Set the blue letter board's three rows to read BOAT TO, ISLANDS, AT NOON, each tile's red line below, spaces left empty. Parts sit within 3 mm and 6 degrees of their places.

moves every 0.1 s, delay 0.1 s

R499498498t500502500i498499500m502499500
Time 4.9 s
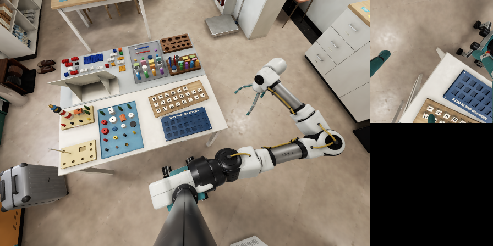C569 R597708368500600500406500465175t500404700i583548700m417548700e631644283

Rt500506500i493496501m507496501
Rt500520504i477487506m523487506
R499499499t500522504i476486506m524486506
Rt500522504i475486505m525486505
Rt500515501i475486502m525486502
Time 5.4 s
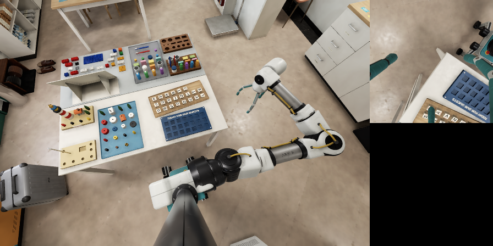C569 R597708368500600500406500465138t500422703i564537705m436537705e631644283

Rt500512500i475486501m525486501
Rt500510498i476486499m524486499
Rt500510498i476486497m524486497
Rt500510498i480488496m520488496
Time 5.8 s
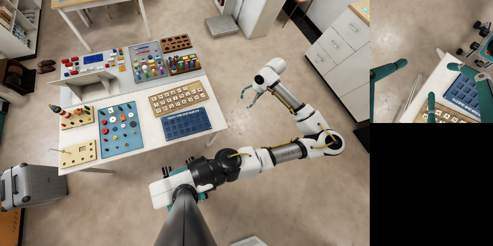C569 R597708368500600500406500465079t500440704i534520707m466520707e631644283

Rt500511497i485491495m515491495
Rt500509498i490494496m510494496
Rt500505498i495497497m505497497
hold
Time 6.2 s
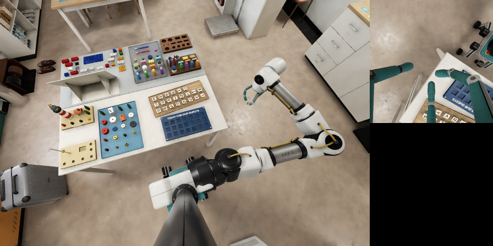C569 R597708368500600500406500465036t500454700i512507701m488507701e631644283

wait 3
R499497498
R498497497
hold
hold
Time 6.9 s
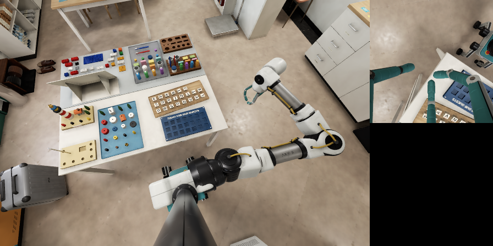C569 R597707368500600500406500465032t500455699i510506700m490506700e631644283

hold
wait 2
Re500496499
Re500490499
R499499499e501486497
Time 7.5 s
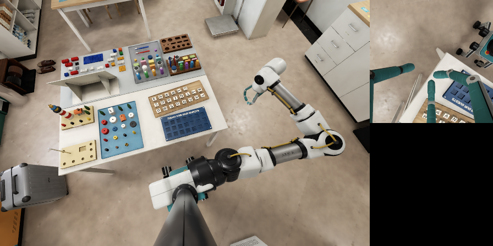C569 R597708368500600500406500465032t500455699i510506700m490506700e631644283

Re501481498
Re501478498
Re500475499
R499500498e500475499
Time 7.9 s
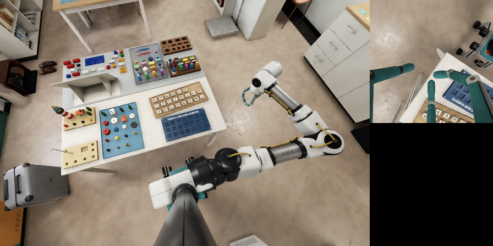C569 R596715369500600500406500465032t500455699i510506700m490506700e631645283

Re500477499
Re500479500
R499498498e500482500
Re500485500
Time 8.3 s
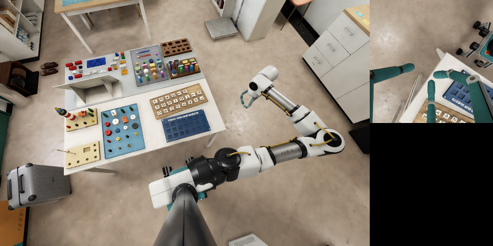C569 R596722369500600500406500465032t500455699i510506700m490506700e631644284

hold
hold
hold
hold
B500500503
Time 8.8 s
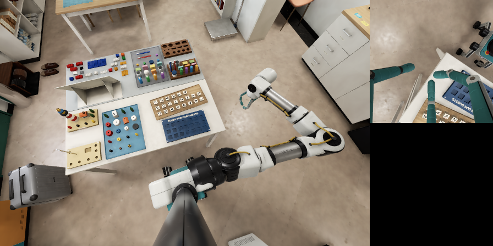C569 R596725369500600500406500465032t500455699i510506700m490506700e631643284

B500500513
B500500528
B500500543
B500500556
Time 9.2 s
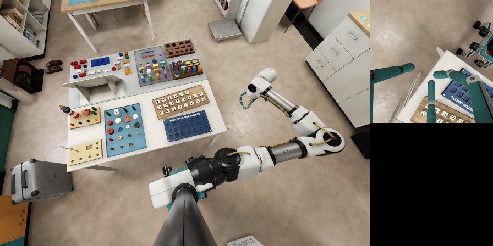C569 R596724369500600500406500465032t500455699i510506700m490506700e631643284

B500500565
B500500570
B500500570
B500500567
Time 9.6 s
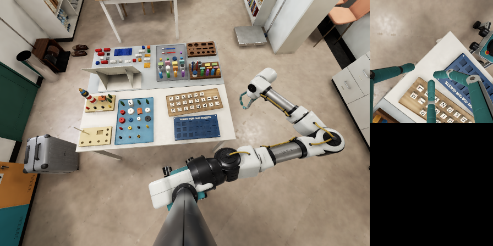C569 R596725369500600500406500465032t500455699i510506700m490506700e631643284

B500500561
B500500551
B500500537
B500500522
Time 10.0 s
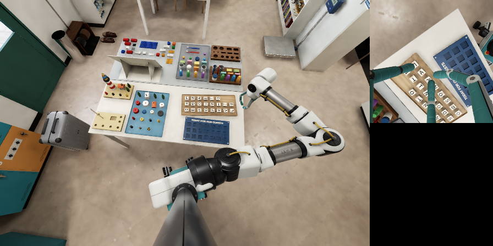C569 R596725369500600500406500465032t500455699i510506700m490506700e631643283

hold
hold
hold
hold
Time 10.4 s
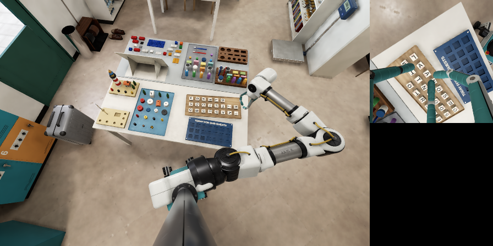C569 R596724369500600500406500465032t500455699i510506700m490506700e631643284

hold
R494499500500498500500
R488500501500495500500
R479504504500491500500
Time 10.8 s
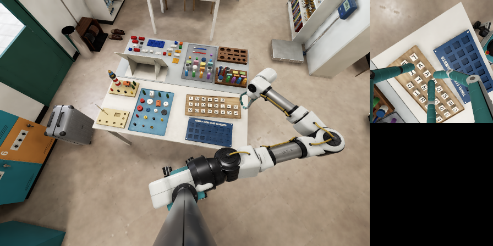C569 R596725369500600500406500465032t500455699i510506700m490506700e631643284

R472508507500488500500
R464514509500485500500
R459518510500483500500
R456523511500481500500
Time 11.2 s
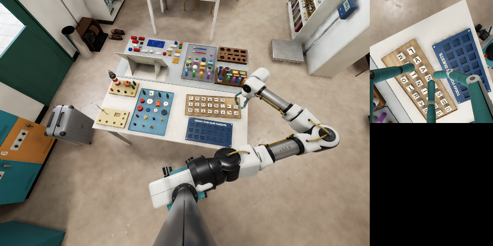C569 R588727371500600500411500454032t500455699i510506700m490506700e630646290

R455526511501480500500
R455529511501480500500
R455532511501481500500
R455535511500481500500
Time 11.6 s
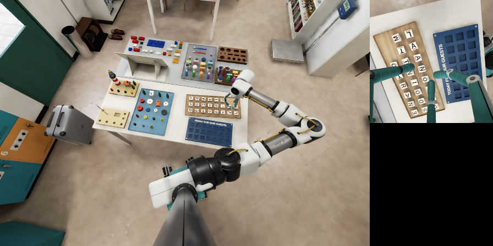C569 R573736375500600500424500435032t500455699i510506700m490506700e626653300

R455537512500481500500
R455540512500480500500
R455541512501480500500
R455543511501480500500
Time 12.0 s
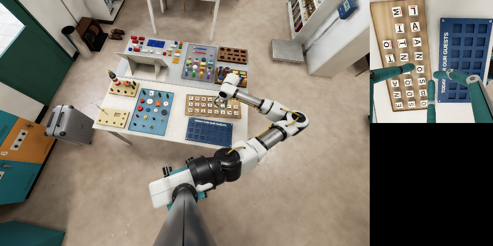C569 R559749379500600499441500420032t500455699i510506700m490506700e619663312

R455545511501481500500e473530529
R455547511501481500500
R455549511501481500500
R455551511501480501500
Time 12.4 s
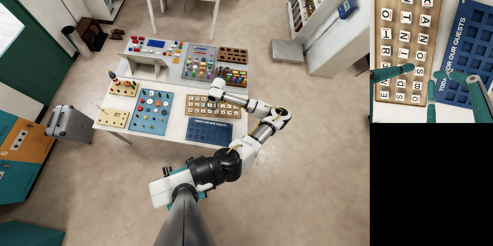C569 R544764383501600499460500408032t500455699i510506700m490506700e610673323

R456552511501481500500
R459549510501482500500
R463544509501484500500
R470535507501487500500
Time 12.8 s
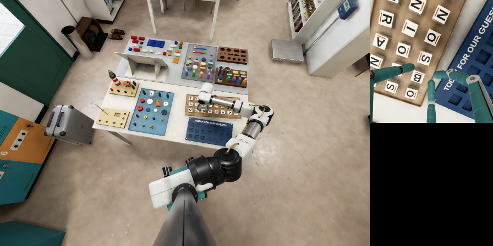C569 R529782387500600500482500402032t500455699i510506700m490506700e597685331

R478526504501491500500
R487515502
hold
R498501500500499501500
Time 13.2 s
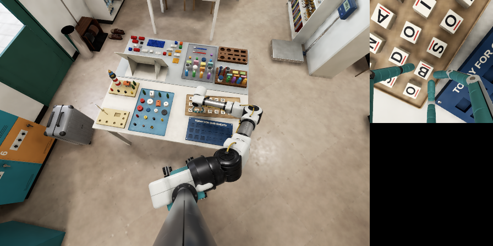C569 R521792389501600500494500400032t500455699i510506700m490506700e589692334

hold
hold
hold
R499501497
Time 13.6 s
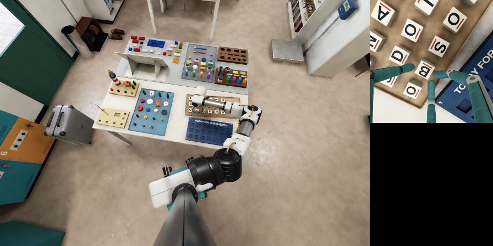C569 R521793389500600500495500400032t500455699i510506700m490506700e589692334

R499505496
R499510496501500499500
R499513497
R500513498
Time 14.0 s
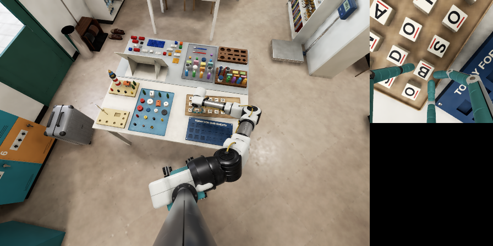C569 R521795389500600500495500400032t500455699i510506700m490506700e589693334

R500511499
R500507499
hold
hold
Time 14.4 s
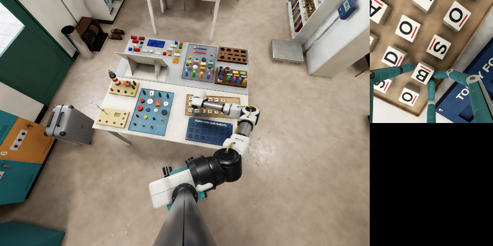C569 R521799389501600500495500400032t500455699i510506700m490506700e588695334

hold
Rt500506500
hold
hold
Rt500505500
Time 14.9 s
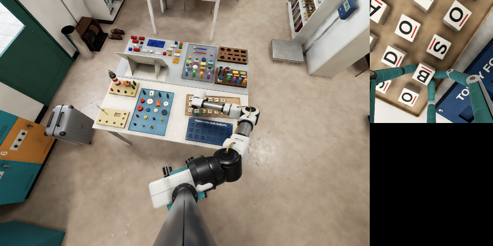C569 R521799389500600500495500400029t500460699i510506700m490506700e587695334

Rt500505500
hold
Ri499498500m501498500
Ri499497500m501497500
Ri499496499m501496499
Ri499495499m501495499
Ri499495498m501494498
hold
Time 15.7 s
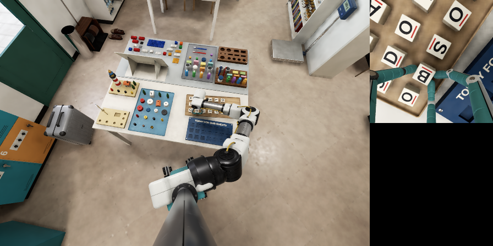C569 R521799389500600500495500400027t500462700i509505700m491505700e587695334

hold
hold
R499494499
R499489499
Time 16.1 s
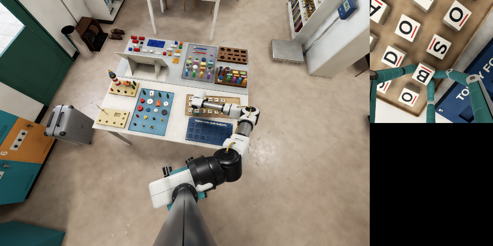C569 R521799389500600500495500400027t500461700i509504699m491504699e588695334

R499482498500501500500
R498478497500503500500
R497477493500509500500
R494479489500516500500e507492499
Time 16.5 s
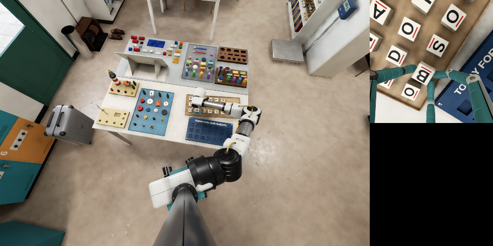C569 R521794388500600500493501400027t500461700i509504699m491504699e589693334

R491484483500526500500
R488489478501534500500
R486493474501542500500
R485497471500547500500
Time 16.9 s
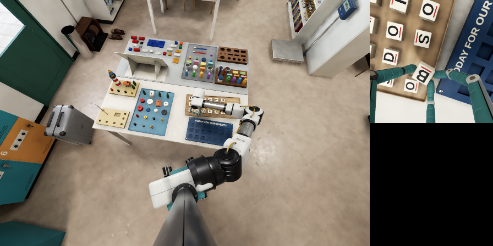C569 R518789383500600501463501407027t500461700i509504699m491504699e591692333

R484498470500550500500
R483499469500551500500
R483499469500551499500
R483499469500551499500
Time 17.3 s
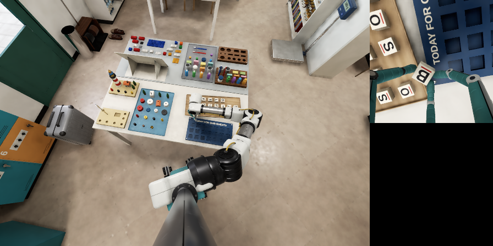C569 R513789373501600501419501442027t500461700i509504699m491504699e591696330

R484499471501548499500
R486500473501544500500
R488502478500537500500
R490504483500529500500
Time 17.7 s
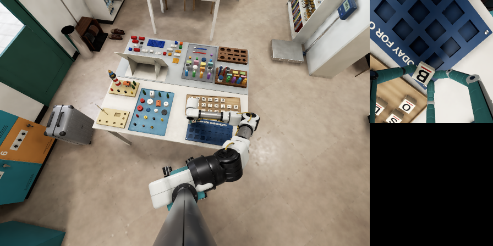C569 R508789364502600501400502492027t500461700i509504699m491504699e590702328

R494508488500519500500e498507496
R496510492500510500500e499504497
R498511496
R499509498500502500500
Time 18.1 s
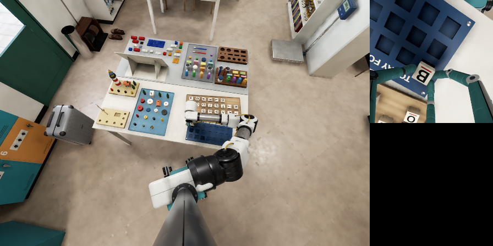C569 R506792360502600500401502514027t500461700i509504699m491504699e588705326

R500506499
hold
hold
hold
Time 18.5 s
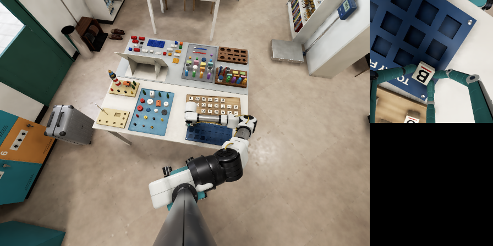C569 R506794360502600500401502515027t500461700i509504699m491504699e588706326

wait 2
R499501499501499499500
R499504499501499498500
R499505499
R499504500
R499503499500500499500
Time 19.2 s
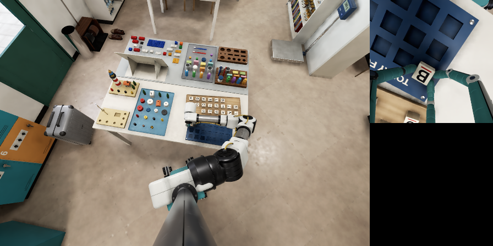C569 R506796360504600501401503514027t500461700i509504699m491504699e587707326

R499503499
R499503499
R499503499
hold
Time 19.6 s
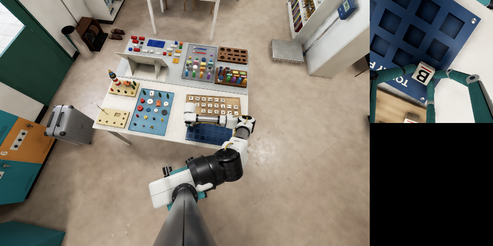C569 R506797360504600501401504514027t500461700i509504699m491504699e586708326

hold
hold
Rt500494500i500502501m500502501
Rt500493500i500503501m500504501
Rt500492500i499504501m500505501
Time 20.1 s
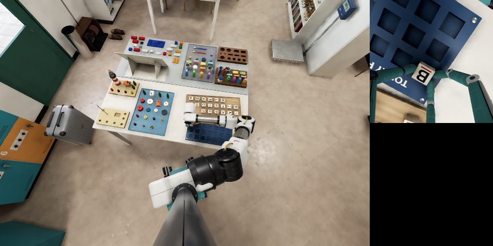C569 R506798360504600501401504514028t500460700i509504699m490504699e586708326

Rt500495500m500505501
Rt500499500i500502501m500503501
Rt500501500i502500501m499500501
Rt500502500i503498501m498497500
Ri504496500m498495500
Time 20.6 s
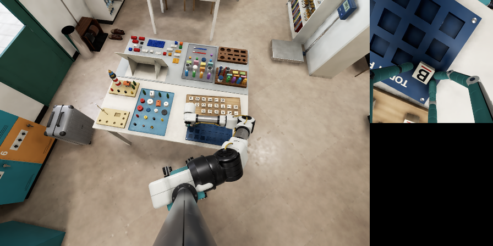C569 R506798361504600501401504514034t500453700i509507700m491508700e586708326

R500500499m498495499
Ri503497499m500499499
Ri501499499m501501499
Ri499501499m501502500
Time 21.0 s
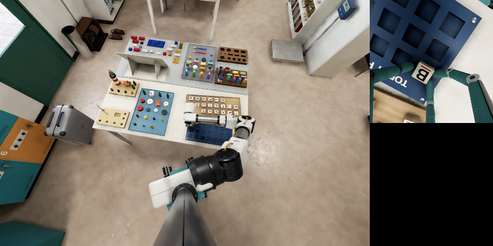C569 R506798361504600501401504514033t500454700i511504699m490504699e586708326

Ri497503500
Ri496504501
Ri498501501m500501501
R498498499i500499501
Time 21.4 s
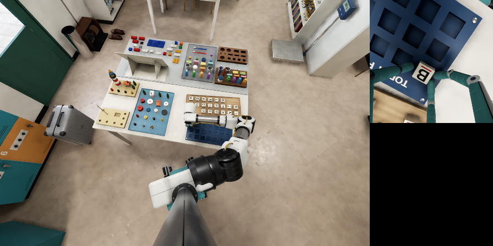C569 R506798361504600501401504514032t500454700i508507699m490505699e586708326

R498496499i502498501m501501501
R497490499i503497501
R498484500i502499500
R498481505500499500500t500501499i500501499m500499499
R498482512t500501500
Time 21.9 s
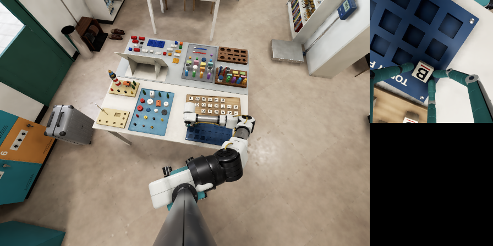C569 R506795360504600501401504514033t500454700i511504700m491506700e586707326

R496485523500497501500t500501500i499501500
R495489534500495501500
R495493546500494502500
R494496552500493502500
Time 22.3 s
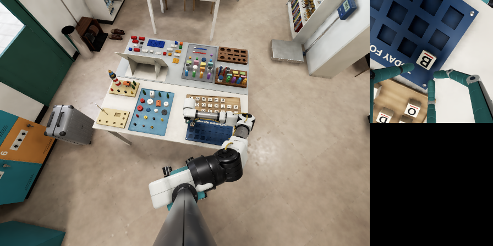C569 R505791367504600501401503511032t500455700i510505700m491505699e584705329

R494497554500493502500
R494498550500494502500
R495499541500495501500
R496500532501496501500
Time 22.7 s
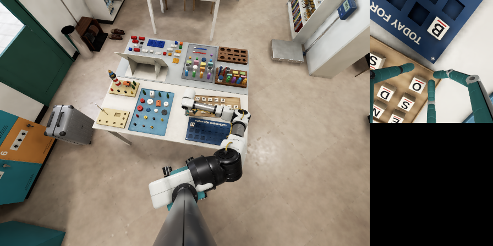C569 R503790385501600500400501504032t500455700i510505700m491505699e577704334

R497506520501497501500
R499511511
R499511504
hold
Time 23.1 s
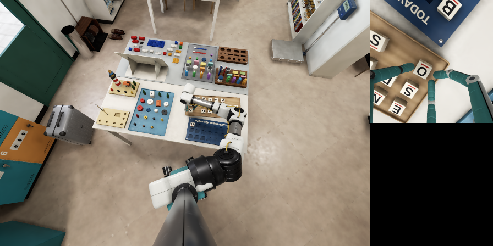C569 R502792394500600500400500500032t500455700i510505700m491505699e572703337

hold
hold
hold
R501502499
R501505499
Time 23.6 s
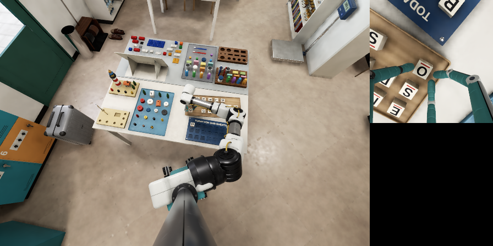C569 R501794394500600500400500500032t500455700i510505700m491505699e572704337

R501509499
R500511499
R500511499
R500509499
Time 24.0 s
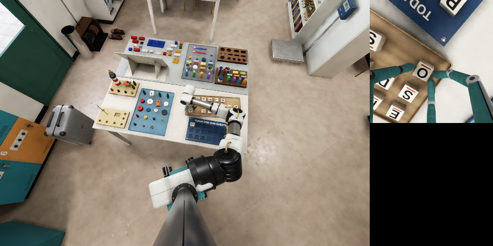C569 R502796394500600500400500500032t500455700i510505700m491505699e571705336

R499505499
R499502499
hold
hold
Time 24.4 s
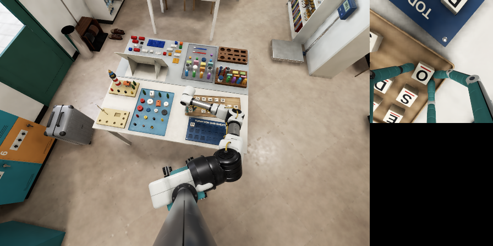C569 R502799394500600500400500500032t500455700i510505700m491505699e570706336

hold
Rt500507500
hold
Rt500507500
Rt500506499
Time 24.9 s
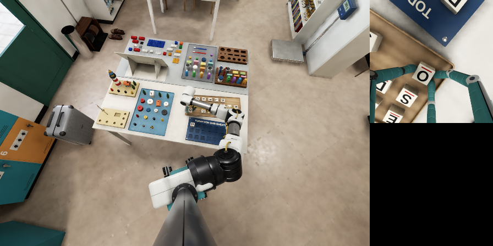C569 R502799394500600500400500500028t500460700i510506700m491506699e570706336

Rt500507499m499500500
Ri500499499m499499500
Ri500498499
Ri501496499m499496501
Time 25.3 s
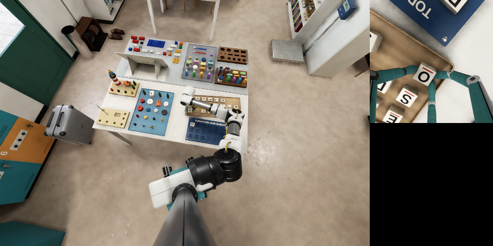C569 R502799394500600500400500500027t500463699i509507700m490507700e570706336

Ri501495499m499495500
Ri501494499m500494500
Ri500495499m501495499
hold
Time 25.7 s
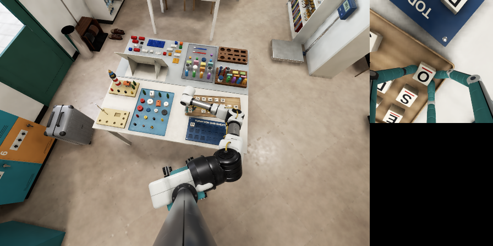C569 R502799394500600500400500500027t500462700i510505699m490505700e570706336

hold
R500494498
R500489498
R500482497e507491504
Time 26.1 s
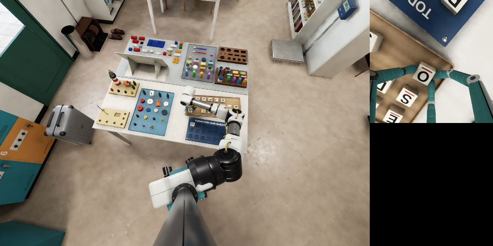C569 R502799394500600500400500500027t500462700i510505699m491505700e570706336

R501477495
R504477488500501500500
R508479480501502500500
R514483468501504500500
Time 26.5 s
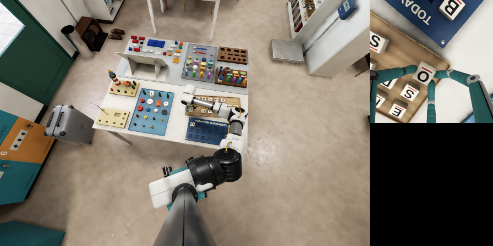C569 R503792392500600501400500500027t500462700i510505699m491505700e574703336

R520488457501505499500
R524493448501506499500
R525497443501507500500
R525499443501507500500
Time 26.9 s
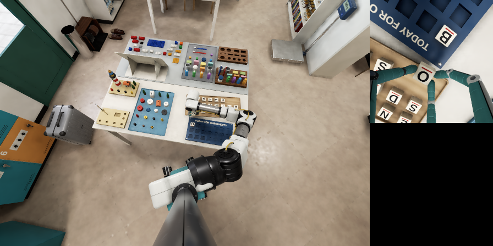C569 R510788379501600503400500506027t500462700i510505699m491505700e585701331

R523500446501506500500
R519503455501505500500
R515506465
R509510477500502499500
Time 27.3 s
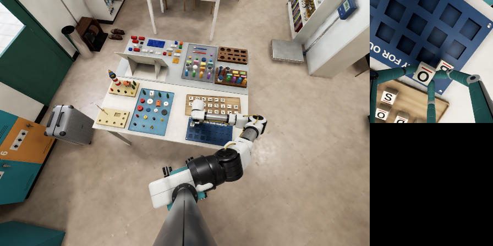C569 R517789363500600504401500513027t500462700i510505699m491505700e598699323

R505513487
R502513494
R500512497500501500500
R500507498
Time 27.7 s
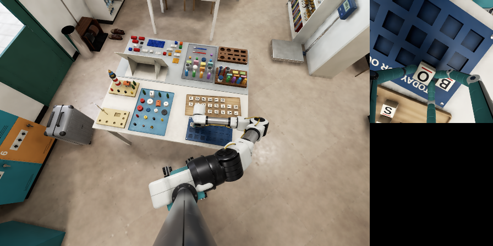C569 R520793358501600504401501514027t500462700i510505699m491505700e600700320

hold
R499500499
hold
hold
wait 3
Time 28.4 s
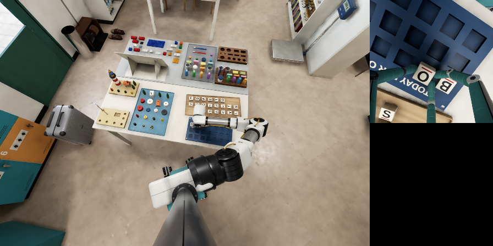C569 R520795358501600504401500515027t500462700i510505699m491505700e600701319

R499499500501500501500
hold
R499500500
hold
R499501499
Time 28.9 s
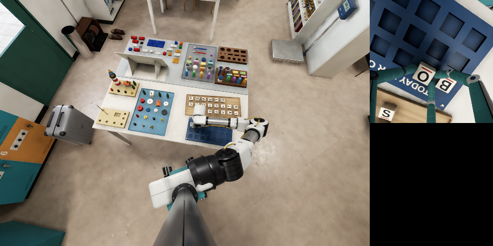C569 R519795359500600505401499515027t500462700i510505699m491505700e600700319

R499502499
R499503499
R500504499
R500504499
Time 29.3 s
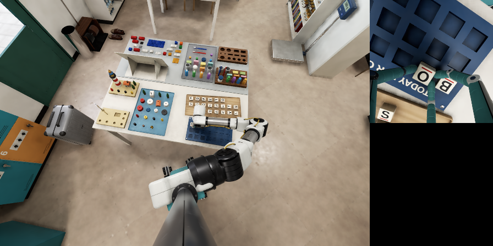C569 R519796359500600505401499515027t500462700i510505699m491505700e600701319

hold
hold
hold
hold
Rt500493500i499500500m499501499
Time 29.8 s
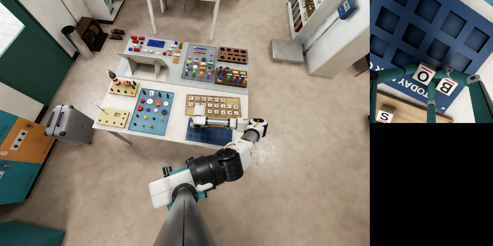C569 R519797359500600505401499515027t500462700i510505699m491505700e600701319

Ri498501501
Rt500492501i497500501
R499499498t500496500i497500501
Rt500499500i498500500
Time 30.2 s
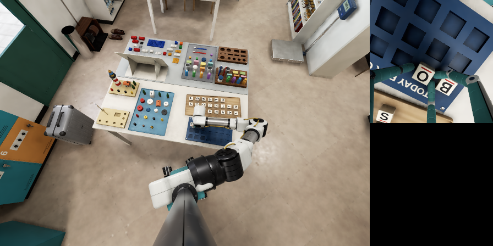C569 R519797359500600505401499515032t500454700i509505700m490506699e600701319

Rt500501499i500500499
Rt500502500i502501499m501499501
Ri503501499
Ri504500500
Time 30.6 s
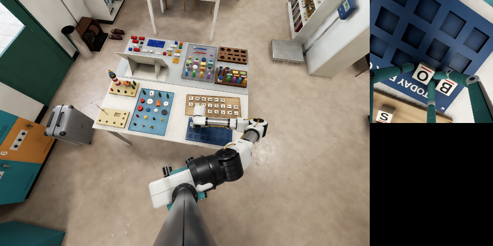C569 R519797358500600505401499515032t500455700i508506699m490506699e600701319

Ri502499501
Ri500499501
Ri498500500m500500499
Ri497500500
Ri497500500
Ri497500501
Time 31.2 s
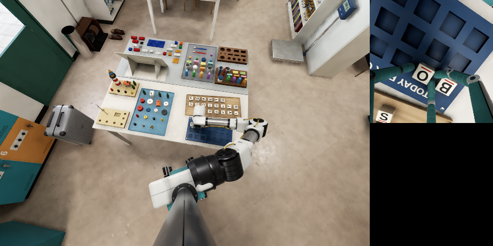C569 R519797358500600505401499515032t500455700i510506699m491505699e600701319

hold
R500500500i500500501
Ri502500500
Ri503500500
Ri503500500
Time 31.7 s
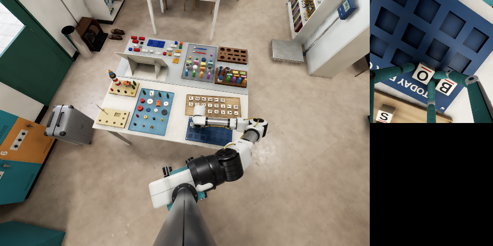C569 R519797359500600505401499515031t500455700i509505700m491506699e600701319

Ri503500500
Ri503500500
hold
R499499499
R498497499i501499501
R498493499t500499499i500499501
R498487499i499499501
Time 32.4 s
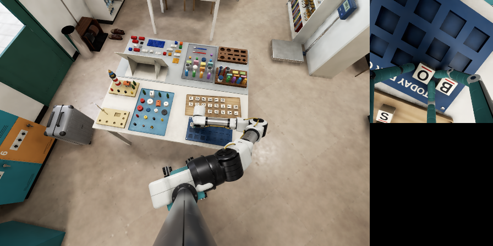C569 R519797359500600505401499515032t500455700i511505700m491506699e600702319

R499482503i498500500
R501481510t500500501
R504483523t500501501
R508487538499499500500
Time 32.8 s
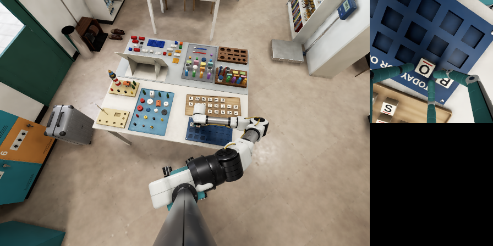C569 R519792361500600505401499515032t500455699i510505700m491506699e600700320

R512491551e492489516
R514495562
R515497567499500500500
R515498570499500500500
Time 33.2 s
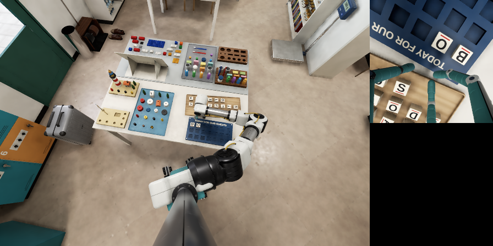C569 R523790378500600504401499514031t500456700i510505700m491506699e598697324

R516497571499500500500
R515498571499499500500
R515497568499499500500
R514498564
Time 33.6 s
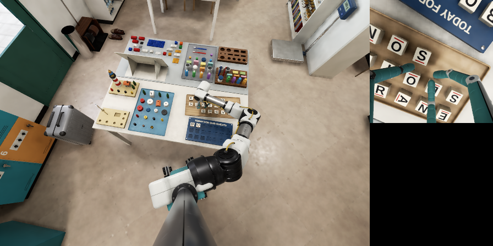C569 R528790402500600501401499514031t500456700i510505700m491506699e588697332

R512498554
R510499543500500499500
R507503530
R504509518
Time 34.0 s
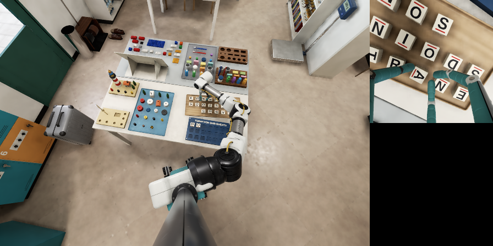C570 R532790420500600500401500513031t500456700i510505700m491506699e575697339

R502512508
hold
hold
hold
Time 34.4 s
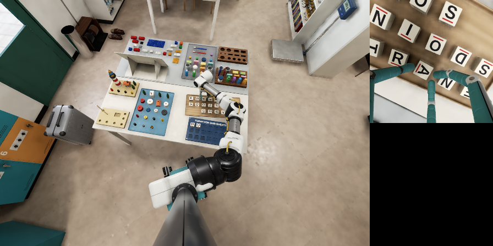C570 R533794424500600500401500513031t500456700i510505700m491506699e569697341

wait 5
R499498498
hold
hold
R500501499
R500504499
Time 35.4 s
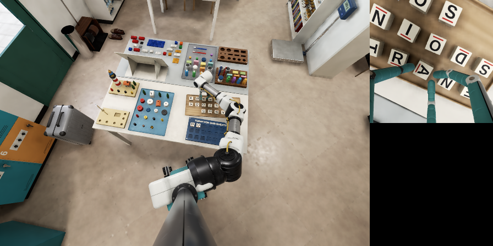C570 R533794424500600500401500513031t500456700i510505700m491506699e569697341

R500508499
R500510498
R499510498
R499509498
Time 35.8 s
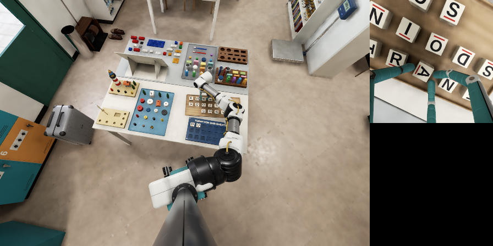C570 R533797424500600500401500513031t500456700i510505700m491506699e568698341

hold
hold
hold
hold
Rt500507500
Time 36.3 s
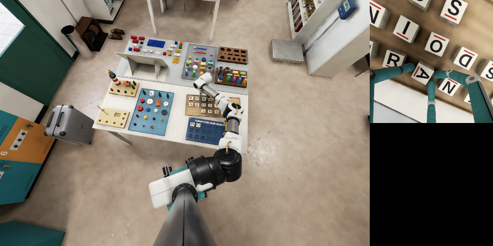C570 R533799424500600500401500513031t500456700i510505700m491506699e566699341

hold
Rt500507500
Rt500507499i500500499
Rt500507499m500499501
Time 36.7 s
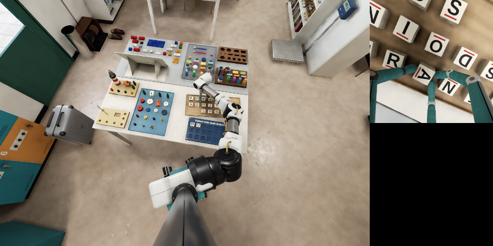C570 R533799424500600500401500513028t500461700i509506700m490506699e566699341

Ri501499499m500498501
Ri501497499m501496500
Ri500496499m501495499
Ri500494500m501494499
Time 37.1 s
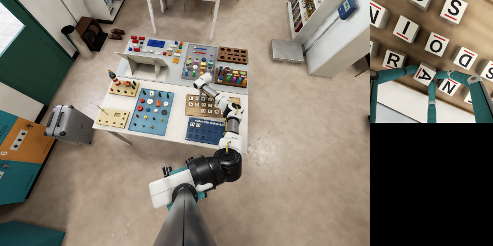C570 R533799424500600500401500513028t500463700i510507699m491507700e566699341

Ri499494500m501494498
hold
hold
R499494498
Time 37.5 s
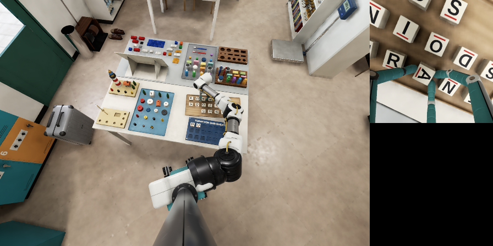C570 R533799424500600500401500513027t500462700i510505700m491505699e566699341

R499489498
R500481497500501500500
R500477495500503500500
R500476487500508500500e521491496
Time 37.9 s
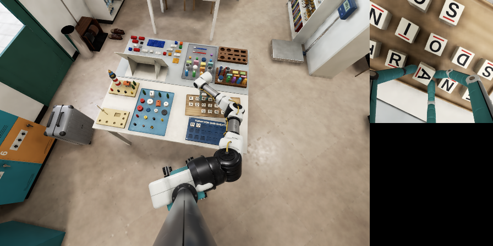C570 R533796424500600500401500514027t500462700i510505700m491505699e568699341

R500479476500515500500
R502483463501525500500
R502488451501533500500
R503492441500540500500
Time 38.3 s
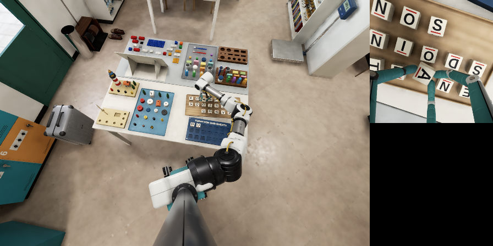C570 R533789415501600501406500533027t500462700i510505700m491505699e578696338

R502496435500545500500
R502498431500548500500
R502498430500549500500
R502498430500549500500
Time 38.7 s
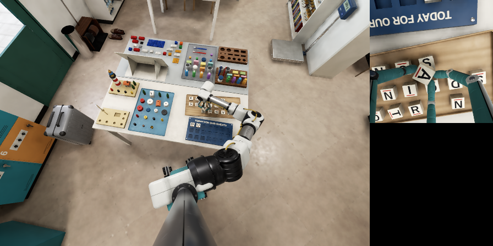C569 R535788395501600502434500575027t500462700i510505700m491505699e593697328

R502499431500549500500
R502500435500547499500e528493473
R502500440500543499500
R501502450499535500500
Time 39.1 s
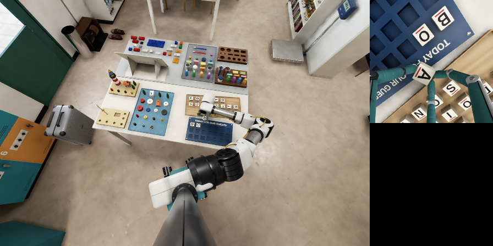C569 R536788373503600501484499599027t500462700i510505700m491505699e604697318

R501506461499527500500
R500510474499518500500
R500513485500511500500
R500513493
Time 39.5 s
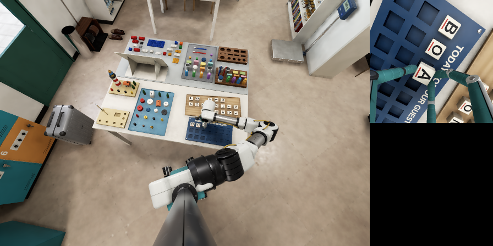C569 R537791360503600500514500599027t500462700i510505700m491505699e609696312

R500512497
hold
R499503499
hold
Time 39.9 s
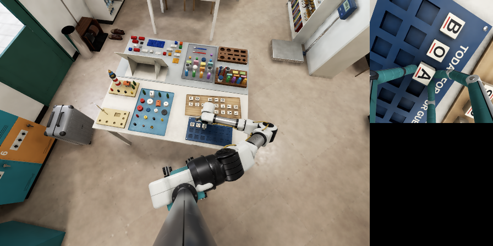C569 R537795359503600500517500599027t500462700i510505700m491505699e608698311

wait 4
R499499499
hold
hold
R500499500500500502500
R501499501501500505500
R502500500
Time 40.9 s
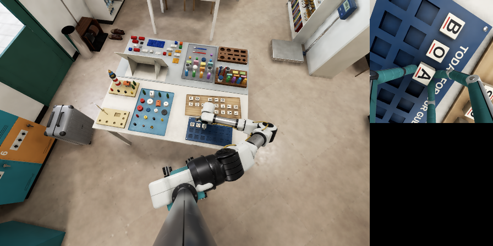C569 R536795360502600500517500599027t500462700i510505700m491505699e608698311

hold
R500500499
R499501499
R499502499
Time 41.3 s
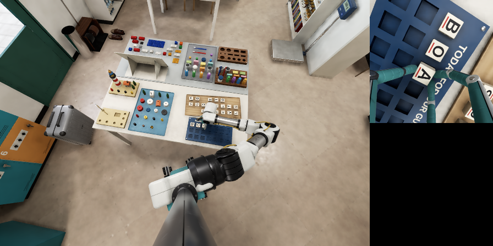C569 R537795360498600501517500599027t500462700i510505700m491505699e610696310

R499503499
R499503499
R499503499
R500503499
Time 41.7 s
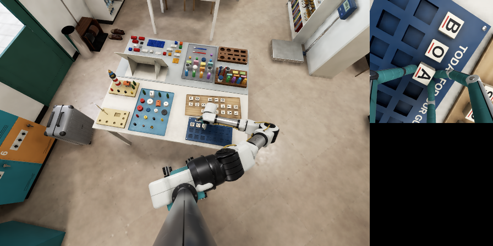C569 R537796360498600501517500599027t500462700i510505700m491505699e610697310

R500502499
hold
hold
Rt500494500i499502499m499501501
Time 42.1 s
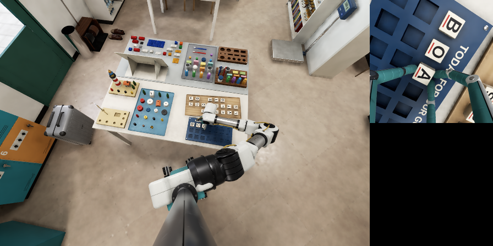C569 R537798360498600501517500599027t500462700i510505700m491505699e610697310

Rt500493500m499502501
Rt500492500i499503499
Rt500493500i500501500
Rt500498500i501499501m500502501
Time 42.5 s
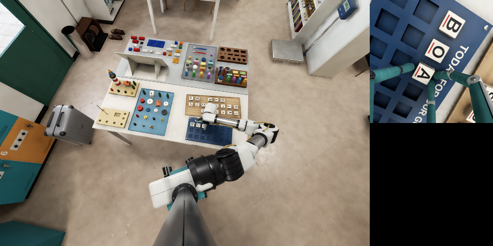C569 R537798360498600501517500599032t500454700i509507699m491505699e610697310

Rt500501500
Rt500503500
Rm499503501
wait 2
R499498500m498502500
R499496500
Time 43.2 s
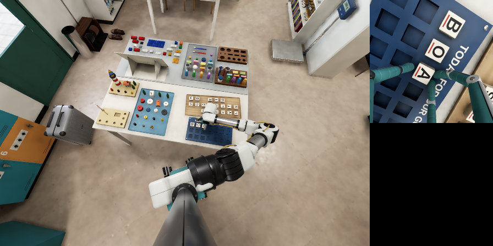C569 R537797360498600501517500599032t500455700i510506700m491506700e610697310

R499490501m497501500
R501484501m500499500
R505481505500505500500m501498500
R512482510500510500500t500501500
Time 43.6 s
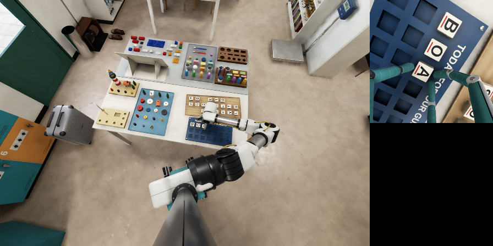C569 R537794361498600501517499599034t500455700i510506700m489507700e610696310

R523486520500520500500m501499500
R533489529500528499500
R542493538500536499500
R548496543500540499500
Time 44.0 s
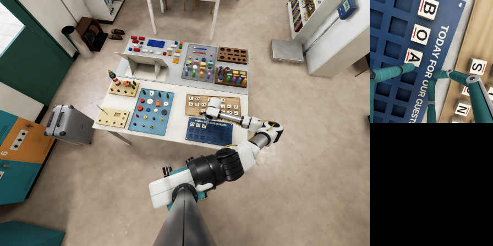C569 R545790368499600501540500592032t500455700i510506700m490506700e612692310

R552498546500543500500
R553498547500544500500
R553498547500545500500
R552498547500544499500e490504512
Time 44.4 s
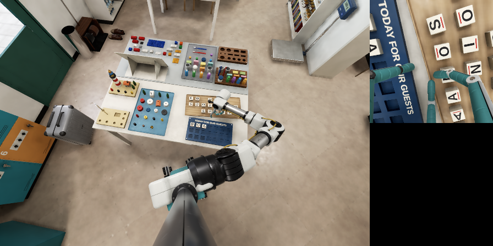C569 R562790384499600501579500562032t500455700i510506700m490506700e613690311

R550498544500542499500
R545498540500539499500
R537499532500532499500
R528501524500524500500
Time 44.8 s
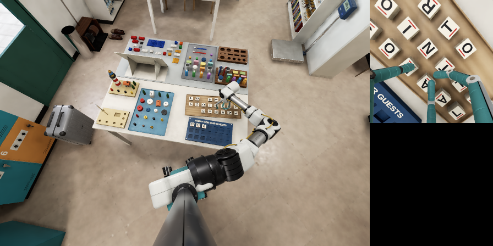C569 R578790400500600500598500518032t500455700i510506700m490506700e609692314

R518506515501516499500
R510511508501509499500
R504510503
hold
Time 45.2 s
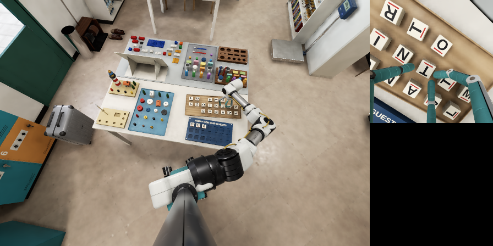C569 R585792405500600500600500499032t500455700i510506700m490506700e604695317

hold
hold
R499499498500500500500
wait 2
R500501499
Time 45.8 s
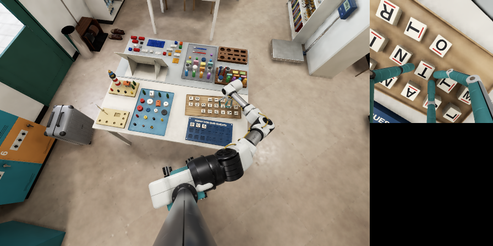C569 R585794405500600500600500499032t500455700i510506700m490506700e604696318

R501504499
R501508499
R501509498
R500510498
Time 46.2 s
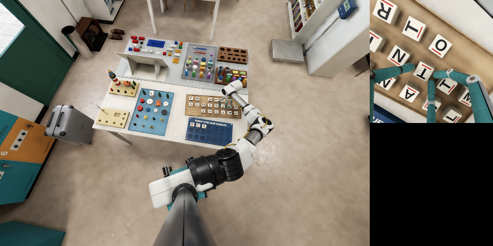C569 R585796405500600500600500499032t500455700i510506700m490506700e603697318

R500508498
R499505499
hold
hold
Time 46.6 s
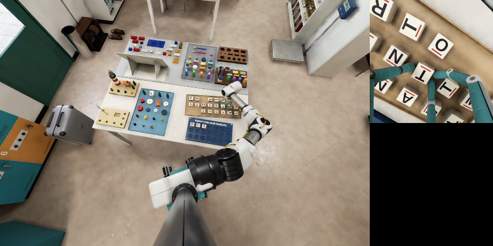C569 R585799405500600500600500499032t500455700i510506700m490506700e602698318

hold
Rt500507500
hold
Rt500506500
Rt500506500
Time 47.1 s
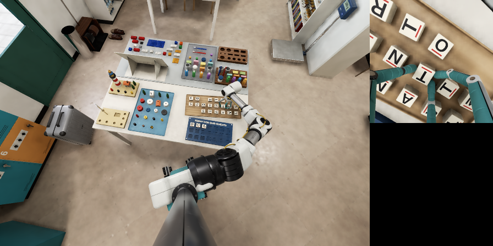C569 R585799405500600500600500499029t500461700i510506700m490506700e601698318

Rt500507499
Ri499498499m501498499
Ri499497499m501496499
Ri500495498m502495498
Ri500494498m501494498
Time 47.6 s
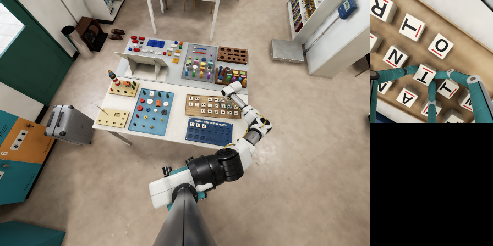C569 R585799405500600500600500499027t500463700i509507700m490507700e601698318

R499498498m502494499
Ri498495499
hold
hold
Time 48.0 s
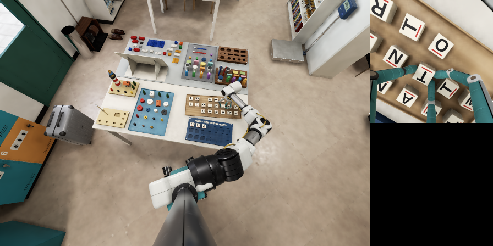C569 R585799405500600500600500499027t500462700i510505699m491505699e602698318

R499494499
R499489498
R499482498500498500500
R497478496500496500500
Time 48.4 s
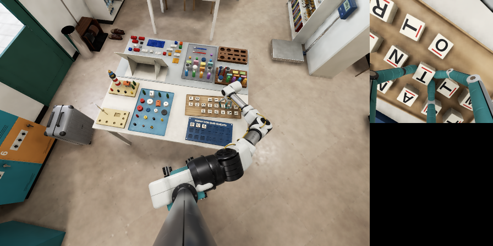C569 R585798405500600500600500499027t500462700i510505699m491505700e602698318

R494477492500489500500
R490478488500482500500
R485483481500470500500
R480488475499460500500
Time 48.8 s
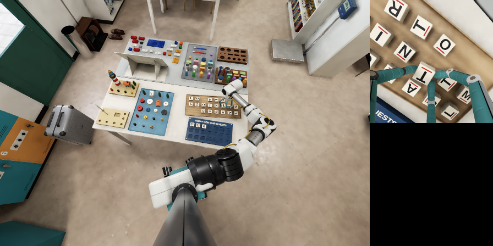C569 R584791404500600500600500509027t500462700i510505699m491505700e606694316

R475493469499451500500
R473496466499446500500e514484491
R471498464499443500500
R470499464499441500500
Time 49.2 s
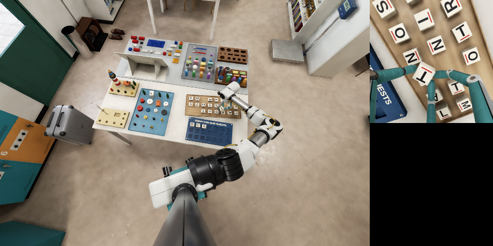C569 R577788395501600500582499557027t500462700i510505699m491505700e611689313

R470499464498441500500
R471498464499441500500
R471498463499441500500
R471499463499440500500
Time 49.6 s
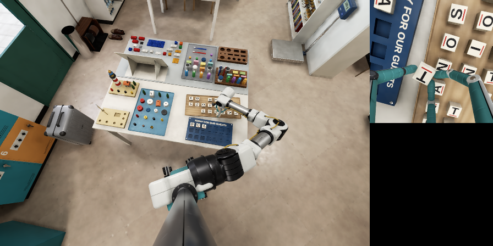C569 R567789383502600500527500596027t500462700i510505699m491505700e614686311

R470499463499440500500
R470499464499441500500
R470498464499441499500
R471499464499441499500
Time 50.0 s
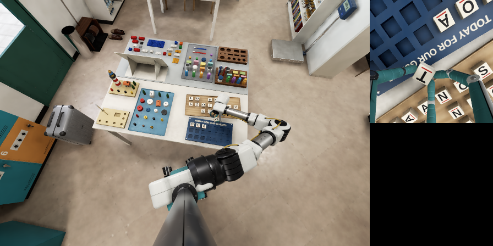C569 R558789371502600500459501591027t500462700i510505699m491505700e616684309

R472499465500444500500
R475501468500449500500
R479503473500458500500
R484506479500467500500
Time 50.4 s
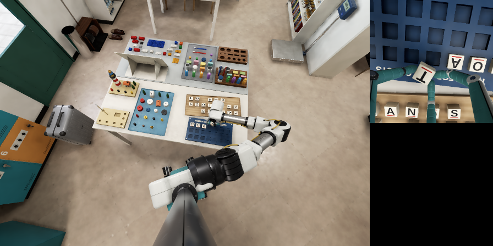C569 R549789360502600502412501547027t500462700i510505699m491505700e617684309

R489509487500479500500
R494513492500488500500
R497513496
R498512498500498500500
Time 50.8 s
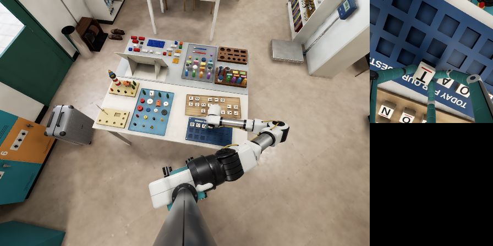C569 R545792355502600502402502519027t500462700i510505699m491505700e616686308

R499507499
hold
hold
hold
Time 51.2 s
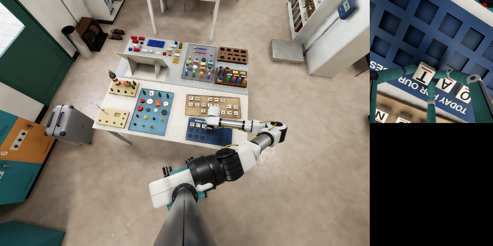C569 R544795354502600502401501517027t500462700i510505699m491505700e615688308

R500499498501500500500
R500500498502499501500
hold
R500501498
R500502499
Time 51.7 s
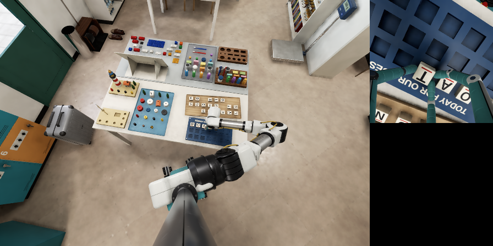C569 R545796354501600504401501516027t500462700i510505699m491505700e616687308

R500504499
R499504499
R499504499
hold
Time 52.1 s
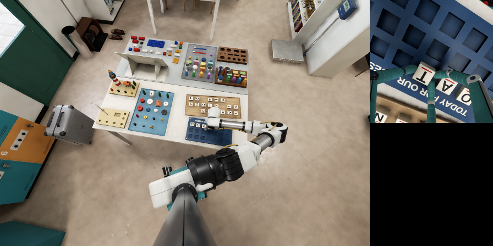C569 R545797354501600504401500516027t500462700i510505699m491505700e616688308

hold
hold
Rt500494500i500501501m500501500
Rt500493500i499501501m499501500
Rt500492501
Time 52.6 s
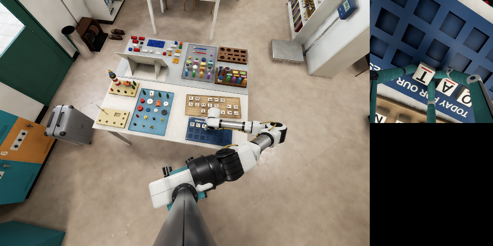C569 R545798354501600504401500516027t500461700i510505699m491505700e615689308

Rt500495500i498502501
R500500499t500499500i499502501
hold
Rt500502500i500502500m501499500
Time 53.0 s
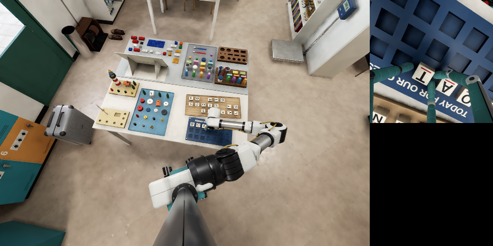C569 R545798355501600504401500516033t500453700i509505700m490506700e615688308

Ri501502500
Ri502502500
Ri503501500
hold
Ri503500501
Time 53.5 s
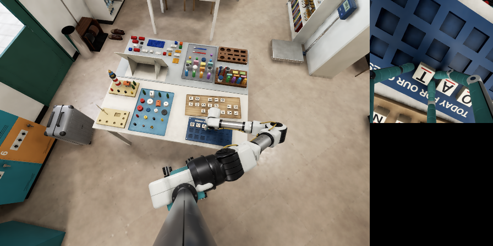C569 R545798355501600504401500516032t500455700i509506699m491506700e615688308

Rm499499499
Rt500501499i502498501
R499499499i501497501m499498499
R498497499i500497501m499498500
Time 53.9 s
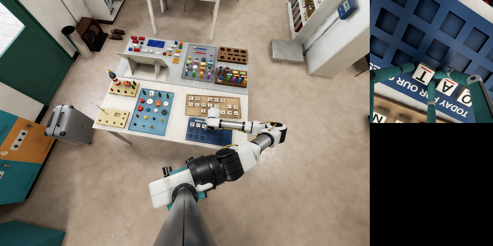C569 R545798355501600504401500516031t500456699i510506699m490505699e616689308

R498493499t500499501i499497501m499499501
R498487499t500499501m501499501
R501482502i499500500m501501501
R507481508i500502499
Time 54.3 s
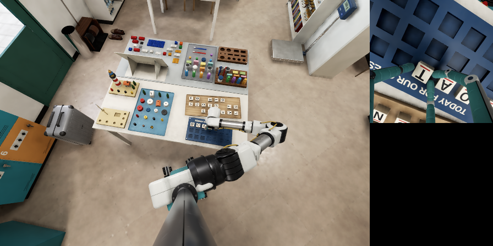C569 R544795354501600504401500516031t500455700i509503700m490504700e616688308

R516483517500499500500
R527487528499499500500
R537491539499498500500i501501500
R544495547
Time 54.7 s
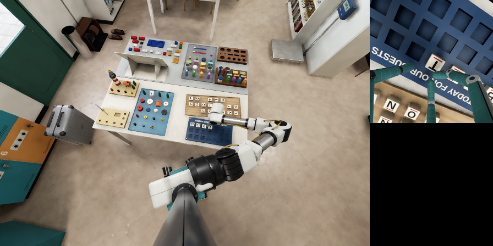C569 R550790361501600503401500515031t500455700i509505699m491505700e617683308

R548497552499498500500
R550497554
R551498554499498500500
R551498554e490504514
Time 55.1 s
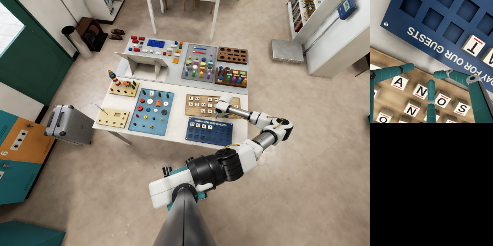C569 R566790379500600502401500513032t500455700i510505699m491505700e617680310

R549498552499498500500
R546498548
R540498541
R531499533500499500500
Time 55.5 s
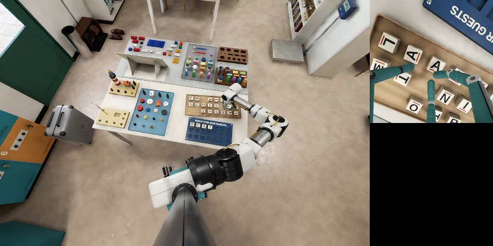C569 R582790397500600500401500511032t500455700i510505699m491505700e613682315

R522503523
R513509513
R506511506
R502508501
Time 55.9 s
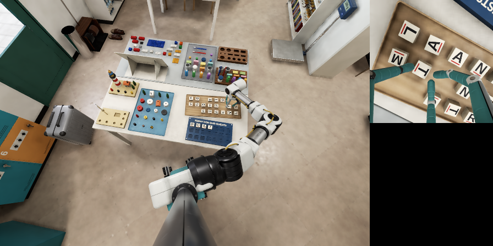C569 R590792404499600500401499510032t500455700i510505699m491505700e608686319

hold
hold
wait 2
R500501499
R500504499500500499500
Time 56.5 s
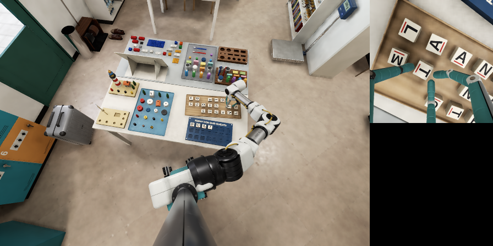C569 R590794405500600500401500510032t500455700i510505699m491505700e607687319

R500508499
R499510499
R499510499
R499509499
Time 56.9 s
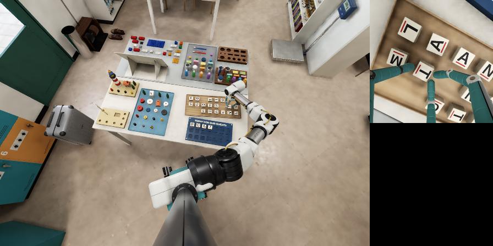C569 R590796405501600500401501510032t500455700i510505699m491505700e606689320

hold
hold
hold
hold
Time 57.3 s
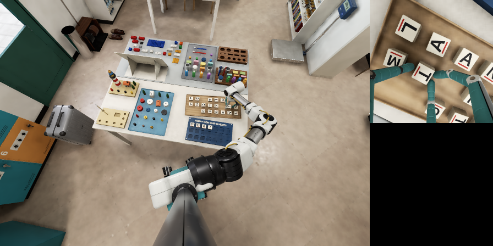C569 R590799405501600500401501510032t500455700i510505699m491505700e604690320

Rt500507499
hold
Rt500507500
Rt500505500
Rm500500499
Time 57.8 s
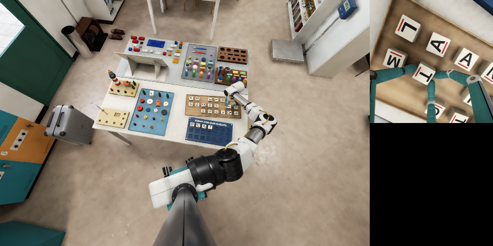C569 R590799405501600500401501510028t500461700i510506699m491506700e604690320

Rm499500499
Ri499498500
Ri499497500m499498499
Ri499496500m499497500
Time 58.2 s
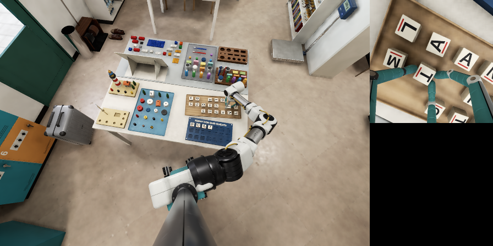C569 R590799405501600500401501510028t500462700i509506700m490507699e604690320

Ri499495500m500496500
hold
hold
R499494498
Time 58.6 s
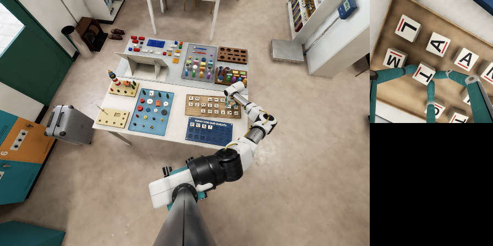C569 R590799405501600500401501510028t500461700i509505700m489505700e604690320

R499489498
R499481497500501500500
R498477494500504500500
R496476487500510500500
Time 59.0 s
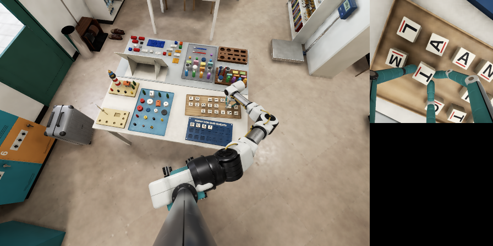C569 R590795405501600500401501511028t500461700i509505700m490505700e606689320

R493479477500518500500
R489483465500530500500
R485487454500540500500
R482492443500549500500
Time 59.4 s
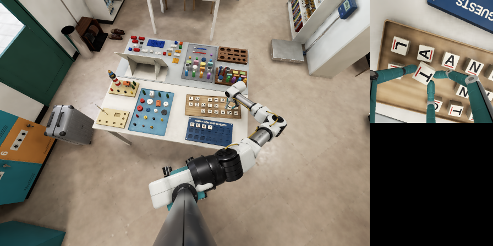C569 R588789397501600500406501534028t500461700i509505700m490505700e612683315

R480495437500555501500
R478498433500558501500
R478498433500559501500
R478500435499557501500
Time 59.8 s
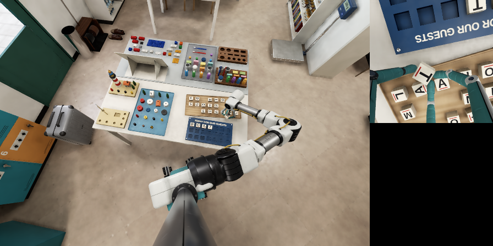C569 R582788377501600500444500583028t500461700i509505700m490505700e621673307

R480500440499552502500
R484503450499543501500
R488506461500534501500
R492510475500522501500
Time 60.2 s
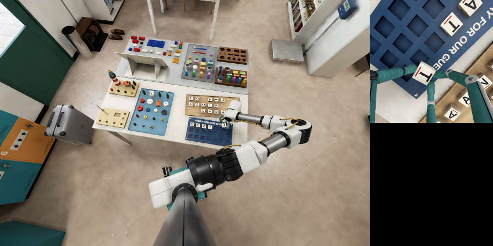C569 R576789358500600500497500600028t500461700i509505700m490505700e625663302

R495513485500513501500
R498513493
R499512497
hold
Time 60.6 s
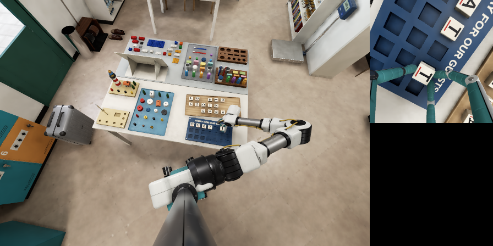C569 R574793354499600500513500599028t500461700i509505700m490505700e625664301

R499503499
hold
hold
hold
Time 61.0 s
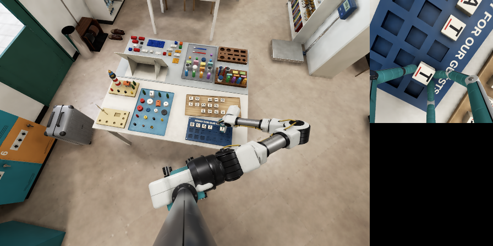C569 R574795354499600500513500599028t500461700i509505700m490505700e625665301

R500499499501500501500
R501499500502501501500
hold
R500500499
hold
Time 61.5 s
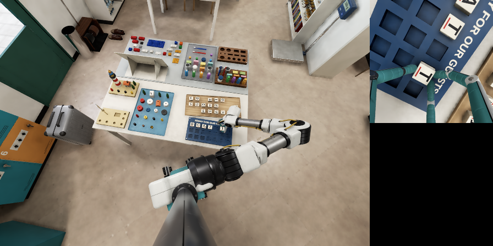C569 R575795354498600501514499599028t500461700i509505700m490505700e625664301

R499501499
R499501499
R499502499
R500503499
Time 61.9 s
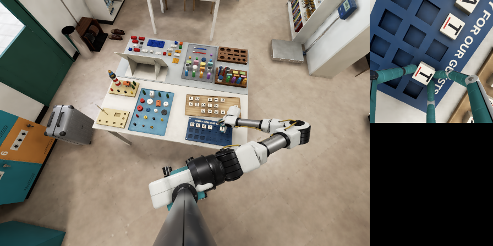C569 R575796354498600502514499599028t500461700i509505700m490505700e625665301

R500504499
R499503499
R499502499
R499501499
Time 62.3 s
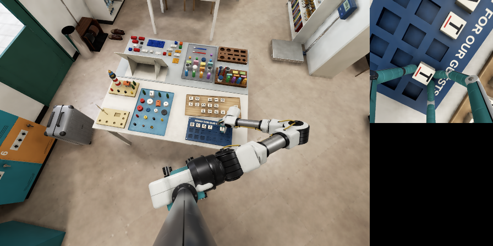C569 R575797354498600501514499599028t500461700i509505700m490505700e625666301

hold
Rm501501500
Ri500497500m502502500
Rm503502500
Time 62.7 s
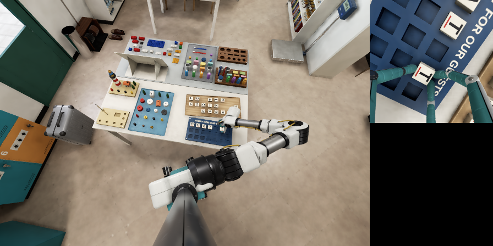C569 R575798354498600502514499599028t500461700i509505700m490505700e625667301

hold
Rt500493500i502502499m500499500
hold
Rt500492501i502503499m498499500
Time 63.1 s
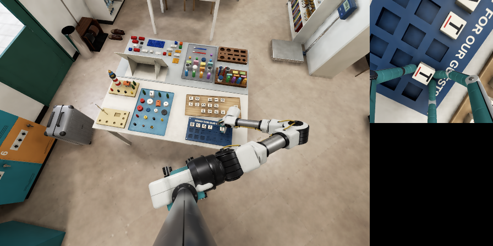C569 R575798354498600502514499599029t500459700i510505700m492506699e625667301

Rt500492500i500501500m497499500
Ri499499500m497499500
Rm499500500
Rt500501500m501500500
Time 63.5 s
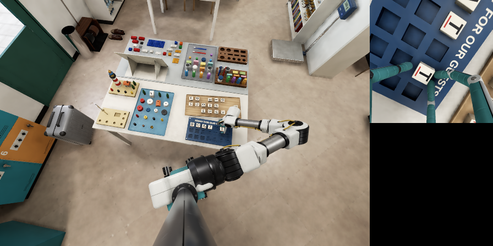C569 R575798354498600501514499599036t500450700i510506699m490505699e625667301

Rt500504500
Rt500504500m502501501
Rt500506500m503500501
Rt500507500
Rt500503500
Rt500499500
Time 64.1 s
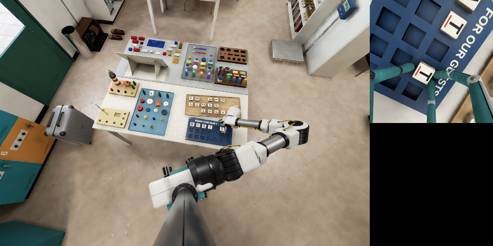C569 R575797354498600502514499599031t500456700i510506699m491505700e625667301

hold
Rt500498500
R499498499
R499495500
R499490500
R499484502
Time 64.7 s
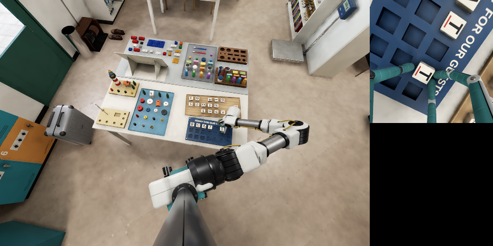C569 R575797354498600501514499599031t500455700i510506699m493505700e625666301

R500481507
R501482514
R502485528
R503489540500499499500t500501500
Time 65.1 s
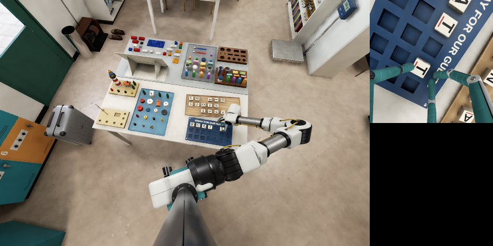C569 R575792358498600502514499599031t500455700i510506699m493505700e625663301

R505494552e488530515
R505497559499499499500e483536520
R505498563
R505498564500499499500
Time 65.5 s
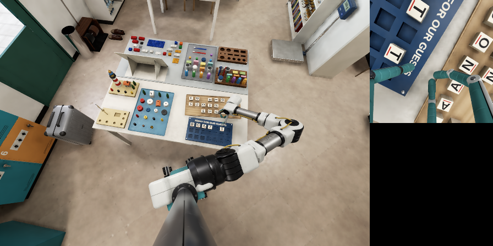C569 R577790375499600501513499599030t500456700i510506699m493505700e622672305

R506498564500499499500
R506498564
R506498564500499499500
R506498564
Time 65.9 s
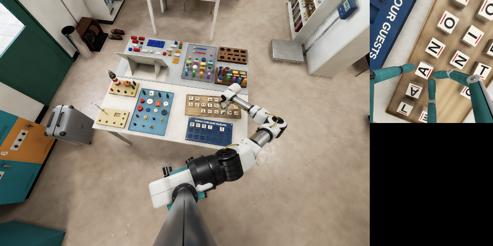C569 R579790397499600500512500599030t500456700i510506699m493505700e612684314

R505498560501499499500
R505498555501499499500
R504499544
R503500534
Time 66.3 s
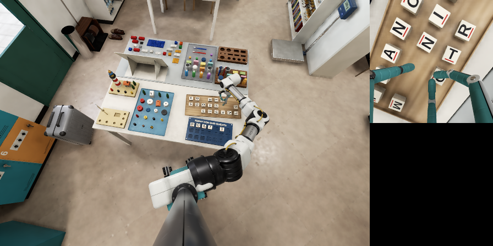C569 R581790418499600500511500599030t500456700i510506699m493505700e596693327

R502506521
R501511511
R500510503
hold
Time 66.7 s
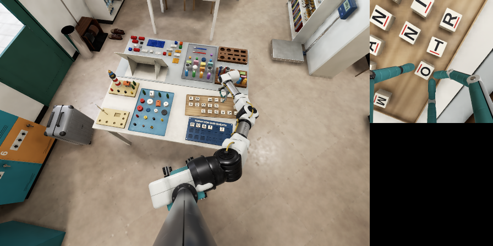C570 R581793425499600500511500599030t500456700i510506699m493505700e584695335

hold
hold
hold
R500501498500499500500
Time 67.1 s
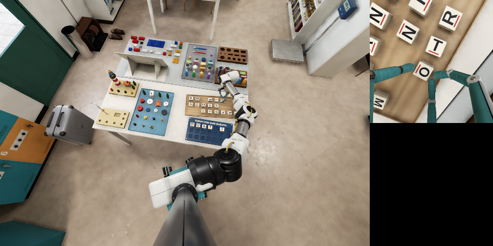C569 R582794426500600500511500599030t500456700i510506699m493505700e583695335

R501504497
R501508497
R500510497500500499500
R500510497
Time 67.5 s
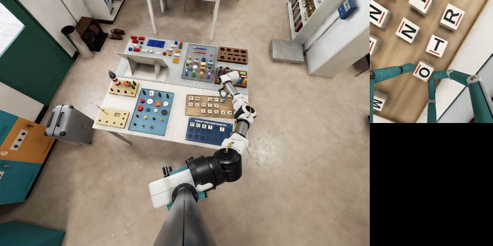C570 R582796426500600500510500600030t500456700i510506699m493505700e582696336

R499507498
R499504498
hold
hold
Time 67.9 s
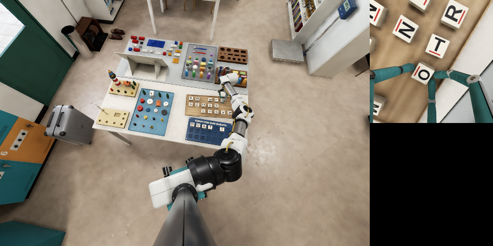C570 R582799426501600500510500600030t500456700i510506699m493505700e579697337

hold
Rt500506500m499500500
Rm498500500
Rt500506500m498500499
Rt500506499
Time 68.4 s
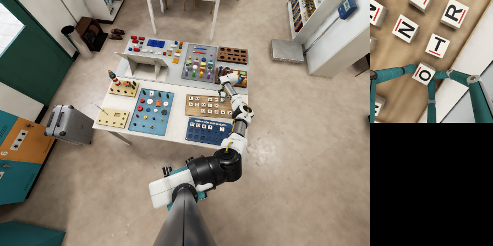C570 R582799426501600500510500600028t500460700i510506699m492506700e579697337

Rt500506499
Ri500498501m498499500
Ri500497501m498498500
Rt500504500i500495500m498496500
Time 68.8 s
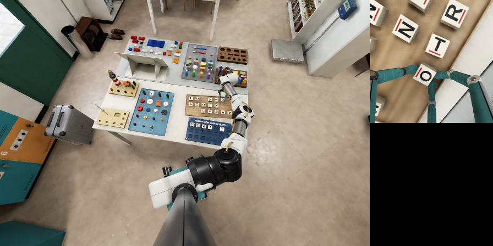C570 R582799426501600500510500600028t500463699i509507700m491507699e579697337

Ri500494499
Rm499496500
Rm501496500
hold
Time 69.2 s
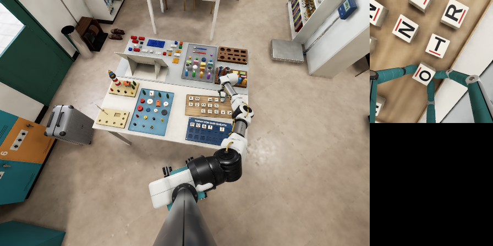C570 R582799426501600500510500600028t500462700i509505700m490505700e579697337

hold
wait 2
R498497496
hold
hold
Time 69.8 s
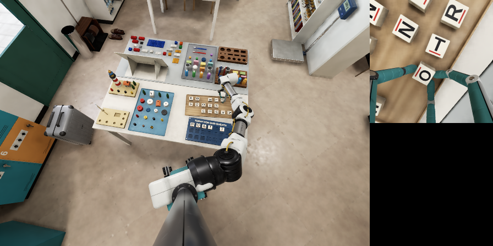C570 R582799426501600500510500600027t500461700i510505700m490505700e579697337

R499497497
hold
hold
R499493497
R499488497
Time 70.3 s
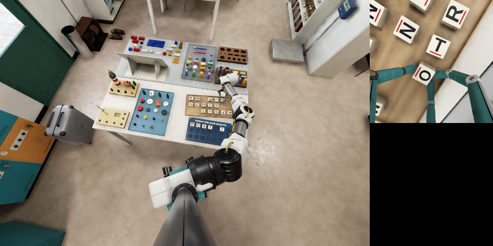C570 R582799425501600500510500600027t500461700i510505700m490505700e580697336

R499481496
R499477494e515490497
R500476486
R501478477
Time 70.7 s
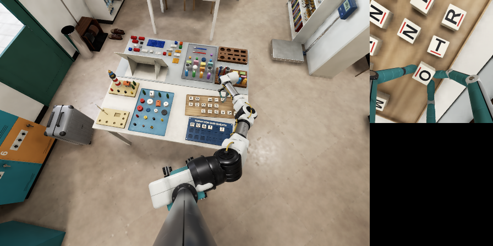C570 R582795425501600500510500600027t500461700i510505700m490505700e584696335

R502483464
R502487453500501500500
R503492442
R503495436
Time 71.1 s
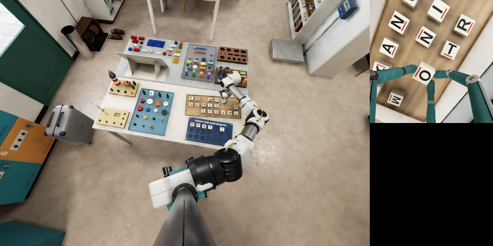C570 R583789415501600500510499599027t500461700i510505700m490505700e598691326

R503497433500501500500
R502498432
R502498432
R503498432499501500500
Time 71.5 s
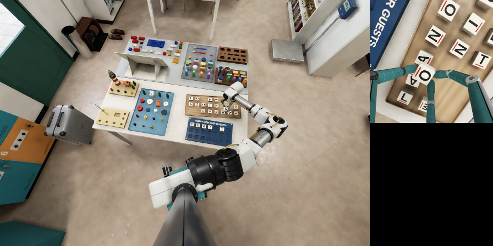C569 R584788394502600501511498599027t500461700i510505700m490505700e614682312

R503498432
R503499432
R503500436499501501500
R503500441
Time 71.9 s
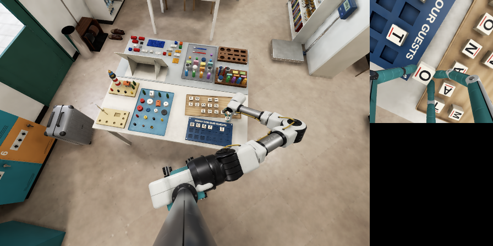C569 R586788372503600501512499599027t500461700i510505700m490505700e624667303

R502503451
R501505462500501500500
R500510475
R500512485
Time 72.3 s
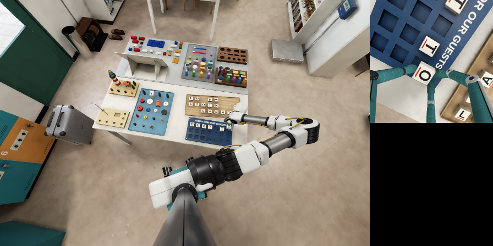C569 R587789355502600501513499599027t500461700i510505700m490505700e627655300

R500513493
R500512496
R500508498
hold
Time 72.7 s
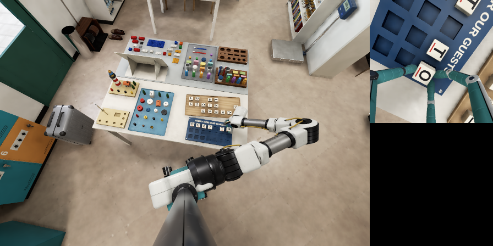C569 R588794352502600501514499599027t500461700i510505700m490505700e627656299

hold
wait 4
R499499500
hold
hold
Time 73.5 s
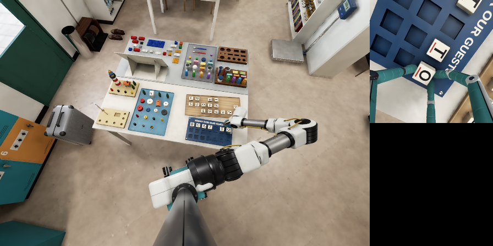C569 R588795352502600501514499599027t500461700i510505700m490505700e626657300

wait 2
R500499499
R500500499
hold
R499501499
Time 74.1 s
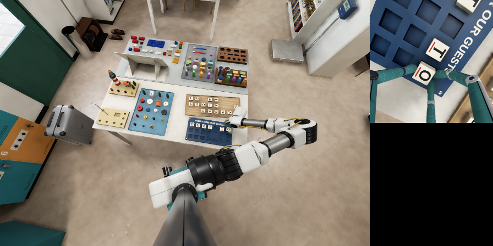C569 R588795352502600501514499599027t500461700i510505700m490505700e626657300

R499502499
R499503499
R500503499
R500503498
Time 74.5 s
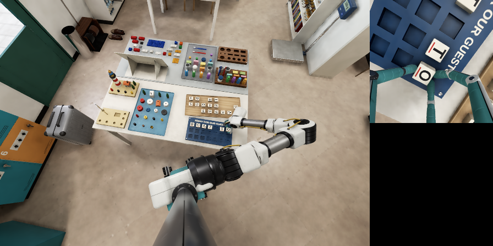C569 R588796352502600501514499599027t500461700i510505700m490505700e626658300

R499503498
hold
hold
R499499499
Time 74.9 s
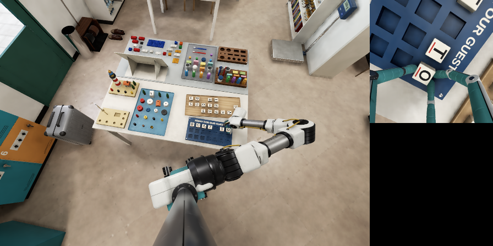C569 R588797352502600501514499599027t500461700i510505700m490505700e626660300

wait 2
Rt500493500i500501500m500502499
Rm500503499
Rt500492501m499504499
Rt500495500m500501500
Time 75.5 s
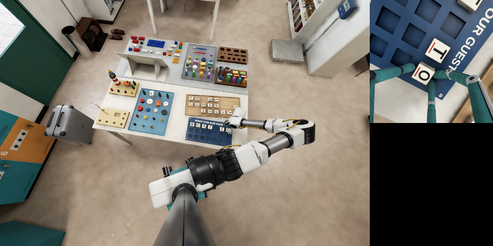C569 R588797352502600501514499599032t500455700i509505700m491507699e626660300

Rt500498500m500499501
Rt500499499
Rt500502499m500498500
Rt500503500
Rt500502501
Ri500501500
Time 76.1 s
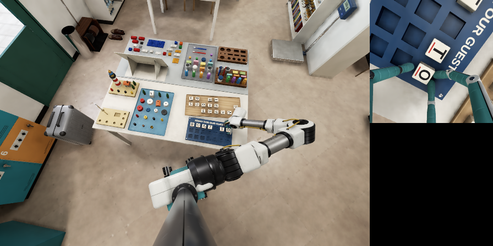C569 R588797352502600501514499599032t500455700i509505700m490505699e626660300

hold
Rt500499499
Rt500498499
hold
R500498499t500499500
R500497500t500501500
R500492500
R499486501
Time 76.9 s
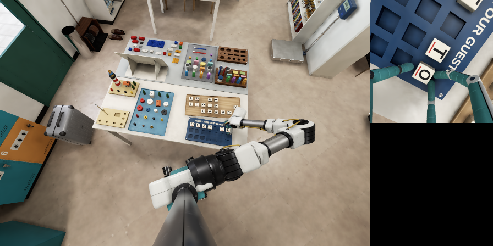C569 R588797352502600501514499599033t500454699i509506700m490505699e626660300

R497482503500503500500t500501500
R494481509500508500500
R488484519500516500500
R481488531500526500500
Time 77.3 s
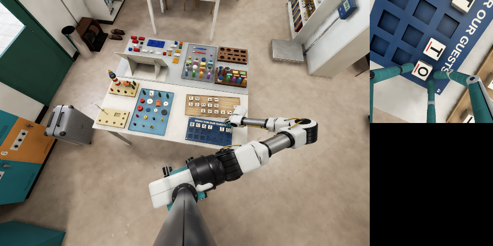C569 R587793354502600501517499599032t500455699i509506700m490505699e626657300

R474492542500535500500
R469495551500542500500e484549519
R466497556500546501500
R465498558501548501500
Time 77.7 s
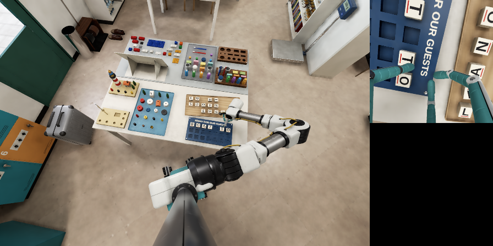C569 R580790366502600500551499586032t500455699i509506700m490505699e624668303

R465498558501549500500
R465498558501549500500
R465498556501547500500
R467498553501544500500
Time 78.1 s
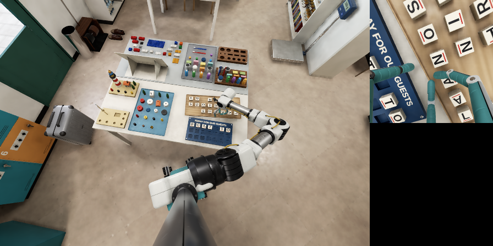C569 R568790386501600499589500546032t500455699i509506700m490505699e613686313

R472499545501539500500
R477499536501531500500
R484504525501522499500
R490510515501513499500
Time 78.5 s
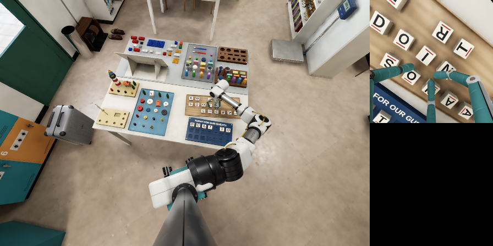C569 R558790402500600499600500500032t500455699i509506700m490505699e599697322

R495512507501507499500
R498508502
R499503499501501500500
hold
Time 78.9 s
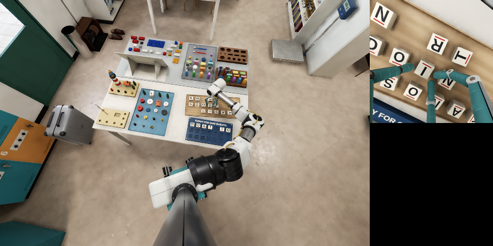C569 R556794406500600500599499488032t500455699i509506700m490505699e593701324

hold
R500498499
hold
hold
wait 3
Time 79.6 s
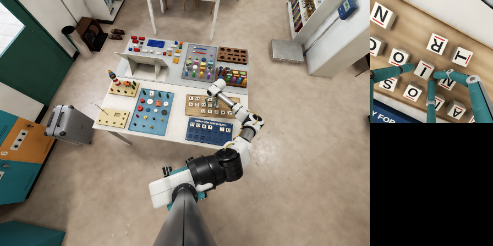C569 R556794407500600500599500488032t500455699i509506700m490505699e593701324

R500501498e500498502
R500504498500501500500
R500508499
R500510499
R500510499
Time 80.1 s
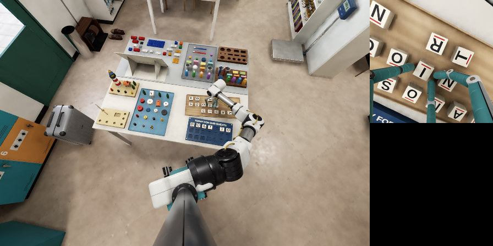C569 R556796407500600500599500487032t500455699i509506700m490505699e593701325

R500508498
R499505498
hold
R499500499
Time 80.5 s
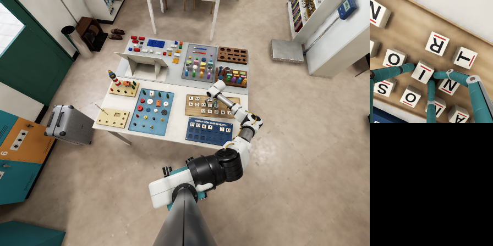C569 R556799406500600500599500487032t500455699i509506700m490505699e592702325

hold
hold
Rt500506500i500499500
hold
Rt500506500
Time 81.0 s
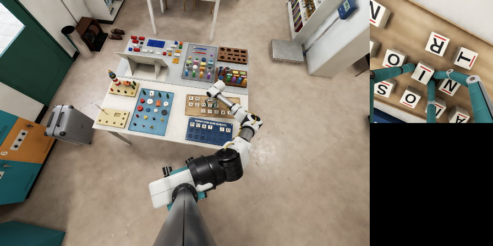C569 R556799406500600500599500487030t500458699i509506700m490505699e592702325

Rt500505500
Rt500506500
Rm501500500
Ri501499499m501499500
Ri501497499m501497500
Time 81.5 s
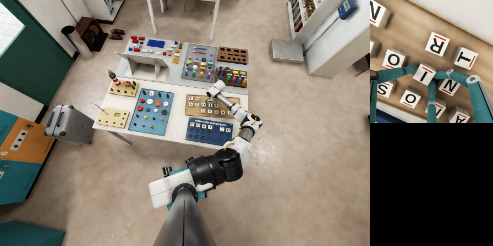C569 R556799407500600500599500487028t500463700i509507700m490507700e592702325

Ri501496499m501496500
Ri501495499m501494499
Ri499495499
hold
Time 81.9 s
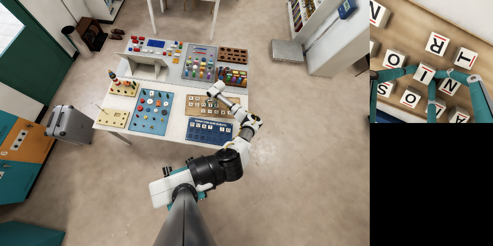C569 R556799407500600500599500487027t500462700i511505699m491506700e592702325

hold
R500494499
R499488498
R499481498500499500500
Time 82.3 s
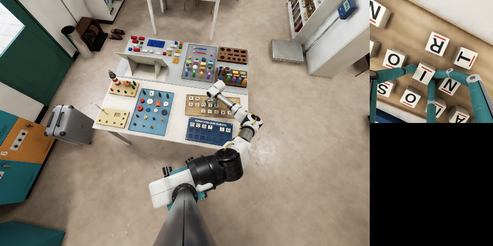C569 R556799406500600500599500487027t500461700i510504699m491505700e592702325

R497477496500496500500
R494476492500490500500
R489479487500483500500
R483483481500473500500
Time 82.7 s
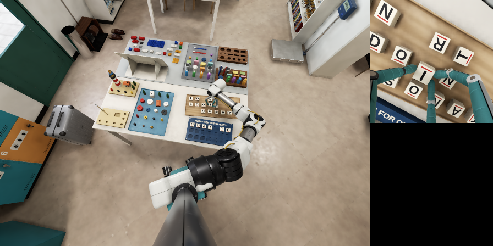C569 R555792405500600500600500494027t500461700i510504699m491505700e595700324

R478488475500463500500
R472493469499455500500
R469496465499449500500e508493497
R467498463499447500500e507494498
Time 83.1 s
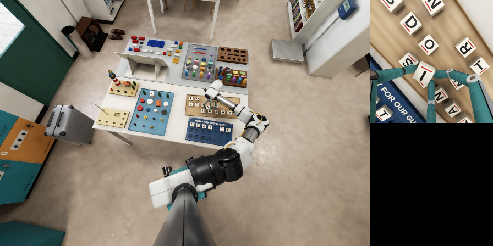C569 R548788397500600500593500536027t500461700i510504699m491505700e598697323

R467499463500445500500e506494498
R467499463500445500500
R467499463499445500500
R466499463499445500500
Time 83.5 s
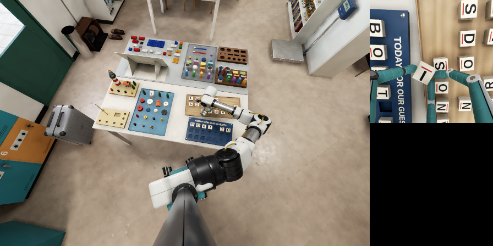C569 R537788385501600500553499585027t500461700i510504699m491505700e600696322

R466499463499445500500
R466499462499445500500
R467499462499446500500
R467499462499446500500
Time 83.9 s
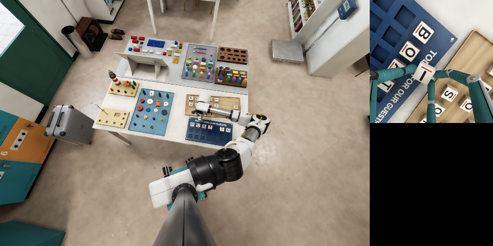C569 R526789373501600500492500600027t500461700i510504699m491505700e600696322

R467498463500445500500e494500506
R467498463500445500500
R467498464500446500500
R469500465499449500500
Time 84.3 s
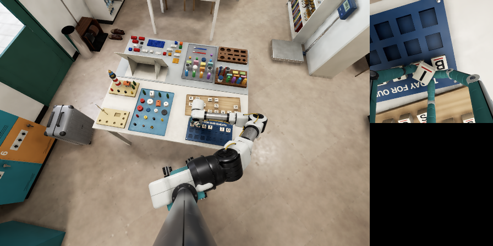C569 R516788361501600501434500575027t500461700i510504699m491505700e597697324

R472501468500453500500
R477503473500461500500
R482506479500469500500
R488510486500480500500
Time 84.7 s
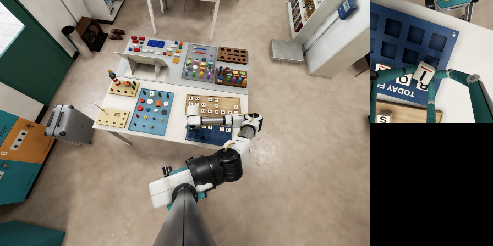C569 R507789351501600501405500532027t500461700i510504699m491505700e593700326

R492513491500488500500
R496513495
R499512498
hold
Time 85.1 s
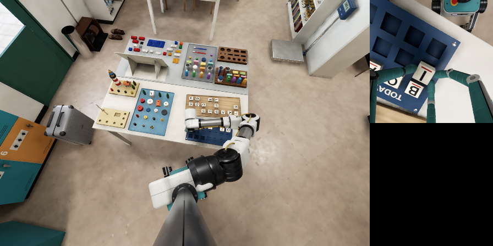C569 R505794348501600501402500518027t500461700i510504699m491505700e591702326

hold
R499500498
hold
hold
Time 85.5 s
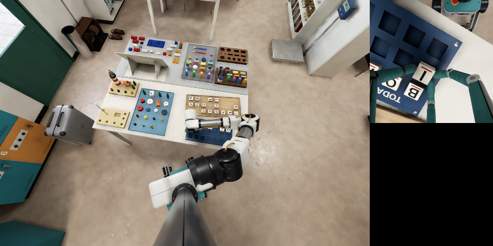C569 R505795348501600501402500518027t500461700i510504699m491505700e591703326

R499499499
hold
R499500500
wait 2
R499499499
hold
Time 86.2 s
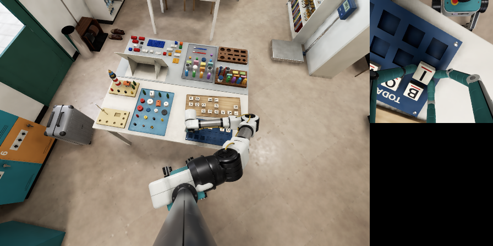C569 R505796348500600501402500518027t500461700i510504699m491505700e591703326

hold
R499498498501499500500
R498497497502499500500
R499498497
R499499498
R500501499
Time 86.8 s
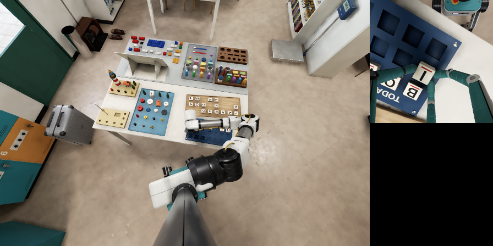C569 R504795348500600503402500518027t500461700i510504699m491505700e591703326

hold
R499502499
R499502498
R499503498
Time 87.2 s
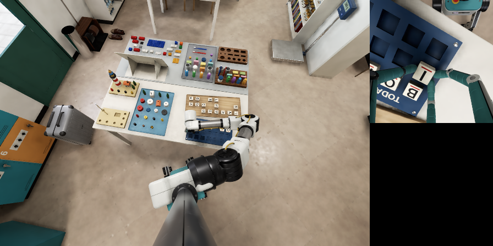C569 R504796348500600503402500517027t500461700i510504699m491505700e591703326

R499503499
R500503499
R500503499
hold
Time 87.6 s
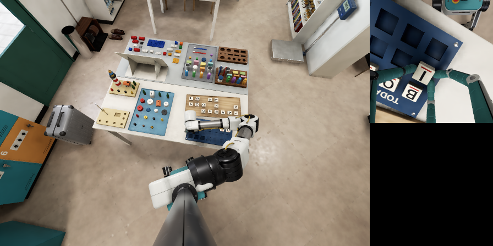C569 R504797348500600503402500517027t500461700i510504699m491504699e590704326

hold
hold
Ri500502501m499502500
Ri499503501m498503500
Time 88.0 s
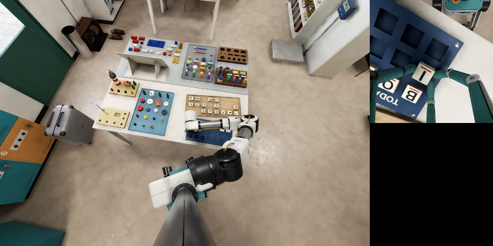C569 R504798348500600503402500517027t500461700i510504699m491504699e590704326

Ri498504501m498504500
Rt500493501m498502501
Rt500492501m500499501
Ri501500500m501498500
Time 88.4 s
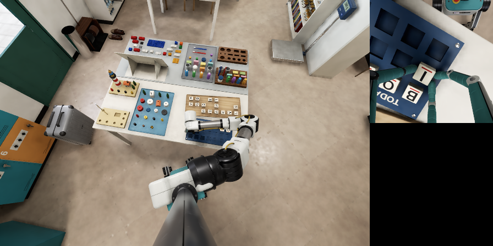C569 R504798348500600503402500517029t500461700i508507700m489508700e590704326

Rt500494500i502498500
Rt500496499
Rt500498499
Ri500499500
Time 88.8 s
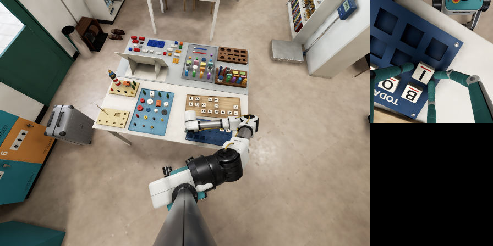C569 R504798348500600503402500517034t500452701i509506700m490506700e590704326

Rt500502500i501498500
Ri501497499
Ri501497499
hold
Ri500501500
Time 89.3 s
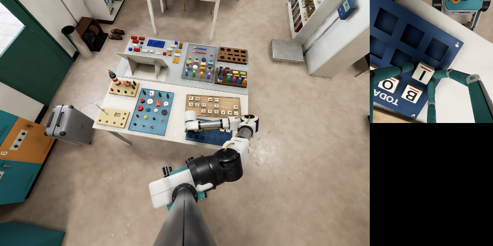C569 R504798348500600503402500517033t500454700i510504699m490506700e590704325

Ri499502501
Ri498503501
Ri499501501
R499499499
R498497499i501500500
R497494499i502500500
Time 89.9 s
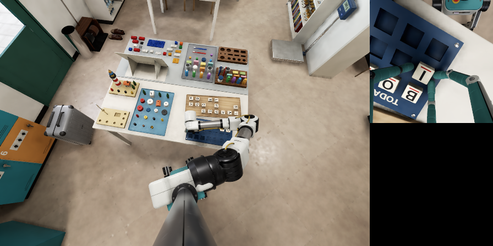C569 R504798348500600503402500517033t500454700i509506700m490506700e590704326

R497488499
R498483502t500501500i501500500
R499481508i499500500
R499483519500499500500
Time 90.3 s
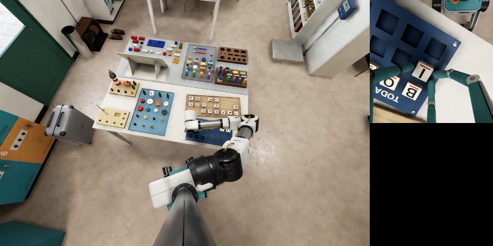C569 R504795348500600503402500517034t500454700i510506700m490506700e591703326

R499487533500498500500e496487513
R499491546499497500500
R499494557499497500500
R499497563499497500500
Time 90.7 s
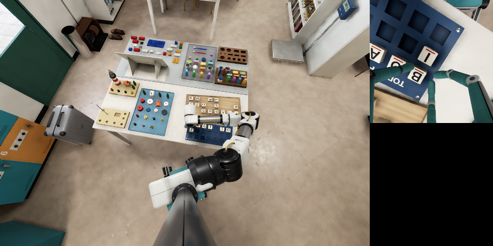C569 R504790358500600503401500516032t500455700i509506700m490506700e589700330

R499498567499497500500
R498498568500496500500
R499498568500496500500
R499498566500496500500
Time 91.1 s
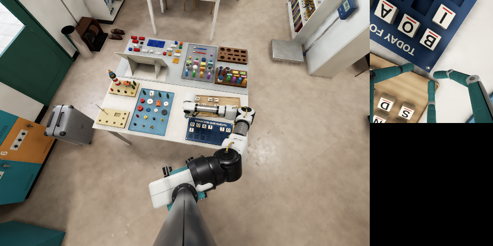C569 R503790379500600501401500512032t500455700i509506700m490506700e581698336

R499497562500497500500
R499498555500497500500
R499499544
R499502532501498500500
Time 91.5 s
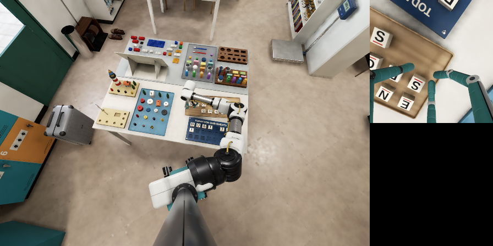C569 R503790401500600499400500508032t500455700i509506700m490506700e570697342

R499508519
R500512509
hold
R500504500
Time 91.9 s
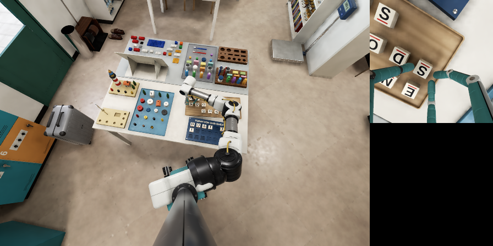C570 R502792410500600500400500506032t500455700i509506700m490506700e563697344

hold
hold
hold
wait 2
R500498498
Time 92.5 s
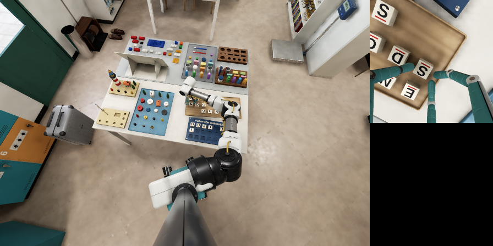C569 R502794410500600500400500506032t500455700i509506700m490506700e563697344

hold
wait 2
R501502498
R501505498500501500500
R501509498e496501501
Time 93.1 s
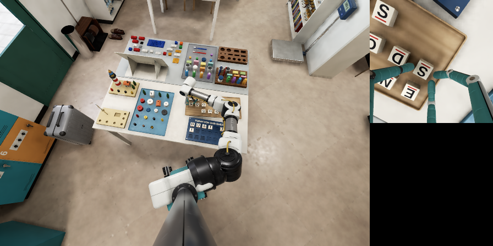C569 R503794410500600500400500506032t500455700i509506700m490506700e563698344

R500511499
R500510499
R499509499
hold
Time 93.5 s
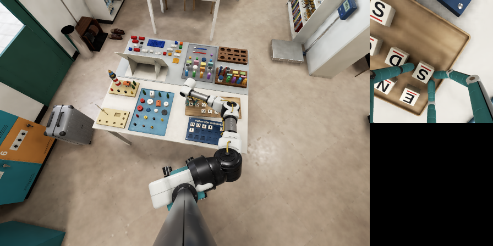C570 R503798410500600500400500507032t500455700i509506700m490506700e562698343

hold
R500500499
hold
hold
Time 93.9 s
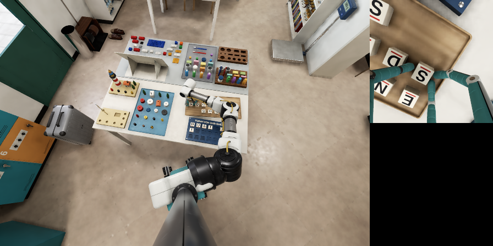C569 R503799410500600500400500507032t500455700i509506700m490506700e561699343

hold
Rt500507500
hold
Rt500507500
Rt500507500
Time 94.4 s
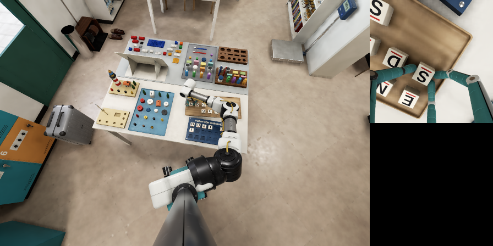C569 R503799410500600500400500507029t500460700i509506700m490506700e561699343

Rt500508499
Ri501498499m501498500
Ri501497499m501496500
Ri501495499m501494499
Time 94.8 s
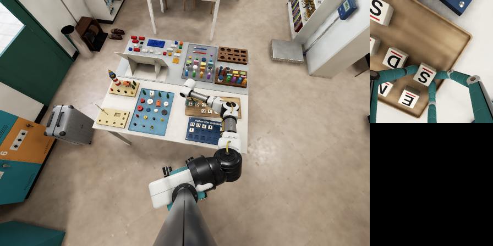C569 R503799410500600500400500507027t500464700i510507700m490508700e561699343

Ri500494499m501493499
Ri499494499m501493498
Ri498494499
hold
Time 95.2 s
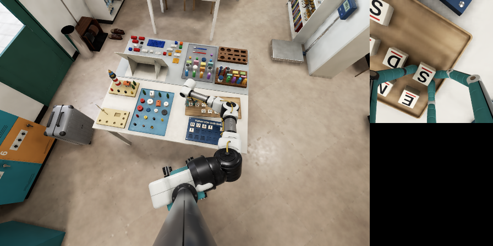C569 R503799410500600500400500507027t500462700i510505699m491505700e561699343

hold
R499493498
R499488498
R500481497
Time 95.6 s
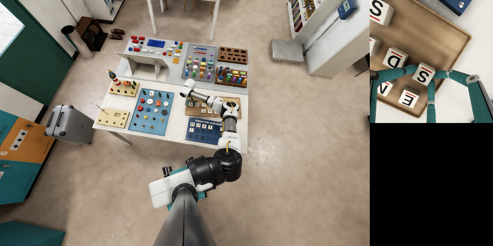C570 R503799410500600500400500507027t500462700i510505699m491505699e561699343

R501478494
R502477486
R504479477500501500500
R507483463500502500500
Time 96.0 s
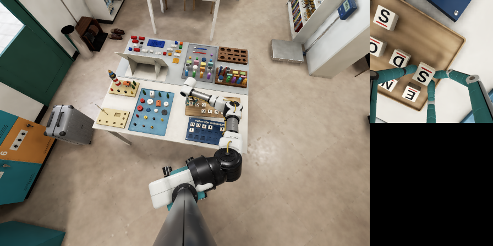C570 R504792407500600500400500507027t500462700i510505699m491505699e565697343

R510488452
R512493442500503499500
R513496435501503499500e543497478
R513498431501504500500
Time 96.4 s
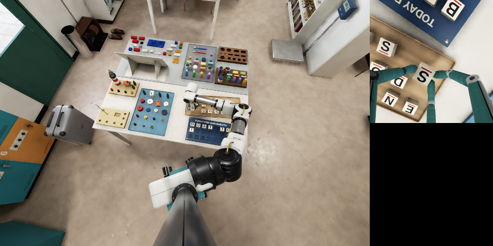C569 R507788392500600501400500510027t500462700i509505699m491505699e578696339

R514499430500503500500
R514499429500503500500
R514499431500503500500
R513499434500503500500
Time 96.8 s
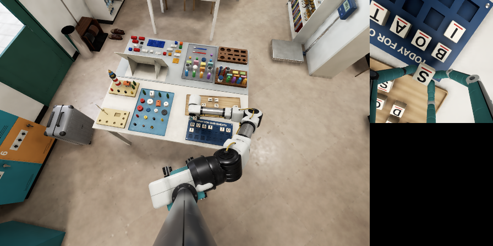C569 R512788369501600503401500513027t500462700i509505699m491505699e591695331

R512500439500503500500
R509503450
R507506461500502500500
R504510475
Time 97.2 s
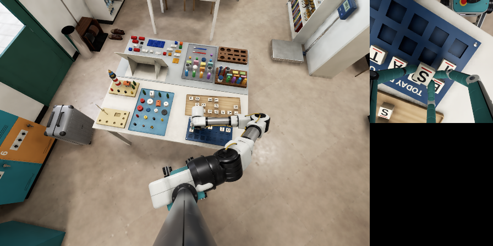C569 R516789351500600503401500516027t500462700i509505699m491505699e600694324

R502513485
R501514493
R500512497
hold
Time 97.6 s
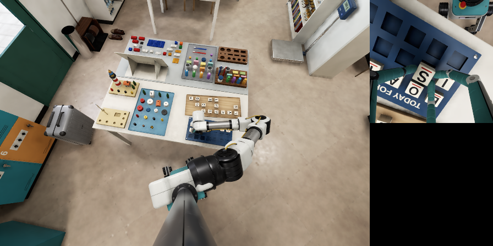C569 R518794346500600503402500518027t500462700i509505699m491505699e602696321

R499503499
hold
hold
hold
hold
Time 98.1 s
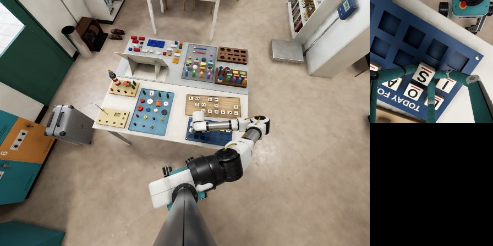C569 R517795346500600503402500517027t500462700i509505699m491505699e601697321

hold
R499499499499500500500
R499500499498499500500
R499501499
R499502499e500496503
R499502499
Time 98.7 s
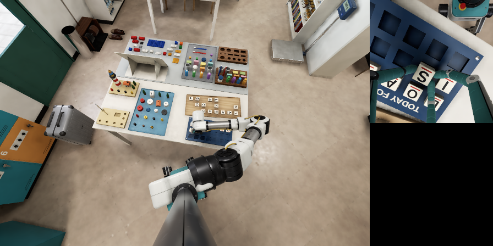C569 R517796346500600501401500517027t500462700i509505699m491505699e601697321

R499503499
R500504499
R500504499
hold
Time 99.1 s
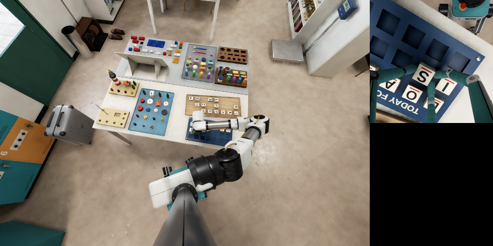C569 R517797346500600501401500517027t500462700i509505699m491505699e601696322

R499501499
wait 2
Rt500494500i500501500m500501500
Rt500493500i500502500
Rt500492501i500503501m500502501
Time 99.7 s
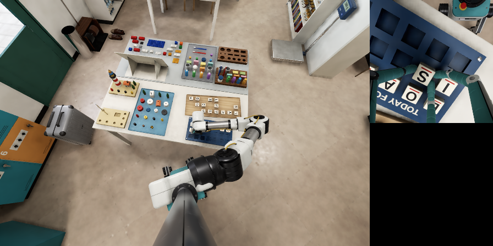C569 R517798346500600501401500517027t500461700i509505699m491505699e600697322

Rt500492500
Ri501502501
Rt500497500m499500501
Rt500503500i502500501m499499500
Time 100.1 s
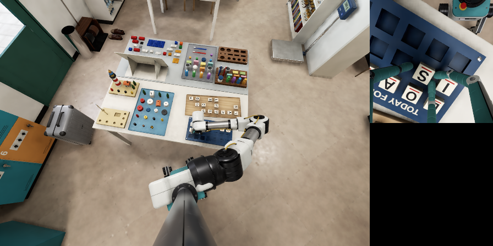C569 R517797346500600501401500517035t500451700i509506700m491506700e600697322

Rt500504500i502499501
Ri502498500m498498499
Rt500502500
Ri503498500m500499500
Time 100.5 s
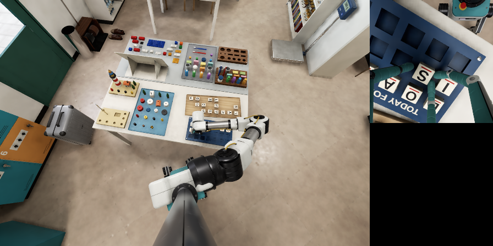C569 R517797346500600501401500517033t500454700i509506700m490505700e601697322

Rm501500500
Rt500501500
Rt500502499m502500500
R499498498i501500500
R499497498t500501500
R498493499t500499500i499501500
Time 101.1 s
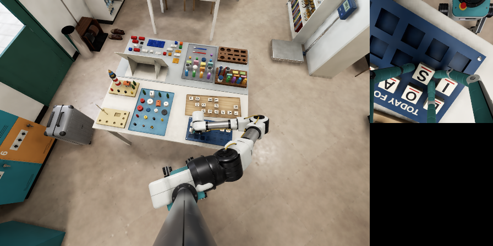C569 R517798346500600501401500517031t500456699i510505699m491506700e601697322

R498487499m499500500
R501482501t500499500
R508481504
R520483509500499500500
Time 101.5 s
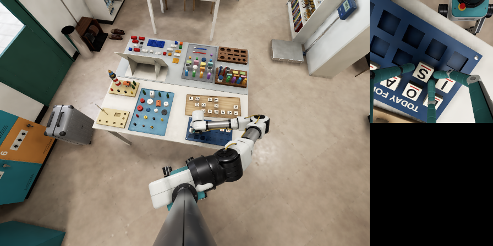C569 R517794346500600501401500517032t500455699i510506699m491506700e601696322

R533487515
R545491520500499500500
R554495524500499500500
R559497526500498500500
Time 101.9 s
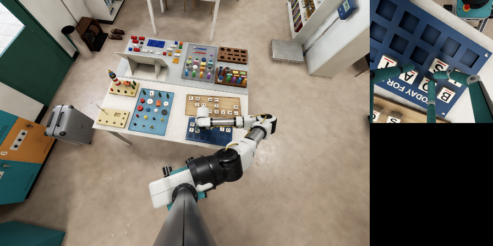C569 R526790350500600501401500516032t500455700i509506699m491506700e607688320

R561498528
R562498529500498500500
R562499529
R562499528500498500500
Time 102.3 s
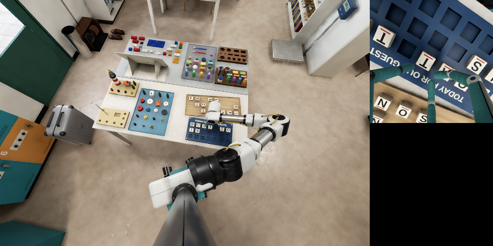C569 R546790360500600500401500514032t500455700i509506699m491506700e616678314

R562498528
R562498528500498499500
R562498528
R561498528500498500500
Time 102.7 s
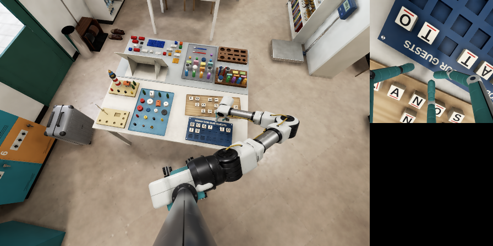C569 R567790370500600500401500512032t500455700i509506699m491506700e620671310

R562498528
R560498527501498500500
R556498526
R549498522
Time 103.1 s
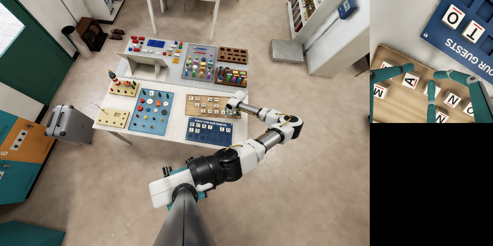C569 R588790381499600500400499510032t500455700i509506699m491506700e621669309

R539499517500499499500
R527503511
R515509506e493507510
R507511502e494507508
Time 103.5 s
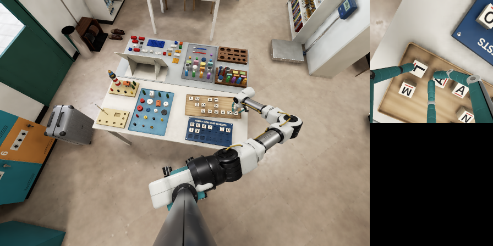C569 R602790388500600500400500508032t500455700i509506699m491506700e620669310

R503508500
hold
hold
hold
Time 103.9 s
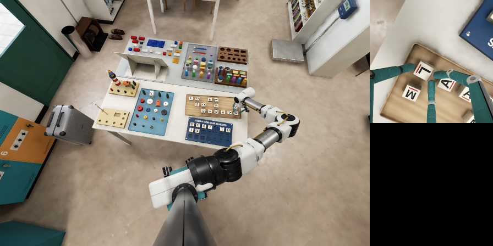C569 R604793388500600500400500508032t500455700i509506699m491506700e619670311

hold
R498501500
R497505501
R497509501
R498511500
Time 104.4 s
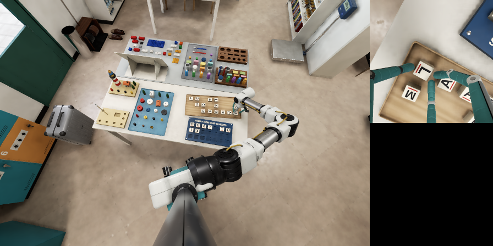C569 R604795389500600500400500508032t500455700i509506699m491506700e618671312

R499510499
R499508498
R499505498
hold
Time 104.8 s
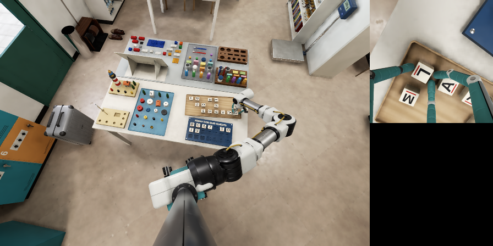C569 R604798389500600500400500508032t500455700i509506699m491506700e617673313

hold
hold
Rt500506500
hold
Rt500506500
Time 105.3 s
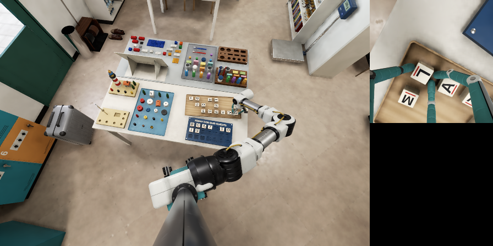C569 R603799389500600500400500508030t500458700i509506699m491506700e617674313

Rt500506500
Rt500506500
Rt500506499i500499500m500499500
Ri500497500m500498499
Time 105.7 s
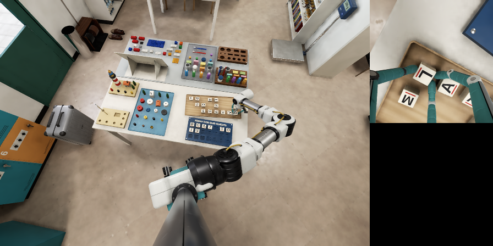C569 R603799389500600500400500508028t500463700i509507700m490507700e617674313

Ri500495500m501496499
Ri500494500m501495499
Rm501494499
Ri499495499
hold
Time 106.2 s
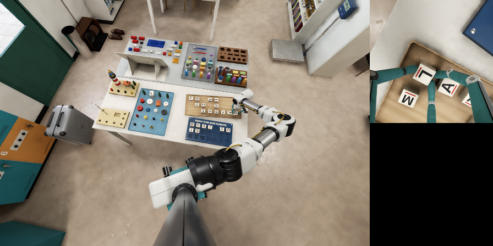C569 R603799389500600500400500508027t500462699i510505700m491505699e617674313

hold
R499494499
R499489499
R498481498500501500500
R495477496500503500500
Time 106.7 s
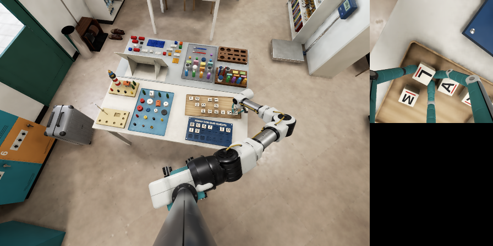C569 R603798389500600500400500508027t500462699i509505700m490505699e617673313

R488476492500508500500
R480478487500513500500
R467483480500521500500
R457488474500528500500
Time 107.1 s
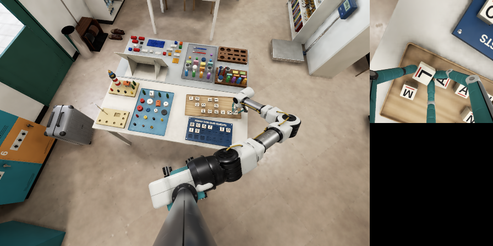C569 R600791387500600500401500516027t500462699i509505700m490505699e619669310

R447493468499535501500
R442496464499539501500
R438498462500542501500
R436499462500543501500
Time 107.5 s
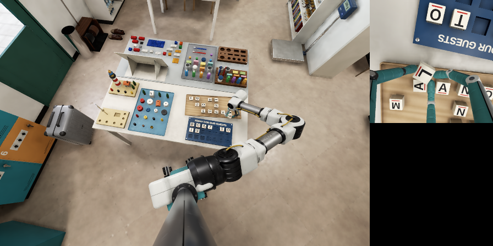C569 R585788378500600500413500550027t500462699i509505700m490505699e621667308

R436499461500543501500
R436499462500543501500
R436499461500543501500
R437499462500543501500
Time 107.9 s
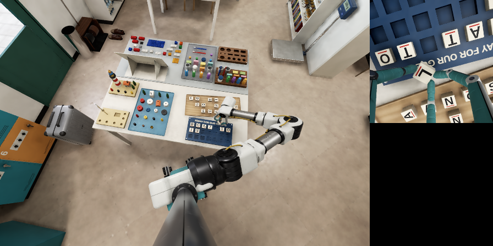C569 R564788365499600500447500585027t500462699i509505700m491505699e621670308

R440499463500541501500e489520510
R445500467500537501500
R455503472500531501500
R465506478500524501500
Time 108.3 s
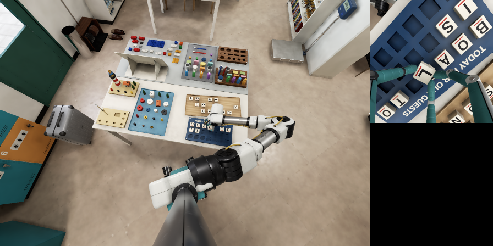C569 R544788353499600501492499600027t500462699i509505700m491505699e617677312

R478510485500516501500
R487512491500509501500
R494513496
R497512498
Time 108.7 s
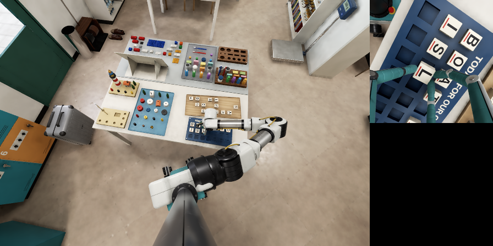C569 R535792347498600501514499599027t500462699i509505700m491505699e614684313

hold
hold
R500500498
hold
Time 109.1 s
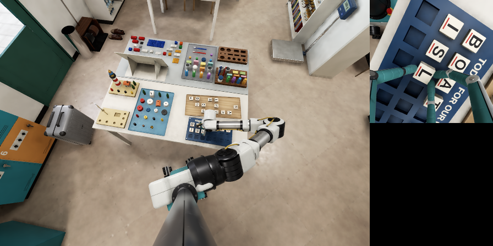C569 R535795347498600501515499599027t500462699i509505700m491505699e613686313

R500499499500500499500
R499499499
hold
hold
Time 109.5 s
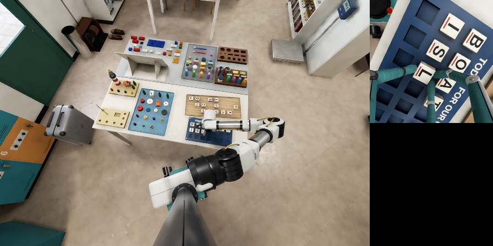C569 R535795347498600501515499599027t500462699i509505700m491505699e613686314

R499496499501500501500
R500493499
R500494499501500501500
R500497499
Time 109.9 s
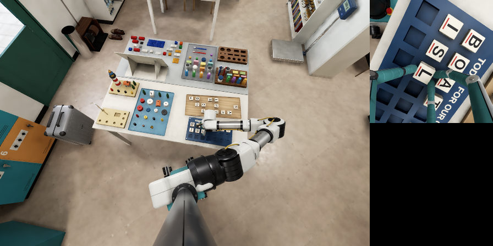C569 R535794347498600502515499599027t500462699i509505700m491505699e613685313

hold
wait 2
R500499499500499501500
R500500499
R500501499
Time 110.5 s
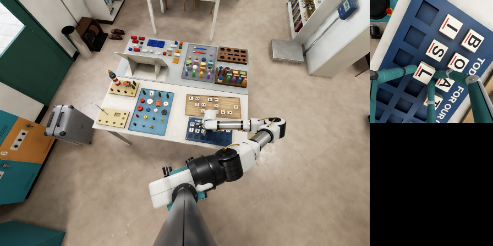C569 R535794347497600502515499599027t500462699i509505700m491505699e614685313

R499501498
R499502498
R499503499
R499504499
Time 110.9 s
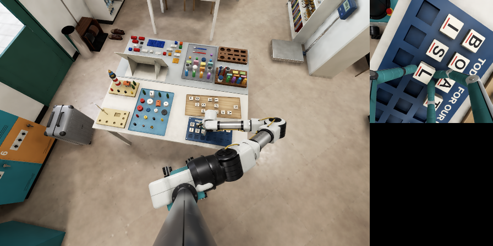C569 R535795347496600502514499599027t500462699i509505700m491505699e614685313

R499504499
R499503499501500500500
R500503499
hold
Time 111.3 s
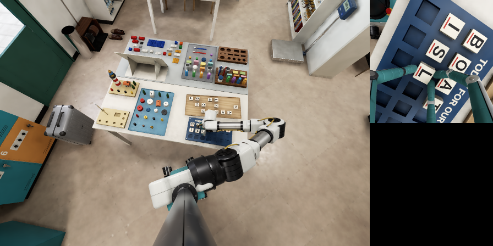C569 R535796347496600502514499599027t500462699i509505700m491505699e613686313

hold
hold
hold
Rt500493500i500501499m500501500
Rm500502501
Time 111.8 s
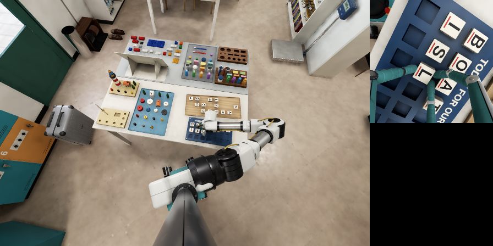C569 R535797347496600502514498599027t500462699i509505700m490505699e613686313

Rt500492501i501502499m500503501
Rt500496500i501501500m500501500
Rt500499500i500500501
Rt500502500m500498500
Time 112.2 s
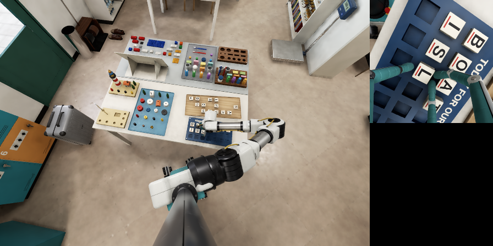C569 R535797347496600502514498599034t500453700i510506699m491507700e613686313

Rt500502500m500499500
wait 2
R499497499
R499495500
R499489501
R500484501
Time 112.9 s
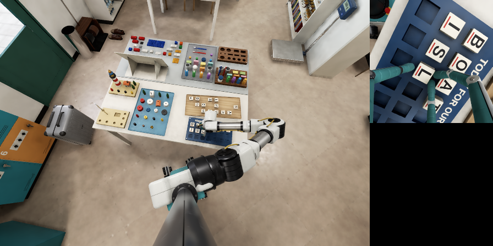C569 R535797347496600502514498599032t500455700i509506700m491506700e614686313

R505481504
R512482509500499500500
R523485518500498499500
R534490526500497499500
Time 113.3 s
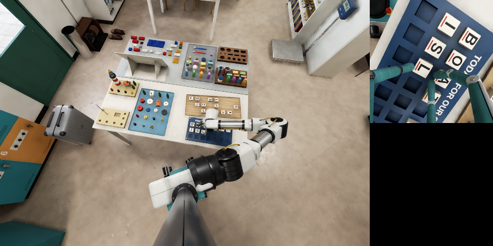C569 R536791349496600502514498599032t500455700i509506700m491506700e615682312

R544494533499497499500
R551496538499497499500
R554497540500496499500
R555498541500496499500
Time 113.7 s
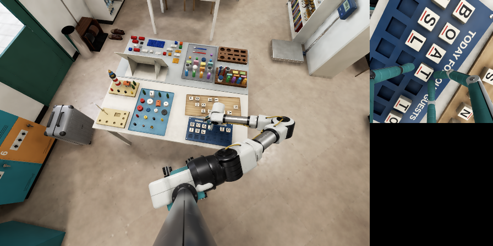C569 R550789360497600501511499599032t500455700i509506700m491506700e618676311

R555498541500496499500
R554498541500496499500
R554498541500496499500
R554498540500496498500e495499509
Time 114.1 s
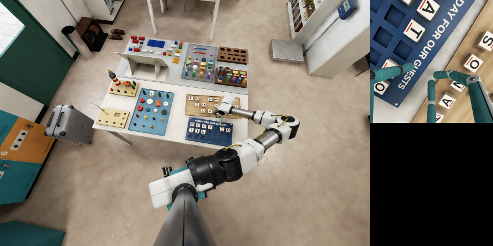C569 R568789374498600501506499600032t500455700i509506700m491506700e620672310

R551498538500496498500e493503511
R547498535
R538499528500497499500
R530500522
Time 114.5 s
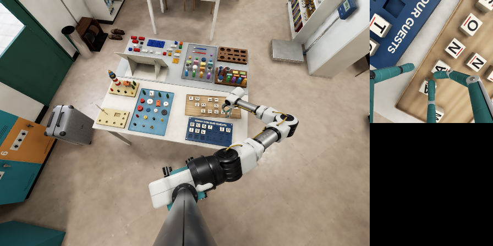C569 R585789387499600500502500600032t500455700i509506700m491506700e618672312

R519507513
R510513507
R504512502
hold
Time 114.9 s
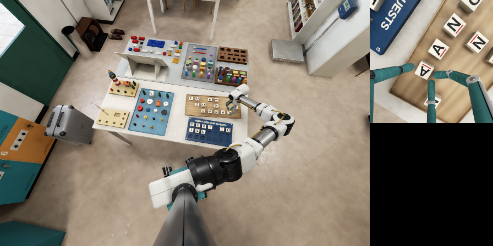C569 R593791394499600500500500600032t500455700i509506700m491506700e615675314

hold
hold
hold
R500502499
R500505499500500499500
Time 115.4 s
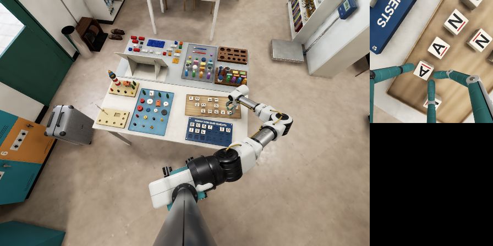C569 R594793394500600500500500600032t500455700i509506700m491506700e615676315

R500509499
R500511499
R499511498
R499509498
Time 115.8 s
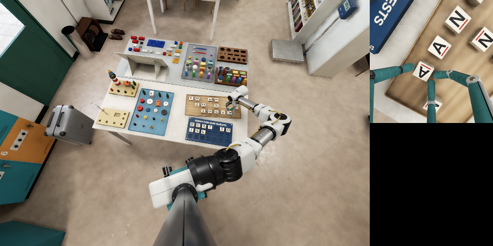C569 R594796394501600500500500600032t500455700i509506700m491506700e614678316

hold
hold
hold
R499499499
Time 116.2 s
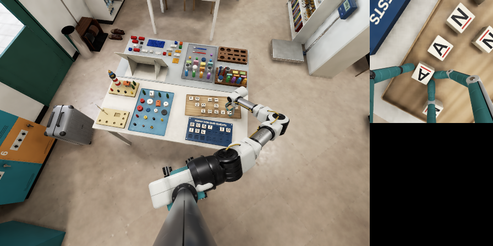C569 R594799394501600500500500600032t500455700i509506700m491506700e613679316

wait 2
Rt500507500
hold
Rt500507500
Rt500506500
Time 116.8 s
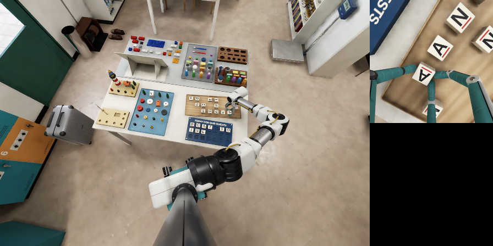C569 R594799394501600500500500600028t500461700i509506700m491506700e613679316

Rt500507499
Ri500498499m499498499
Ri501496499m499496499
Ri501495499m499495499
Ri501494499m500494499
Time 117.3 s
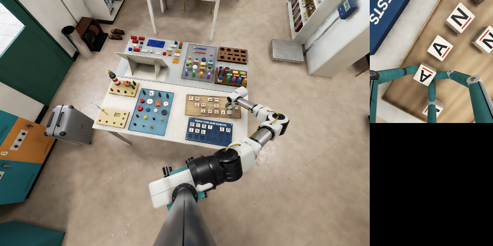C569 R594799394501600500500500600027t500463700i509507700m490507699e613679316

Ri500495499m501494499
hold
hold
R500494498
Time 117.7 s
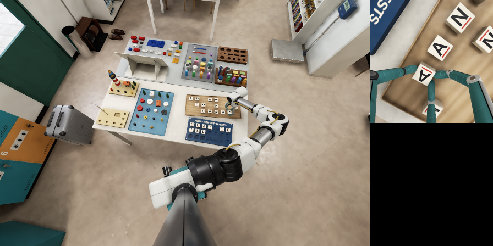C569 R594799394501600500500500600027t500462700i510505699m491505699e613679316

R499488498
R498481498500499500500
R496477496500498500500
R491477490500494500500
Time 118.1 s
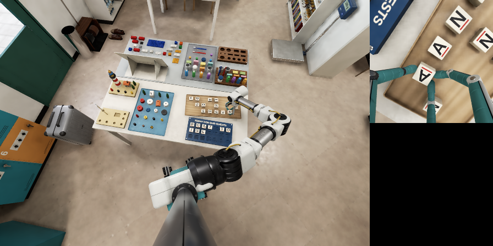C569 R594796394501600500499500600027t500462700i510505699m491505699e614678315

R484479484500489500500
R476483475500481500500
R468488467500475500500
R460493459499470500500
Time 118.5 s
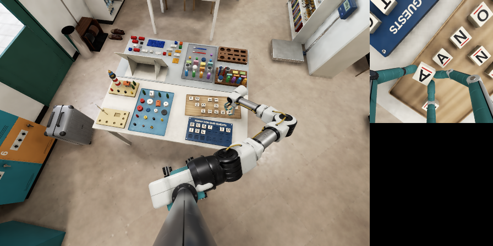C569 R589789389501600500485500599027t500462700i510505699m491505699e617673313

R455497455499466500500
R452498452499464500500
R452498452500463500500
R452499451500464500500
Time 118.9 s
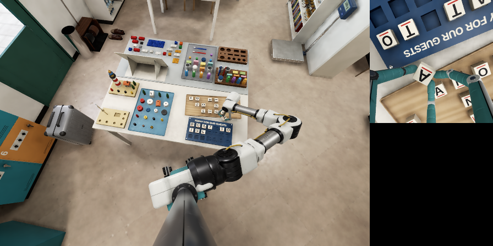C569 R574788374501600500448500585027t500462700i510505699m491505699e620670309

R452499452500464500500
R452499452499464500500
R453499452499464500500
R455500454499465500500e496509504
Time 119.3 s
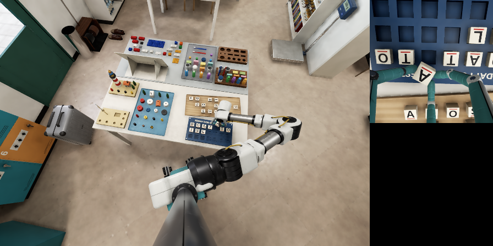C569 R559788358501600501417501556027t500462700i510505699m491505699e621671308

R459501458500468500500e495511504
R466503466500474500500e494510506
R473506473500480500500e494513504
R483510483500487500500e495511503
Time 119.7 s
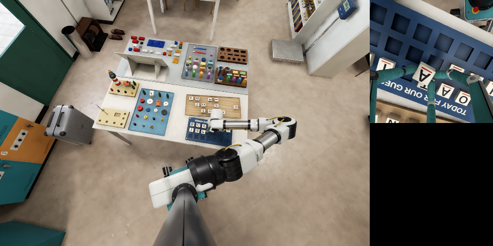C569 R546790345501600501403501524027t500462700i510505699m491505699e619675310

R490513489
R496513495500497500500
R498511497
R499507498
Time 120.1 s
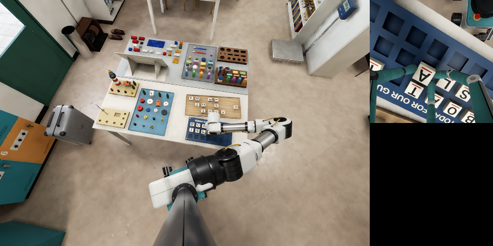C569 R543794342501600501401501515027t500462700i510505699m491505699e617679311

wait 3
R499499499
hold
hold
R499499500
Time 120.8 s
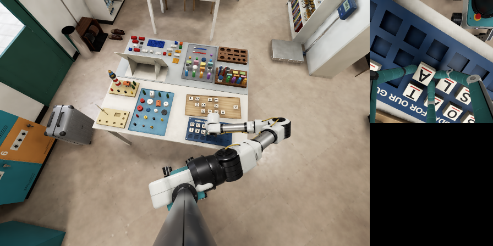C569 R543795342501600501401501515027t500462700i510505699m491505699e617680311

hold
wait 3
R499499498
R499499498501500500500
R499500498
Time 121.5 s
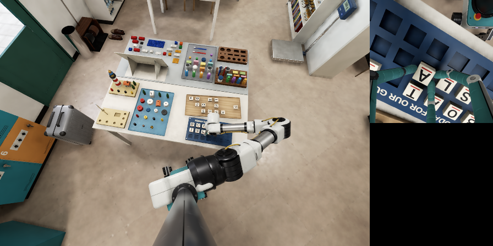C569 R543796342501600501401501515027t500462700i510505699m491505699e617680311

R499501498
R500502498
R500503499
R500504499
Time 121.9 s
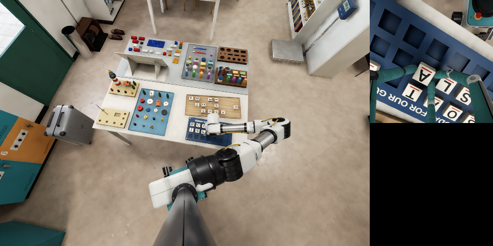C569 R543796342501600502401501515027t500462700i510505699m491505699e617681311

R499504499
hold
hold
hold
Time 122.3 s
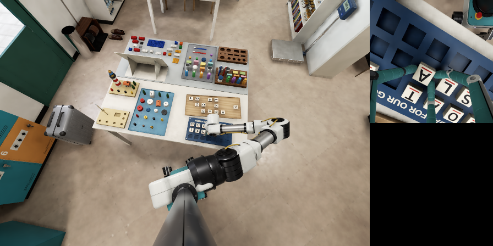C569 R543798342501600502401501515027t500462700i510505699m491505699e616681311

hold
Rt500493500i500500501m500501501
Ri499501501
Rt500492501
Rt500495500
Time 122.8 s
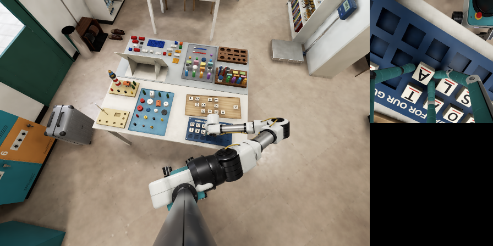C569 R543798342501600502401501515031t500456700i509505700m491506700e616681311

Rt500499500
Rt500502499i500501500
Ri501501500
hold
Rm500499499
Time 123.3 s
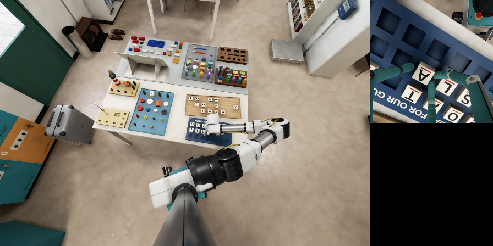C569 R543798342501600502401501515032t500455699i509506700m491506700e616681311

Ri502500499
hold
Ri501499500
hold
Ri499500501
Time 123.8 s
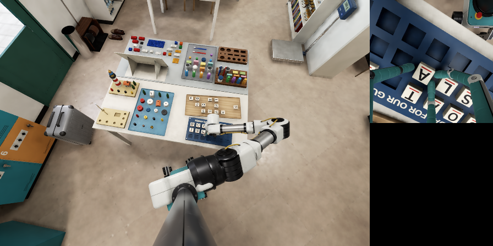C569 R543798342501600502401501515032t500455699i511506699m491505699e616681311

R499498498i498500500
R498497499i497500500
R498492499
R498486499i499500500
R499482503i501500500
R502481510
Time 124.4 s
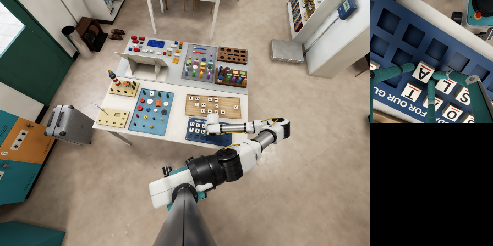C569 R542796342501600502401501515031t500455699i508505699m491505699e617681311

R506484523
R511487538
R515492551500499500500
R518495561
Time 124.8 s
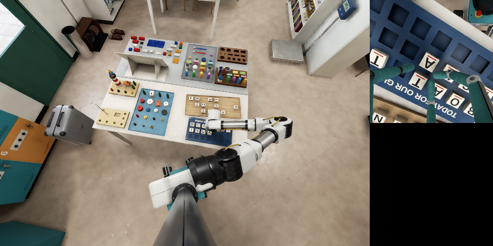C569 R544791348501600502401501515031t500455699i509506699m491505699e617678312

R519497567499499500500
R520498570
R521498570500499500500
R521498570e480507523
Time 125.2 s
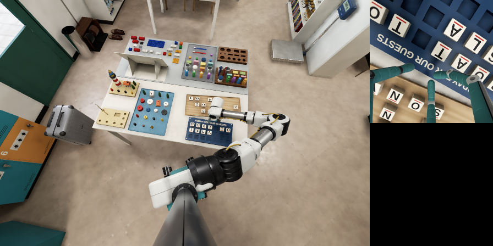C569 R550790370501600501401501514031t500455699i509506699m491505699e613679316

R521498567500499500500
R519497564500499500500
R516498555
R513498544
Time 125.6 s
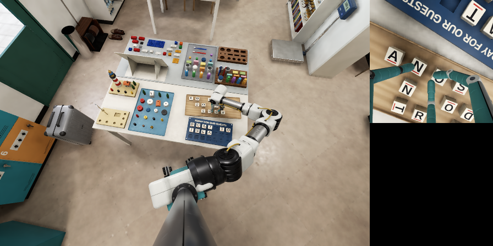C569 R557790393500600500401501513031t500455699i509506699m491505699e606682324

R509503530
R506509518501500500500
R502512508
hold
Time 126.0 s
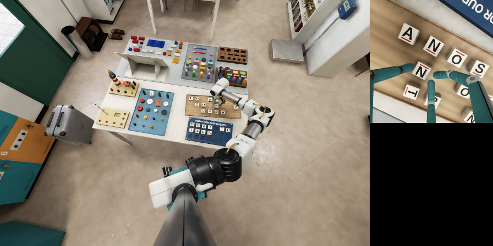C569 R560791406500600500401500512031t500455699i509506699m491505699e599685329

hold
hold
hold
hold
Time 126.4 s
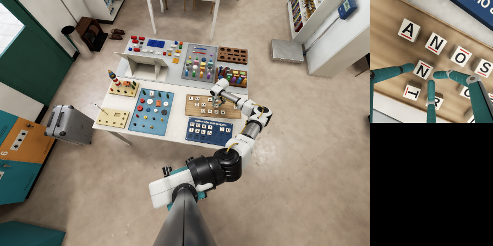C569 R561794407500600500401500512031t500455699i509506699m491505699e598686329

hold
R500498498
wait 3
R500501499
R500505499
R500509499
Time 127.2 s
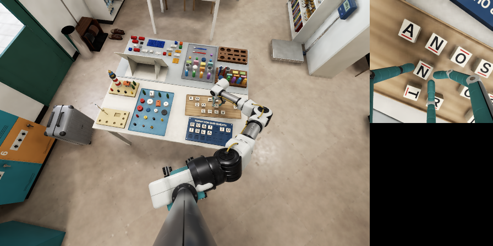C569 R561794407500600500401500512031t500455699i509506699m491505699e598686329

R499511499
R499511499
R499509499
R499505499
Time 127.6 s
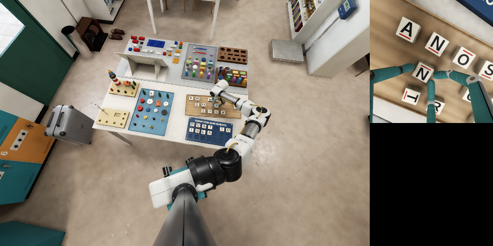C569 R561797407500600500401500512031t500455699i509506699m491505699e597688330

hold
hold
hold
Rt500506500
hold
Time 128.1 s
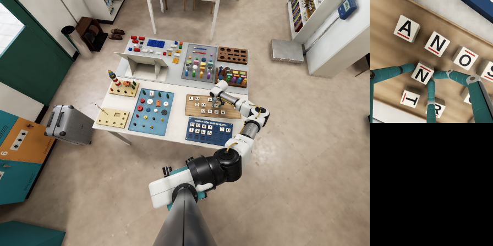C569 R561799407500600500401500512031t500455699i509506699m491505699e596689330

Rt500505500
Rt500505500
Rt500505500m500500501
hold
Ri501498500
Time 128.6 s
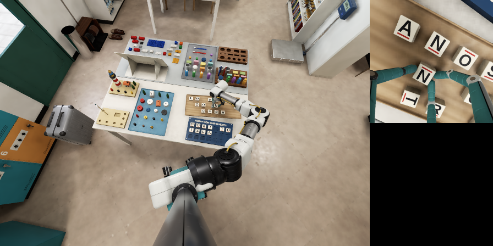C569 R561799407500600500401500512028t500462700i509506699m490506700e596689330

Rm501497500
Ri501496501
Ri501496500m501496499
Ri501496500m500496499
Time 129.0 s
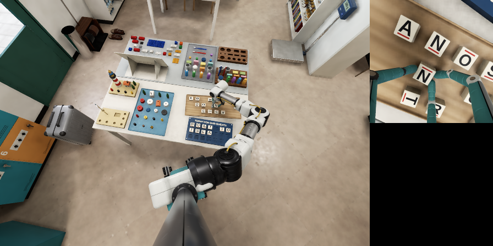C569 R561799407500600500401500512027t500462700i510506700m491506700e596689330

hold
hold
R499494498
R499489498
R499482497
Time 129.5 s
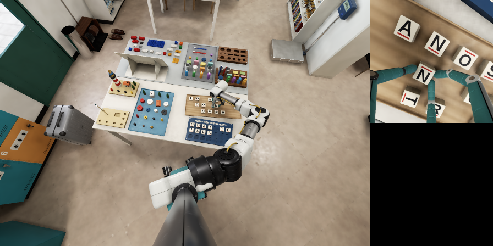C569 R561799407500600500401500512027t500461700i510505700m491505700e596688330

R499477494
R498476486
R498478476
R496483462500501500500
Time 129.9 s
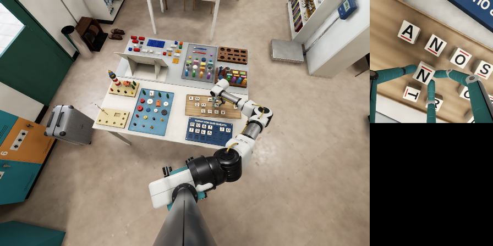C570 R561793405500600500401500512027t500461700i510505700m491505700e600685328

R495488450
R494493439500501500500
R493496432500501500500
R492498428
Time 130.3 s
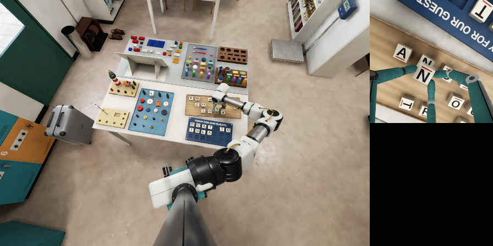C569 R560789391501600501401500513027t500461700i510505700m491505700e609680321

R492499427500501500500
R492499427
R493499428499502500500
R493499431
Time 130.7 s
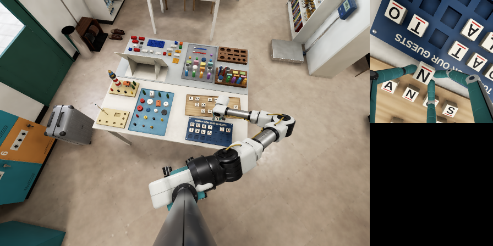C569 R558788368501600502401501514027t500461700i510505700m491505700e618674312

R493501436
R494503448500501501500
R495506459
R497510473
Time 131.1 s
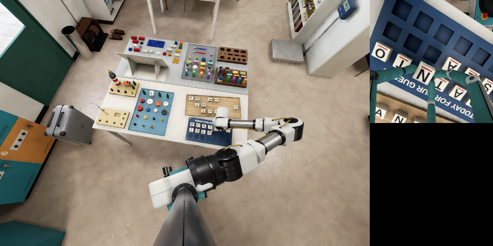C569 R556789347501600501401501516027t500461700i510505700m491505700e623669306

R498513484
R499513493
R499512497
hold
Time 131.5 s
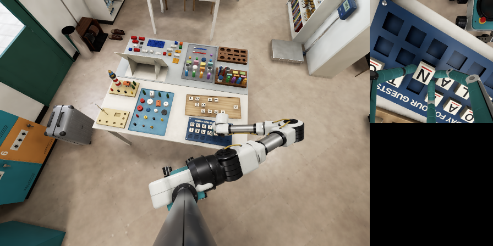C569 R556793340500600501401500517027t500461700i510505700m491505700e623670305

hold
hold
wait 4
R499499500
hold
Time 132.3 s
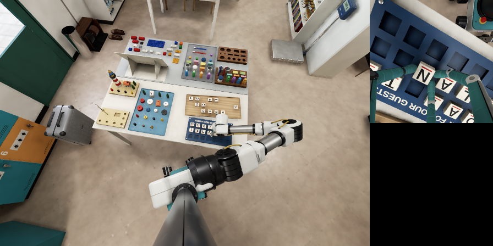C569 R555795340500600501401500517027t500461700i510505700m491505700e623671305

hold
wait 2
R499499499499501500500
R499499500498501501500
R499500500
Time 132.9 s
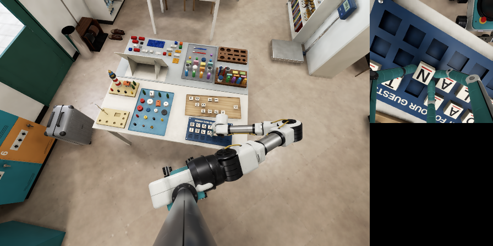C569 R555795340500600501401500517027t500461700i510505700m491505700e622671305

R499501499498500500500
R499502499
R499502499
R500503499
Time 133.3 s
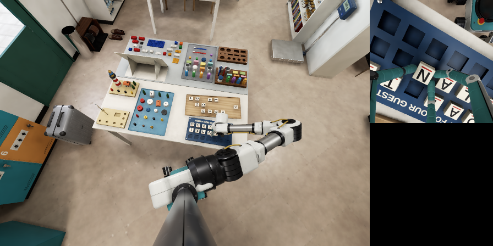C569 R555796340500600499401500517027t500461700i510505700m491505700e622672305

R500503498
R500503498
R499503499
hold
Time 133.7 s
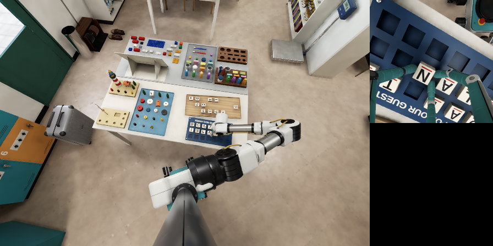C569 R555797340500600498401500517027t500461700i510505700m491505700e622673306

hold
Rm499501500
Ri500498500
Ri500499500m498502500
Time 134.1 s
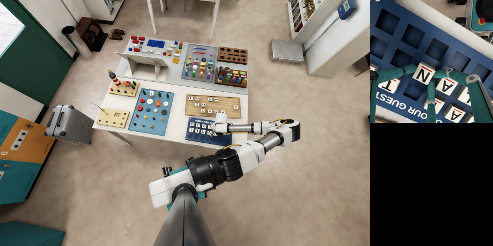C569 R555798340500600498401500517027t500461700i510504700m491505700e622673306

hold
Rt500493501i499501500m498500500
Rm499498500
Rt500492501m500498500
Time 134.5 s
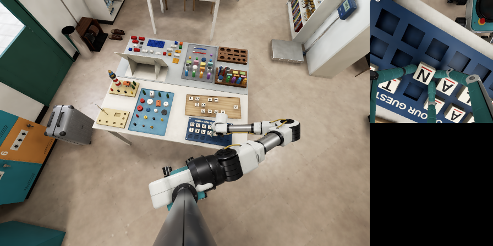C569 R555798340500600498401500517029t500460700i510505700m490507699e622673306

Rt500495500m501499500
Rt500497499
Rm501500500
Rt500500499m501500500
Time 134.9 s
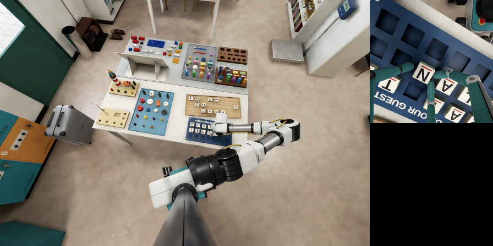C569 R555798340500600498401500517034t500453700i509505700m490505700e622673306

Rt500501500m502500500
Rt500502500i499501500m503500500
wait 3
R499498499
R498495499
R497490499m498500500
R497484500
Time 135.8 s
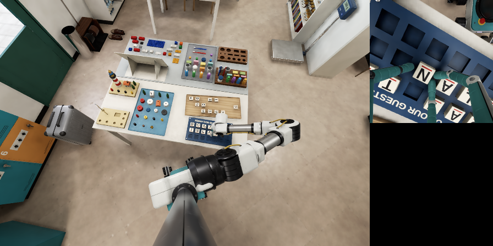C569 R555797340500600498401500517031t500454700i509507700m492506700e622673306

R495482506
R491482514500499500500
R484485527t500501500e491506514
R477489540500498500500e485513522
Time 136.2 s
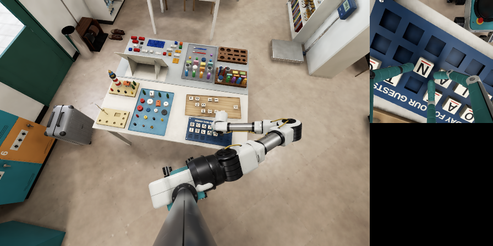C569 R554792342500600498401500517032t500455700i509507700m490506700e622671306

R471493551501498500500
R468496558501497499500
R466498562501497499500
R465498563501497500500
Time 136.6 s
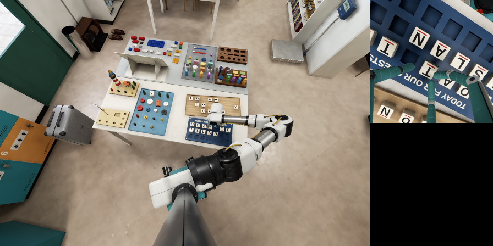C569 R545790357500600499401500515032t500455700i509507700m490506700e615678314

R465498563501497500500
R465498563501497500500
R465498563501497500500
R465498563501497500500e451514535
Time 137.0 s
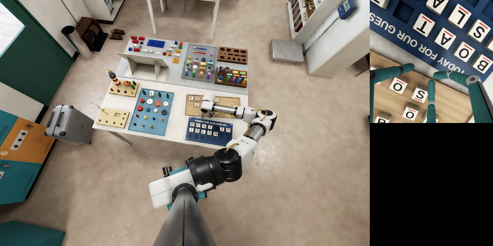C569 R534790379500600499401500511032t500455700i509507700m490506700e602687326

R467498559501497500500
R470498554
R475499544502498500500
R481501534
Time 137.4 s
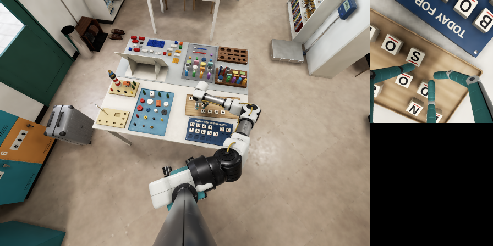C569 R523790399500600499400500508032t500455700i509507700m490506700e585691337

R488507521
R493511512501499500500
R497510504
hold
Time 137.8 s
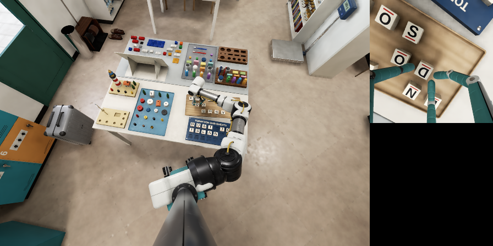C569 R518792408500600500400500507032t500455700i509507700m490506700e575694341

R500501499
hold
hold
hold
R500501499
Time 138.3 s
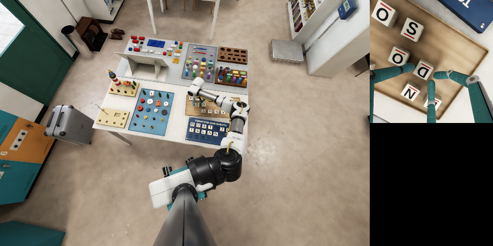C569 R517794409500600500400500506032t500455700i509507700m490506700e574694341

R500504499
R500508499
R499511499
R499511499
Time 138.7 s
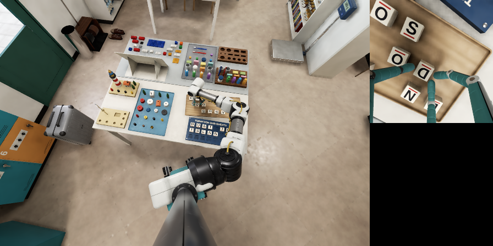C569 R518796409500600500400500506032t500455700i509507700m490506700e574695341

R499509499
hold
hold
hold
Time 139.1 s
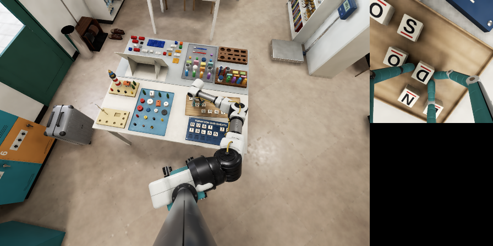C570 R517799409500600500400500506032t500455700i509507700m490506700e572697341

R500499498
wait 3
Rt500507500i501499500
hold
Rt500506500
Rt500506500
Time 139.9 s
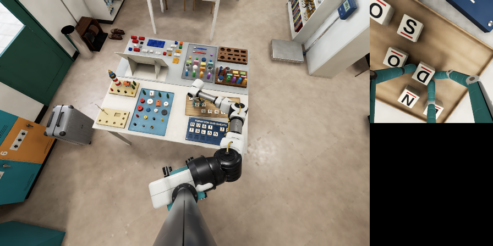C569 R518799409500600500400500506028t500460700i509506700m490506700e572697341

Rt500507499i500499499
Ri500498499m501498500
Rm501496499
Ri500495499m501494499
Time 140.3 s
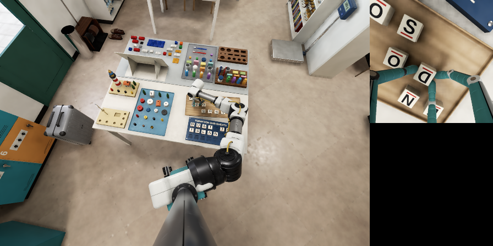C569 R518799409500600500400500506027t500464700i510507699m491507700e572697341

Ri500494499m501494499
hold
Ri499495500m501494499
hold
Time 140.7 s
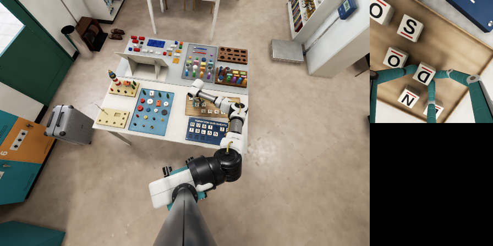C569 R518799409500600500400500506027t500462700i510505699m491505700e572697341

hold
R499494499
R499489499
R500482498
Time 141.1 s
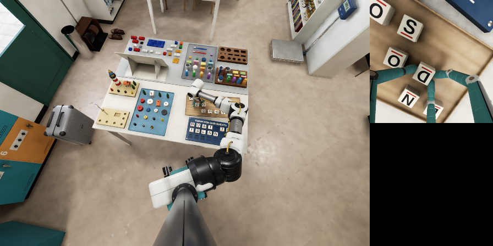C570 R518799409500600500400500506027t500462700i510505700m491505700e573697341

R502477495
R506476488
R512478480500501500500
R520484469e536487486
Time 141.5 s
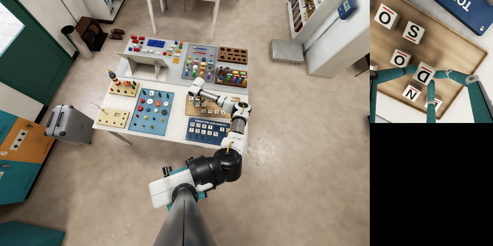C570 R519792407500600500400500506027t500462700i510505700m491505700e576694340

R527488460500502500500
R532493451500502500500
R535496446500503500500
R537498443
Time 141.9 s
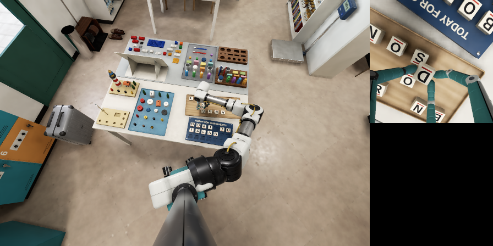C569 R528789394500600501400500508027t500462700i510505700m491505700e590690334

R538498442500503499500
R538499442
R538499442500503500500
R538499442
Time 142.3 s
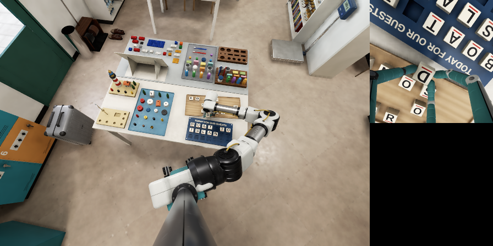C569 R541789376501600502401500511027t500462700i510505700m491505700e606684323

R538498442501503500500
R538498442
R538498442500503500500
R536499445500502500500
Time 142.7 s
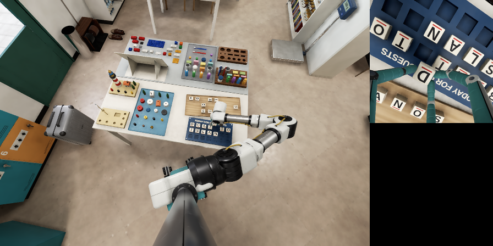C569 R554789357501600503401500514027t500462700i510505700m491505700e619674311

R533500449500502500500
R527503458500502500500
R520506467
R513510479
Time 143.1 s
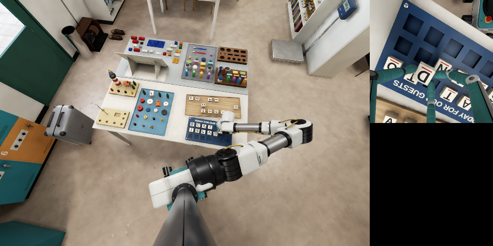C569 R565789342501600503401500517027t500462700i510505700m491505700e626662301

R507513487
R503513494
R500512497
hold
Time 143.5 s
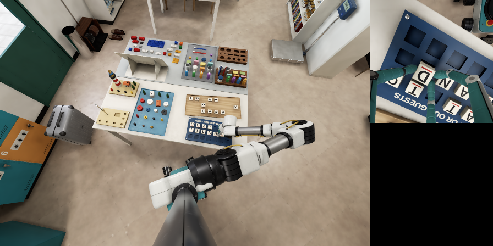C569 R568794338500600503402500517027t500462700i510505700m491505700e626660300

R499503499
hold
hold
hold
R500499500499499500500
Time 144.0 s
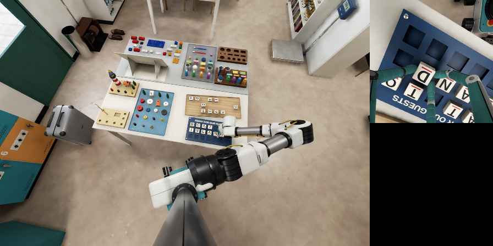C569 R568795338501600503402500517027t500462700i510505700m491505700e626662300

R500500500498499501500
R499500500498499502500
R499500499
R499500499
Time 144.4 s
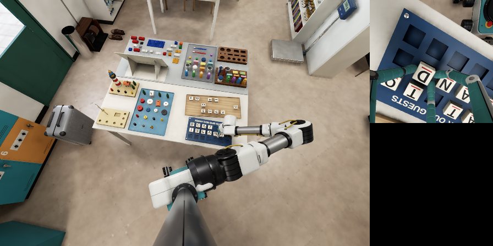C569 R568796338499600501401499516027t500462700i510505700m491505700e626662300

R500501499
R500502499
R499503498
R499504498
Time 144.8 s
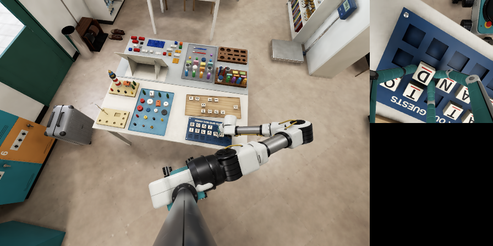C569 R568796338499600500401499516027t500462700i510505700m491505700e626662300

R499504498
hold
R499501499
hold
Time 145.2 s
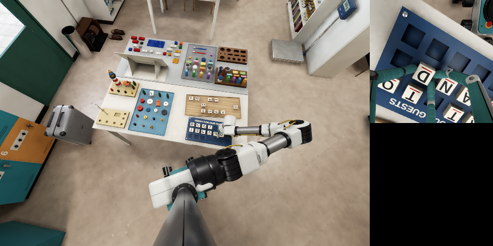C569 R568798338499600500401499516027t500462700i510505700m491505700e626663301

Rm500501500
Ri500497500m499502500
hold
Rt500493500i500501499
Rt500492501
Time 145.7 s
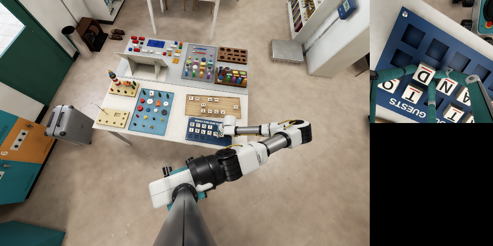C569 R568798338499600500401499516028t500462700i510505700m490507700e626663301

Rt500492501m500499500
Rt500492500
Rt500494500
Ri500500501m501499500
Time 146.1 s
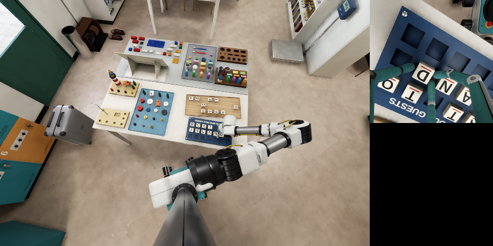C569 R568798338499600500401499516033t500454700i510505699m490506700e626663301

Rt500501500
Rt500503499
Rt500505499
hold
Rt500501501
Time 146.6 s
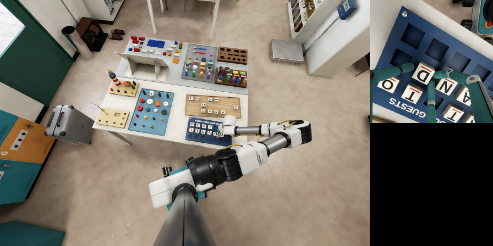C569 R568798338499600500401499516031t500456699i510506700m491505700e626663301

Rt500499501i500501500
hold
Rt500498500
R499499499t500497500
R499498499t500496500
R498495499
R497489499t500499500
R497484500500499500500t500502500
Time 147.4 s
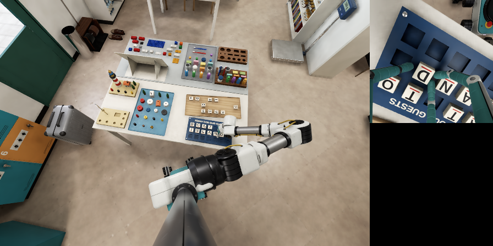C569 R568797338499600500401499516034t500453700i509506700m491505700e626663301

R494482505500494500500
R491482512500488500500t500502500
R484485523500477499500t500501500
R477489534500466499500
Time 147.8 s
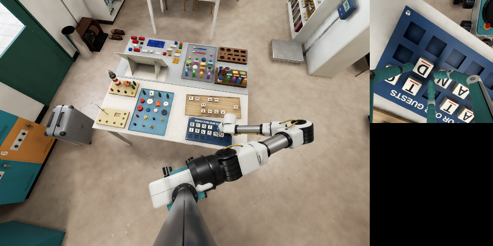C569 R566792340499600500401499511032t500454700i509506700m491505700e626661301

R471494544500457499500
R467497551500451500500e480530530
R465498554500447500500
R465498554500446499500
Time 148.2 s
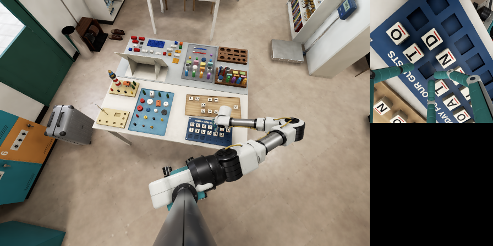C569 R558790353499600500406499467032t500455700i509506700m491505700e622670307

R465498554501445499500
R465498553501446499500
R466498551501448500500
R469498547501453500500
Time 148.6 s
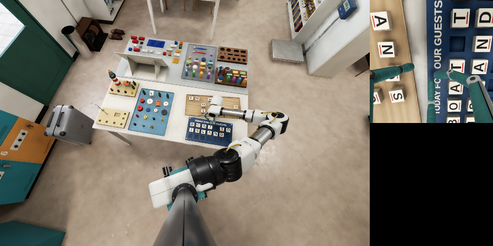C569 R546790371500600499443499418032t500455700i509506700m491505700e611679319

R475499538501461500500
R481501529501470500500
R487506518501480500500
R493512510501489500500
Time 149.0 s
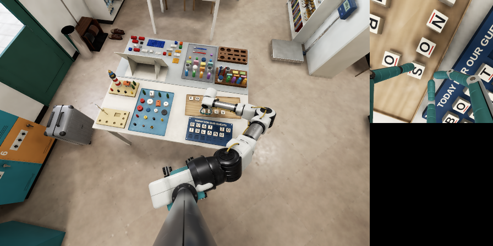C569 R537790385500600500488500401032t500455700i509506700m491505700e601684328

R497510504501495500500
R498506500
hold
hold
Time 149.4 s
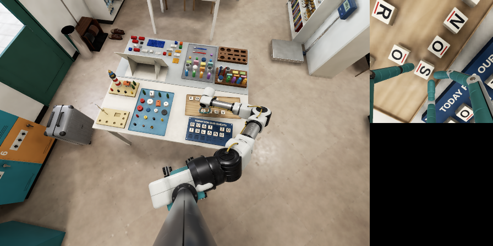C569 R536793388500600500498500400032t500455700i509506700m491505700e598686329

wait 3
R500498498
hold
hold
R500502498
R500505498499499499500
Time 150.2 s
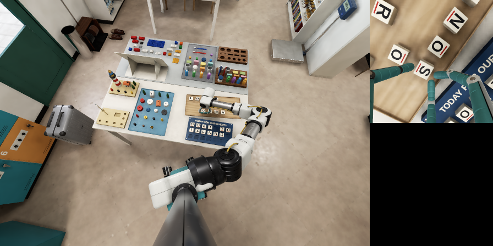C569 R536794388500600500498500400032t500455700i509506700m491505700e598686329

R499509498
R499510498
R499510498500500500500
R500509499
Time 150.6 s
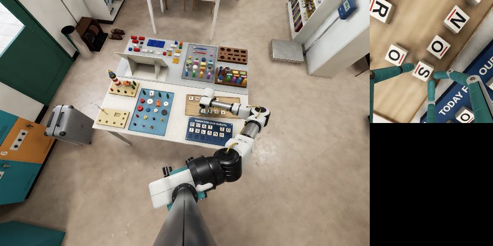C569 R536796387501600499499499400032t500455700i509506700m491505700e597688330

hold
R499502499
hold
hold
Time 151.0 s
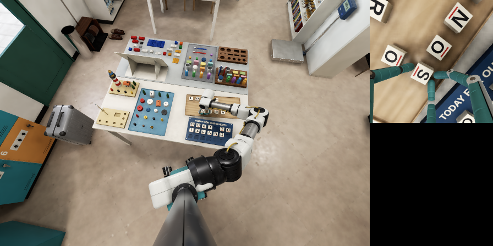C569 R536799387500600499499499400032t500455700i509506700m491505700e596689330

hold
Rt500507500i500499500
hold
Rt500507500
Rt500506500
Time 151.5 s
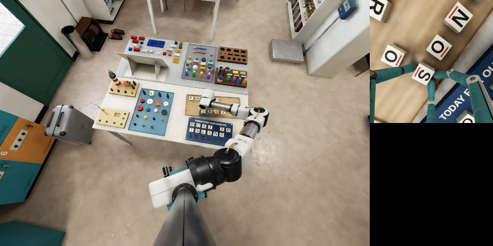C569 R536799387500600499499499400028t500460700i509506700m491505700e596689330

Rt500507499
Rm499499499
Ri500497499m499498499
Ri500495499m499496499
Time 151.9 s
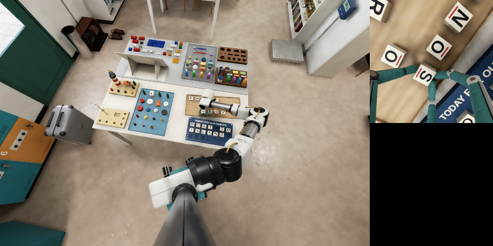C569 R536799387500600499499499400027t500463700i509507700m490507700e596689330

Ri500494499m500495500
Ri500494499m500494500
hold
hold
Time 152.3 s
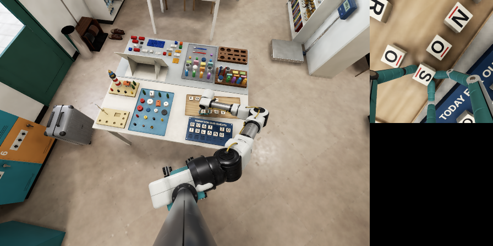C569 R536799387500600499499499400027t500462700i509505699m490505700e597689330

R499494499
R499489499
R500482498500501500500
R501477496500504500500e508487499
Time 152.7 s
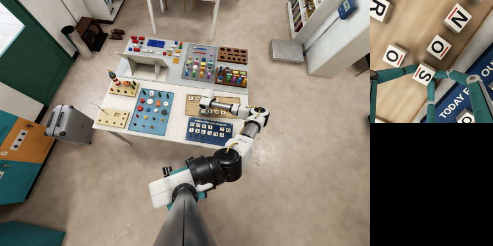C569 R536797387500600500499500400027t500462700i509505699m490505700e597688330

R505476493500510500500
R509478489500518499500
R515484483500529499500
R520488478500539500500
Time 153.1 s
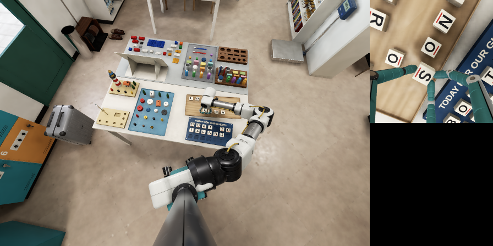C569 R538790385501600500485500401027t500462700i509505699m490505700e600684328

R525493473500548500500
R528496470500554500500
R529498469500557500500
R529498469500558500500
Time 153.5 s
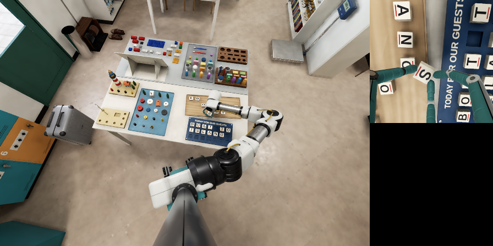C569 R546788377500600500435500424027t500462700i510505699m490505700e608681322

R529499468499558500500i500503500m502502499
R529498468500558500500i500504501m504502499
R530499468500558500500m505502499
R530499468500559500500m505499499
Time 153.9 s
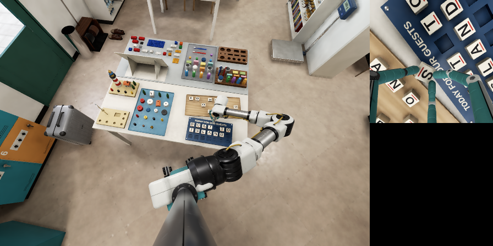C569 R556788367500600499402500481025t500466699i509505699m490508700e616675313

R530499468500559501500m503497498
R529498468500559501500m501494499
R529498467500558500500
R529498468500558500500
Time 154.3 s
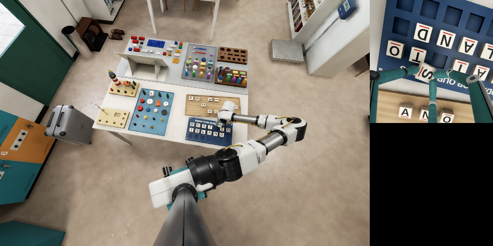C569 R567788357499600500412499547025t500466699i510505700m492507699e623667305

R530499468500558500500
R529499468500558501500
R528499469500556500500
R525500472500551500500
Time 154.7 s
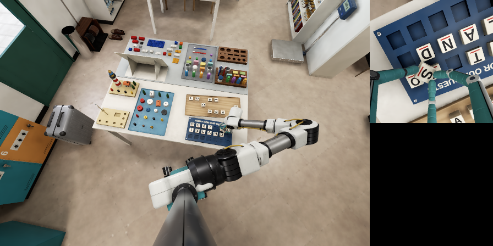C569 R577788347499600501460499592025t500465699i510505700m491507700e627656299

R521503476500542500500e505485487
R516506482500532500500
R510509488500521500500
R506512492500512500500
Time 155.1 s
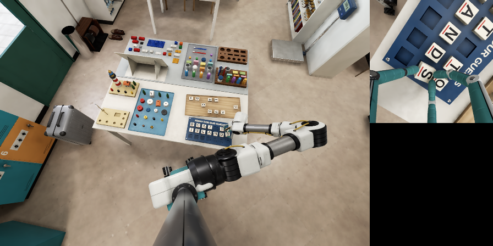C569 R584790340499600501506499600025t500465699i510505700m491507700e628650295

R502513496500506500500
R500512498
R499508499
hold
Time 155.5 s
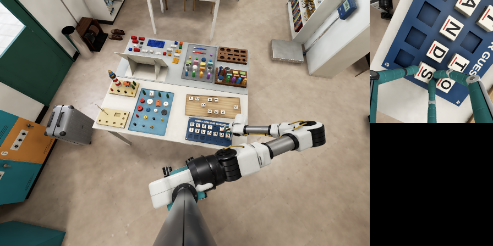C569 R585794339499600501514499599025t500465699i510505700m492506700e628652295

Rm498498500
Rm497497499
Rm496497499
hold
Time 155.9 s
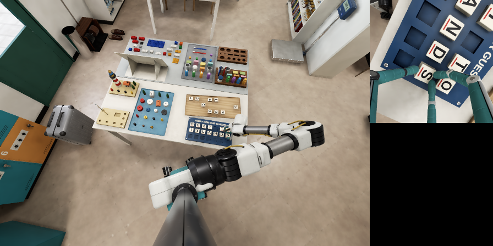C569 R585795339499600501514499599025t500465699i509506699m490507700e628653296

Rt500494500m499496499
Rt500493501i501500501m501495500
Rt500492501i502500501
Rt500496500m502497501
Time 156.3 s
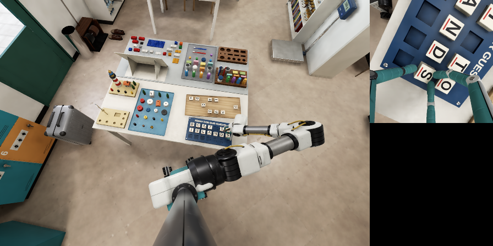C569 R585795339499600501514499599030t500459700i509505699m488506700e628653295

Rt500499499i503501501m503498500
Rt500501499i503502501m504498499
hold
hold
hold
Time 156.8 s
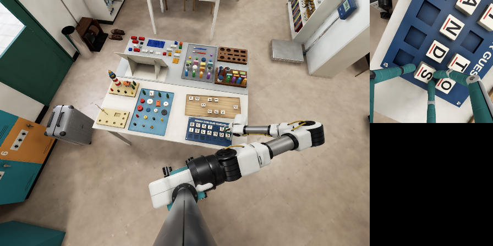C569 R585795339499600501514499599030t500458699i510505699m490506700e628653295

hold
R499498498
R499496497
R499494494i499500500m500499499
R498492490i498499499
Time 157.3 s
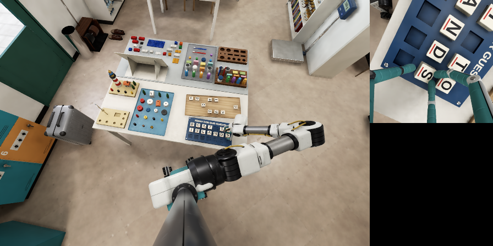C569 R585795339499600501514499599031t500458699i511506700m490506700e628653295

R498493485i497498499m499498499
R498495481m500495499
R498497483t500499501i500499500m500499500
R497499485i501500500m501501500
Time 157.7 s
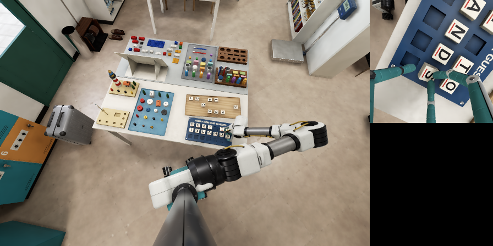C569 R585793335500600501514499599029t500458699i508505699m490505699e629650294

R498501490t500498500
R499502494i501501500
R499502498
R499502499
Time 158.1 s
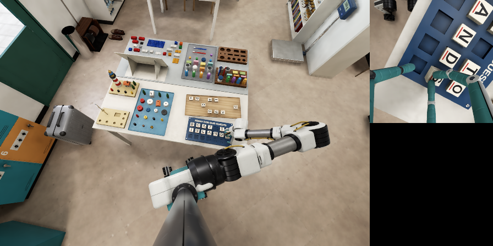C569 R584793332499600501514499599031t500456699i509505699m491505699e629649293

R500502500i501501501m500500501
R500503501i500501501
hold
hold
hold
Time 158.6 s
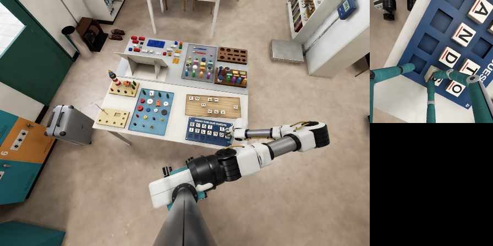C569 R585793332500600501514499599030t500456699i509505699m491504699e629649294

hold
R499502500
R499502501
R499502502
R499502502
R499502502i502500500
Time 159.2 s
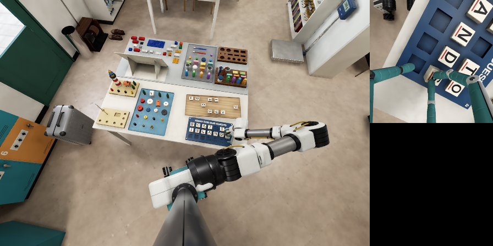C569 R585793333500600501514499599030t500456699i508506699m492505699e629650294

Ri503500501
R499501501i504500501
hold
hold
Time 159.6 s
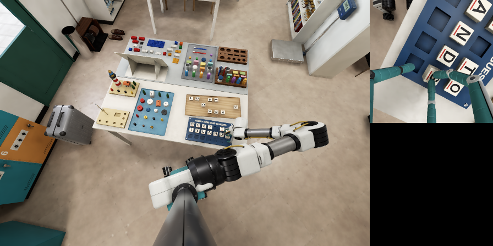C569 R585794334500600501514499599030t500456699i510505699m492505699e629650294

Ri501500501
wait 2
R499498499
R499495499
R499491499500499500500
R498488499501496500500
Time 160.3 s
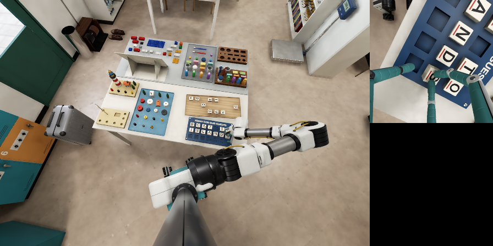C569 R585793334499600501514499599032t500456699i511506700m491506700e629650294

R498488500501490502500
R498489501500482503500
R498491502499471505500
R497494503498461507500
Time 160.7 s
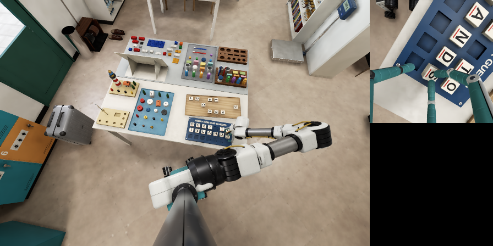C569 R584790334498600502504498600032t500456699i512505700m491506700e629647292

R497496505497453509500
R496498506496448509500
R494499507494445509500
R493499507493443509500
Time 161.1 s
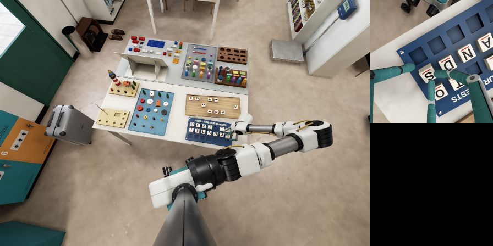C569 R583789335489599495456500590032t500456699i512505700m491506700e629646293

R492499507492445507500
R492499507491449506500
R493501505492457504500
R494502504493466502500
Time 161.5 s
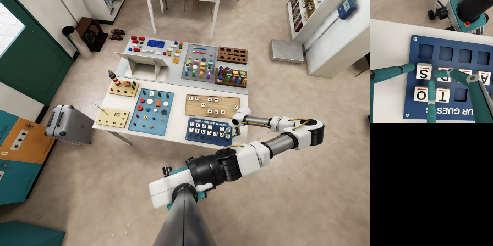C569 R581789337489597479412500547032t500456699i512505700m491506700e627653298

R496503502496478501500
R498504500498487500500
R499503499
hold
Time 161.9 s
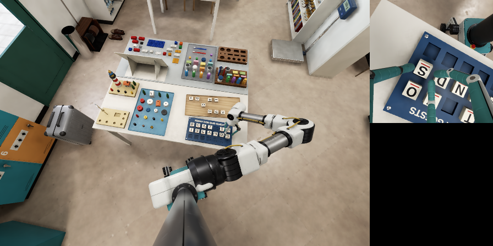C569 R580790337495595470401500517032t500456699i512505700m491506700e625661301

hold
hold
R499504498500500499500
R498509497
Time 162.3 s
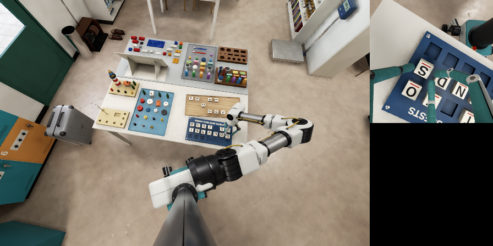C569 R580790337496595470401500515032t500456699i512505700m491506700e625661302

R498512496
R499513495
R500511495500500499500
R499510495
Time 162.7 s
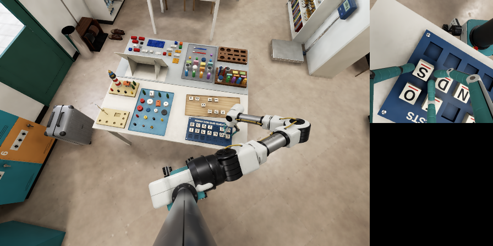C569 R580795336496595470401501515032t500456699i512505700m491506700e624664303

R499506496
R500503497
R501500498
hold
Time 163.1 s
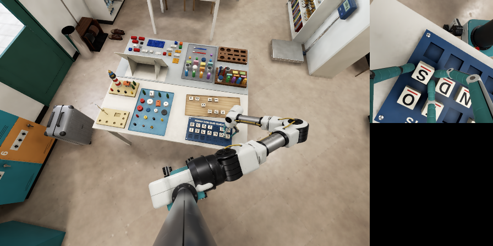C569 R580797335497595470401502515032t500456699i512505700m491506700e624666303

hold
hold
Rt500505500i498500499
Rm499499499
Rt500505500m498499499
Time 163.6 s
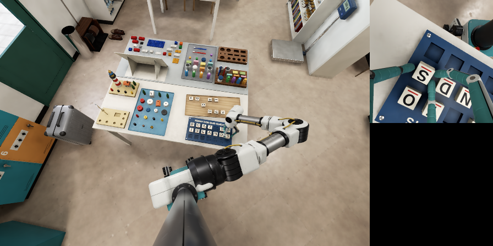C569 R581797335497595470401502515032t500457699i511505700m491506700e624665303

Rt500505500
Rm499500500
Rm501500501
Ri499499500m502499501
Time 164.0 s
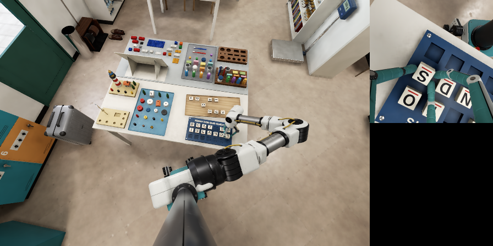C569 R581797335497595470401502515028t500461699i510506700m490506699e624665303

Ri499498500m503499501
Ri499497500
hold
Ri499497499m500498499
Rm497499499
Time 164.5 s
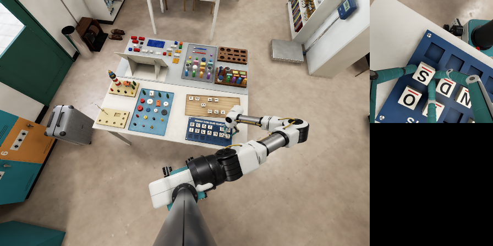C569 R581797336497595470401502515027t500461700i510505700m492506700e624665303

hold
Ri500501500m498500500
R499497499i501501500m499500500
R499493499
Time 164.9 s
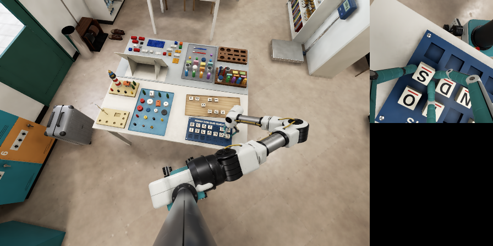C569 R581797335497595470401502515028t500461700i509505700m490506699e624665303

R499492498503500499500
R500493497509500499500i500498500m501499500
R500495495514499498500i500497499m502498500
R500495494516499498500i499496499m503497500
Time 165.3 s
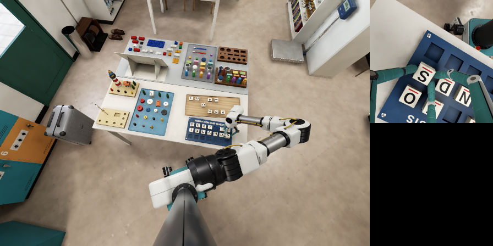C569 R581796335498596473401502515029t500462700i510507700m489506700e625663302

R498495494517499498500i498495499m503497499
R498496495517499498500m503497499
R498497495514500499500i497496499m502497498
R498498496509500500500
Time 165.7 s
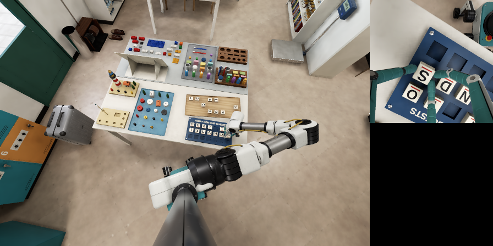C569 R581795336501600492401502514027t500461700i510505700m491505700e627656298

hold
hold
R499499499
hold
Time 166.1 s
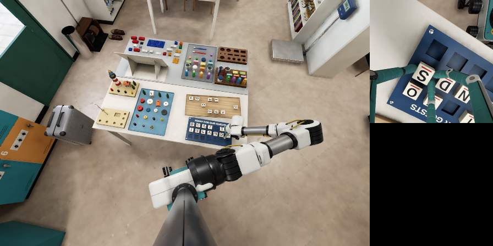C569 R581795336500600500401500514027t500461700i510504700m492505699e628653297

hold
R500499500498500501500
R500500501496500502500
R499500501496500502500
R499500500
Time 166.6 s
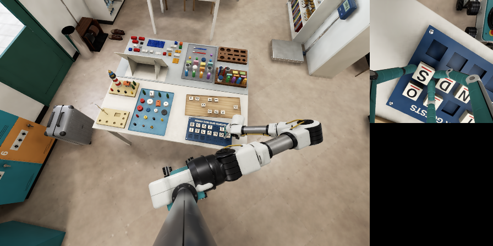C569 R581795336499600497401500514027t500461700i510504700m492505699e628653297

R499500499
R499501499
R499502498
R499503498
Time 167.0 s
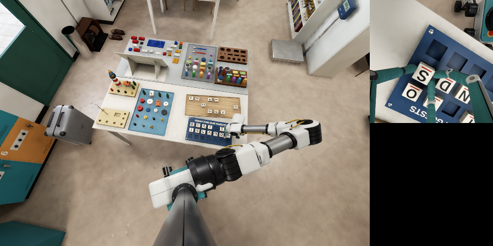C569 R581795336498600495401499515027t500461700i510504700m492505699e627654298

R499503498
R499503499
R499503499
R499503499
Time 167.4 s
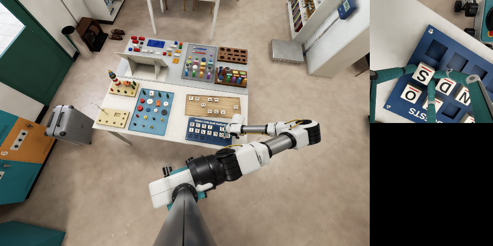C569 R581797336498600495401499515027t500461700i510504700m492505699e627655298

hold
hold
hold
Rt500494500i500501500m500500501
Rt500493500i500502500m500500501
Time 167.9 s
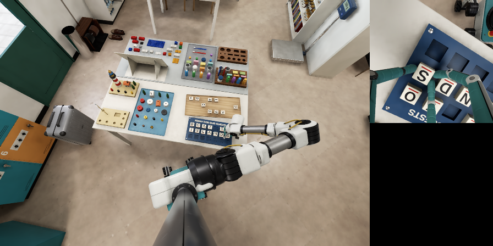C569 R580798336498600495401499515027t500461700i510504700m492505699e627656298

Rt500492501i499503500m500500499
Rt500495500i500501500m500500499
Rt500499500
Rt500502499i500499500
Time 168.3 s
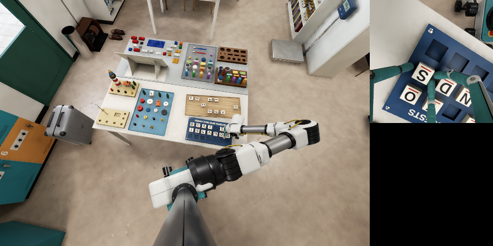C569 R580798336498600495401499515033t500453700i509507700m492505698e627656298

Ri500499500
Rt500501500
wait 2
R499497499
R498495499
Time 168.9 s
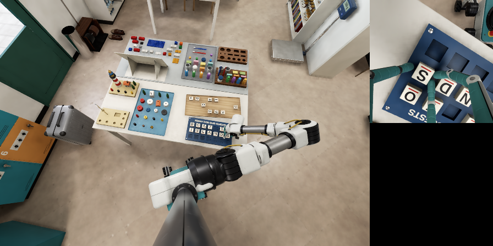C569 R580798336498600495401499515031t500454700i509506700m492505698e627656298

R498489499
R498485500500499500500
R498482505500495500500t500501500m499500501
R497482511500488500500
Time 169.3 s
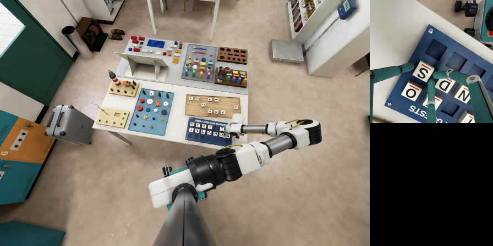C569 R580794336499600495401499514031t500454700i509506699m492505698e627654298

R498485523501477500500m499501501
R499489533501467500500t500501500
R499494543501459500500
R498497549501453500500
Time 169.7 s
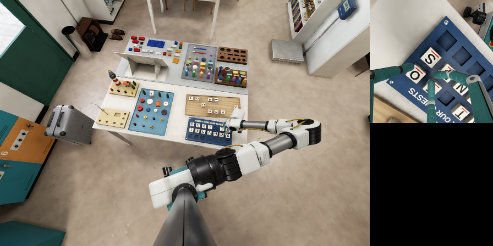C569 R580790344499600496401499486032t500455700i509506699m491505700e627654298

R498498552502450500500
R498498553502448500500
R499498553502448500500
R499498553502448500500e487526519
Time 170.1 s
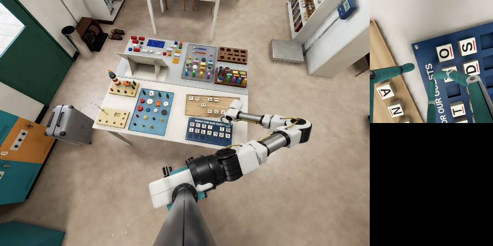C569 R579790362501600498424499435031t500455700i509506699m491506700e625663303

R499499550502451501500e486522520
R499498546501455501500
R499499537501462500500
R499501528501471500500
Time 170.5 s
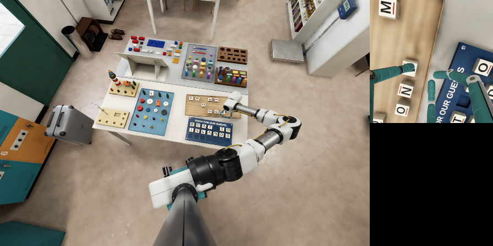C569 R579790379500600499470499405031t500455700i509506699m491506700e620671309

R499507518501481500500
R500512509501489500500
R499511503
hold
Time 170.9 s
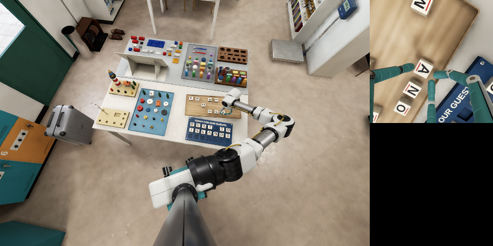C569 R579793385500600500492500400031t500455700i509506699m491506700e616676313

hold
hold
hold
R499501498
R499504498
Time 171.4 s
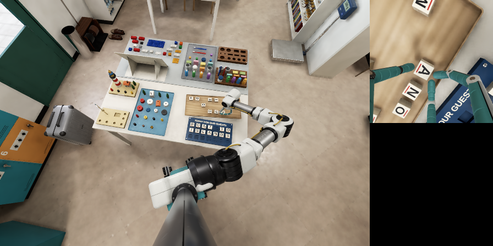C569 R579794386500600500493500400031t500455700i509506699m491506700e616677313

R499509498
R499511498
R499511499
R499509499
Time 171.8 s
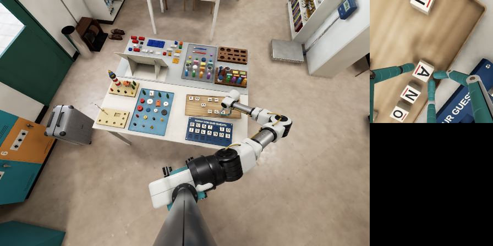C569 R579797385500600500493500400031t500455700i509506699m491506700e615678313

hold
hold
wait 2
Rt500507500
hold
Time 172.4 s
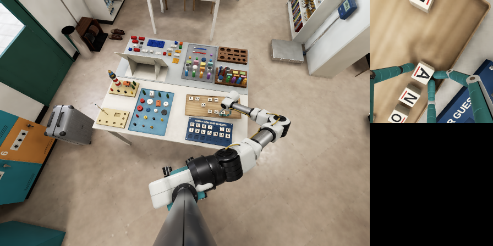C569 R579799385500600500492500400031t500455700i509506699m491506700e615680314

Rt500506500
Rt500506500
Rt500507499m499499500
Ri501498500m499498500
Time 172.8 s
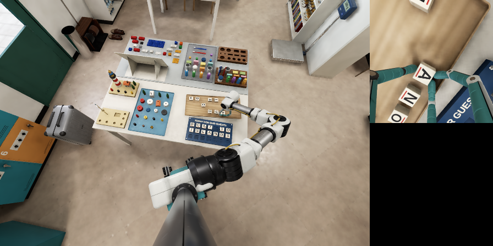C569 R579799385500600500492500400027t500462700i509506700m491507700e615680314

Rm499497499
Ri501495499m500495499
Rm500494499
Ri500495499m501494499
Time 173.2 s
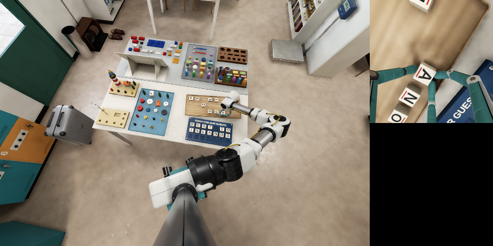C569 R579799385500600500492500400027t500463700i509506700m490506699e615680314

hold
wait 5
R499494499
R498488499
R498481498500501500500
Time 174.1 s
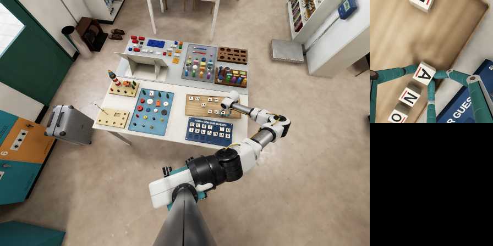C569 R579799385500600500492500400027t500462700i510505699m491505699e615680314

R496477497500503500500
R491477494500510500500
R485479490500518500500
R476484484500529500500
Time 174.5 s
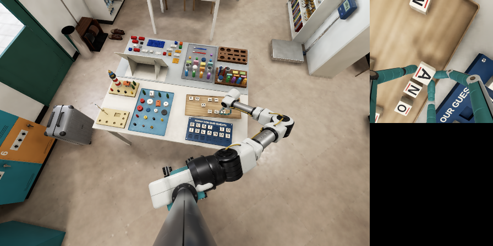C569 R577792385500600500486500401027t500462700i510505699m491505699e616677313

R469488479500539500500
R462493475500547500500
R457496473500553500500
R455498471500556500500
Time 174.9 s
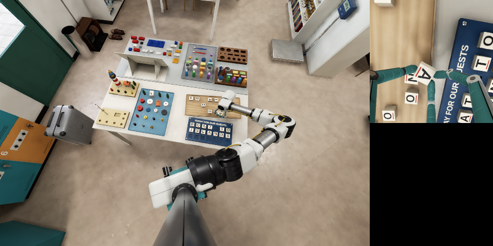C569 R567788378501600500444500417027t500462700i510505699m491505699e617676312

R454498470499557500500
R454499470499558500500e494512504
R454499470499558500500
R454499471500558500500
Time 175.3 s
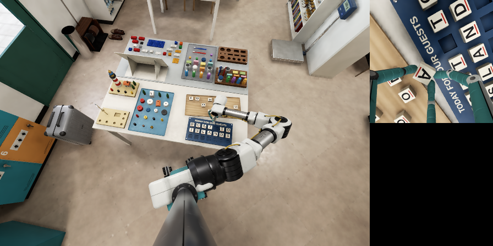C569 R552788368501600499405500468027t500462700i510505699m491505699e616680312

R454499470500558500500
R455499470500558500500
R455499470500558500500
R454499470500558501500
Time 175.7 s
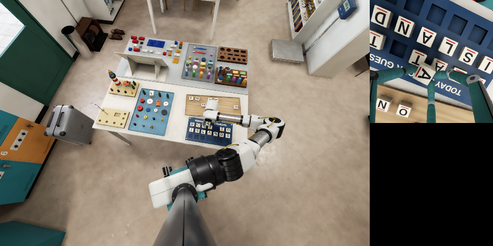C569 R537788358500600499406501534027t500462700i510505699m491505699e612686314

R454499470500558501500
R454499470500558500500
R455499470500557500500
R457499472500555500500
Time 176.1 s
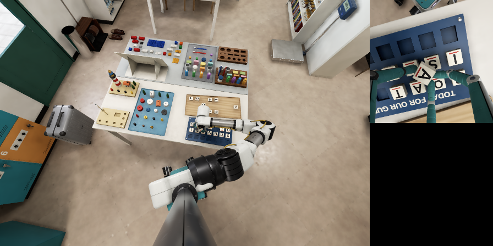C569 R522788348499600499447500585027t500462700i510505699m491505699e606697314

R461501474500550500500
R467503478500542500500
R474506483501532500500
R483510489501521500500e489515494
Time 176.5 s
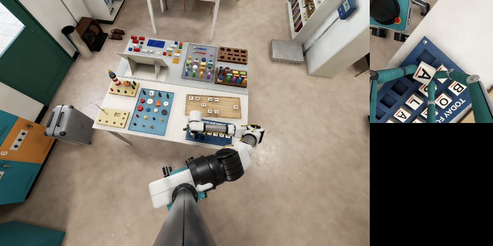C569 R510789340499600500500500600027t500462700i510505699m491505699e598710312

R491513493501512500500
R496513496500506500500
R498512498
R499507499
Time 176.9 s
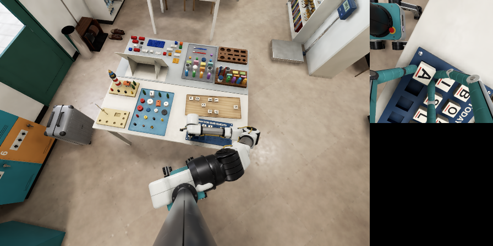C569 R507794338499600500515500599027t500462700i510505699m491505699e594716310

hold
R500500499
hold
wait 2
R500499499
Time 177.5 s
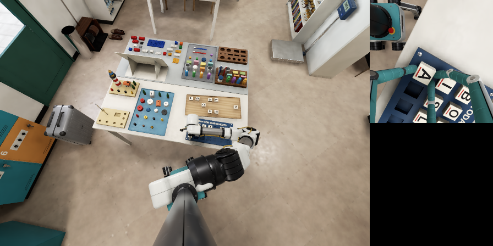C569 R507795338499600500515500599027t500462700i510505699m491505699e594716310

R501499499501500500500
R501500499
hold
R500501499
R500501499
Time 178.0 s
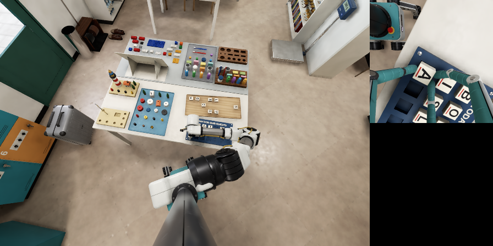C569 R507795339499600501515499599027t500462700i510505699m491505699e594716310

R500502499
R499503499
R499504498
R499504498
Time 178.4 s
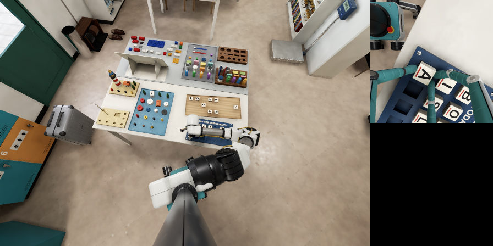C569 R508797339499600501515499599027t500462700i510505699m491505699e594716309

hold
R499501499
hold
hold
hold
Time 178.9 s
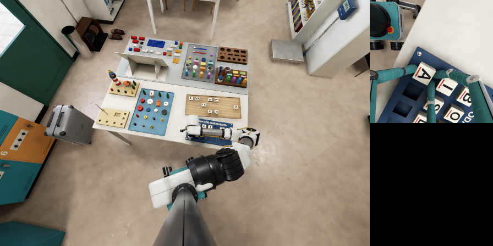C569 R508798339499600501515499599027t500462700i509505699m491505699e594717309

Rt500493501i500501501m500501501
Rm499502501
Rt500492501
Rt500495500m500501500
Rt500497499m500499500
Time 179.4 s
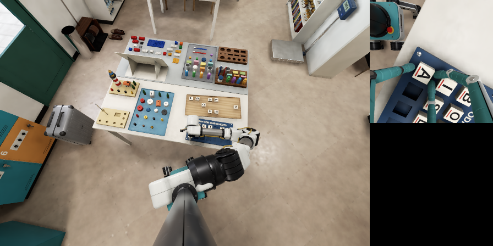C569 R507798339499600501515499599033t500455701i510506700m490506700e594717309

Rt500498499
Rt500501499
Rt500502500i500500499m501498499
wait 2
Rm500500499
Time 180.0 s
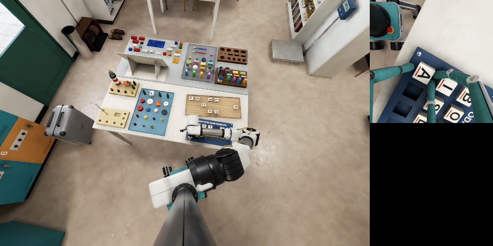C569 R508798339499600501515499599032t500455700i509506699m491505699e594717309

Rm499501500
R500497499
R500495500
R500490501
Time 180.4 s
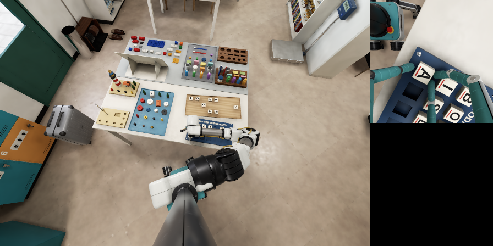C569 R508798338499600501515499599032t500455700i510506699m490506699e594717309

R500485502
R504482506500496500500
R509482513500492500500
R517485525500484500500
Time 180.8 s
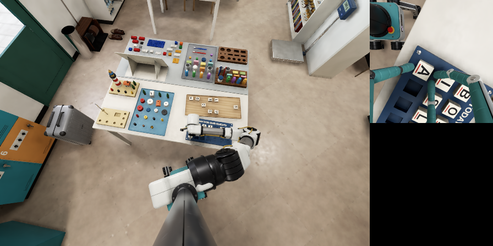C569 R508794340499600501514499599032t500455700i510506699m490506699e595715310

R524489536500478499500
R531493546500472499500
R535496552500468500500
R538497556500465500500
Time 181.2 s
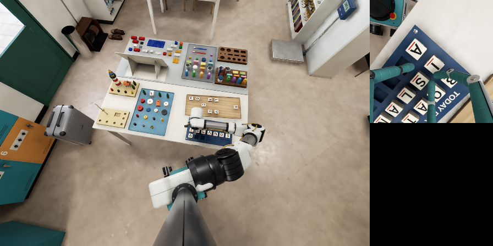C569 R515790350499600501492499600032t500455700i510506699m490506699e599708314

R539498557500464500500
R539498557500464500500
R539498557500464500500
R539498557501464499500
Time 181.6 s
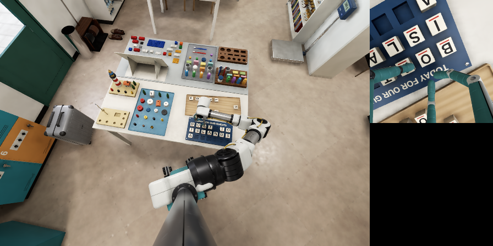C569 R528790370499600500453500588032t500455700i510506699m490506699e602699318

R539498556501464499500
R539498556501464499500
R539498556501464500500
R539498556501464500500
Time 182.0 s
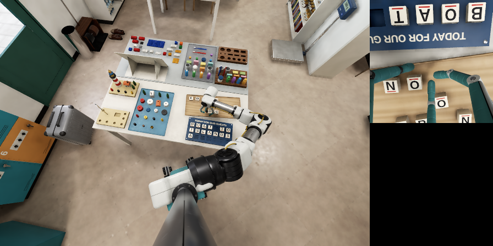C569 R541790389500600499421500562032t500455700i510506699m490506699e600695323

R538498556501465500500
R536498553501466499500
R533498548501469499500
R527498539501474499500
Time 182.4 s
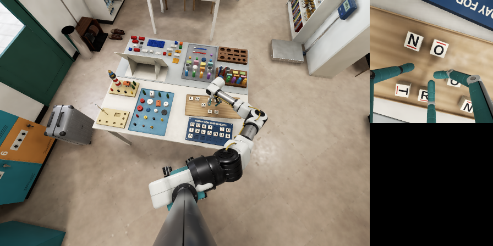C569 R553790408499600499403499526032t500455700i510506699m490506699e594693329

R521500530501480499500
R513506518501487499500
R508511510501492499500
R503510503
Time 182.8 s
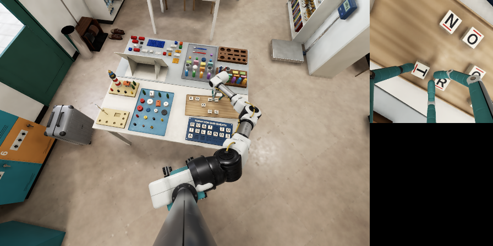C570 R561791420500600499400500500032t500455700i510506699m490506699e587693334

hold
hold
R499499498
hold
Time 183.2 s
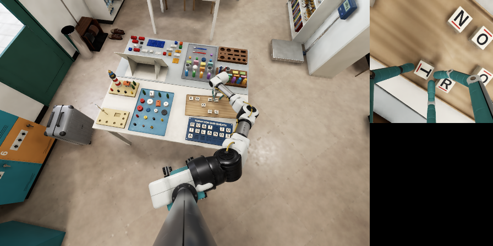C570 R562793422500600500400500497032t500455700i510506699m490506699e585694335

hold
R499501498
R498505498500501501500
R498509498
R499511499
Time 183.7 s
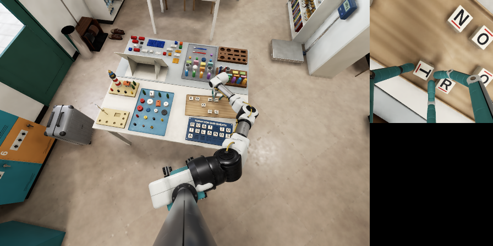C569 R562795422500600500400500497032t500455700i510506699m490506699e584695335

R500511499e491503504
R500509499
hold
R499501498
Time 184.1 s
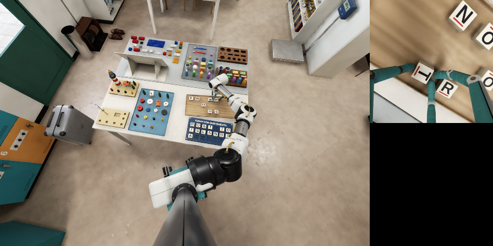C570 R562799422499600500400499498032t500455700i510506699m490506699e582696336

hold
hold
Rt500507499
hold
Rt500506500
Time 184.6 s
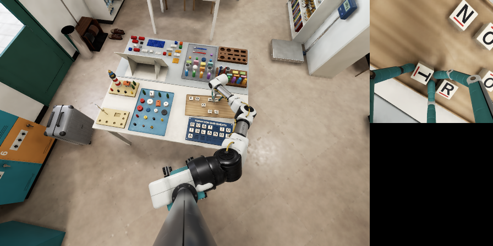C570 R562799422499600500400499498030t500459699i510506699m490506699e582696336

Rt500504500
Rt500503501m501499500
Rt500503501i500499501m501498501
Rt500503501i500497501m502497501
hold
Ri499496500m501496499
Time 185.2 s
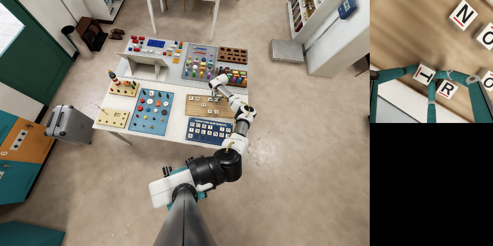C569 R562799422499600500400499498027t500462701i510506700m491506701e582696336

Ri499496499m499496499
Rm497497499
hold
hold
hold
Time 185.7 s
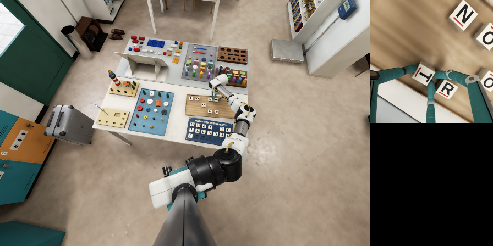C569 R562799422500600500400500498028t500461701i509505700m489505700e582696336

R499494498
R499489498
R499481497500501500500
R497476494500502500500
R494475487500507500500
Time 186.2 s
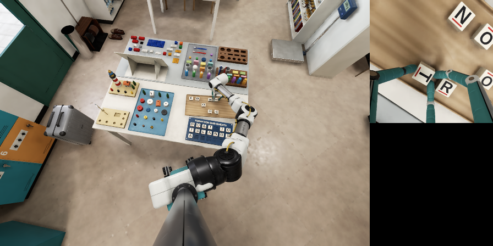C570 R562797421499600500400499498028t500461701i509505700m489505700e584695335

R489478478500512500500
R483483464500520500500
R476488453500526500500
R471493443500532500500
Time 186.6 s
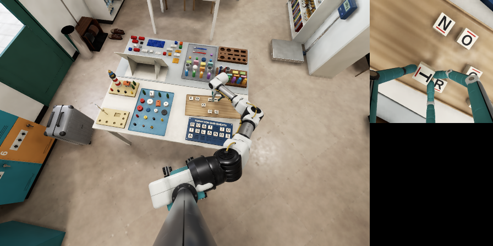C570 R559790415500600500401500510028t500461701i509505700m489505700e591692331

R467496437500536500500
R466498434500538501500
R465498432499539501500
R466499432499540501500e518498480
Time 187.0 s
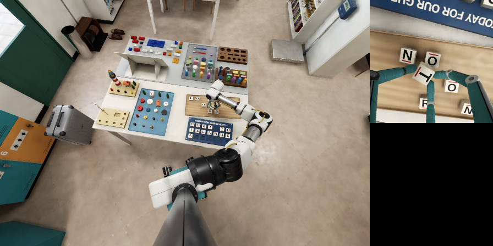C569 R549788396500600501412500547028t500461701i509505700m489505700e602692323

R465499432499540501500
R465499432499540501500
R465499432499539500500
R466499432500539500500
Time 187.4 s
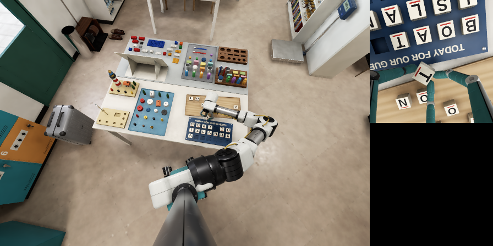C569 R538789374500600501442499581028t500461701i509505700m489505700e607692317

R466499433500539500500
R467499436500537501500
R470500442500534501500
R475503452499528501500
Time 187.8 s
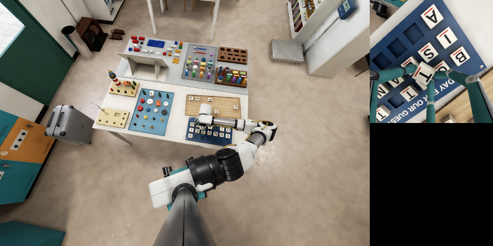C569 R527789351500600501483499598028t500461701i509505700m489505700e608698312

R481506462499522500500
R488510475499515500500
R492513485
R496514493500504500500
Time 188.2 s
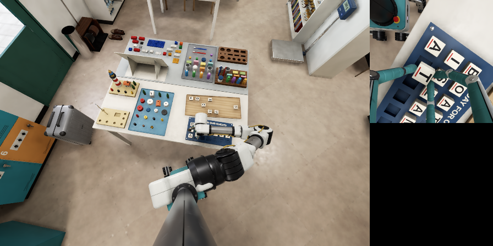C569 R521790338500600501511499599028t500461701i509505700m489505700e606704308

R498512497
R500508499
hold
hold
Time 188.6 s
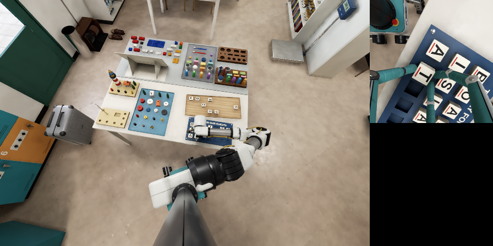C569 R520795336500600500514500599028t500461701i509505700m489505700e605707307

R499499499
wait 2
R500498500500499500500
R500498500500498501500
R500499500
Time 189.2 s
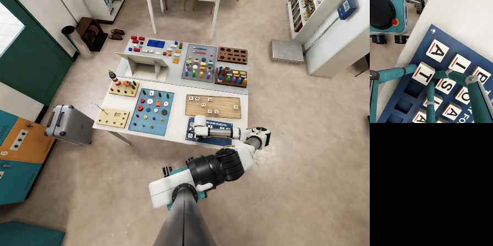C569 R520795336500600500514500599028t500461701i509505700m489505700e605707307

R499501499
R499502499
R499503499
R499504499
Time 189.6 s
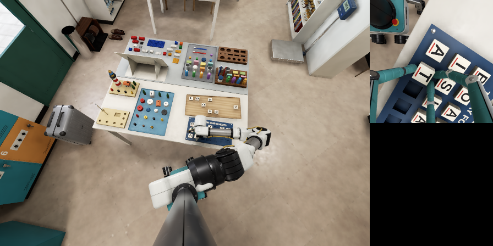C569 R520796337499600500513500599028t500461701i509505700m489505700e605707307

R499504499
R499503499
R499502499
hold
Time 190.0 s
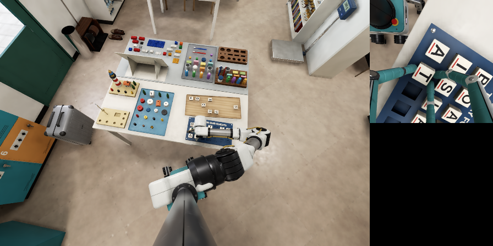C569 R520797337499600500513500599028t500461701i509505700m489505700e605707307

hold
Ri501501500m503501500
Ri502502499m505502499
R500499499500500500500m506502499
Ri502500499m503500499
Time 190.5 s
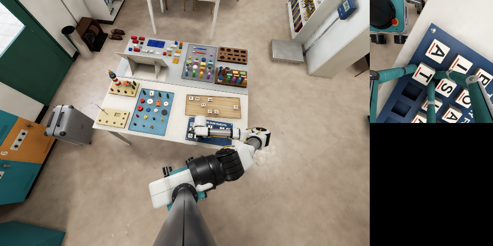C569 R520798337499600500513500599028t500461701i509506700m491506700e605708307

Ri501499500m499499500
Rt500493500i500499500m497499500
Ri499499501
Rt500492501i498499501
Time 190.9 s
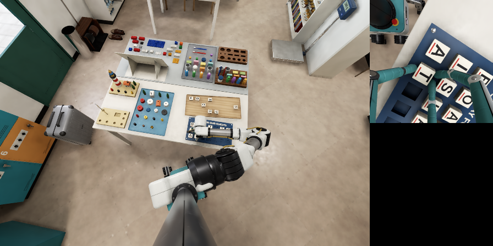C569 R520798337499600500513500599030t500459701i511506699m492506699e605707307

Rt500496499
Rt500499499
Rt500500499
Rt500502500
hold
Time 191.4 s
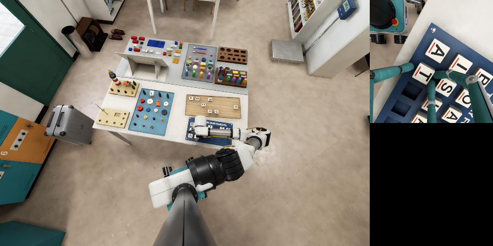C569 R520798337499600500513500599032t500454700i509506700m491506699e605707307

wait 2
R499497499
R499495500t500500499
R499490501
R500485502i501500500
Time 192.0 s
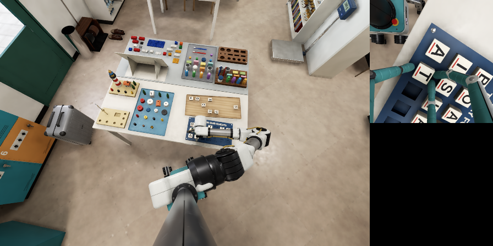C569 R520797337499600500513500599031t500455700i509506700m491506699e605707307

R500482508e504488508
R500482516
R501485531
R502489546
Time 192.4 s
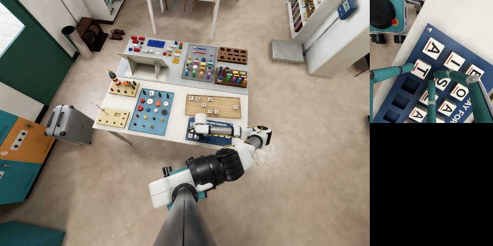C569 R520792340499600500513500599032t500455699i510506700m491506699e605705309

R503493559
R503496567
R503498571
R503498572
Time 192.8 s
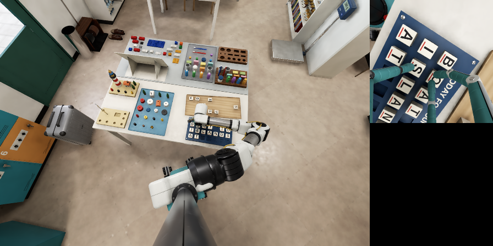C569 R521790357499600500513500599032t500455699i510506700m491506699e601704315

R503498572501501499500
R503498572
R503498572
R503498572e463497531
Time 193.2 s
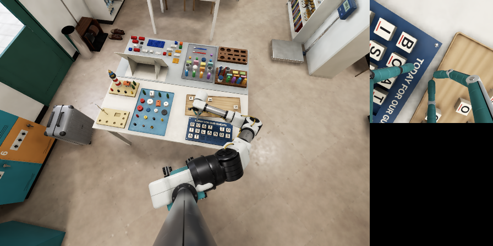C569 R521790382499600500513501599032t500455699i510506700m491506699e591705323

R503498572
R503498572
R503498568
R503498562501501499500
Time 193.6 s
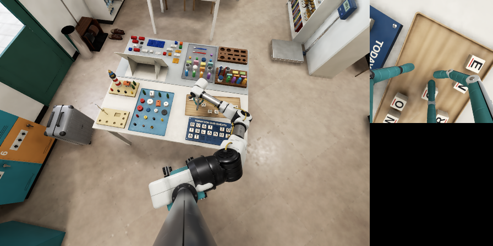C569 R522790407499600499513501599032t500455699i510506700m491506699e577704334

R503499550
R502500538
R502506524
R501511513
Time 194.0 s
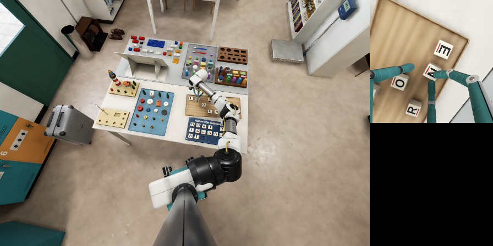C570 R523790425500600499514501599032t500455699i510506700m491506699e561701342

R501510504
hold
R500501499
hold
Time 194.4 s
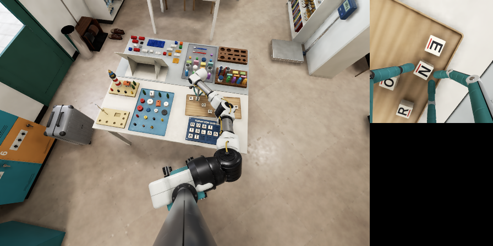C570 R524793429500600500514500599032t500455699i510506700m491506699e555700344

hold
R499498498
R500499498
R500502498
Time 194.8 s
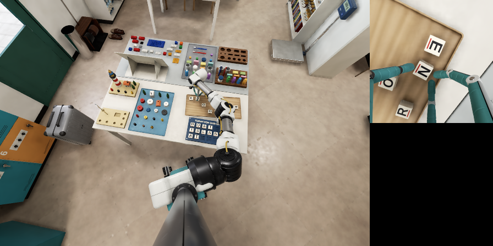C570 R524794429500600500514500599032t500455699i510506700m491506699e555701344

R500506498
R500510498
R500511498
R500510498
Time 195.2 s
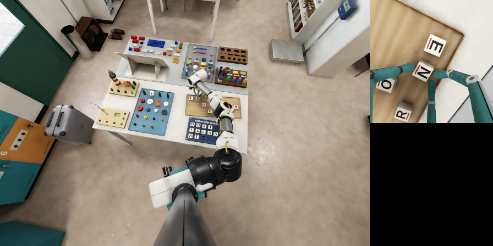C570 R524796429500600500514500599032t500455699i510506700m491506699e553701344

R500507498
hold
hold
hold
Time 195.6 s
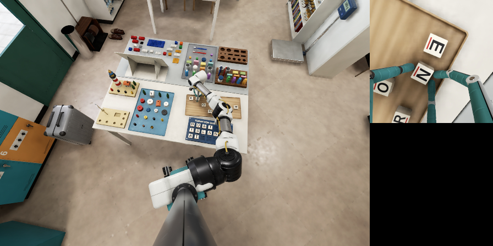C570 R524799429500600500514500599032t500455699i510506700m491506699e551702344

hold
hold
hold
R499497497
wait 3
Rt500505500
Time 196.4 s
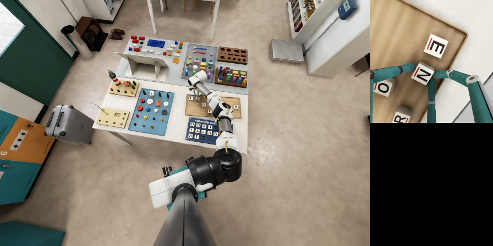C570 R524799429500600500514500599032t500455699i510506700m491506699e552702343

hold
Rt500505500
Rt500505500
Rt500505500
hold
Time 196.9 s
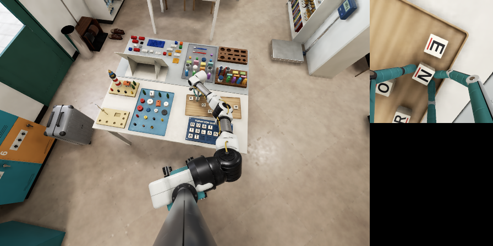C570 R524799429500600500514500599028t500461699i510506700m491506699e552702343

Rt500504500i499499499m499498501
Ri499498498m499497501
Ri499497498m499496500
Ri500496499m500495500
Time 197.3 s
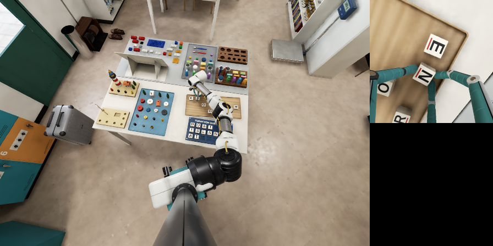C570 R524799429500600500514500599028t500462700i509507699m490506700e552702343

Ri500495500m501495499
Ri500495501
hold
hold
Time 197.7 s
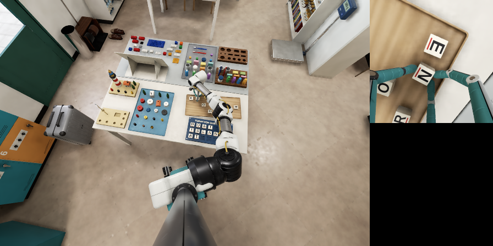C570 R524799429500600500514500599027t500461700i510505700m490505700e552702343

R500494498
R500489497
R500481496
R500477494
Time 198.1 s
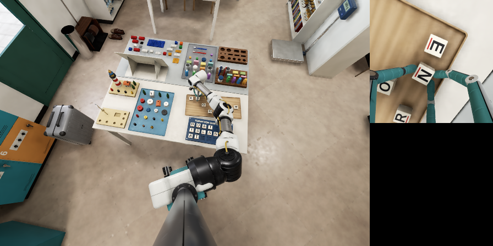C570 R524797429500600500514500599027t500461700i510505700m490505700e553702343

R502476486e526495497
R504478477
R508483463
R510488452
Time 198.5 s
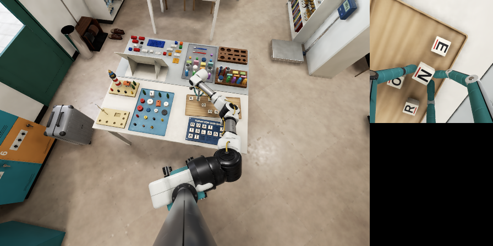C570 R525790424500600501514499599027t500461700i510505700m490505700e562701342

R511492442
R512495436
R513498433
R513498432
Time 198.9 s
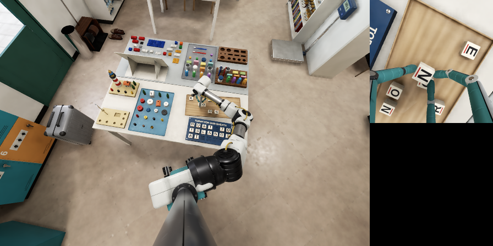C570 R529788406500600501514499599027t500461700i510505700m490505700e580703333

R513498431e548489468
R513498431499500500500e546485469
R513499431e543482470
R513499431
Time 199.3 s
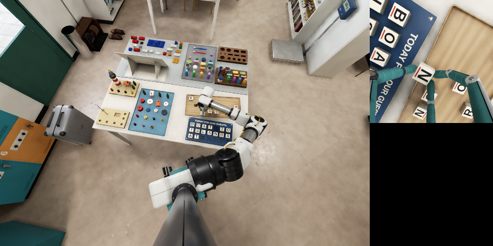C569 R534788384501600501514499599027t500461700i510505700m490505700e597700322

R513499431
R513498432
R513499431
R513499432
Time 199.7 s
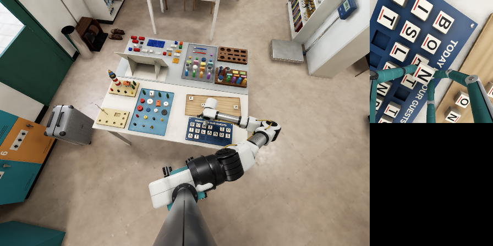C569 R539788361501600501514499599027t500461700i510504700m490504700e610693312

R513500435
R511500441
R509503451
R506505462
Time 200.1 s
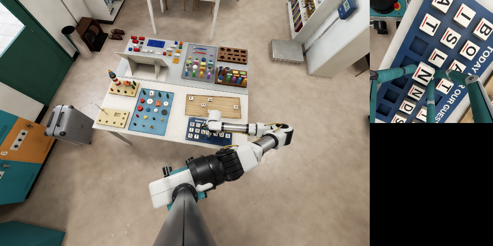C569 R543788341500600501514499599027t500461700i510504700m490504700e619684304

R504510475
R503513486
R501513494
R500512497
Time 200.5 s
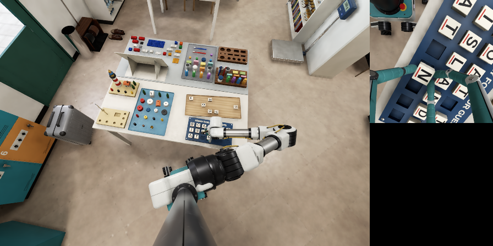C569 R545792333500600500514500599027t500461700i510504700m490504700e622681301

R499507498
hold
hold
R499500499
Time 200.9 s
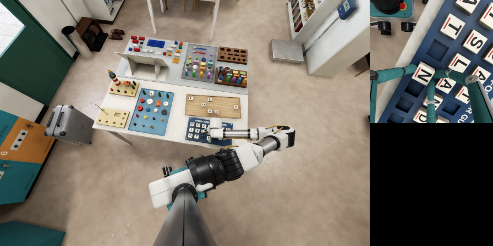C569 R545794332500600500514500599027t500461700i510504700m490504700e621683301

hold
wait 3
R500499500
hold
hold
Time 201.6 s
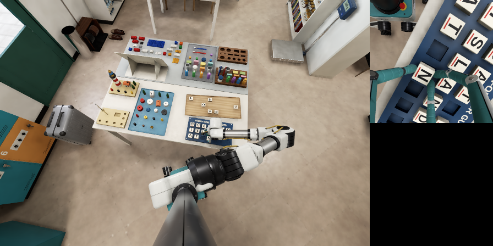C569 R545795332500600500514500599027t500461700i510504700m490504700e621683301

hold
R499499499
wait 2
R499499499501500501500
R499499499502501502500
R500500498
R500501498
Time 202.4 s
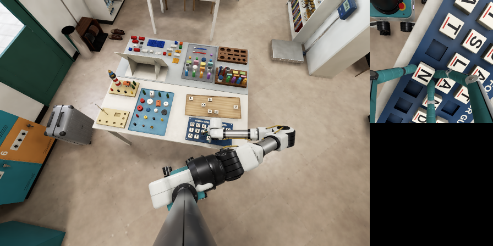C569 R545795333499600501515499599027t500461700i510504700m490504700e621683301

R500502499
R499503499
R499504499
R499504499
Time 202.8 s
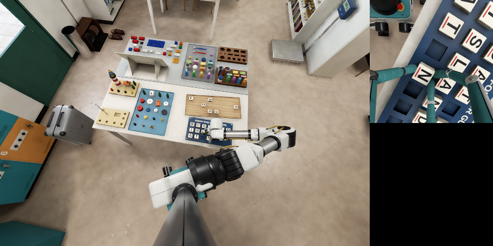C569 R545796333499600502515499599027t500461700i510504700m490504700e622683300

R499503499
R499502499
hold
hold
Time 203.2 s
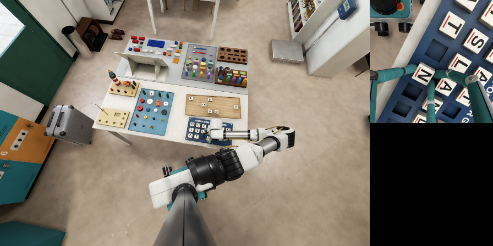C569 R545797333499600502515499599027t500461700i510504700m490504700e621684300

R500500499
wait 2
Rt500494500i500502499m500502499
Rt500493500i501503499
Rt500492500i501504499m500503499
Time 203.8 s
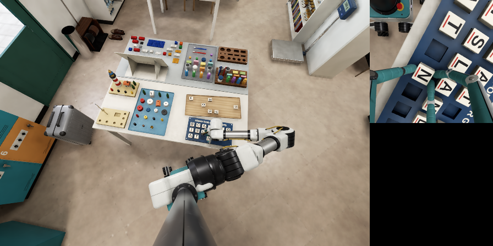C569 R545797333498600502515499599029t500459700i510505700m491505699e621684300

Rt500492500i500501500m500501500
R499499498t500493500i499499500
Rm500499500
Rt500499500
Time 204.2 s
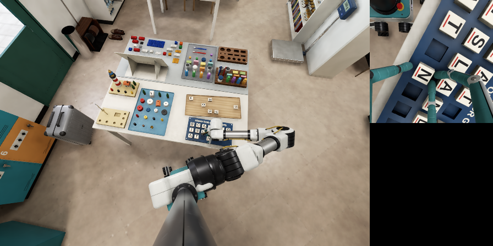C569 R545797333499600501515499599036t500450700i510507699m491507699e621684300

Rt500504501m500499501
hold
Rt500505500i500499500
Rt500507500
Rt500506499
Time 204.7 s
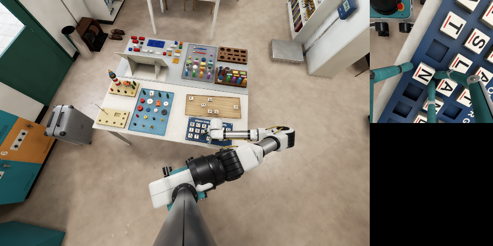C569 R545797333499600501515499599034t500453700i509506699m490506700e621684300

Rt500505499m500500499
Rt500501499
R499499499t500497500
R499497500t500496500
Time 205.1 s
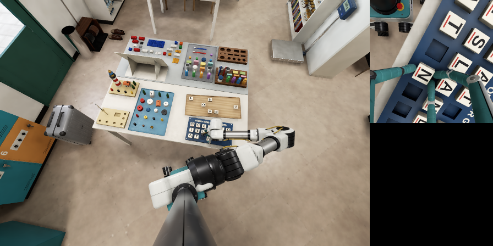C569 R545797333499600502515499599029t500459699i509505699m491505699e621684300

R499492501
R499486501
R499482504
R498481511
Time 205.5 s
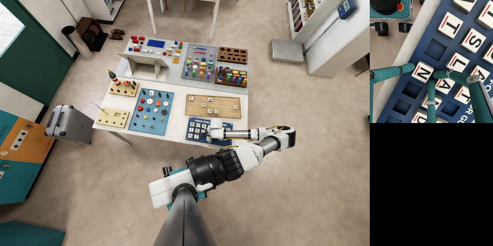C569 R545795333498600502515499599032t500455699i509505699m490505699e622683300

R497484524500499499500
R495488539500498499500
R494492553499497500500
R493495564499497500500e481520521
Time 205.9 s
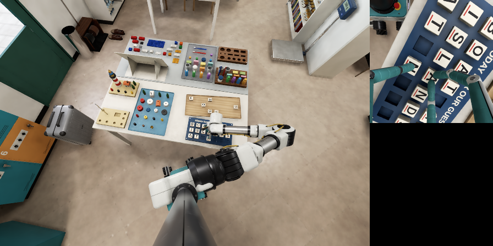C569 R544790342499600502514499599032t500455699i509505699m490505699e621682303

R492497570500496500500e476523525
R491498573500496499500e472525528
R492498573500496499500
R492498573500497499500
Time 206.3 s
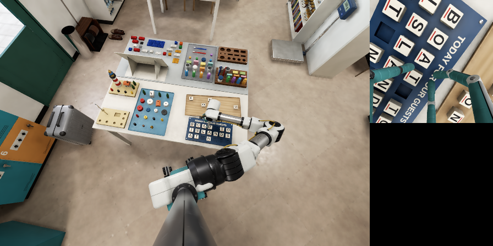C569 R542790366499600500510500600032t500455699i509505699m490505699e613690310

R492498573500497499500
R492498573501496500500
R492498570501496500500
R492498566501497499500
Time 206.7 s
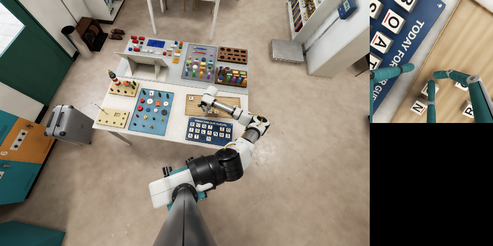C569 R539790391499600500505500600032t500455699i509505699m490505699e600698321

R493498557501497499500
R494499545
R496503531
R498509518
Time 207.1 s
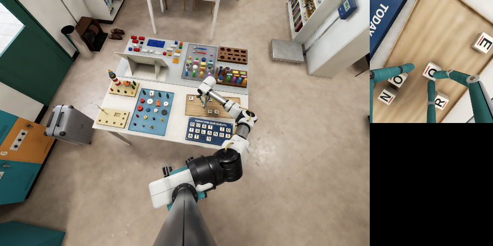C570 R537790409500600499502501600032t500455699i509505699m490505699e585702330

R499511509
R499508503
R500503500
hold
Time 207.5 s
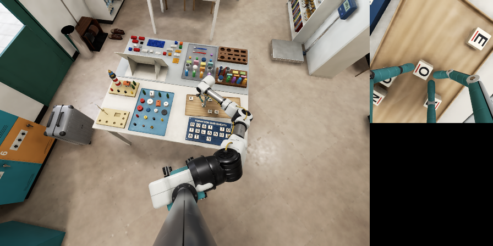C570 R536793413500600500502500600032t500455699i509505699m490505699e580703333

hold
R499499499500499500500
hold
R499498499
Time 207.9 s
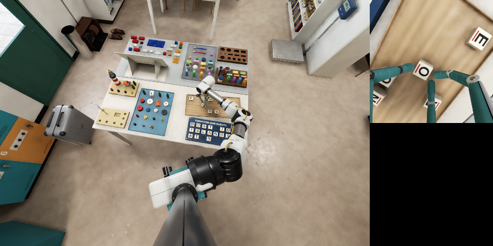C569 R537794413500600500502500600032t500455699i509505699m490505699e580703333

hold
hold
hold
R500498498
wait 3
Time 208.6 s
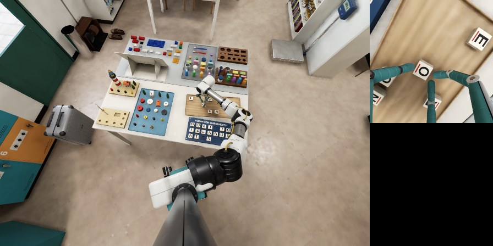C569 R537793413500600500501500600032t500455699i509505699m490505699e580703333

R500501498500501500500
R501504497
R501508497
R500511498
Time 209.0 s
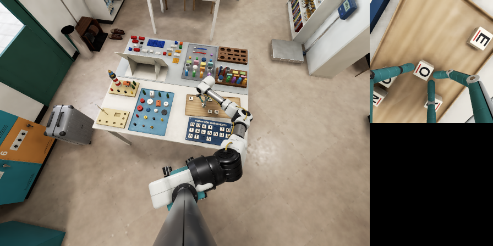C569 R537795413500600500502500600032t500455699i509505699m490505699e580703333

R499511499
R499509499
hold
hold
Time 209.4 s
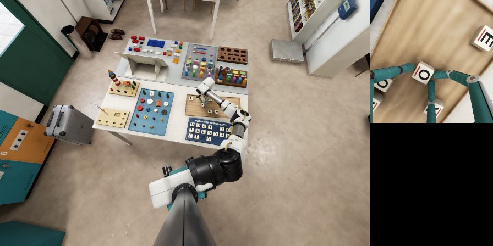C570 R537798413500600500502500600032t500455699i509505699m490505699e578705333

hold
hold
Rt500505500
hold
Rt500505500
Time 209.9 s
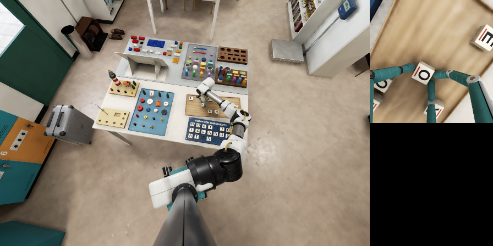C569 R537799413500600500502500600030t500458699i509505699m490505699e578705332

Rt500505500
Rt500505500
Rt500505500
Rm500499501
Ri501498501m501497501
Ri501497501m501496501
Ri501496501
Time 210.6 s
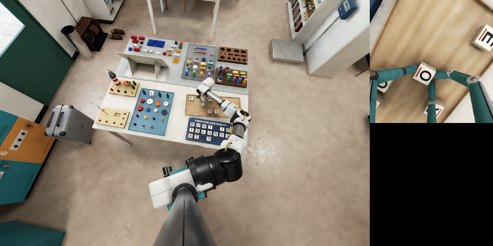C569 R537799413500600500502500600028t500462700i509506700m490507700e578705333

Ri500496500m501495499
Ri500496499m499496499
R499499498
hold
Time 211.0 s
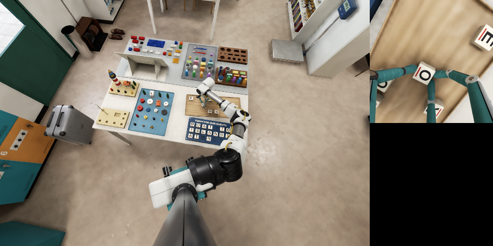C569 R537799413500600500502500600027t500461700i510505700m491505700e578705333

hold
R499494499
R499489498e503494502
R500481497e507491502
R501477494
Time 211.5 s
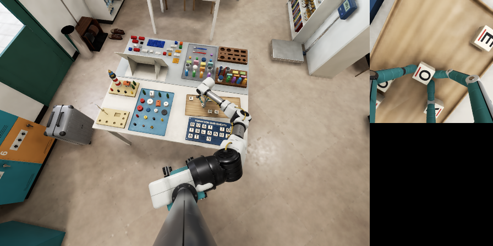C569 R537798413500600500502500600028t500461700i510505700m490505700e579704333

R503476485
R506478475500501500500
R509483461500502500500
R512488448500503500500
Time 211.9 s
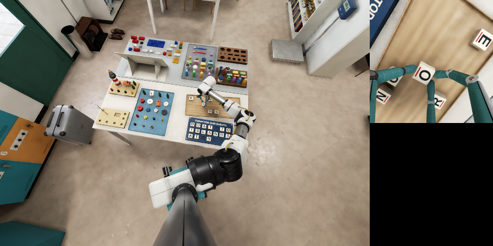C570 R538791409500600500502500600028t500461700i510505700m490505700e585701331

R515493436500503500500
R516496429500504500500
R517497426e549473464
R517498424499504500500
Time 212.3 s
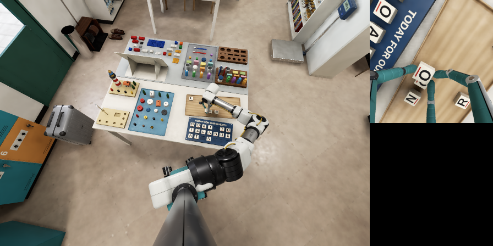C569 R543788390500600501506499600028t500461700i510505700m490505700e601698320

R517499424499504500500
R517499423499504500500
R517499424499503500500
R517498425499503501500
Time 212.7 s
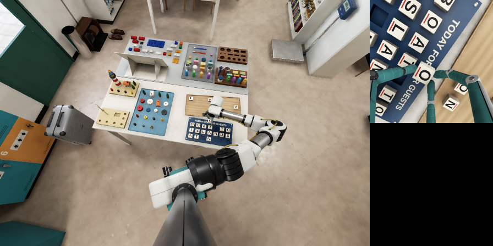C569 R549788366501600501511499599028t500461700i510505700m490505700e615686309

R516499428500503501500
R515500434500503500500
R512503445499503500500
R509506458
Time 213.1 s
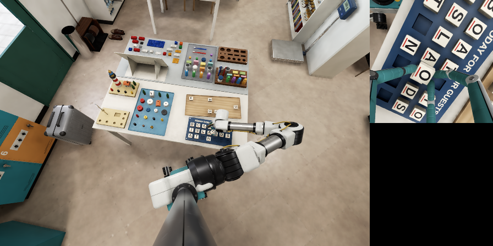C569 R555788342500600502514498599028t500461700i510505700m490505700e624671301

R506510472
R503513483
R501513492
R500512497
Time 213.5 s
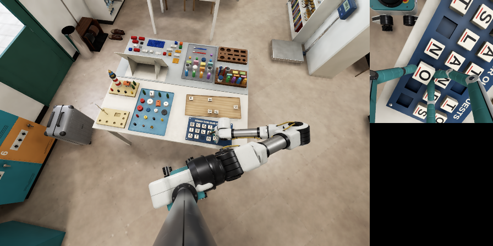C569 R558791331500600501516499599028t500461700i510505700m490505700e626666300

hold
hold
R499501499
R499500499
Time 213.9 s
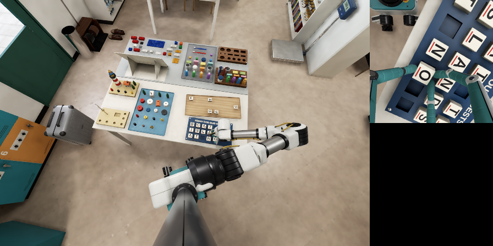C569 R558795330500600500516500599028t500461700i510505700m490505700e626669299

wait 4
R499499499
R499499499501501500500
hold
R499499499
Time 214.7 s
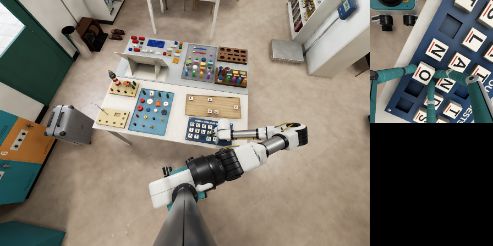C569 R558795331500600501516499599028t500461700i510505700m490505700e625669299

R499499499500500500500
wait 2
R499499499500499500500
hold
R499500499500499500500
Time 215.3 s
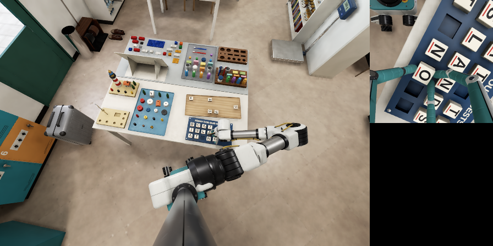C569 R558795331500600501516499599028t500461700i510505700m490505700e625669299

R499501499
R499502499
R499503499
R499503499
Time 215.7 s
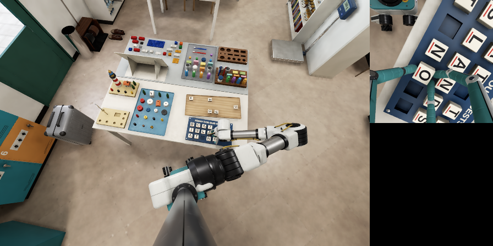C569 R558795331500600501516499599028t500461700i510505700m490505700e625670299

R499504499
R499504499
R499504499
hold
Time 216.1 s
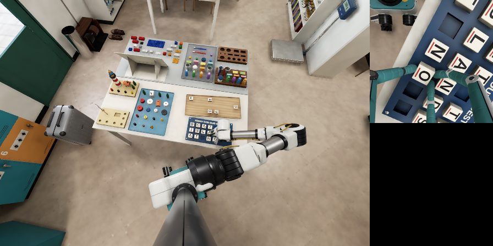C569 R558797331500600501515499599028t500461700i509505700m490505700e625671299

hold
hold
Rt500493501i500502500m503502499
Ri500503499
Rt500493500m504504498
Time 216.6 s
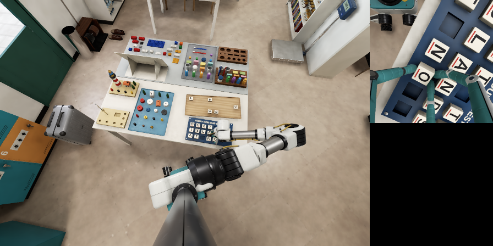C569 R558798331500600501515499599029t500460700i509505700m489505700e625672299

Rt500494500i500501500m500501500
Rt500495499i500499500m499499500
Rm498498501
hold
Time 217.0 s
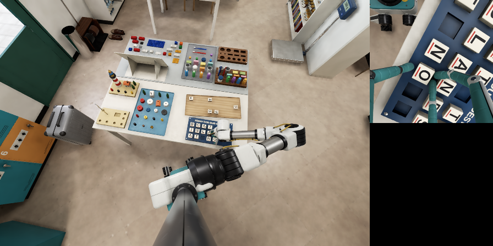C569 R558798331500600501515499599033t500453700i509507699m492507699e625672299

Rt500501500
Rt500503500m499499500
Rm498498500
Rm498498501
Rt500502501
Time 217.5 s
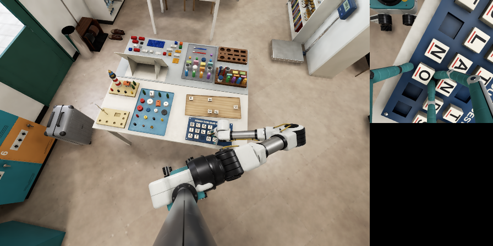C569 R558798331500600501516499599033t500454699i509506699m491505699e625672299

Rm499500501
Rt500500501m499501501
R500499499t500499499m500502500
R500497500
R500493500m501502499
R499487501m500500499
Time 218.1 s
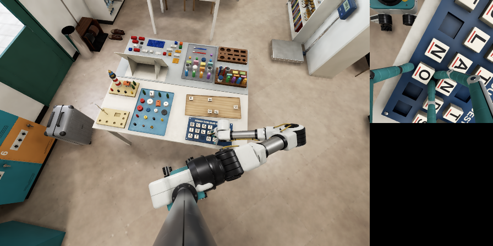C569 R558797331500600501516499599033t500454699i509506699m490506700e625671299

R499483504t500501501m500499500
R498481511t500501500
R496483523500499500500t500501500
R495487538
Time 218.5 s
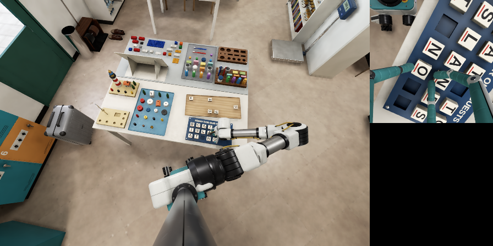C569 R558792333500600501515499599032t500455700i509506699m490506700e626668300

R494492552
R493495562500499500500
R492497568500498500500
R492498570e478536522
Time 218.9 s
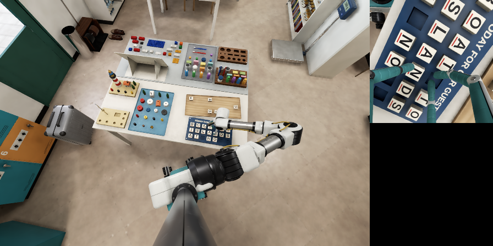C569 R556790351500600501514499599032t500455699i509506699m490506700e623674302

R491498571
R491498571500499499500
R491498568500498499500
R492498564
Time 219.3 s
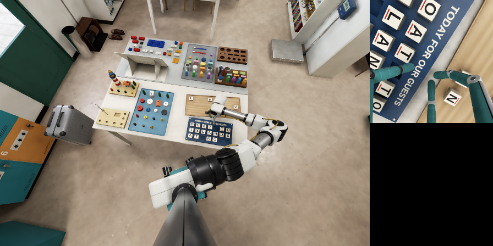C569 R553790375500600500513500599032t500455699i509506699m490506700e614687310

R494498555
R495499544501499500500
R496503531
R498510518
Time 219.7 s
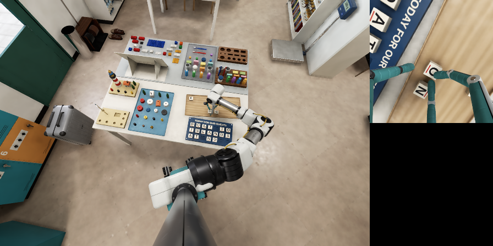C569 R551790393500600499511501599032t500455699i509506699m490506700e603695319

R499511508
R499508502
hold
hold
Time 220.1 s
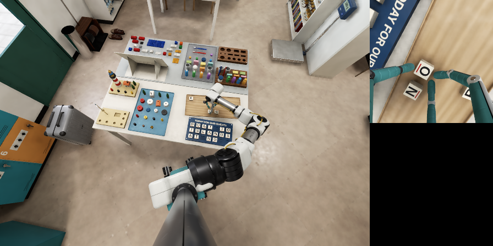C569 R551793397500600500511500599032t500455699i509506699m490506700e599698321

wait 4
R500498498
hold
hold
hold
R500502499
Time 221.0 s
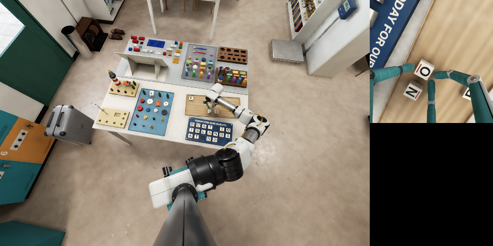C569 R551794396500600500511500599032t500455699i509506699m490506700e599698321

R500505499500501500500
R500509499
R500511499
R500511499
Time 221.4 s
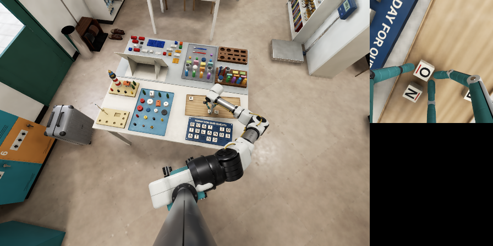C569 R551796396500600500512500599032t500455699i509506699m490506700e599699321

R500509499
R500505499
hold
hold
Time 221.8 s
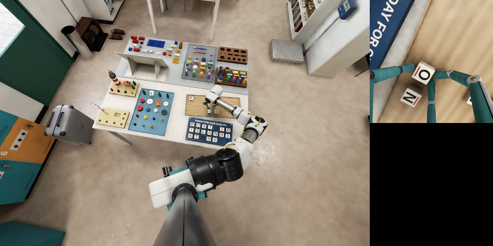C569 R551799396500600500512500599032t500455699i509506699m490506700e598701321

hold
Rt500506500
hold
Rt500506500
Rt500505500
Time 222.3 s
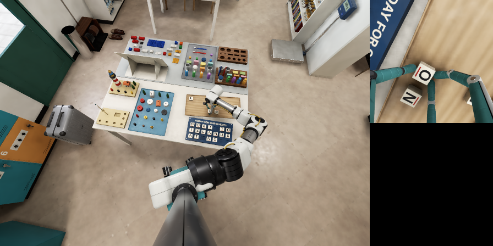C569 R551799396500600500512500599029t500460699i509506699m490506700e598701321

Rt500505500
Rt500505500i500499501
Ri501498501m500498499
Ri500496501m501496499
Ri500494500m501495499
R499499499m501494499
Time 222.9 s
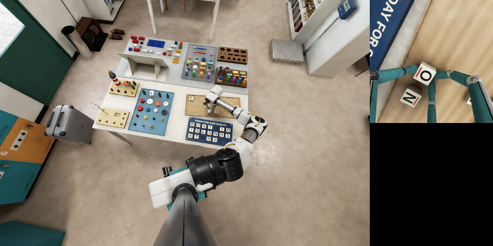C569 R551799397500600500512500599028t500463700i510507700m490507700e598701321

Ri500495499
hold
hold
R499494498
R499489498
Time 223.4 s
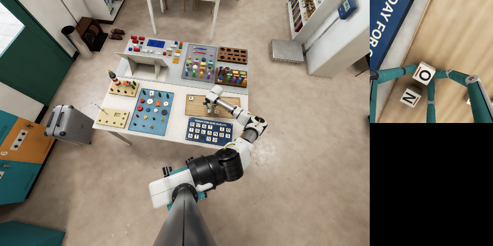C569 R551799397500600500512500599027t500461700i509505700m490505699e597701321

R500481497
R501477494
R503476486
R506478476
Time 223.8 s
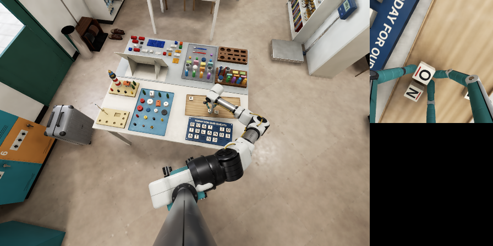C569 R551794396500600500512500599027t500461700i510504700m491504699e599699320

R510483462e531475481
R514488449500501500500
R517493438
R519496431
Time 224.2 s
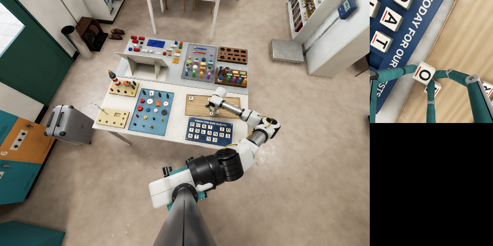C569 R555789383500600501512499599027t500461700i510504700m491504699e609691315

R519497427499501500500
R519498425
R519498425499501501500
R519499426500501501500
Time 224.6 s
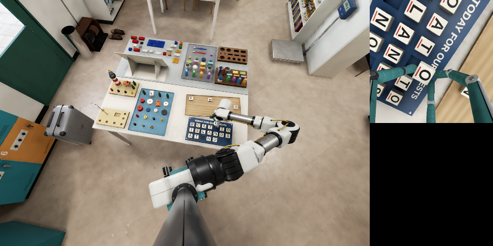C569 R562788360501600501513499599027t500461700i510504700m491504699e621676305

R518499429
R516500435
R513503446499501500500
R510506458
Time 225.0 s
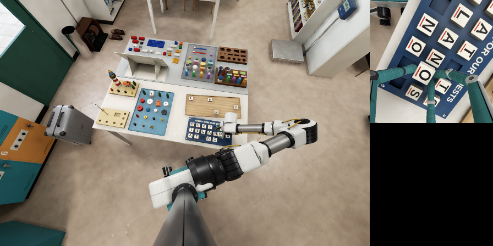C569 R568788337500600501514499599027t500461700i510504700m491504699e627657300

R506510473
R503512484
R501513493
R500512497
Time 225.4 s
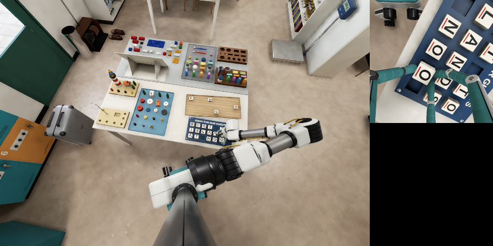C569 R571792329500600501515499599027t500461700i510504700m491504699e627653299

R500508498
hold
hold
hold
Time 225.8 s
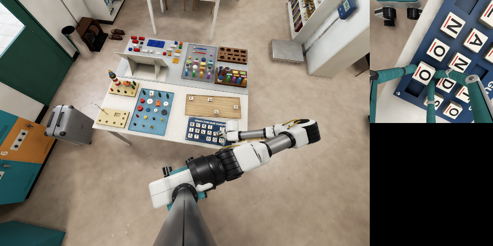C569 R571795328500600500515500599027t500461700i510504700m491504699e627656299

R499499499
hold
R499499500
hold
R499499500
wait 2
R499500499500500502500
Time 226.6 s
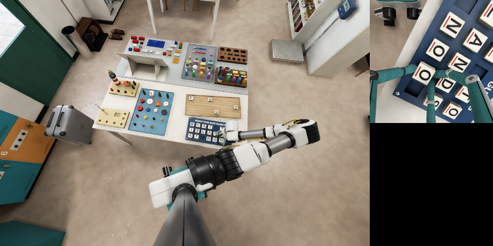C569 R571795328500600500515500599027t500461700i510504700m491504699e627656299

R500500500501501503500
hold
R500501499
R499502499500500501500
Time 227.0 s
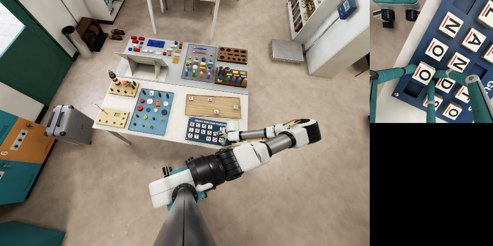C569 R571795329498600501516499599027t500461700i510504700m491504699e627655299

R498503499
R499504499
R499504499
R499503499
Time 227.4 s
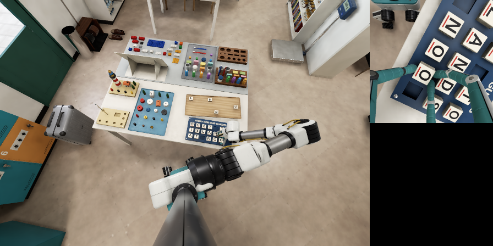C569 R571797329497600501516500599027t500461700i510504700m491504699e627656299

R499502499
hold
hold
hold
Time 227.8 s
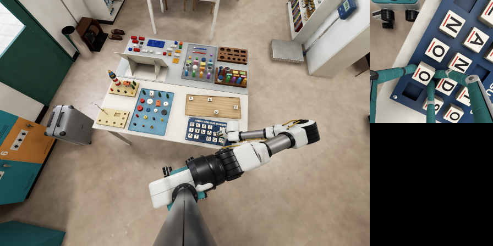C569 R571797329497600501515500599027t500461700i509504700m490504700e627657299

Rt500494500i500502499m500502500
Rt500493500i500503499m501503500
Rt500492500i501504499
Rt500492500i501501500m501503500
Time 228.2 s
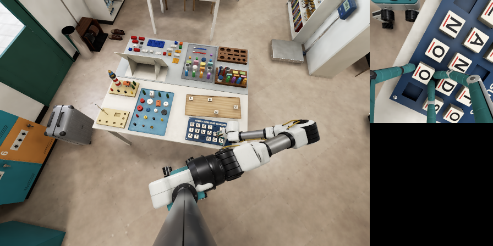C569 R571798329497600501516500599031t500456700i509506699m491506699e627657299

Rt500496500m500501500
Rt500501500i500498501m499500501
Rt500504500m498498501
Rt500506500m497496501
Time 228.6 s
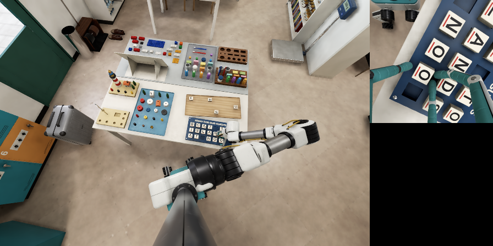C569 R571798329497600501516500599035t500452700i510506699m492507699e627657299

R499500499t500503500m496496501
Rt500501500
Rt500499500m497499500
Rm498500500
Rt500499500m498502500
Rm499503500
R500499499t500497500m500504500
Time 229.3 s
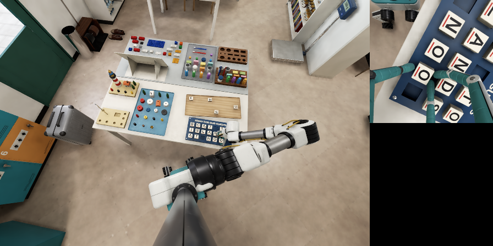C569 R571798329497600501516500599032t500455700i510506700m490505699e627657299

R500497500t500496500m501504501
R500493501t500496500m502503501
R499487501t500499500m501499501
R499482504500503500500t500502500m501497500
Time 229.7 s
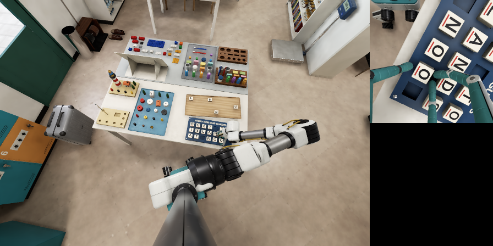C569 R571797329497600501516500599036t500452700i510506700m491508700e627657299

R499481510500507500500m500496499
R499483521500516499500t500503500m500498499
R499488534500526499500
R499492548500536499500
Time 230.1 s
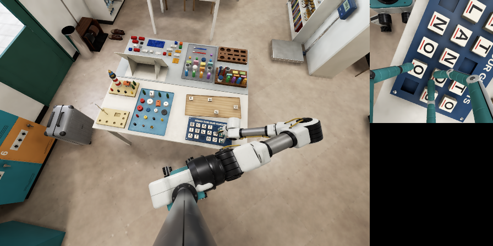C569 R571791334497600501526500596032t500454700i510506700m491505699e627652299

R498495557500542499500
R498497563499546499500
R498498565499548499500
R498498566500549500500
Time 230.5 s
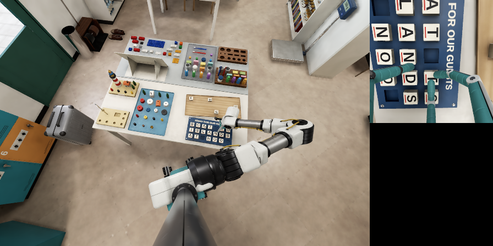C569 R571790353499600501568500573032t500455700i510506700m491505699e626661301

R498498566500549500500
R498498563500548499500e478544521
R498498559499545499500
R498499551500539499500
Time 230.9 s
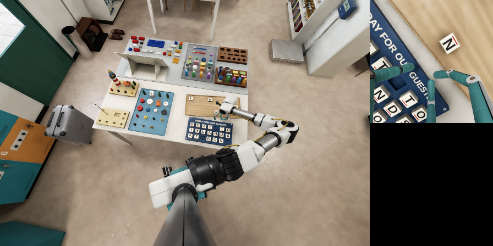C569 R570790375500600500597500524032t500455700i510506700m491505699e620677306

R499500541500531500500
R499503528501522500500
R499509517501513500500
R499512507500507499500
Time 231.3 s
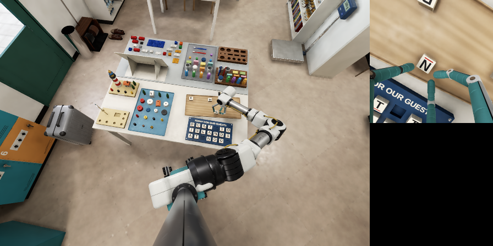C569 R570791389499600500599501489032t500455700i510506700m491505699e613688312

hold
R500503500
hold
hold
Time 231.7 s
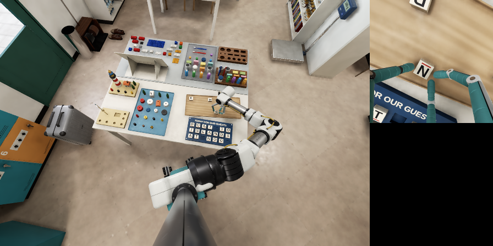C569 R570794390500600499599500485032t500455700i510506700m491505699e610691313

hold
R499501499501500500500
R499504499
R499508499
R499510499
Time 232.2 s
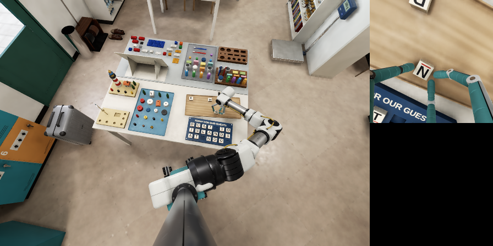C569 R570795390500600500599500485032t500455700i510506700m491505699e610691313

R499510499
R499509499
hold
hold
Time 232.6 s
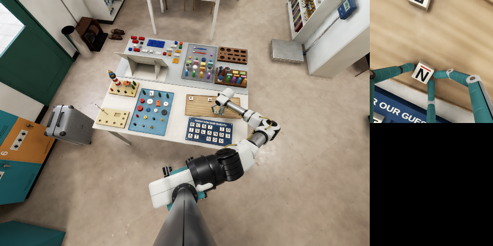C569 R570799390500600500599500485032t500455700i510506700m491505699e609693313

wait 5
R499498498
hold
hold
hold
Rt500507499
hold
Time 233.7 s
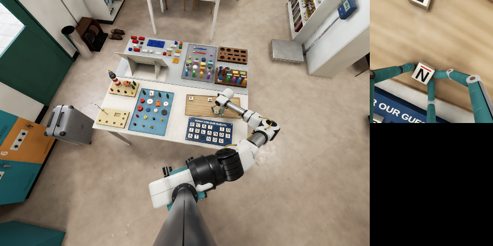C569 R570799390500600500599500485032t500455700i510506700m491505699e609694313

Rt500507500
Rt500505500
Rm499500500
Ri499499499m499500501
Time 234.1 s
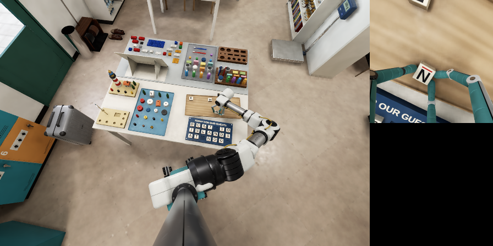C569 R570799390500600500599500485028t500461700i510506700m491506699e609694313

Ri499498499m499499501
Ri499496499m500498501
Rm501497500
Ri499495499m501496499
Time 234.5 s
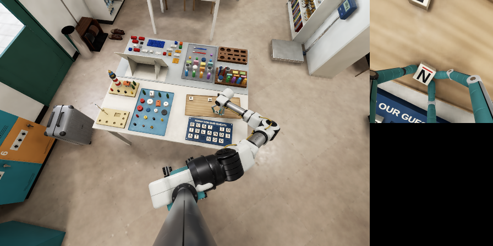C569 R570799390500600500599500485028t500462700i509506699m490506700e609694313

hold
hold
R500494499
R500489498
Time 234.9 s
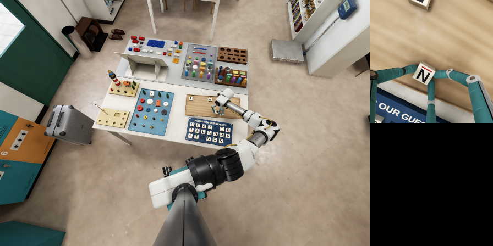C569 R570799390500600500599500485027t500461700i510505699m490505700e609694313

R500481498500498500500
R500477496500496500500
R500476492500490500500
R501479485500483500500
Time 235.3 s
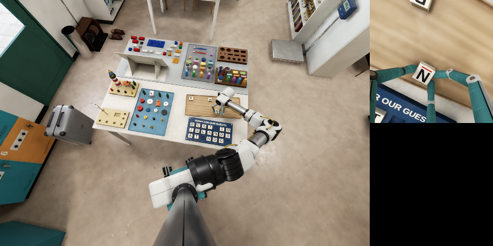C569 R570794390500600500599500487027t500461700i510505699m490505700e611691312

R502484477500472500500
R503488470500463500500
R503492464500454500500
R504496460499448500500
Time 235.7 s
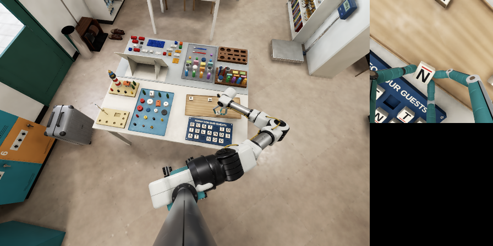C569 R570789384500600501599500515027t500461700i510505699m490505700e616684309

R504498458499445500500
R504499457499444500500
R504499457500444500500
R504498457500444500500
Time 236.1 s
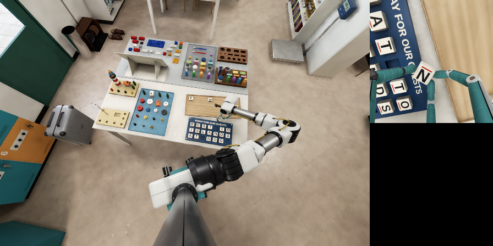C569 R572788371500600500572500569027t500461700i510505699m490505700e622674305

R505498456499444500500
R505498456499444500500
R505499457499444500500
R504499457500444500500
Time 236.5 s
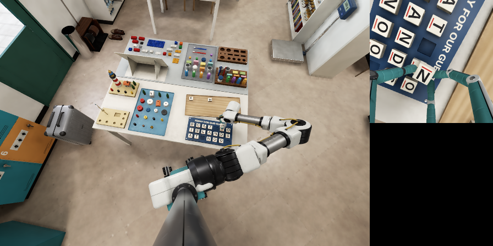C569 R574788357500600500515499599027t500461700i510505699m490505700e625663301

R504499457500444500500
R504499456500444499500
R504499456500445499500
R504499457500445500500
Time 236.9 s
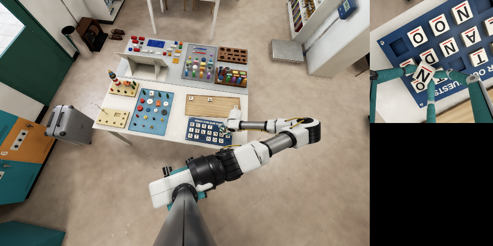C569 R576788343501600501452499588027t500461700i510505699m490505700e627652299

R504499459499448500500
R504500462499451500500e500481497
R503503468500460500500
R501506475500469500500
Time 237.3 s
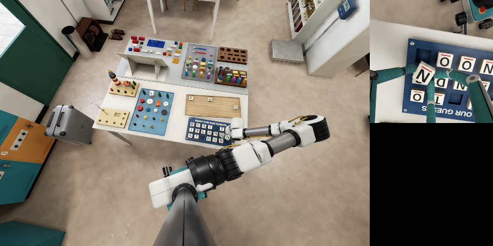C569 R578788330501600501410500544027t500461700i510505699m490505700e627644298

R501510484500480500500
R500513490500489500500
R500514495500495500500
R500512498
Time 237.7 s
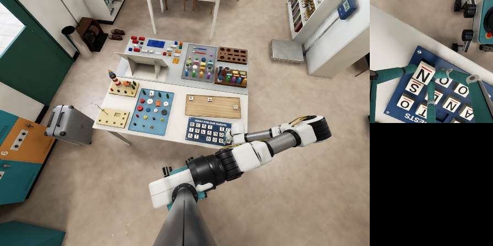C569 R579792323500600501401500516027t500461700i510505699m490505700e627645298

R499507499
hold
R499500499
hold
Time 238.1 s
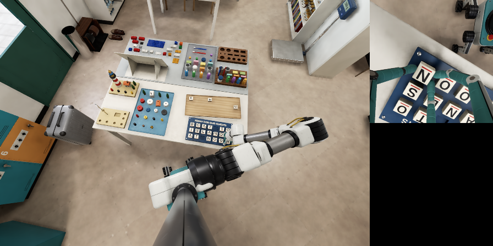C569 R579795323500600501401500514027t500461700i510505699m490505700e627648298

hold
R499500499
R498500500500500499500
R498501500
R498501500
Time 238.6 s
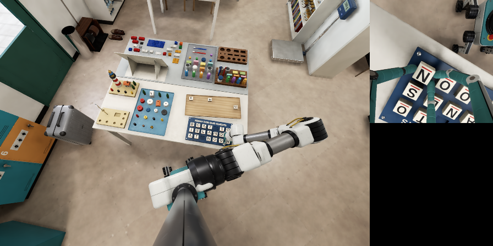C569 R579795323500600501401500514027t500461700i510505699m490505700e627649298

R499502499
R499503499
R499504499
R499504499
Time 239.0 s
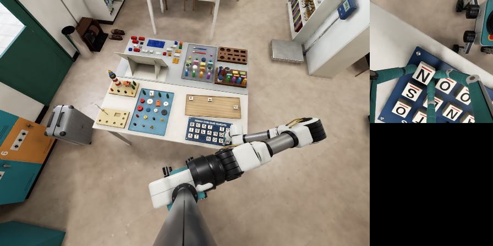C569 R579797323501600501401500514027t500461700i510505699m490505700e627650298

R500503499
R500502499
hold
R499500499
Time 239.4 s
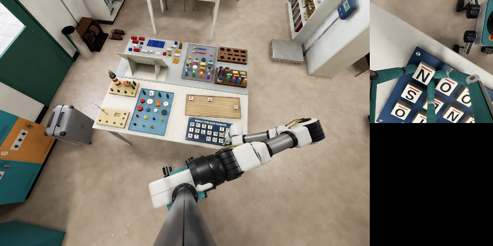C569 R579798323501600501401500514027t500461700i510505699m490505700e627652298

Ri500501500m500501499
Ri500502500m500502499
Ri499502501
hold
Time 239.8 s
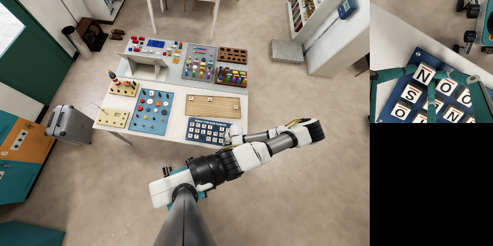C569 R579798323501600501401501514028t500462700i509506699m490506699e627652298

Rt500493500m500499500
Rt500492501i500500501
Rt500492501i501499501
Rt500496500i501499500
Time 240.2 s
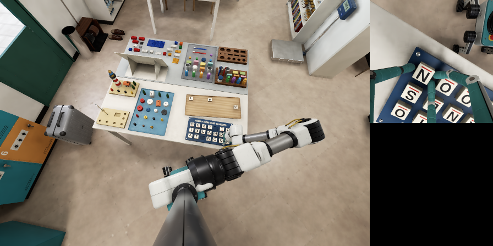C569 R579798323501600501401501514032t500455700i509506700m490506699e627652298

Rt500500499i502500500
Ri503500499
hold
Rt500501500i502501500
hold
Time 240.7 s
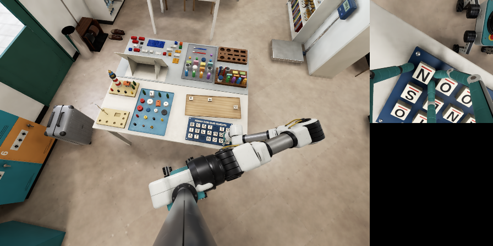C569 R579798323501600501401500514033t500454699i511505699m490506699e627652298

Ri499501501
Ri497500501
Ri496500501
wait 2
R499498500i500501500
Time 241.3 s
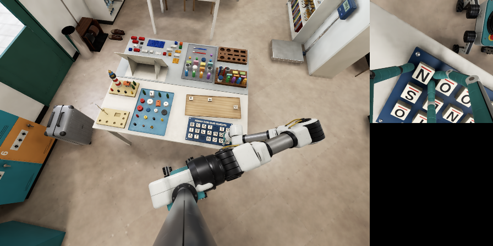C569 R579798323501600501401500514031t500455700i508505700m490506699e627652298

R498495500i501501500
R497489500i503501500
R497484499i502500500
R498481499
R499481499
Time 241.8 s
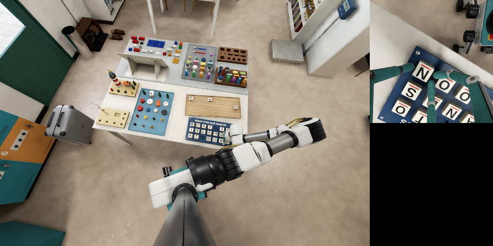C569 R578795323501600501401500514032t500455700i510506700m490506699e627650298

R499486499
hold
hold
hold
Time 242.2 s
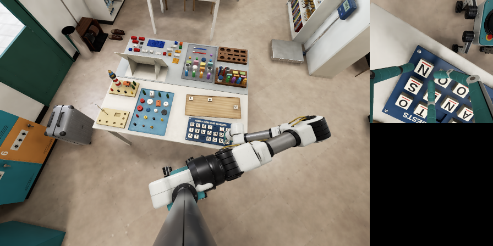C569 R578791323501600501401501514032t500455700i510506700m490506699e627645298

hold
R501494503t500511500i520511500m480511501
R504489509t500505500i524514500m475514501
R508481518t500498500i526515500m474515500
R512475526t500487500i519511499m481511499
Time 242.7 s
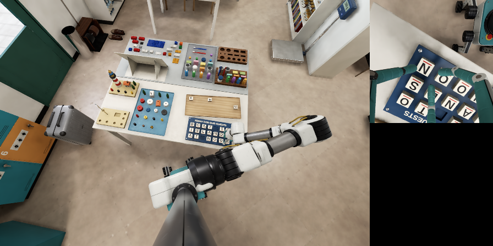C569 R579789324501600501401501514051t500462700i525514700m475514700e627643298

R516470534t500489500i512507500
R519468540m493504500
R521469544t500498500
R522472545
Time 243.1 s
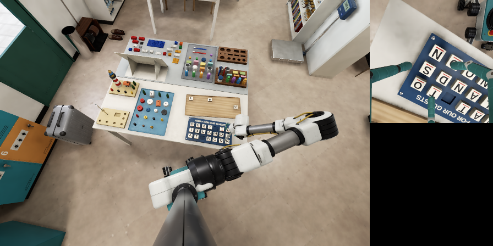C569 R584781335501600501401500514088t500449700i544525700m457525699e625634299

R521476546
R521480545
R519486541
R516491535
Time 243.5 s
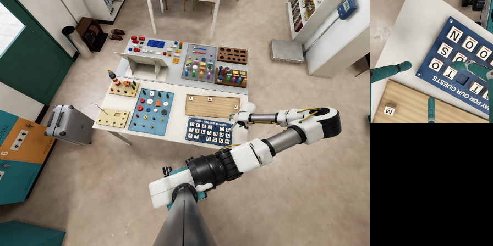C569 R591772351501600501401501514090t500449700i544526700m455526700e623630300

R513494526
R509496518
R505498510
hold
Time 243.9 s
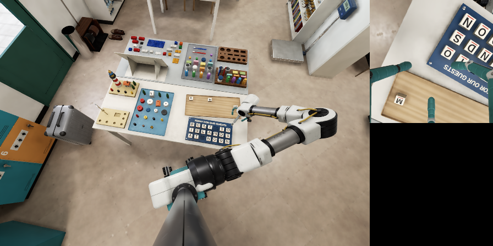C569 R596770361500600501401500514090t500449700i544526700m455526700e624633300

hold
hold
hold
hold
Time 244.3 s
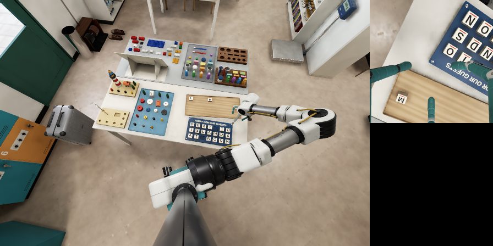C569 R596770363501600501401500514090t500449700i544526700m455526700e624634300

hold
R499498499
hold
hold
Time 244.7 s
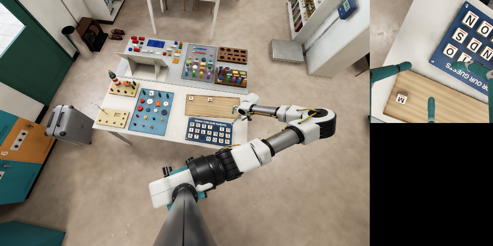C569 R596770363501600501401501514090t500449700i544526700m455526700e624634300

hold
hold
hold
hold
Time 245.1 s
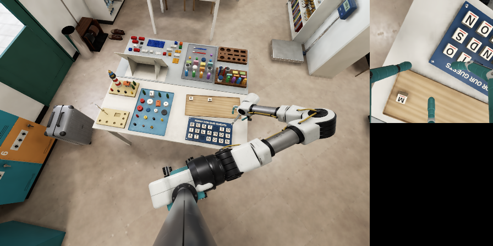C569 R596770363501600501401501514090t500449700i544526700m455526700e624634300

done
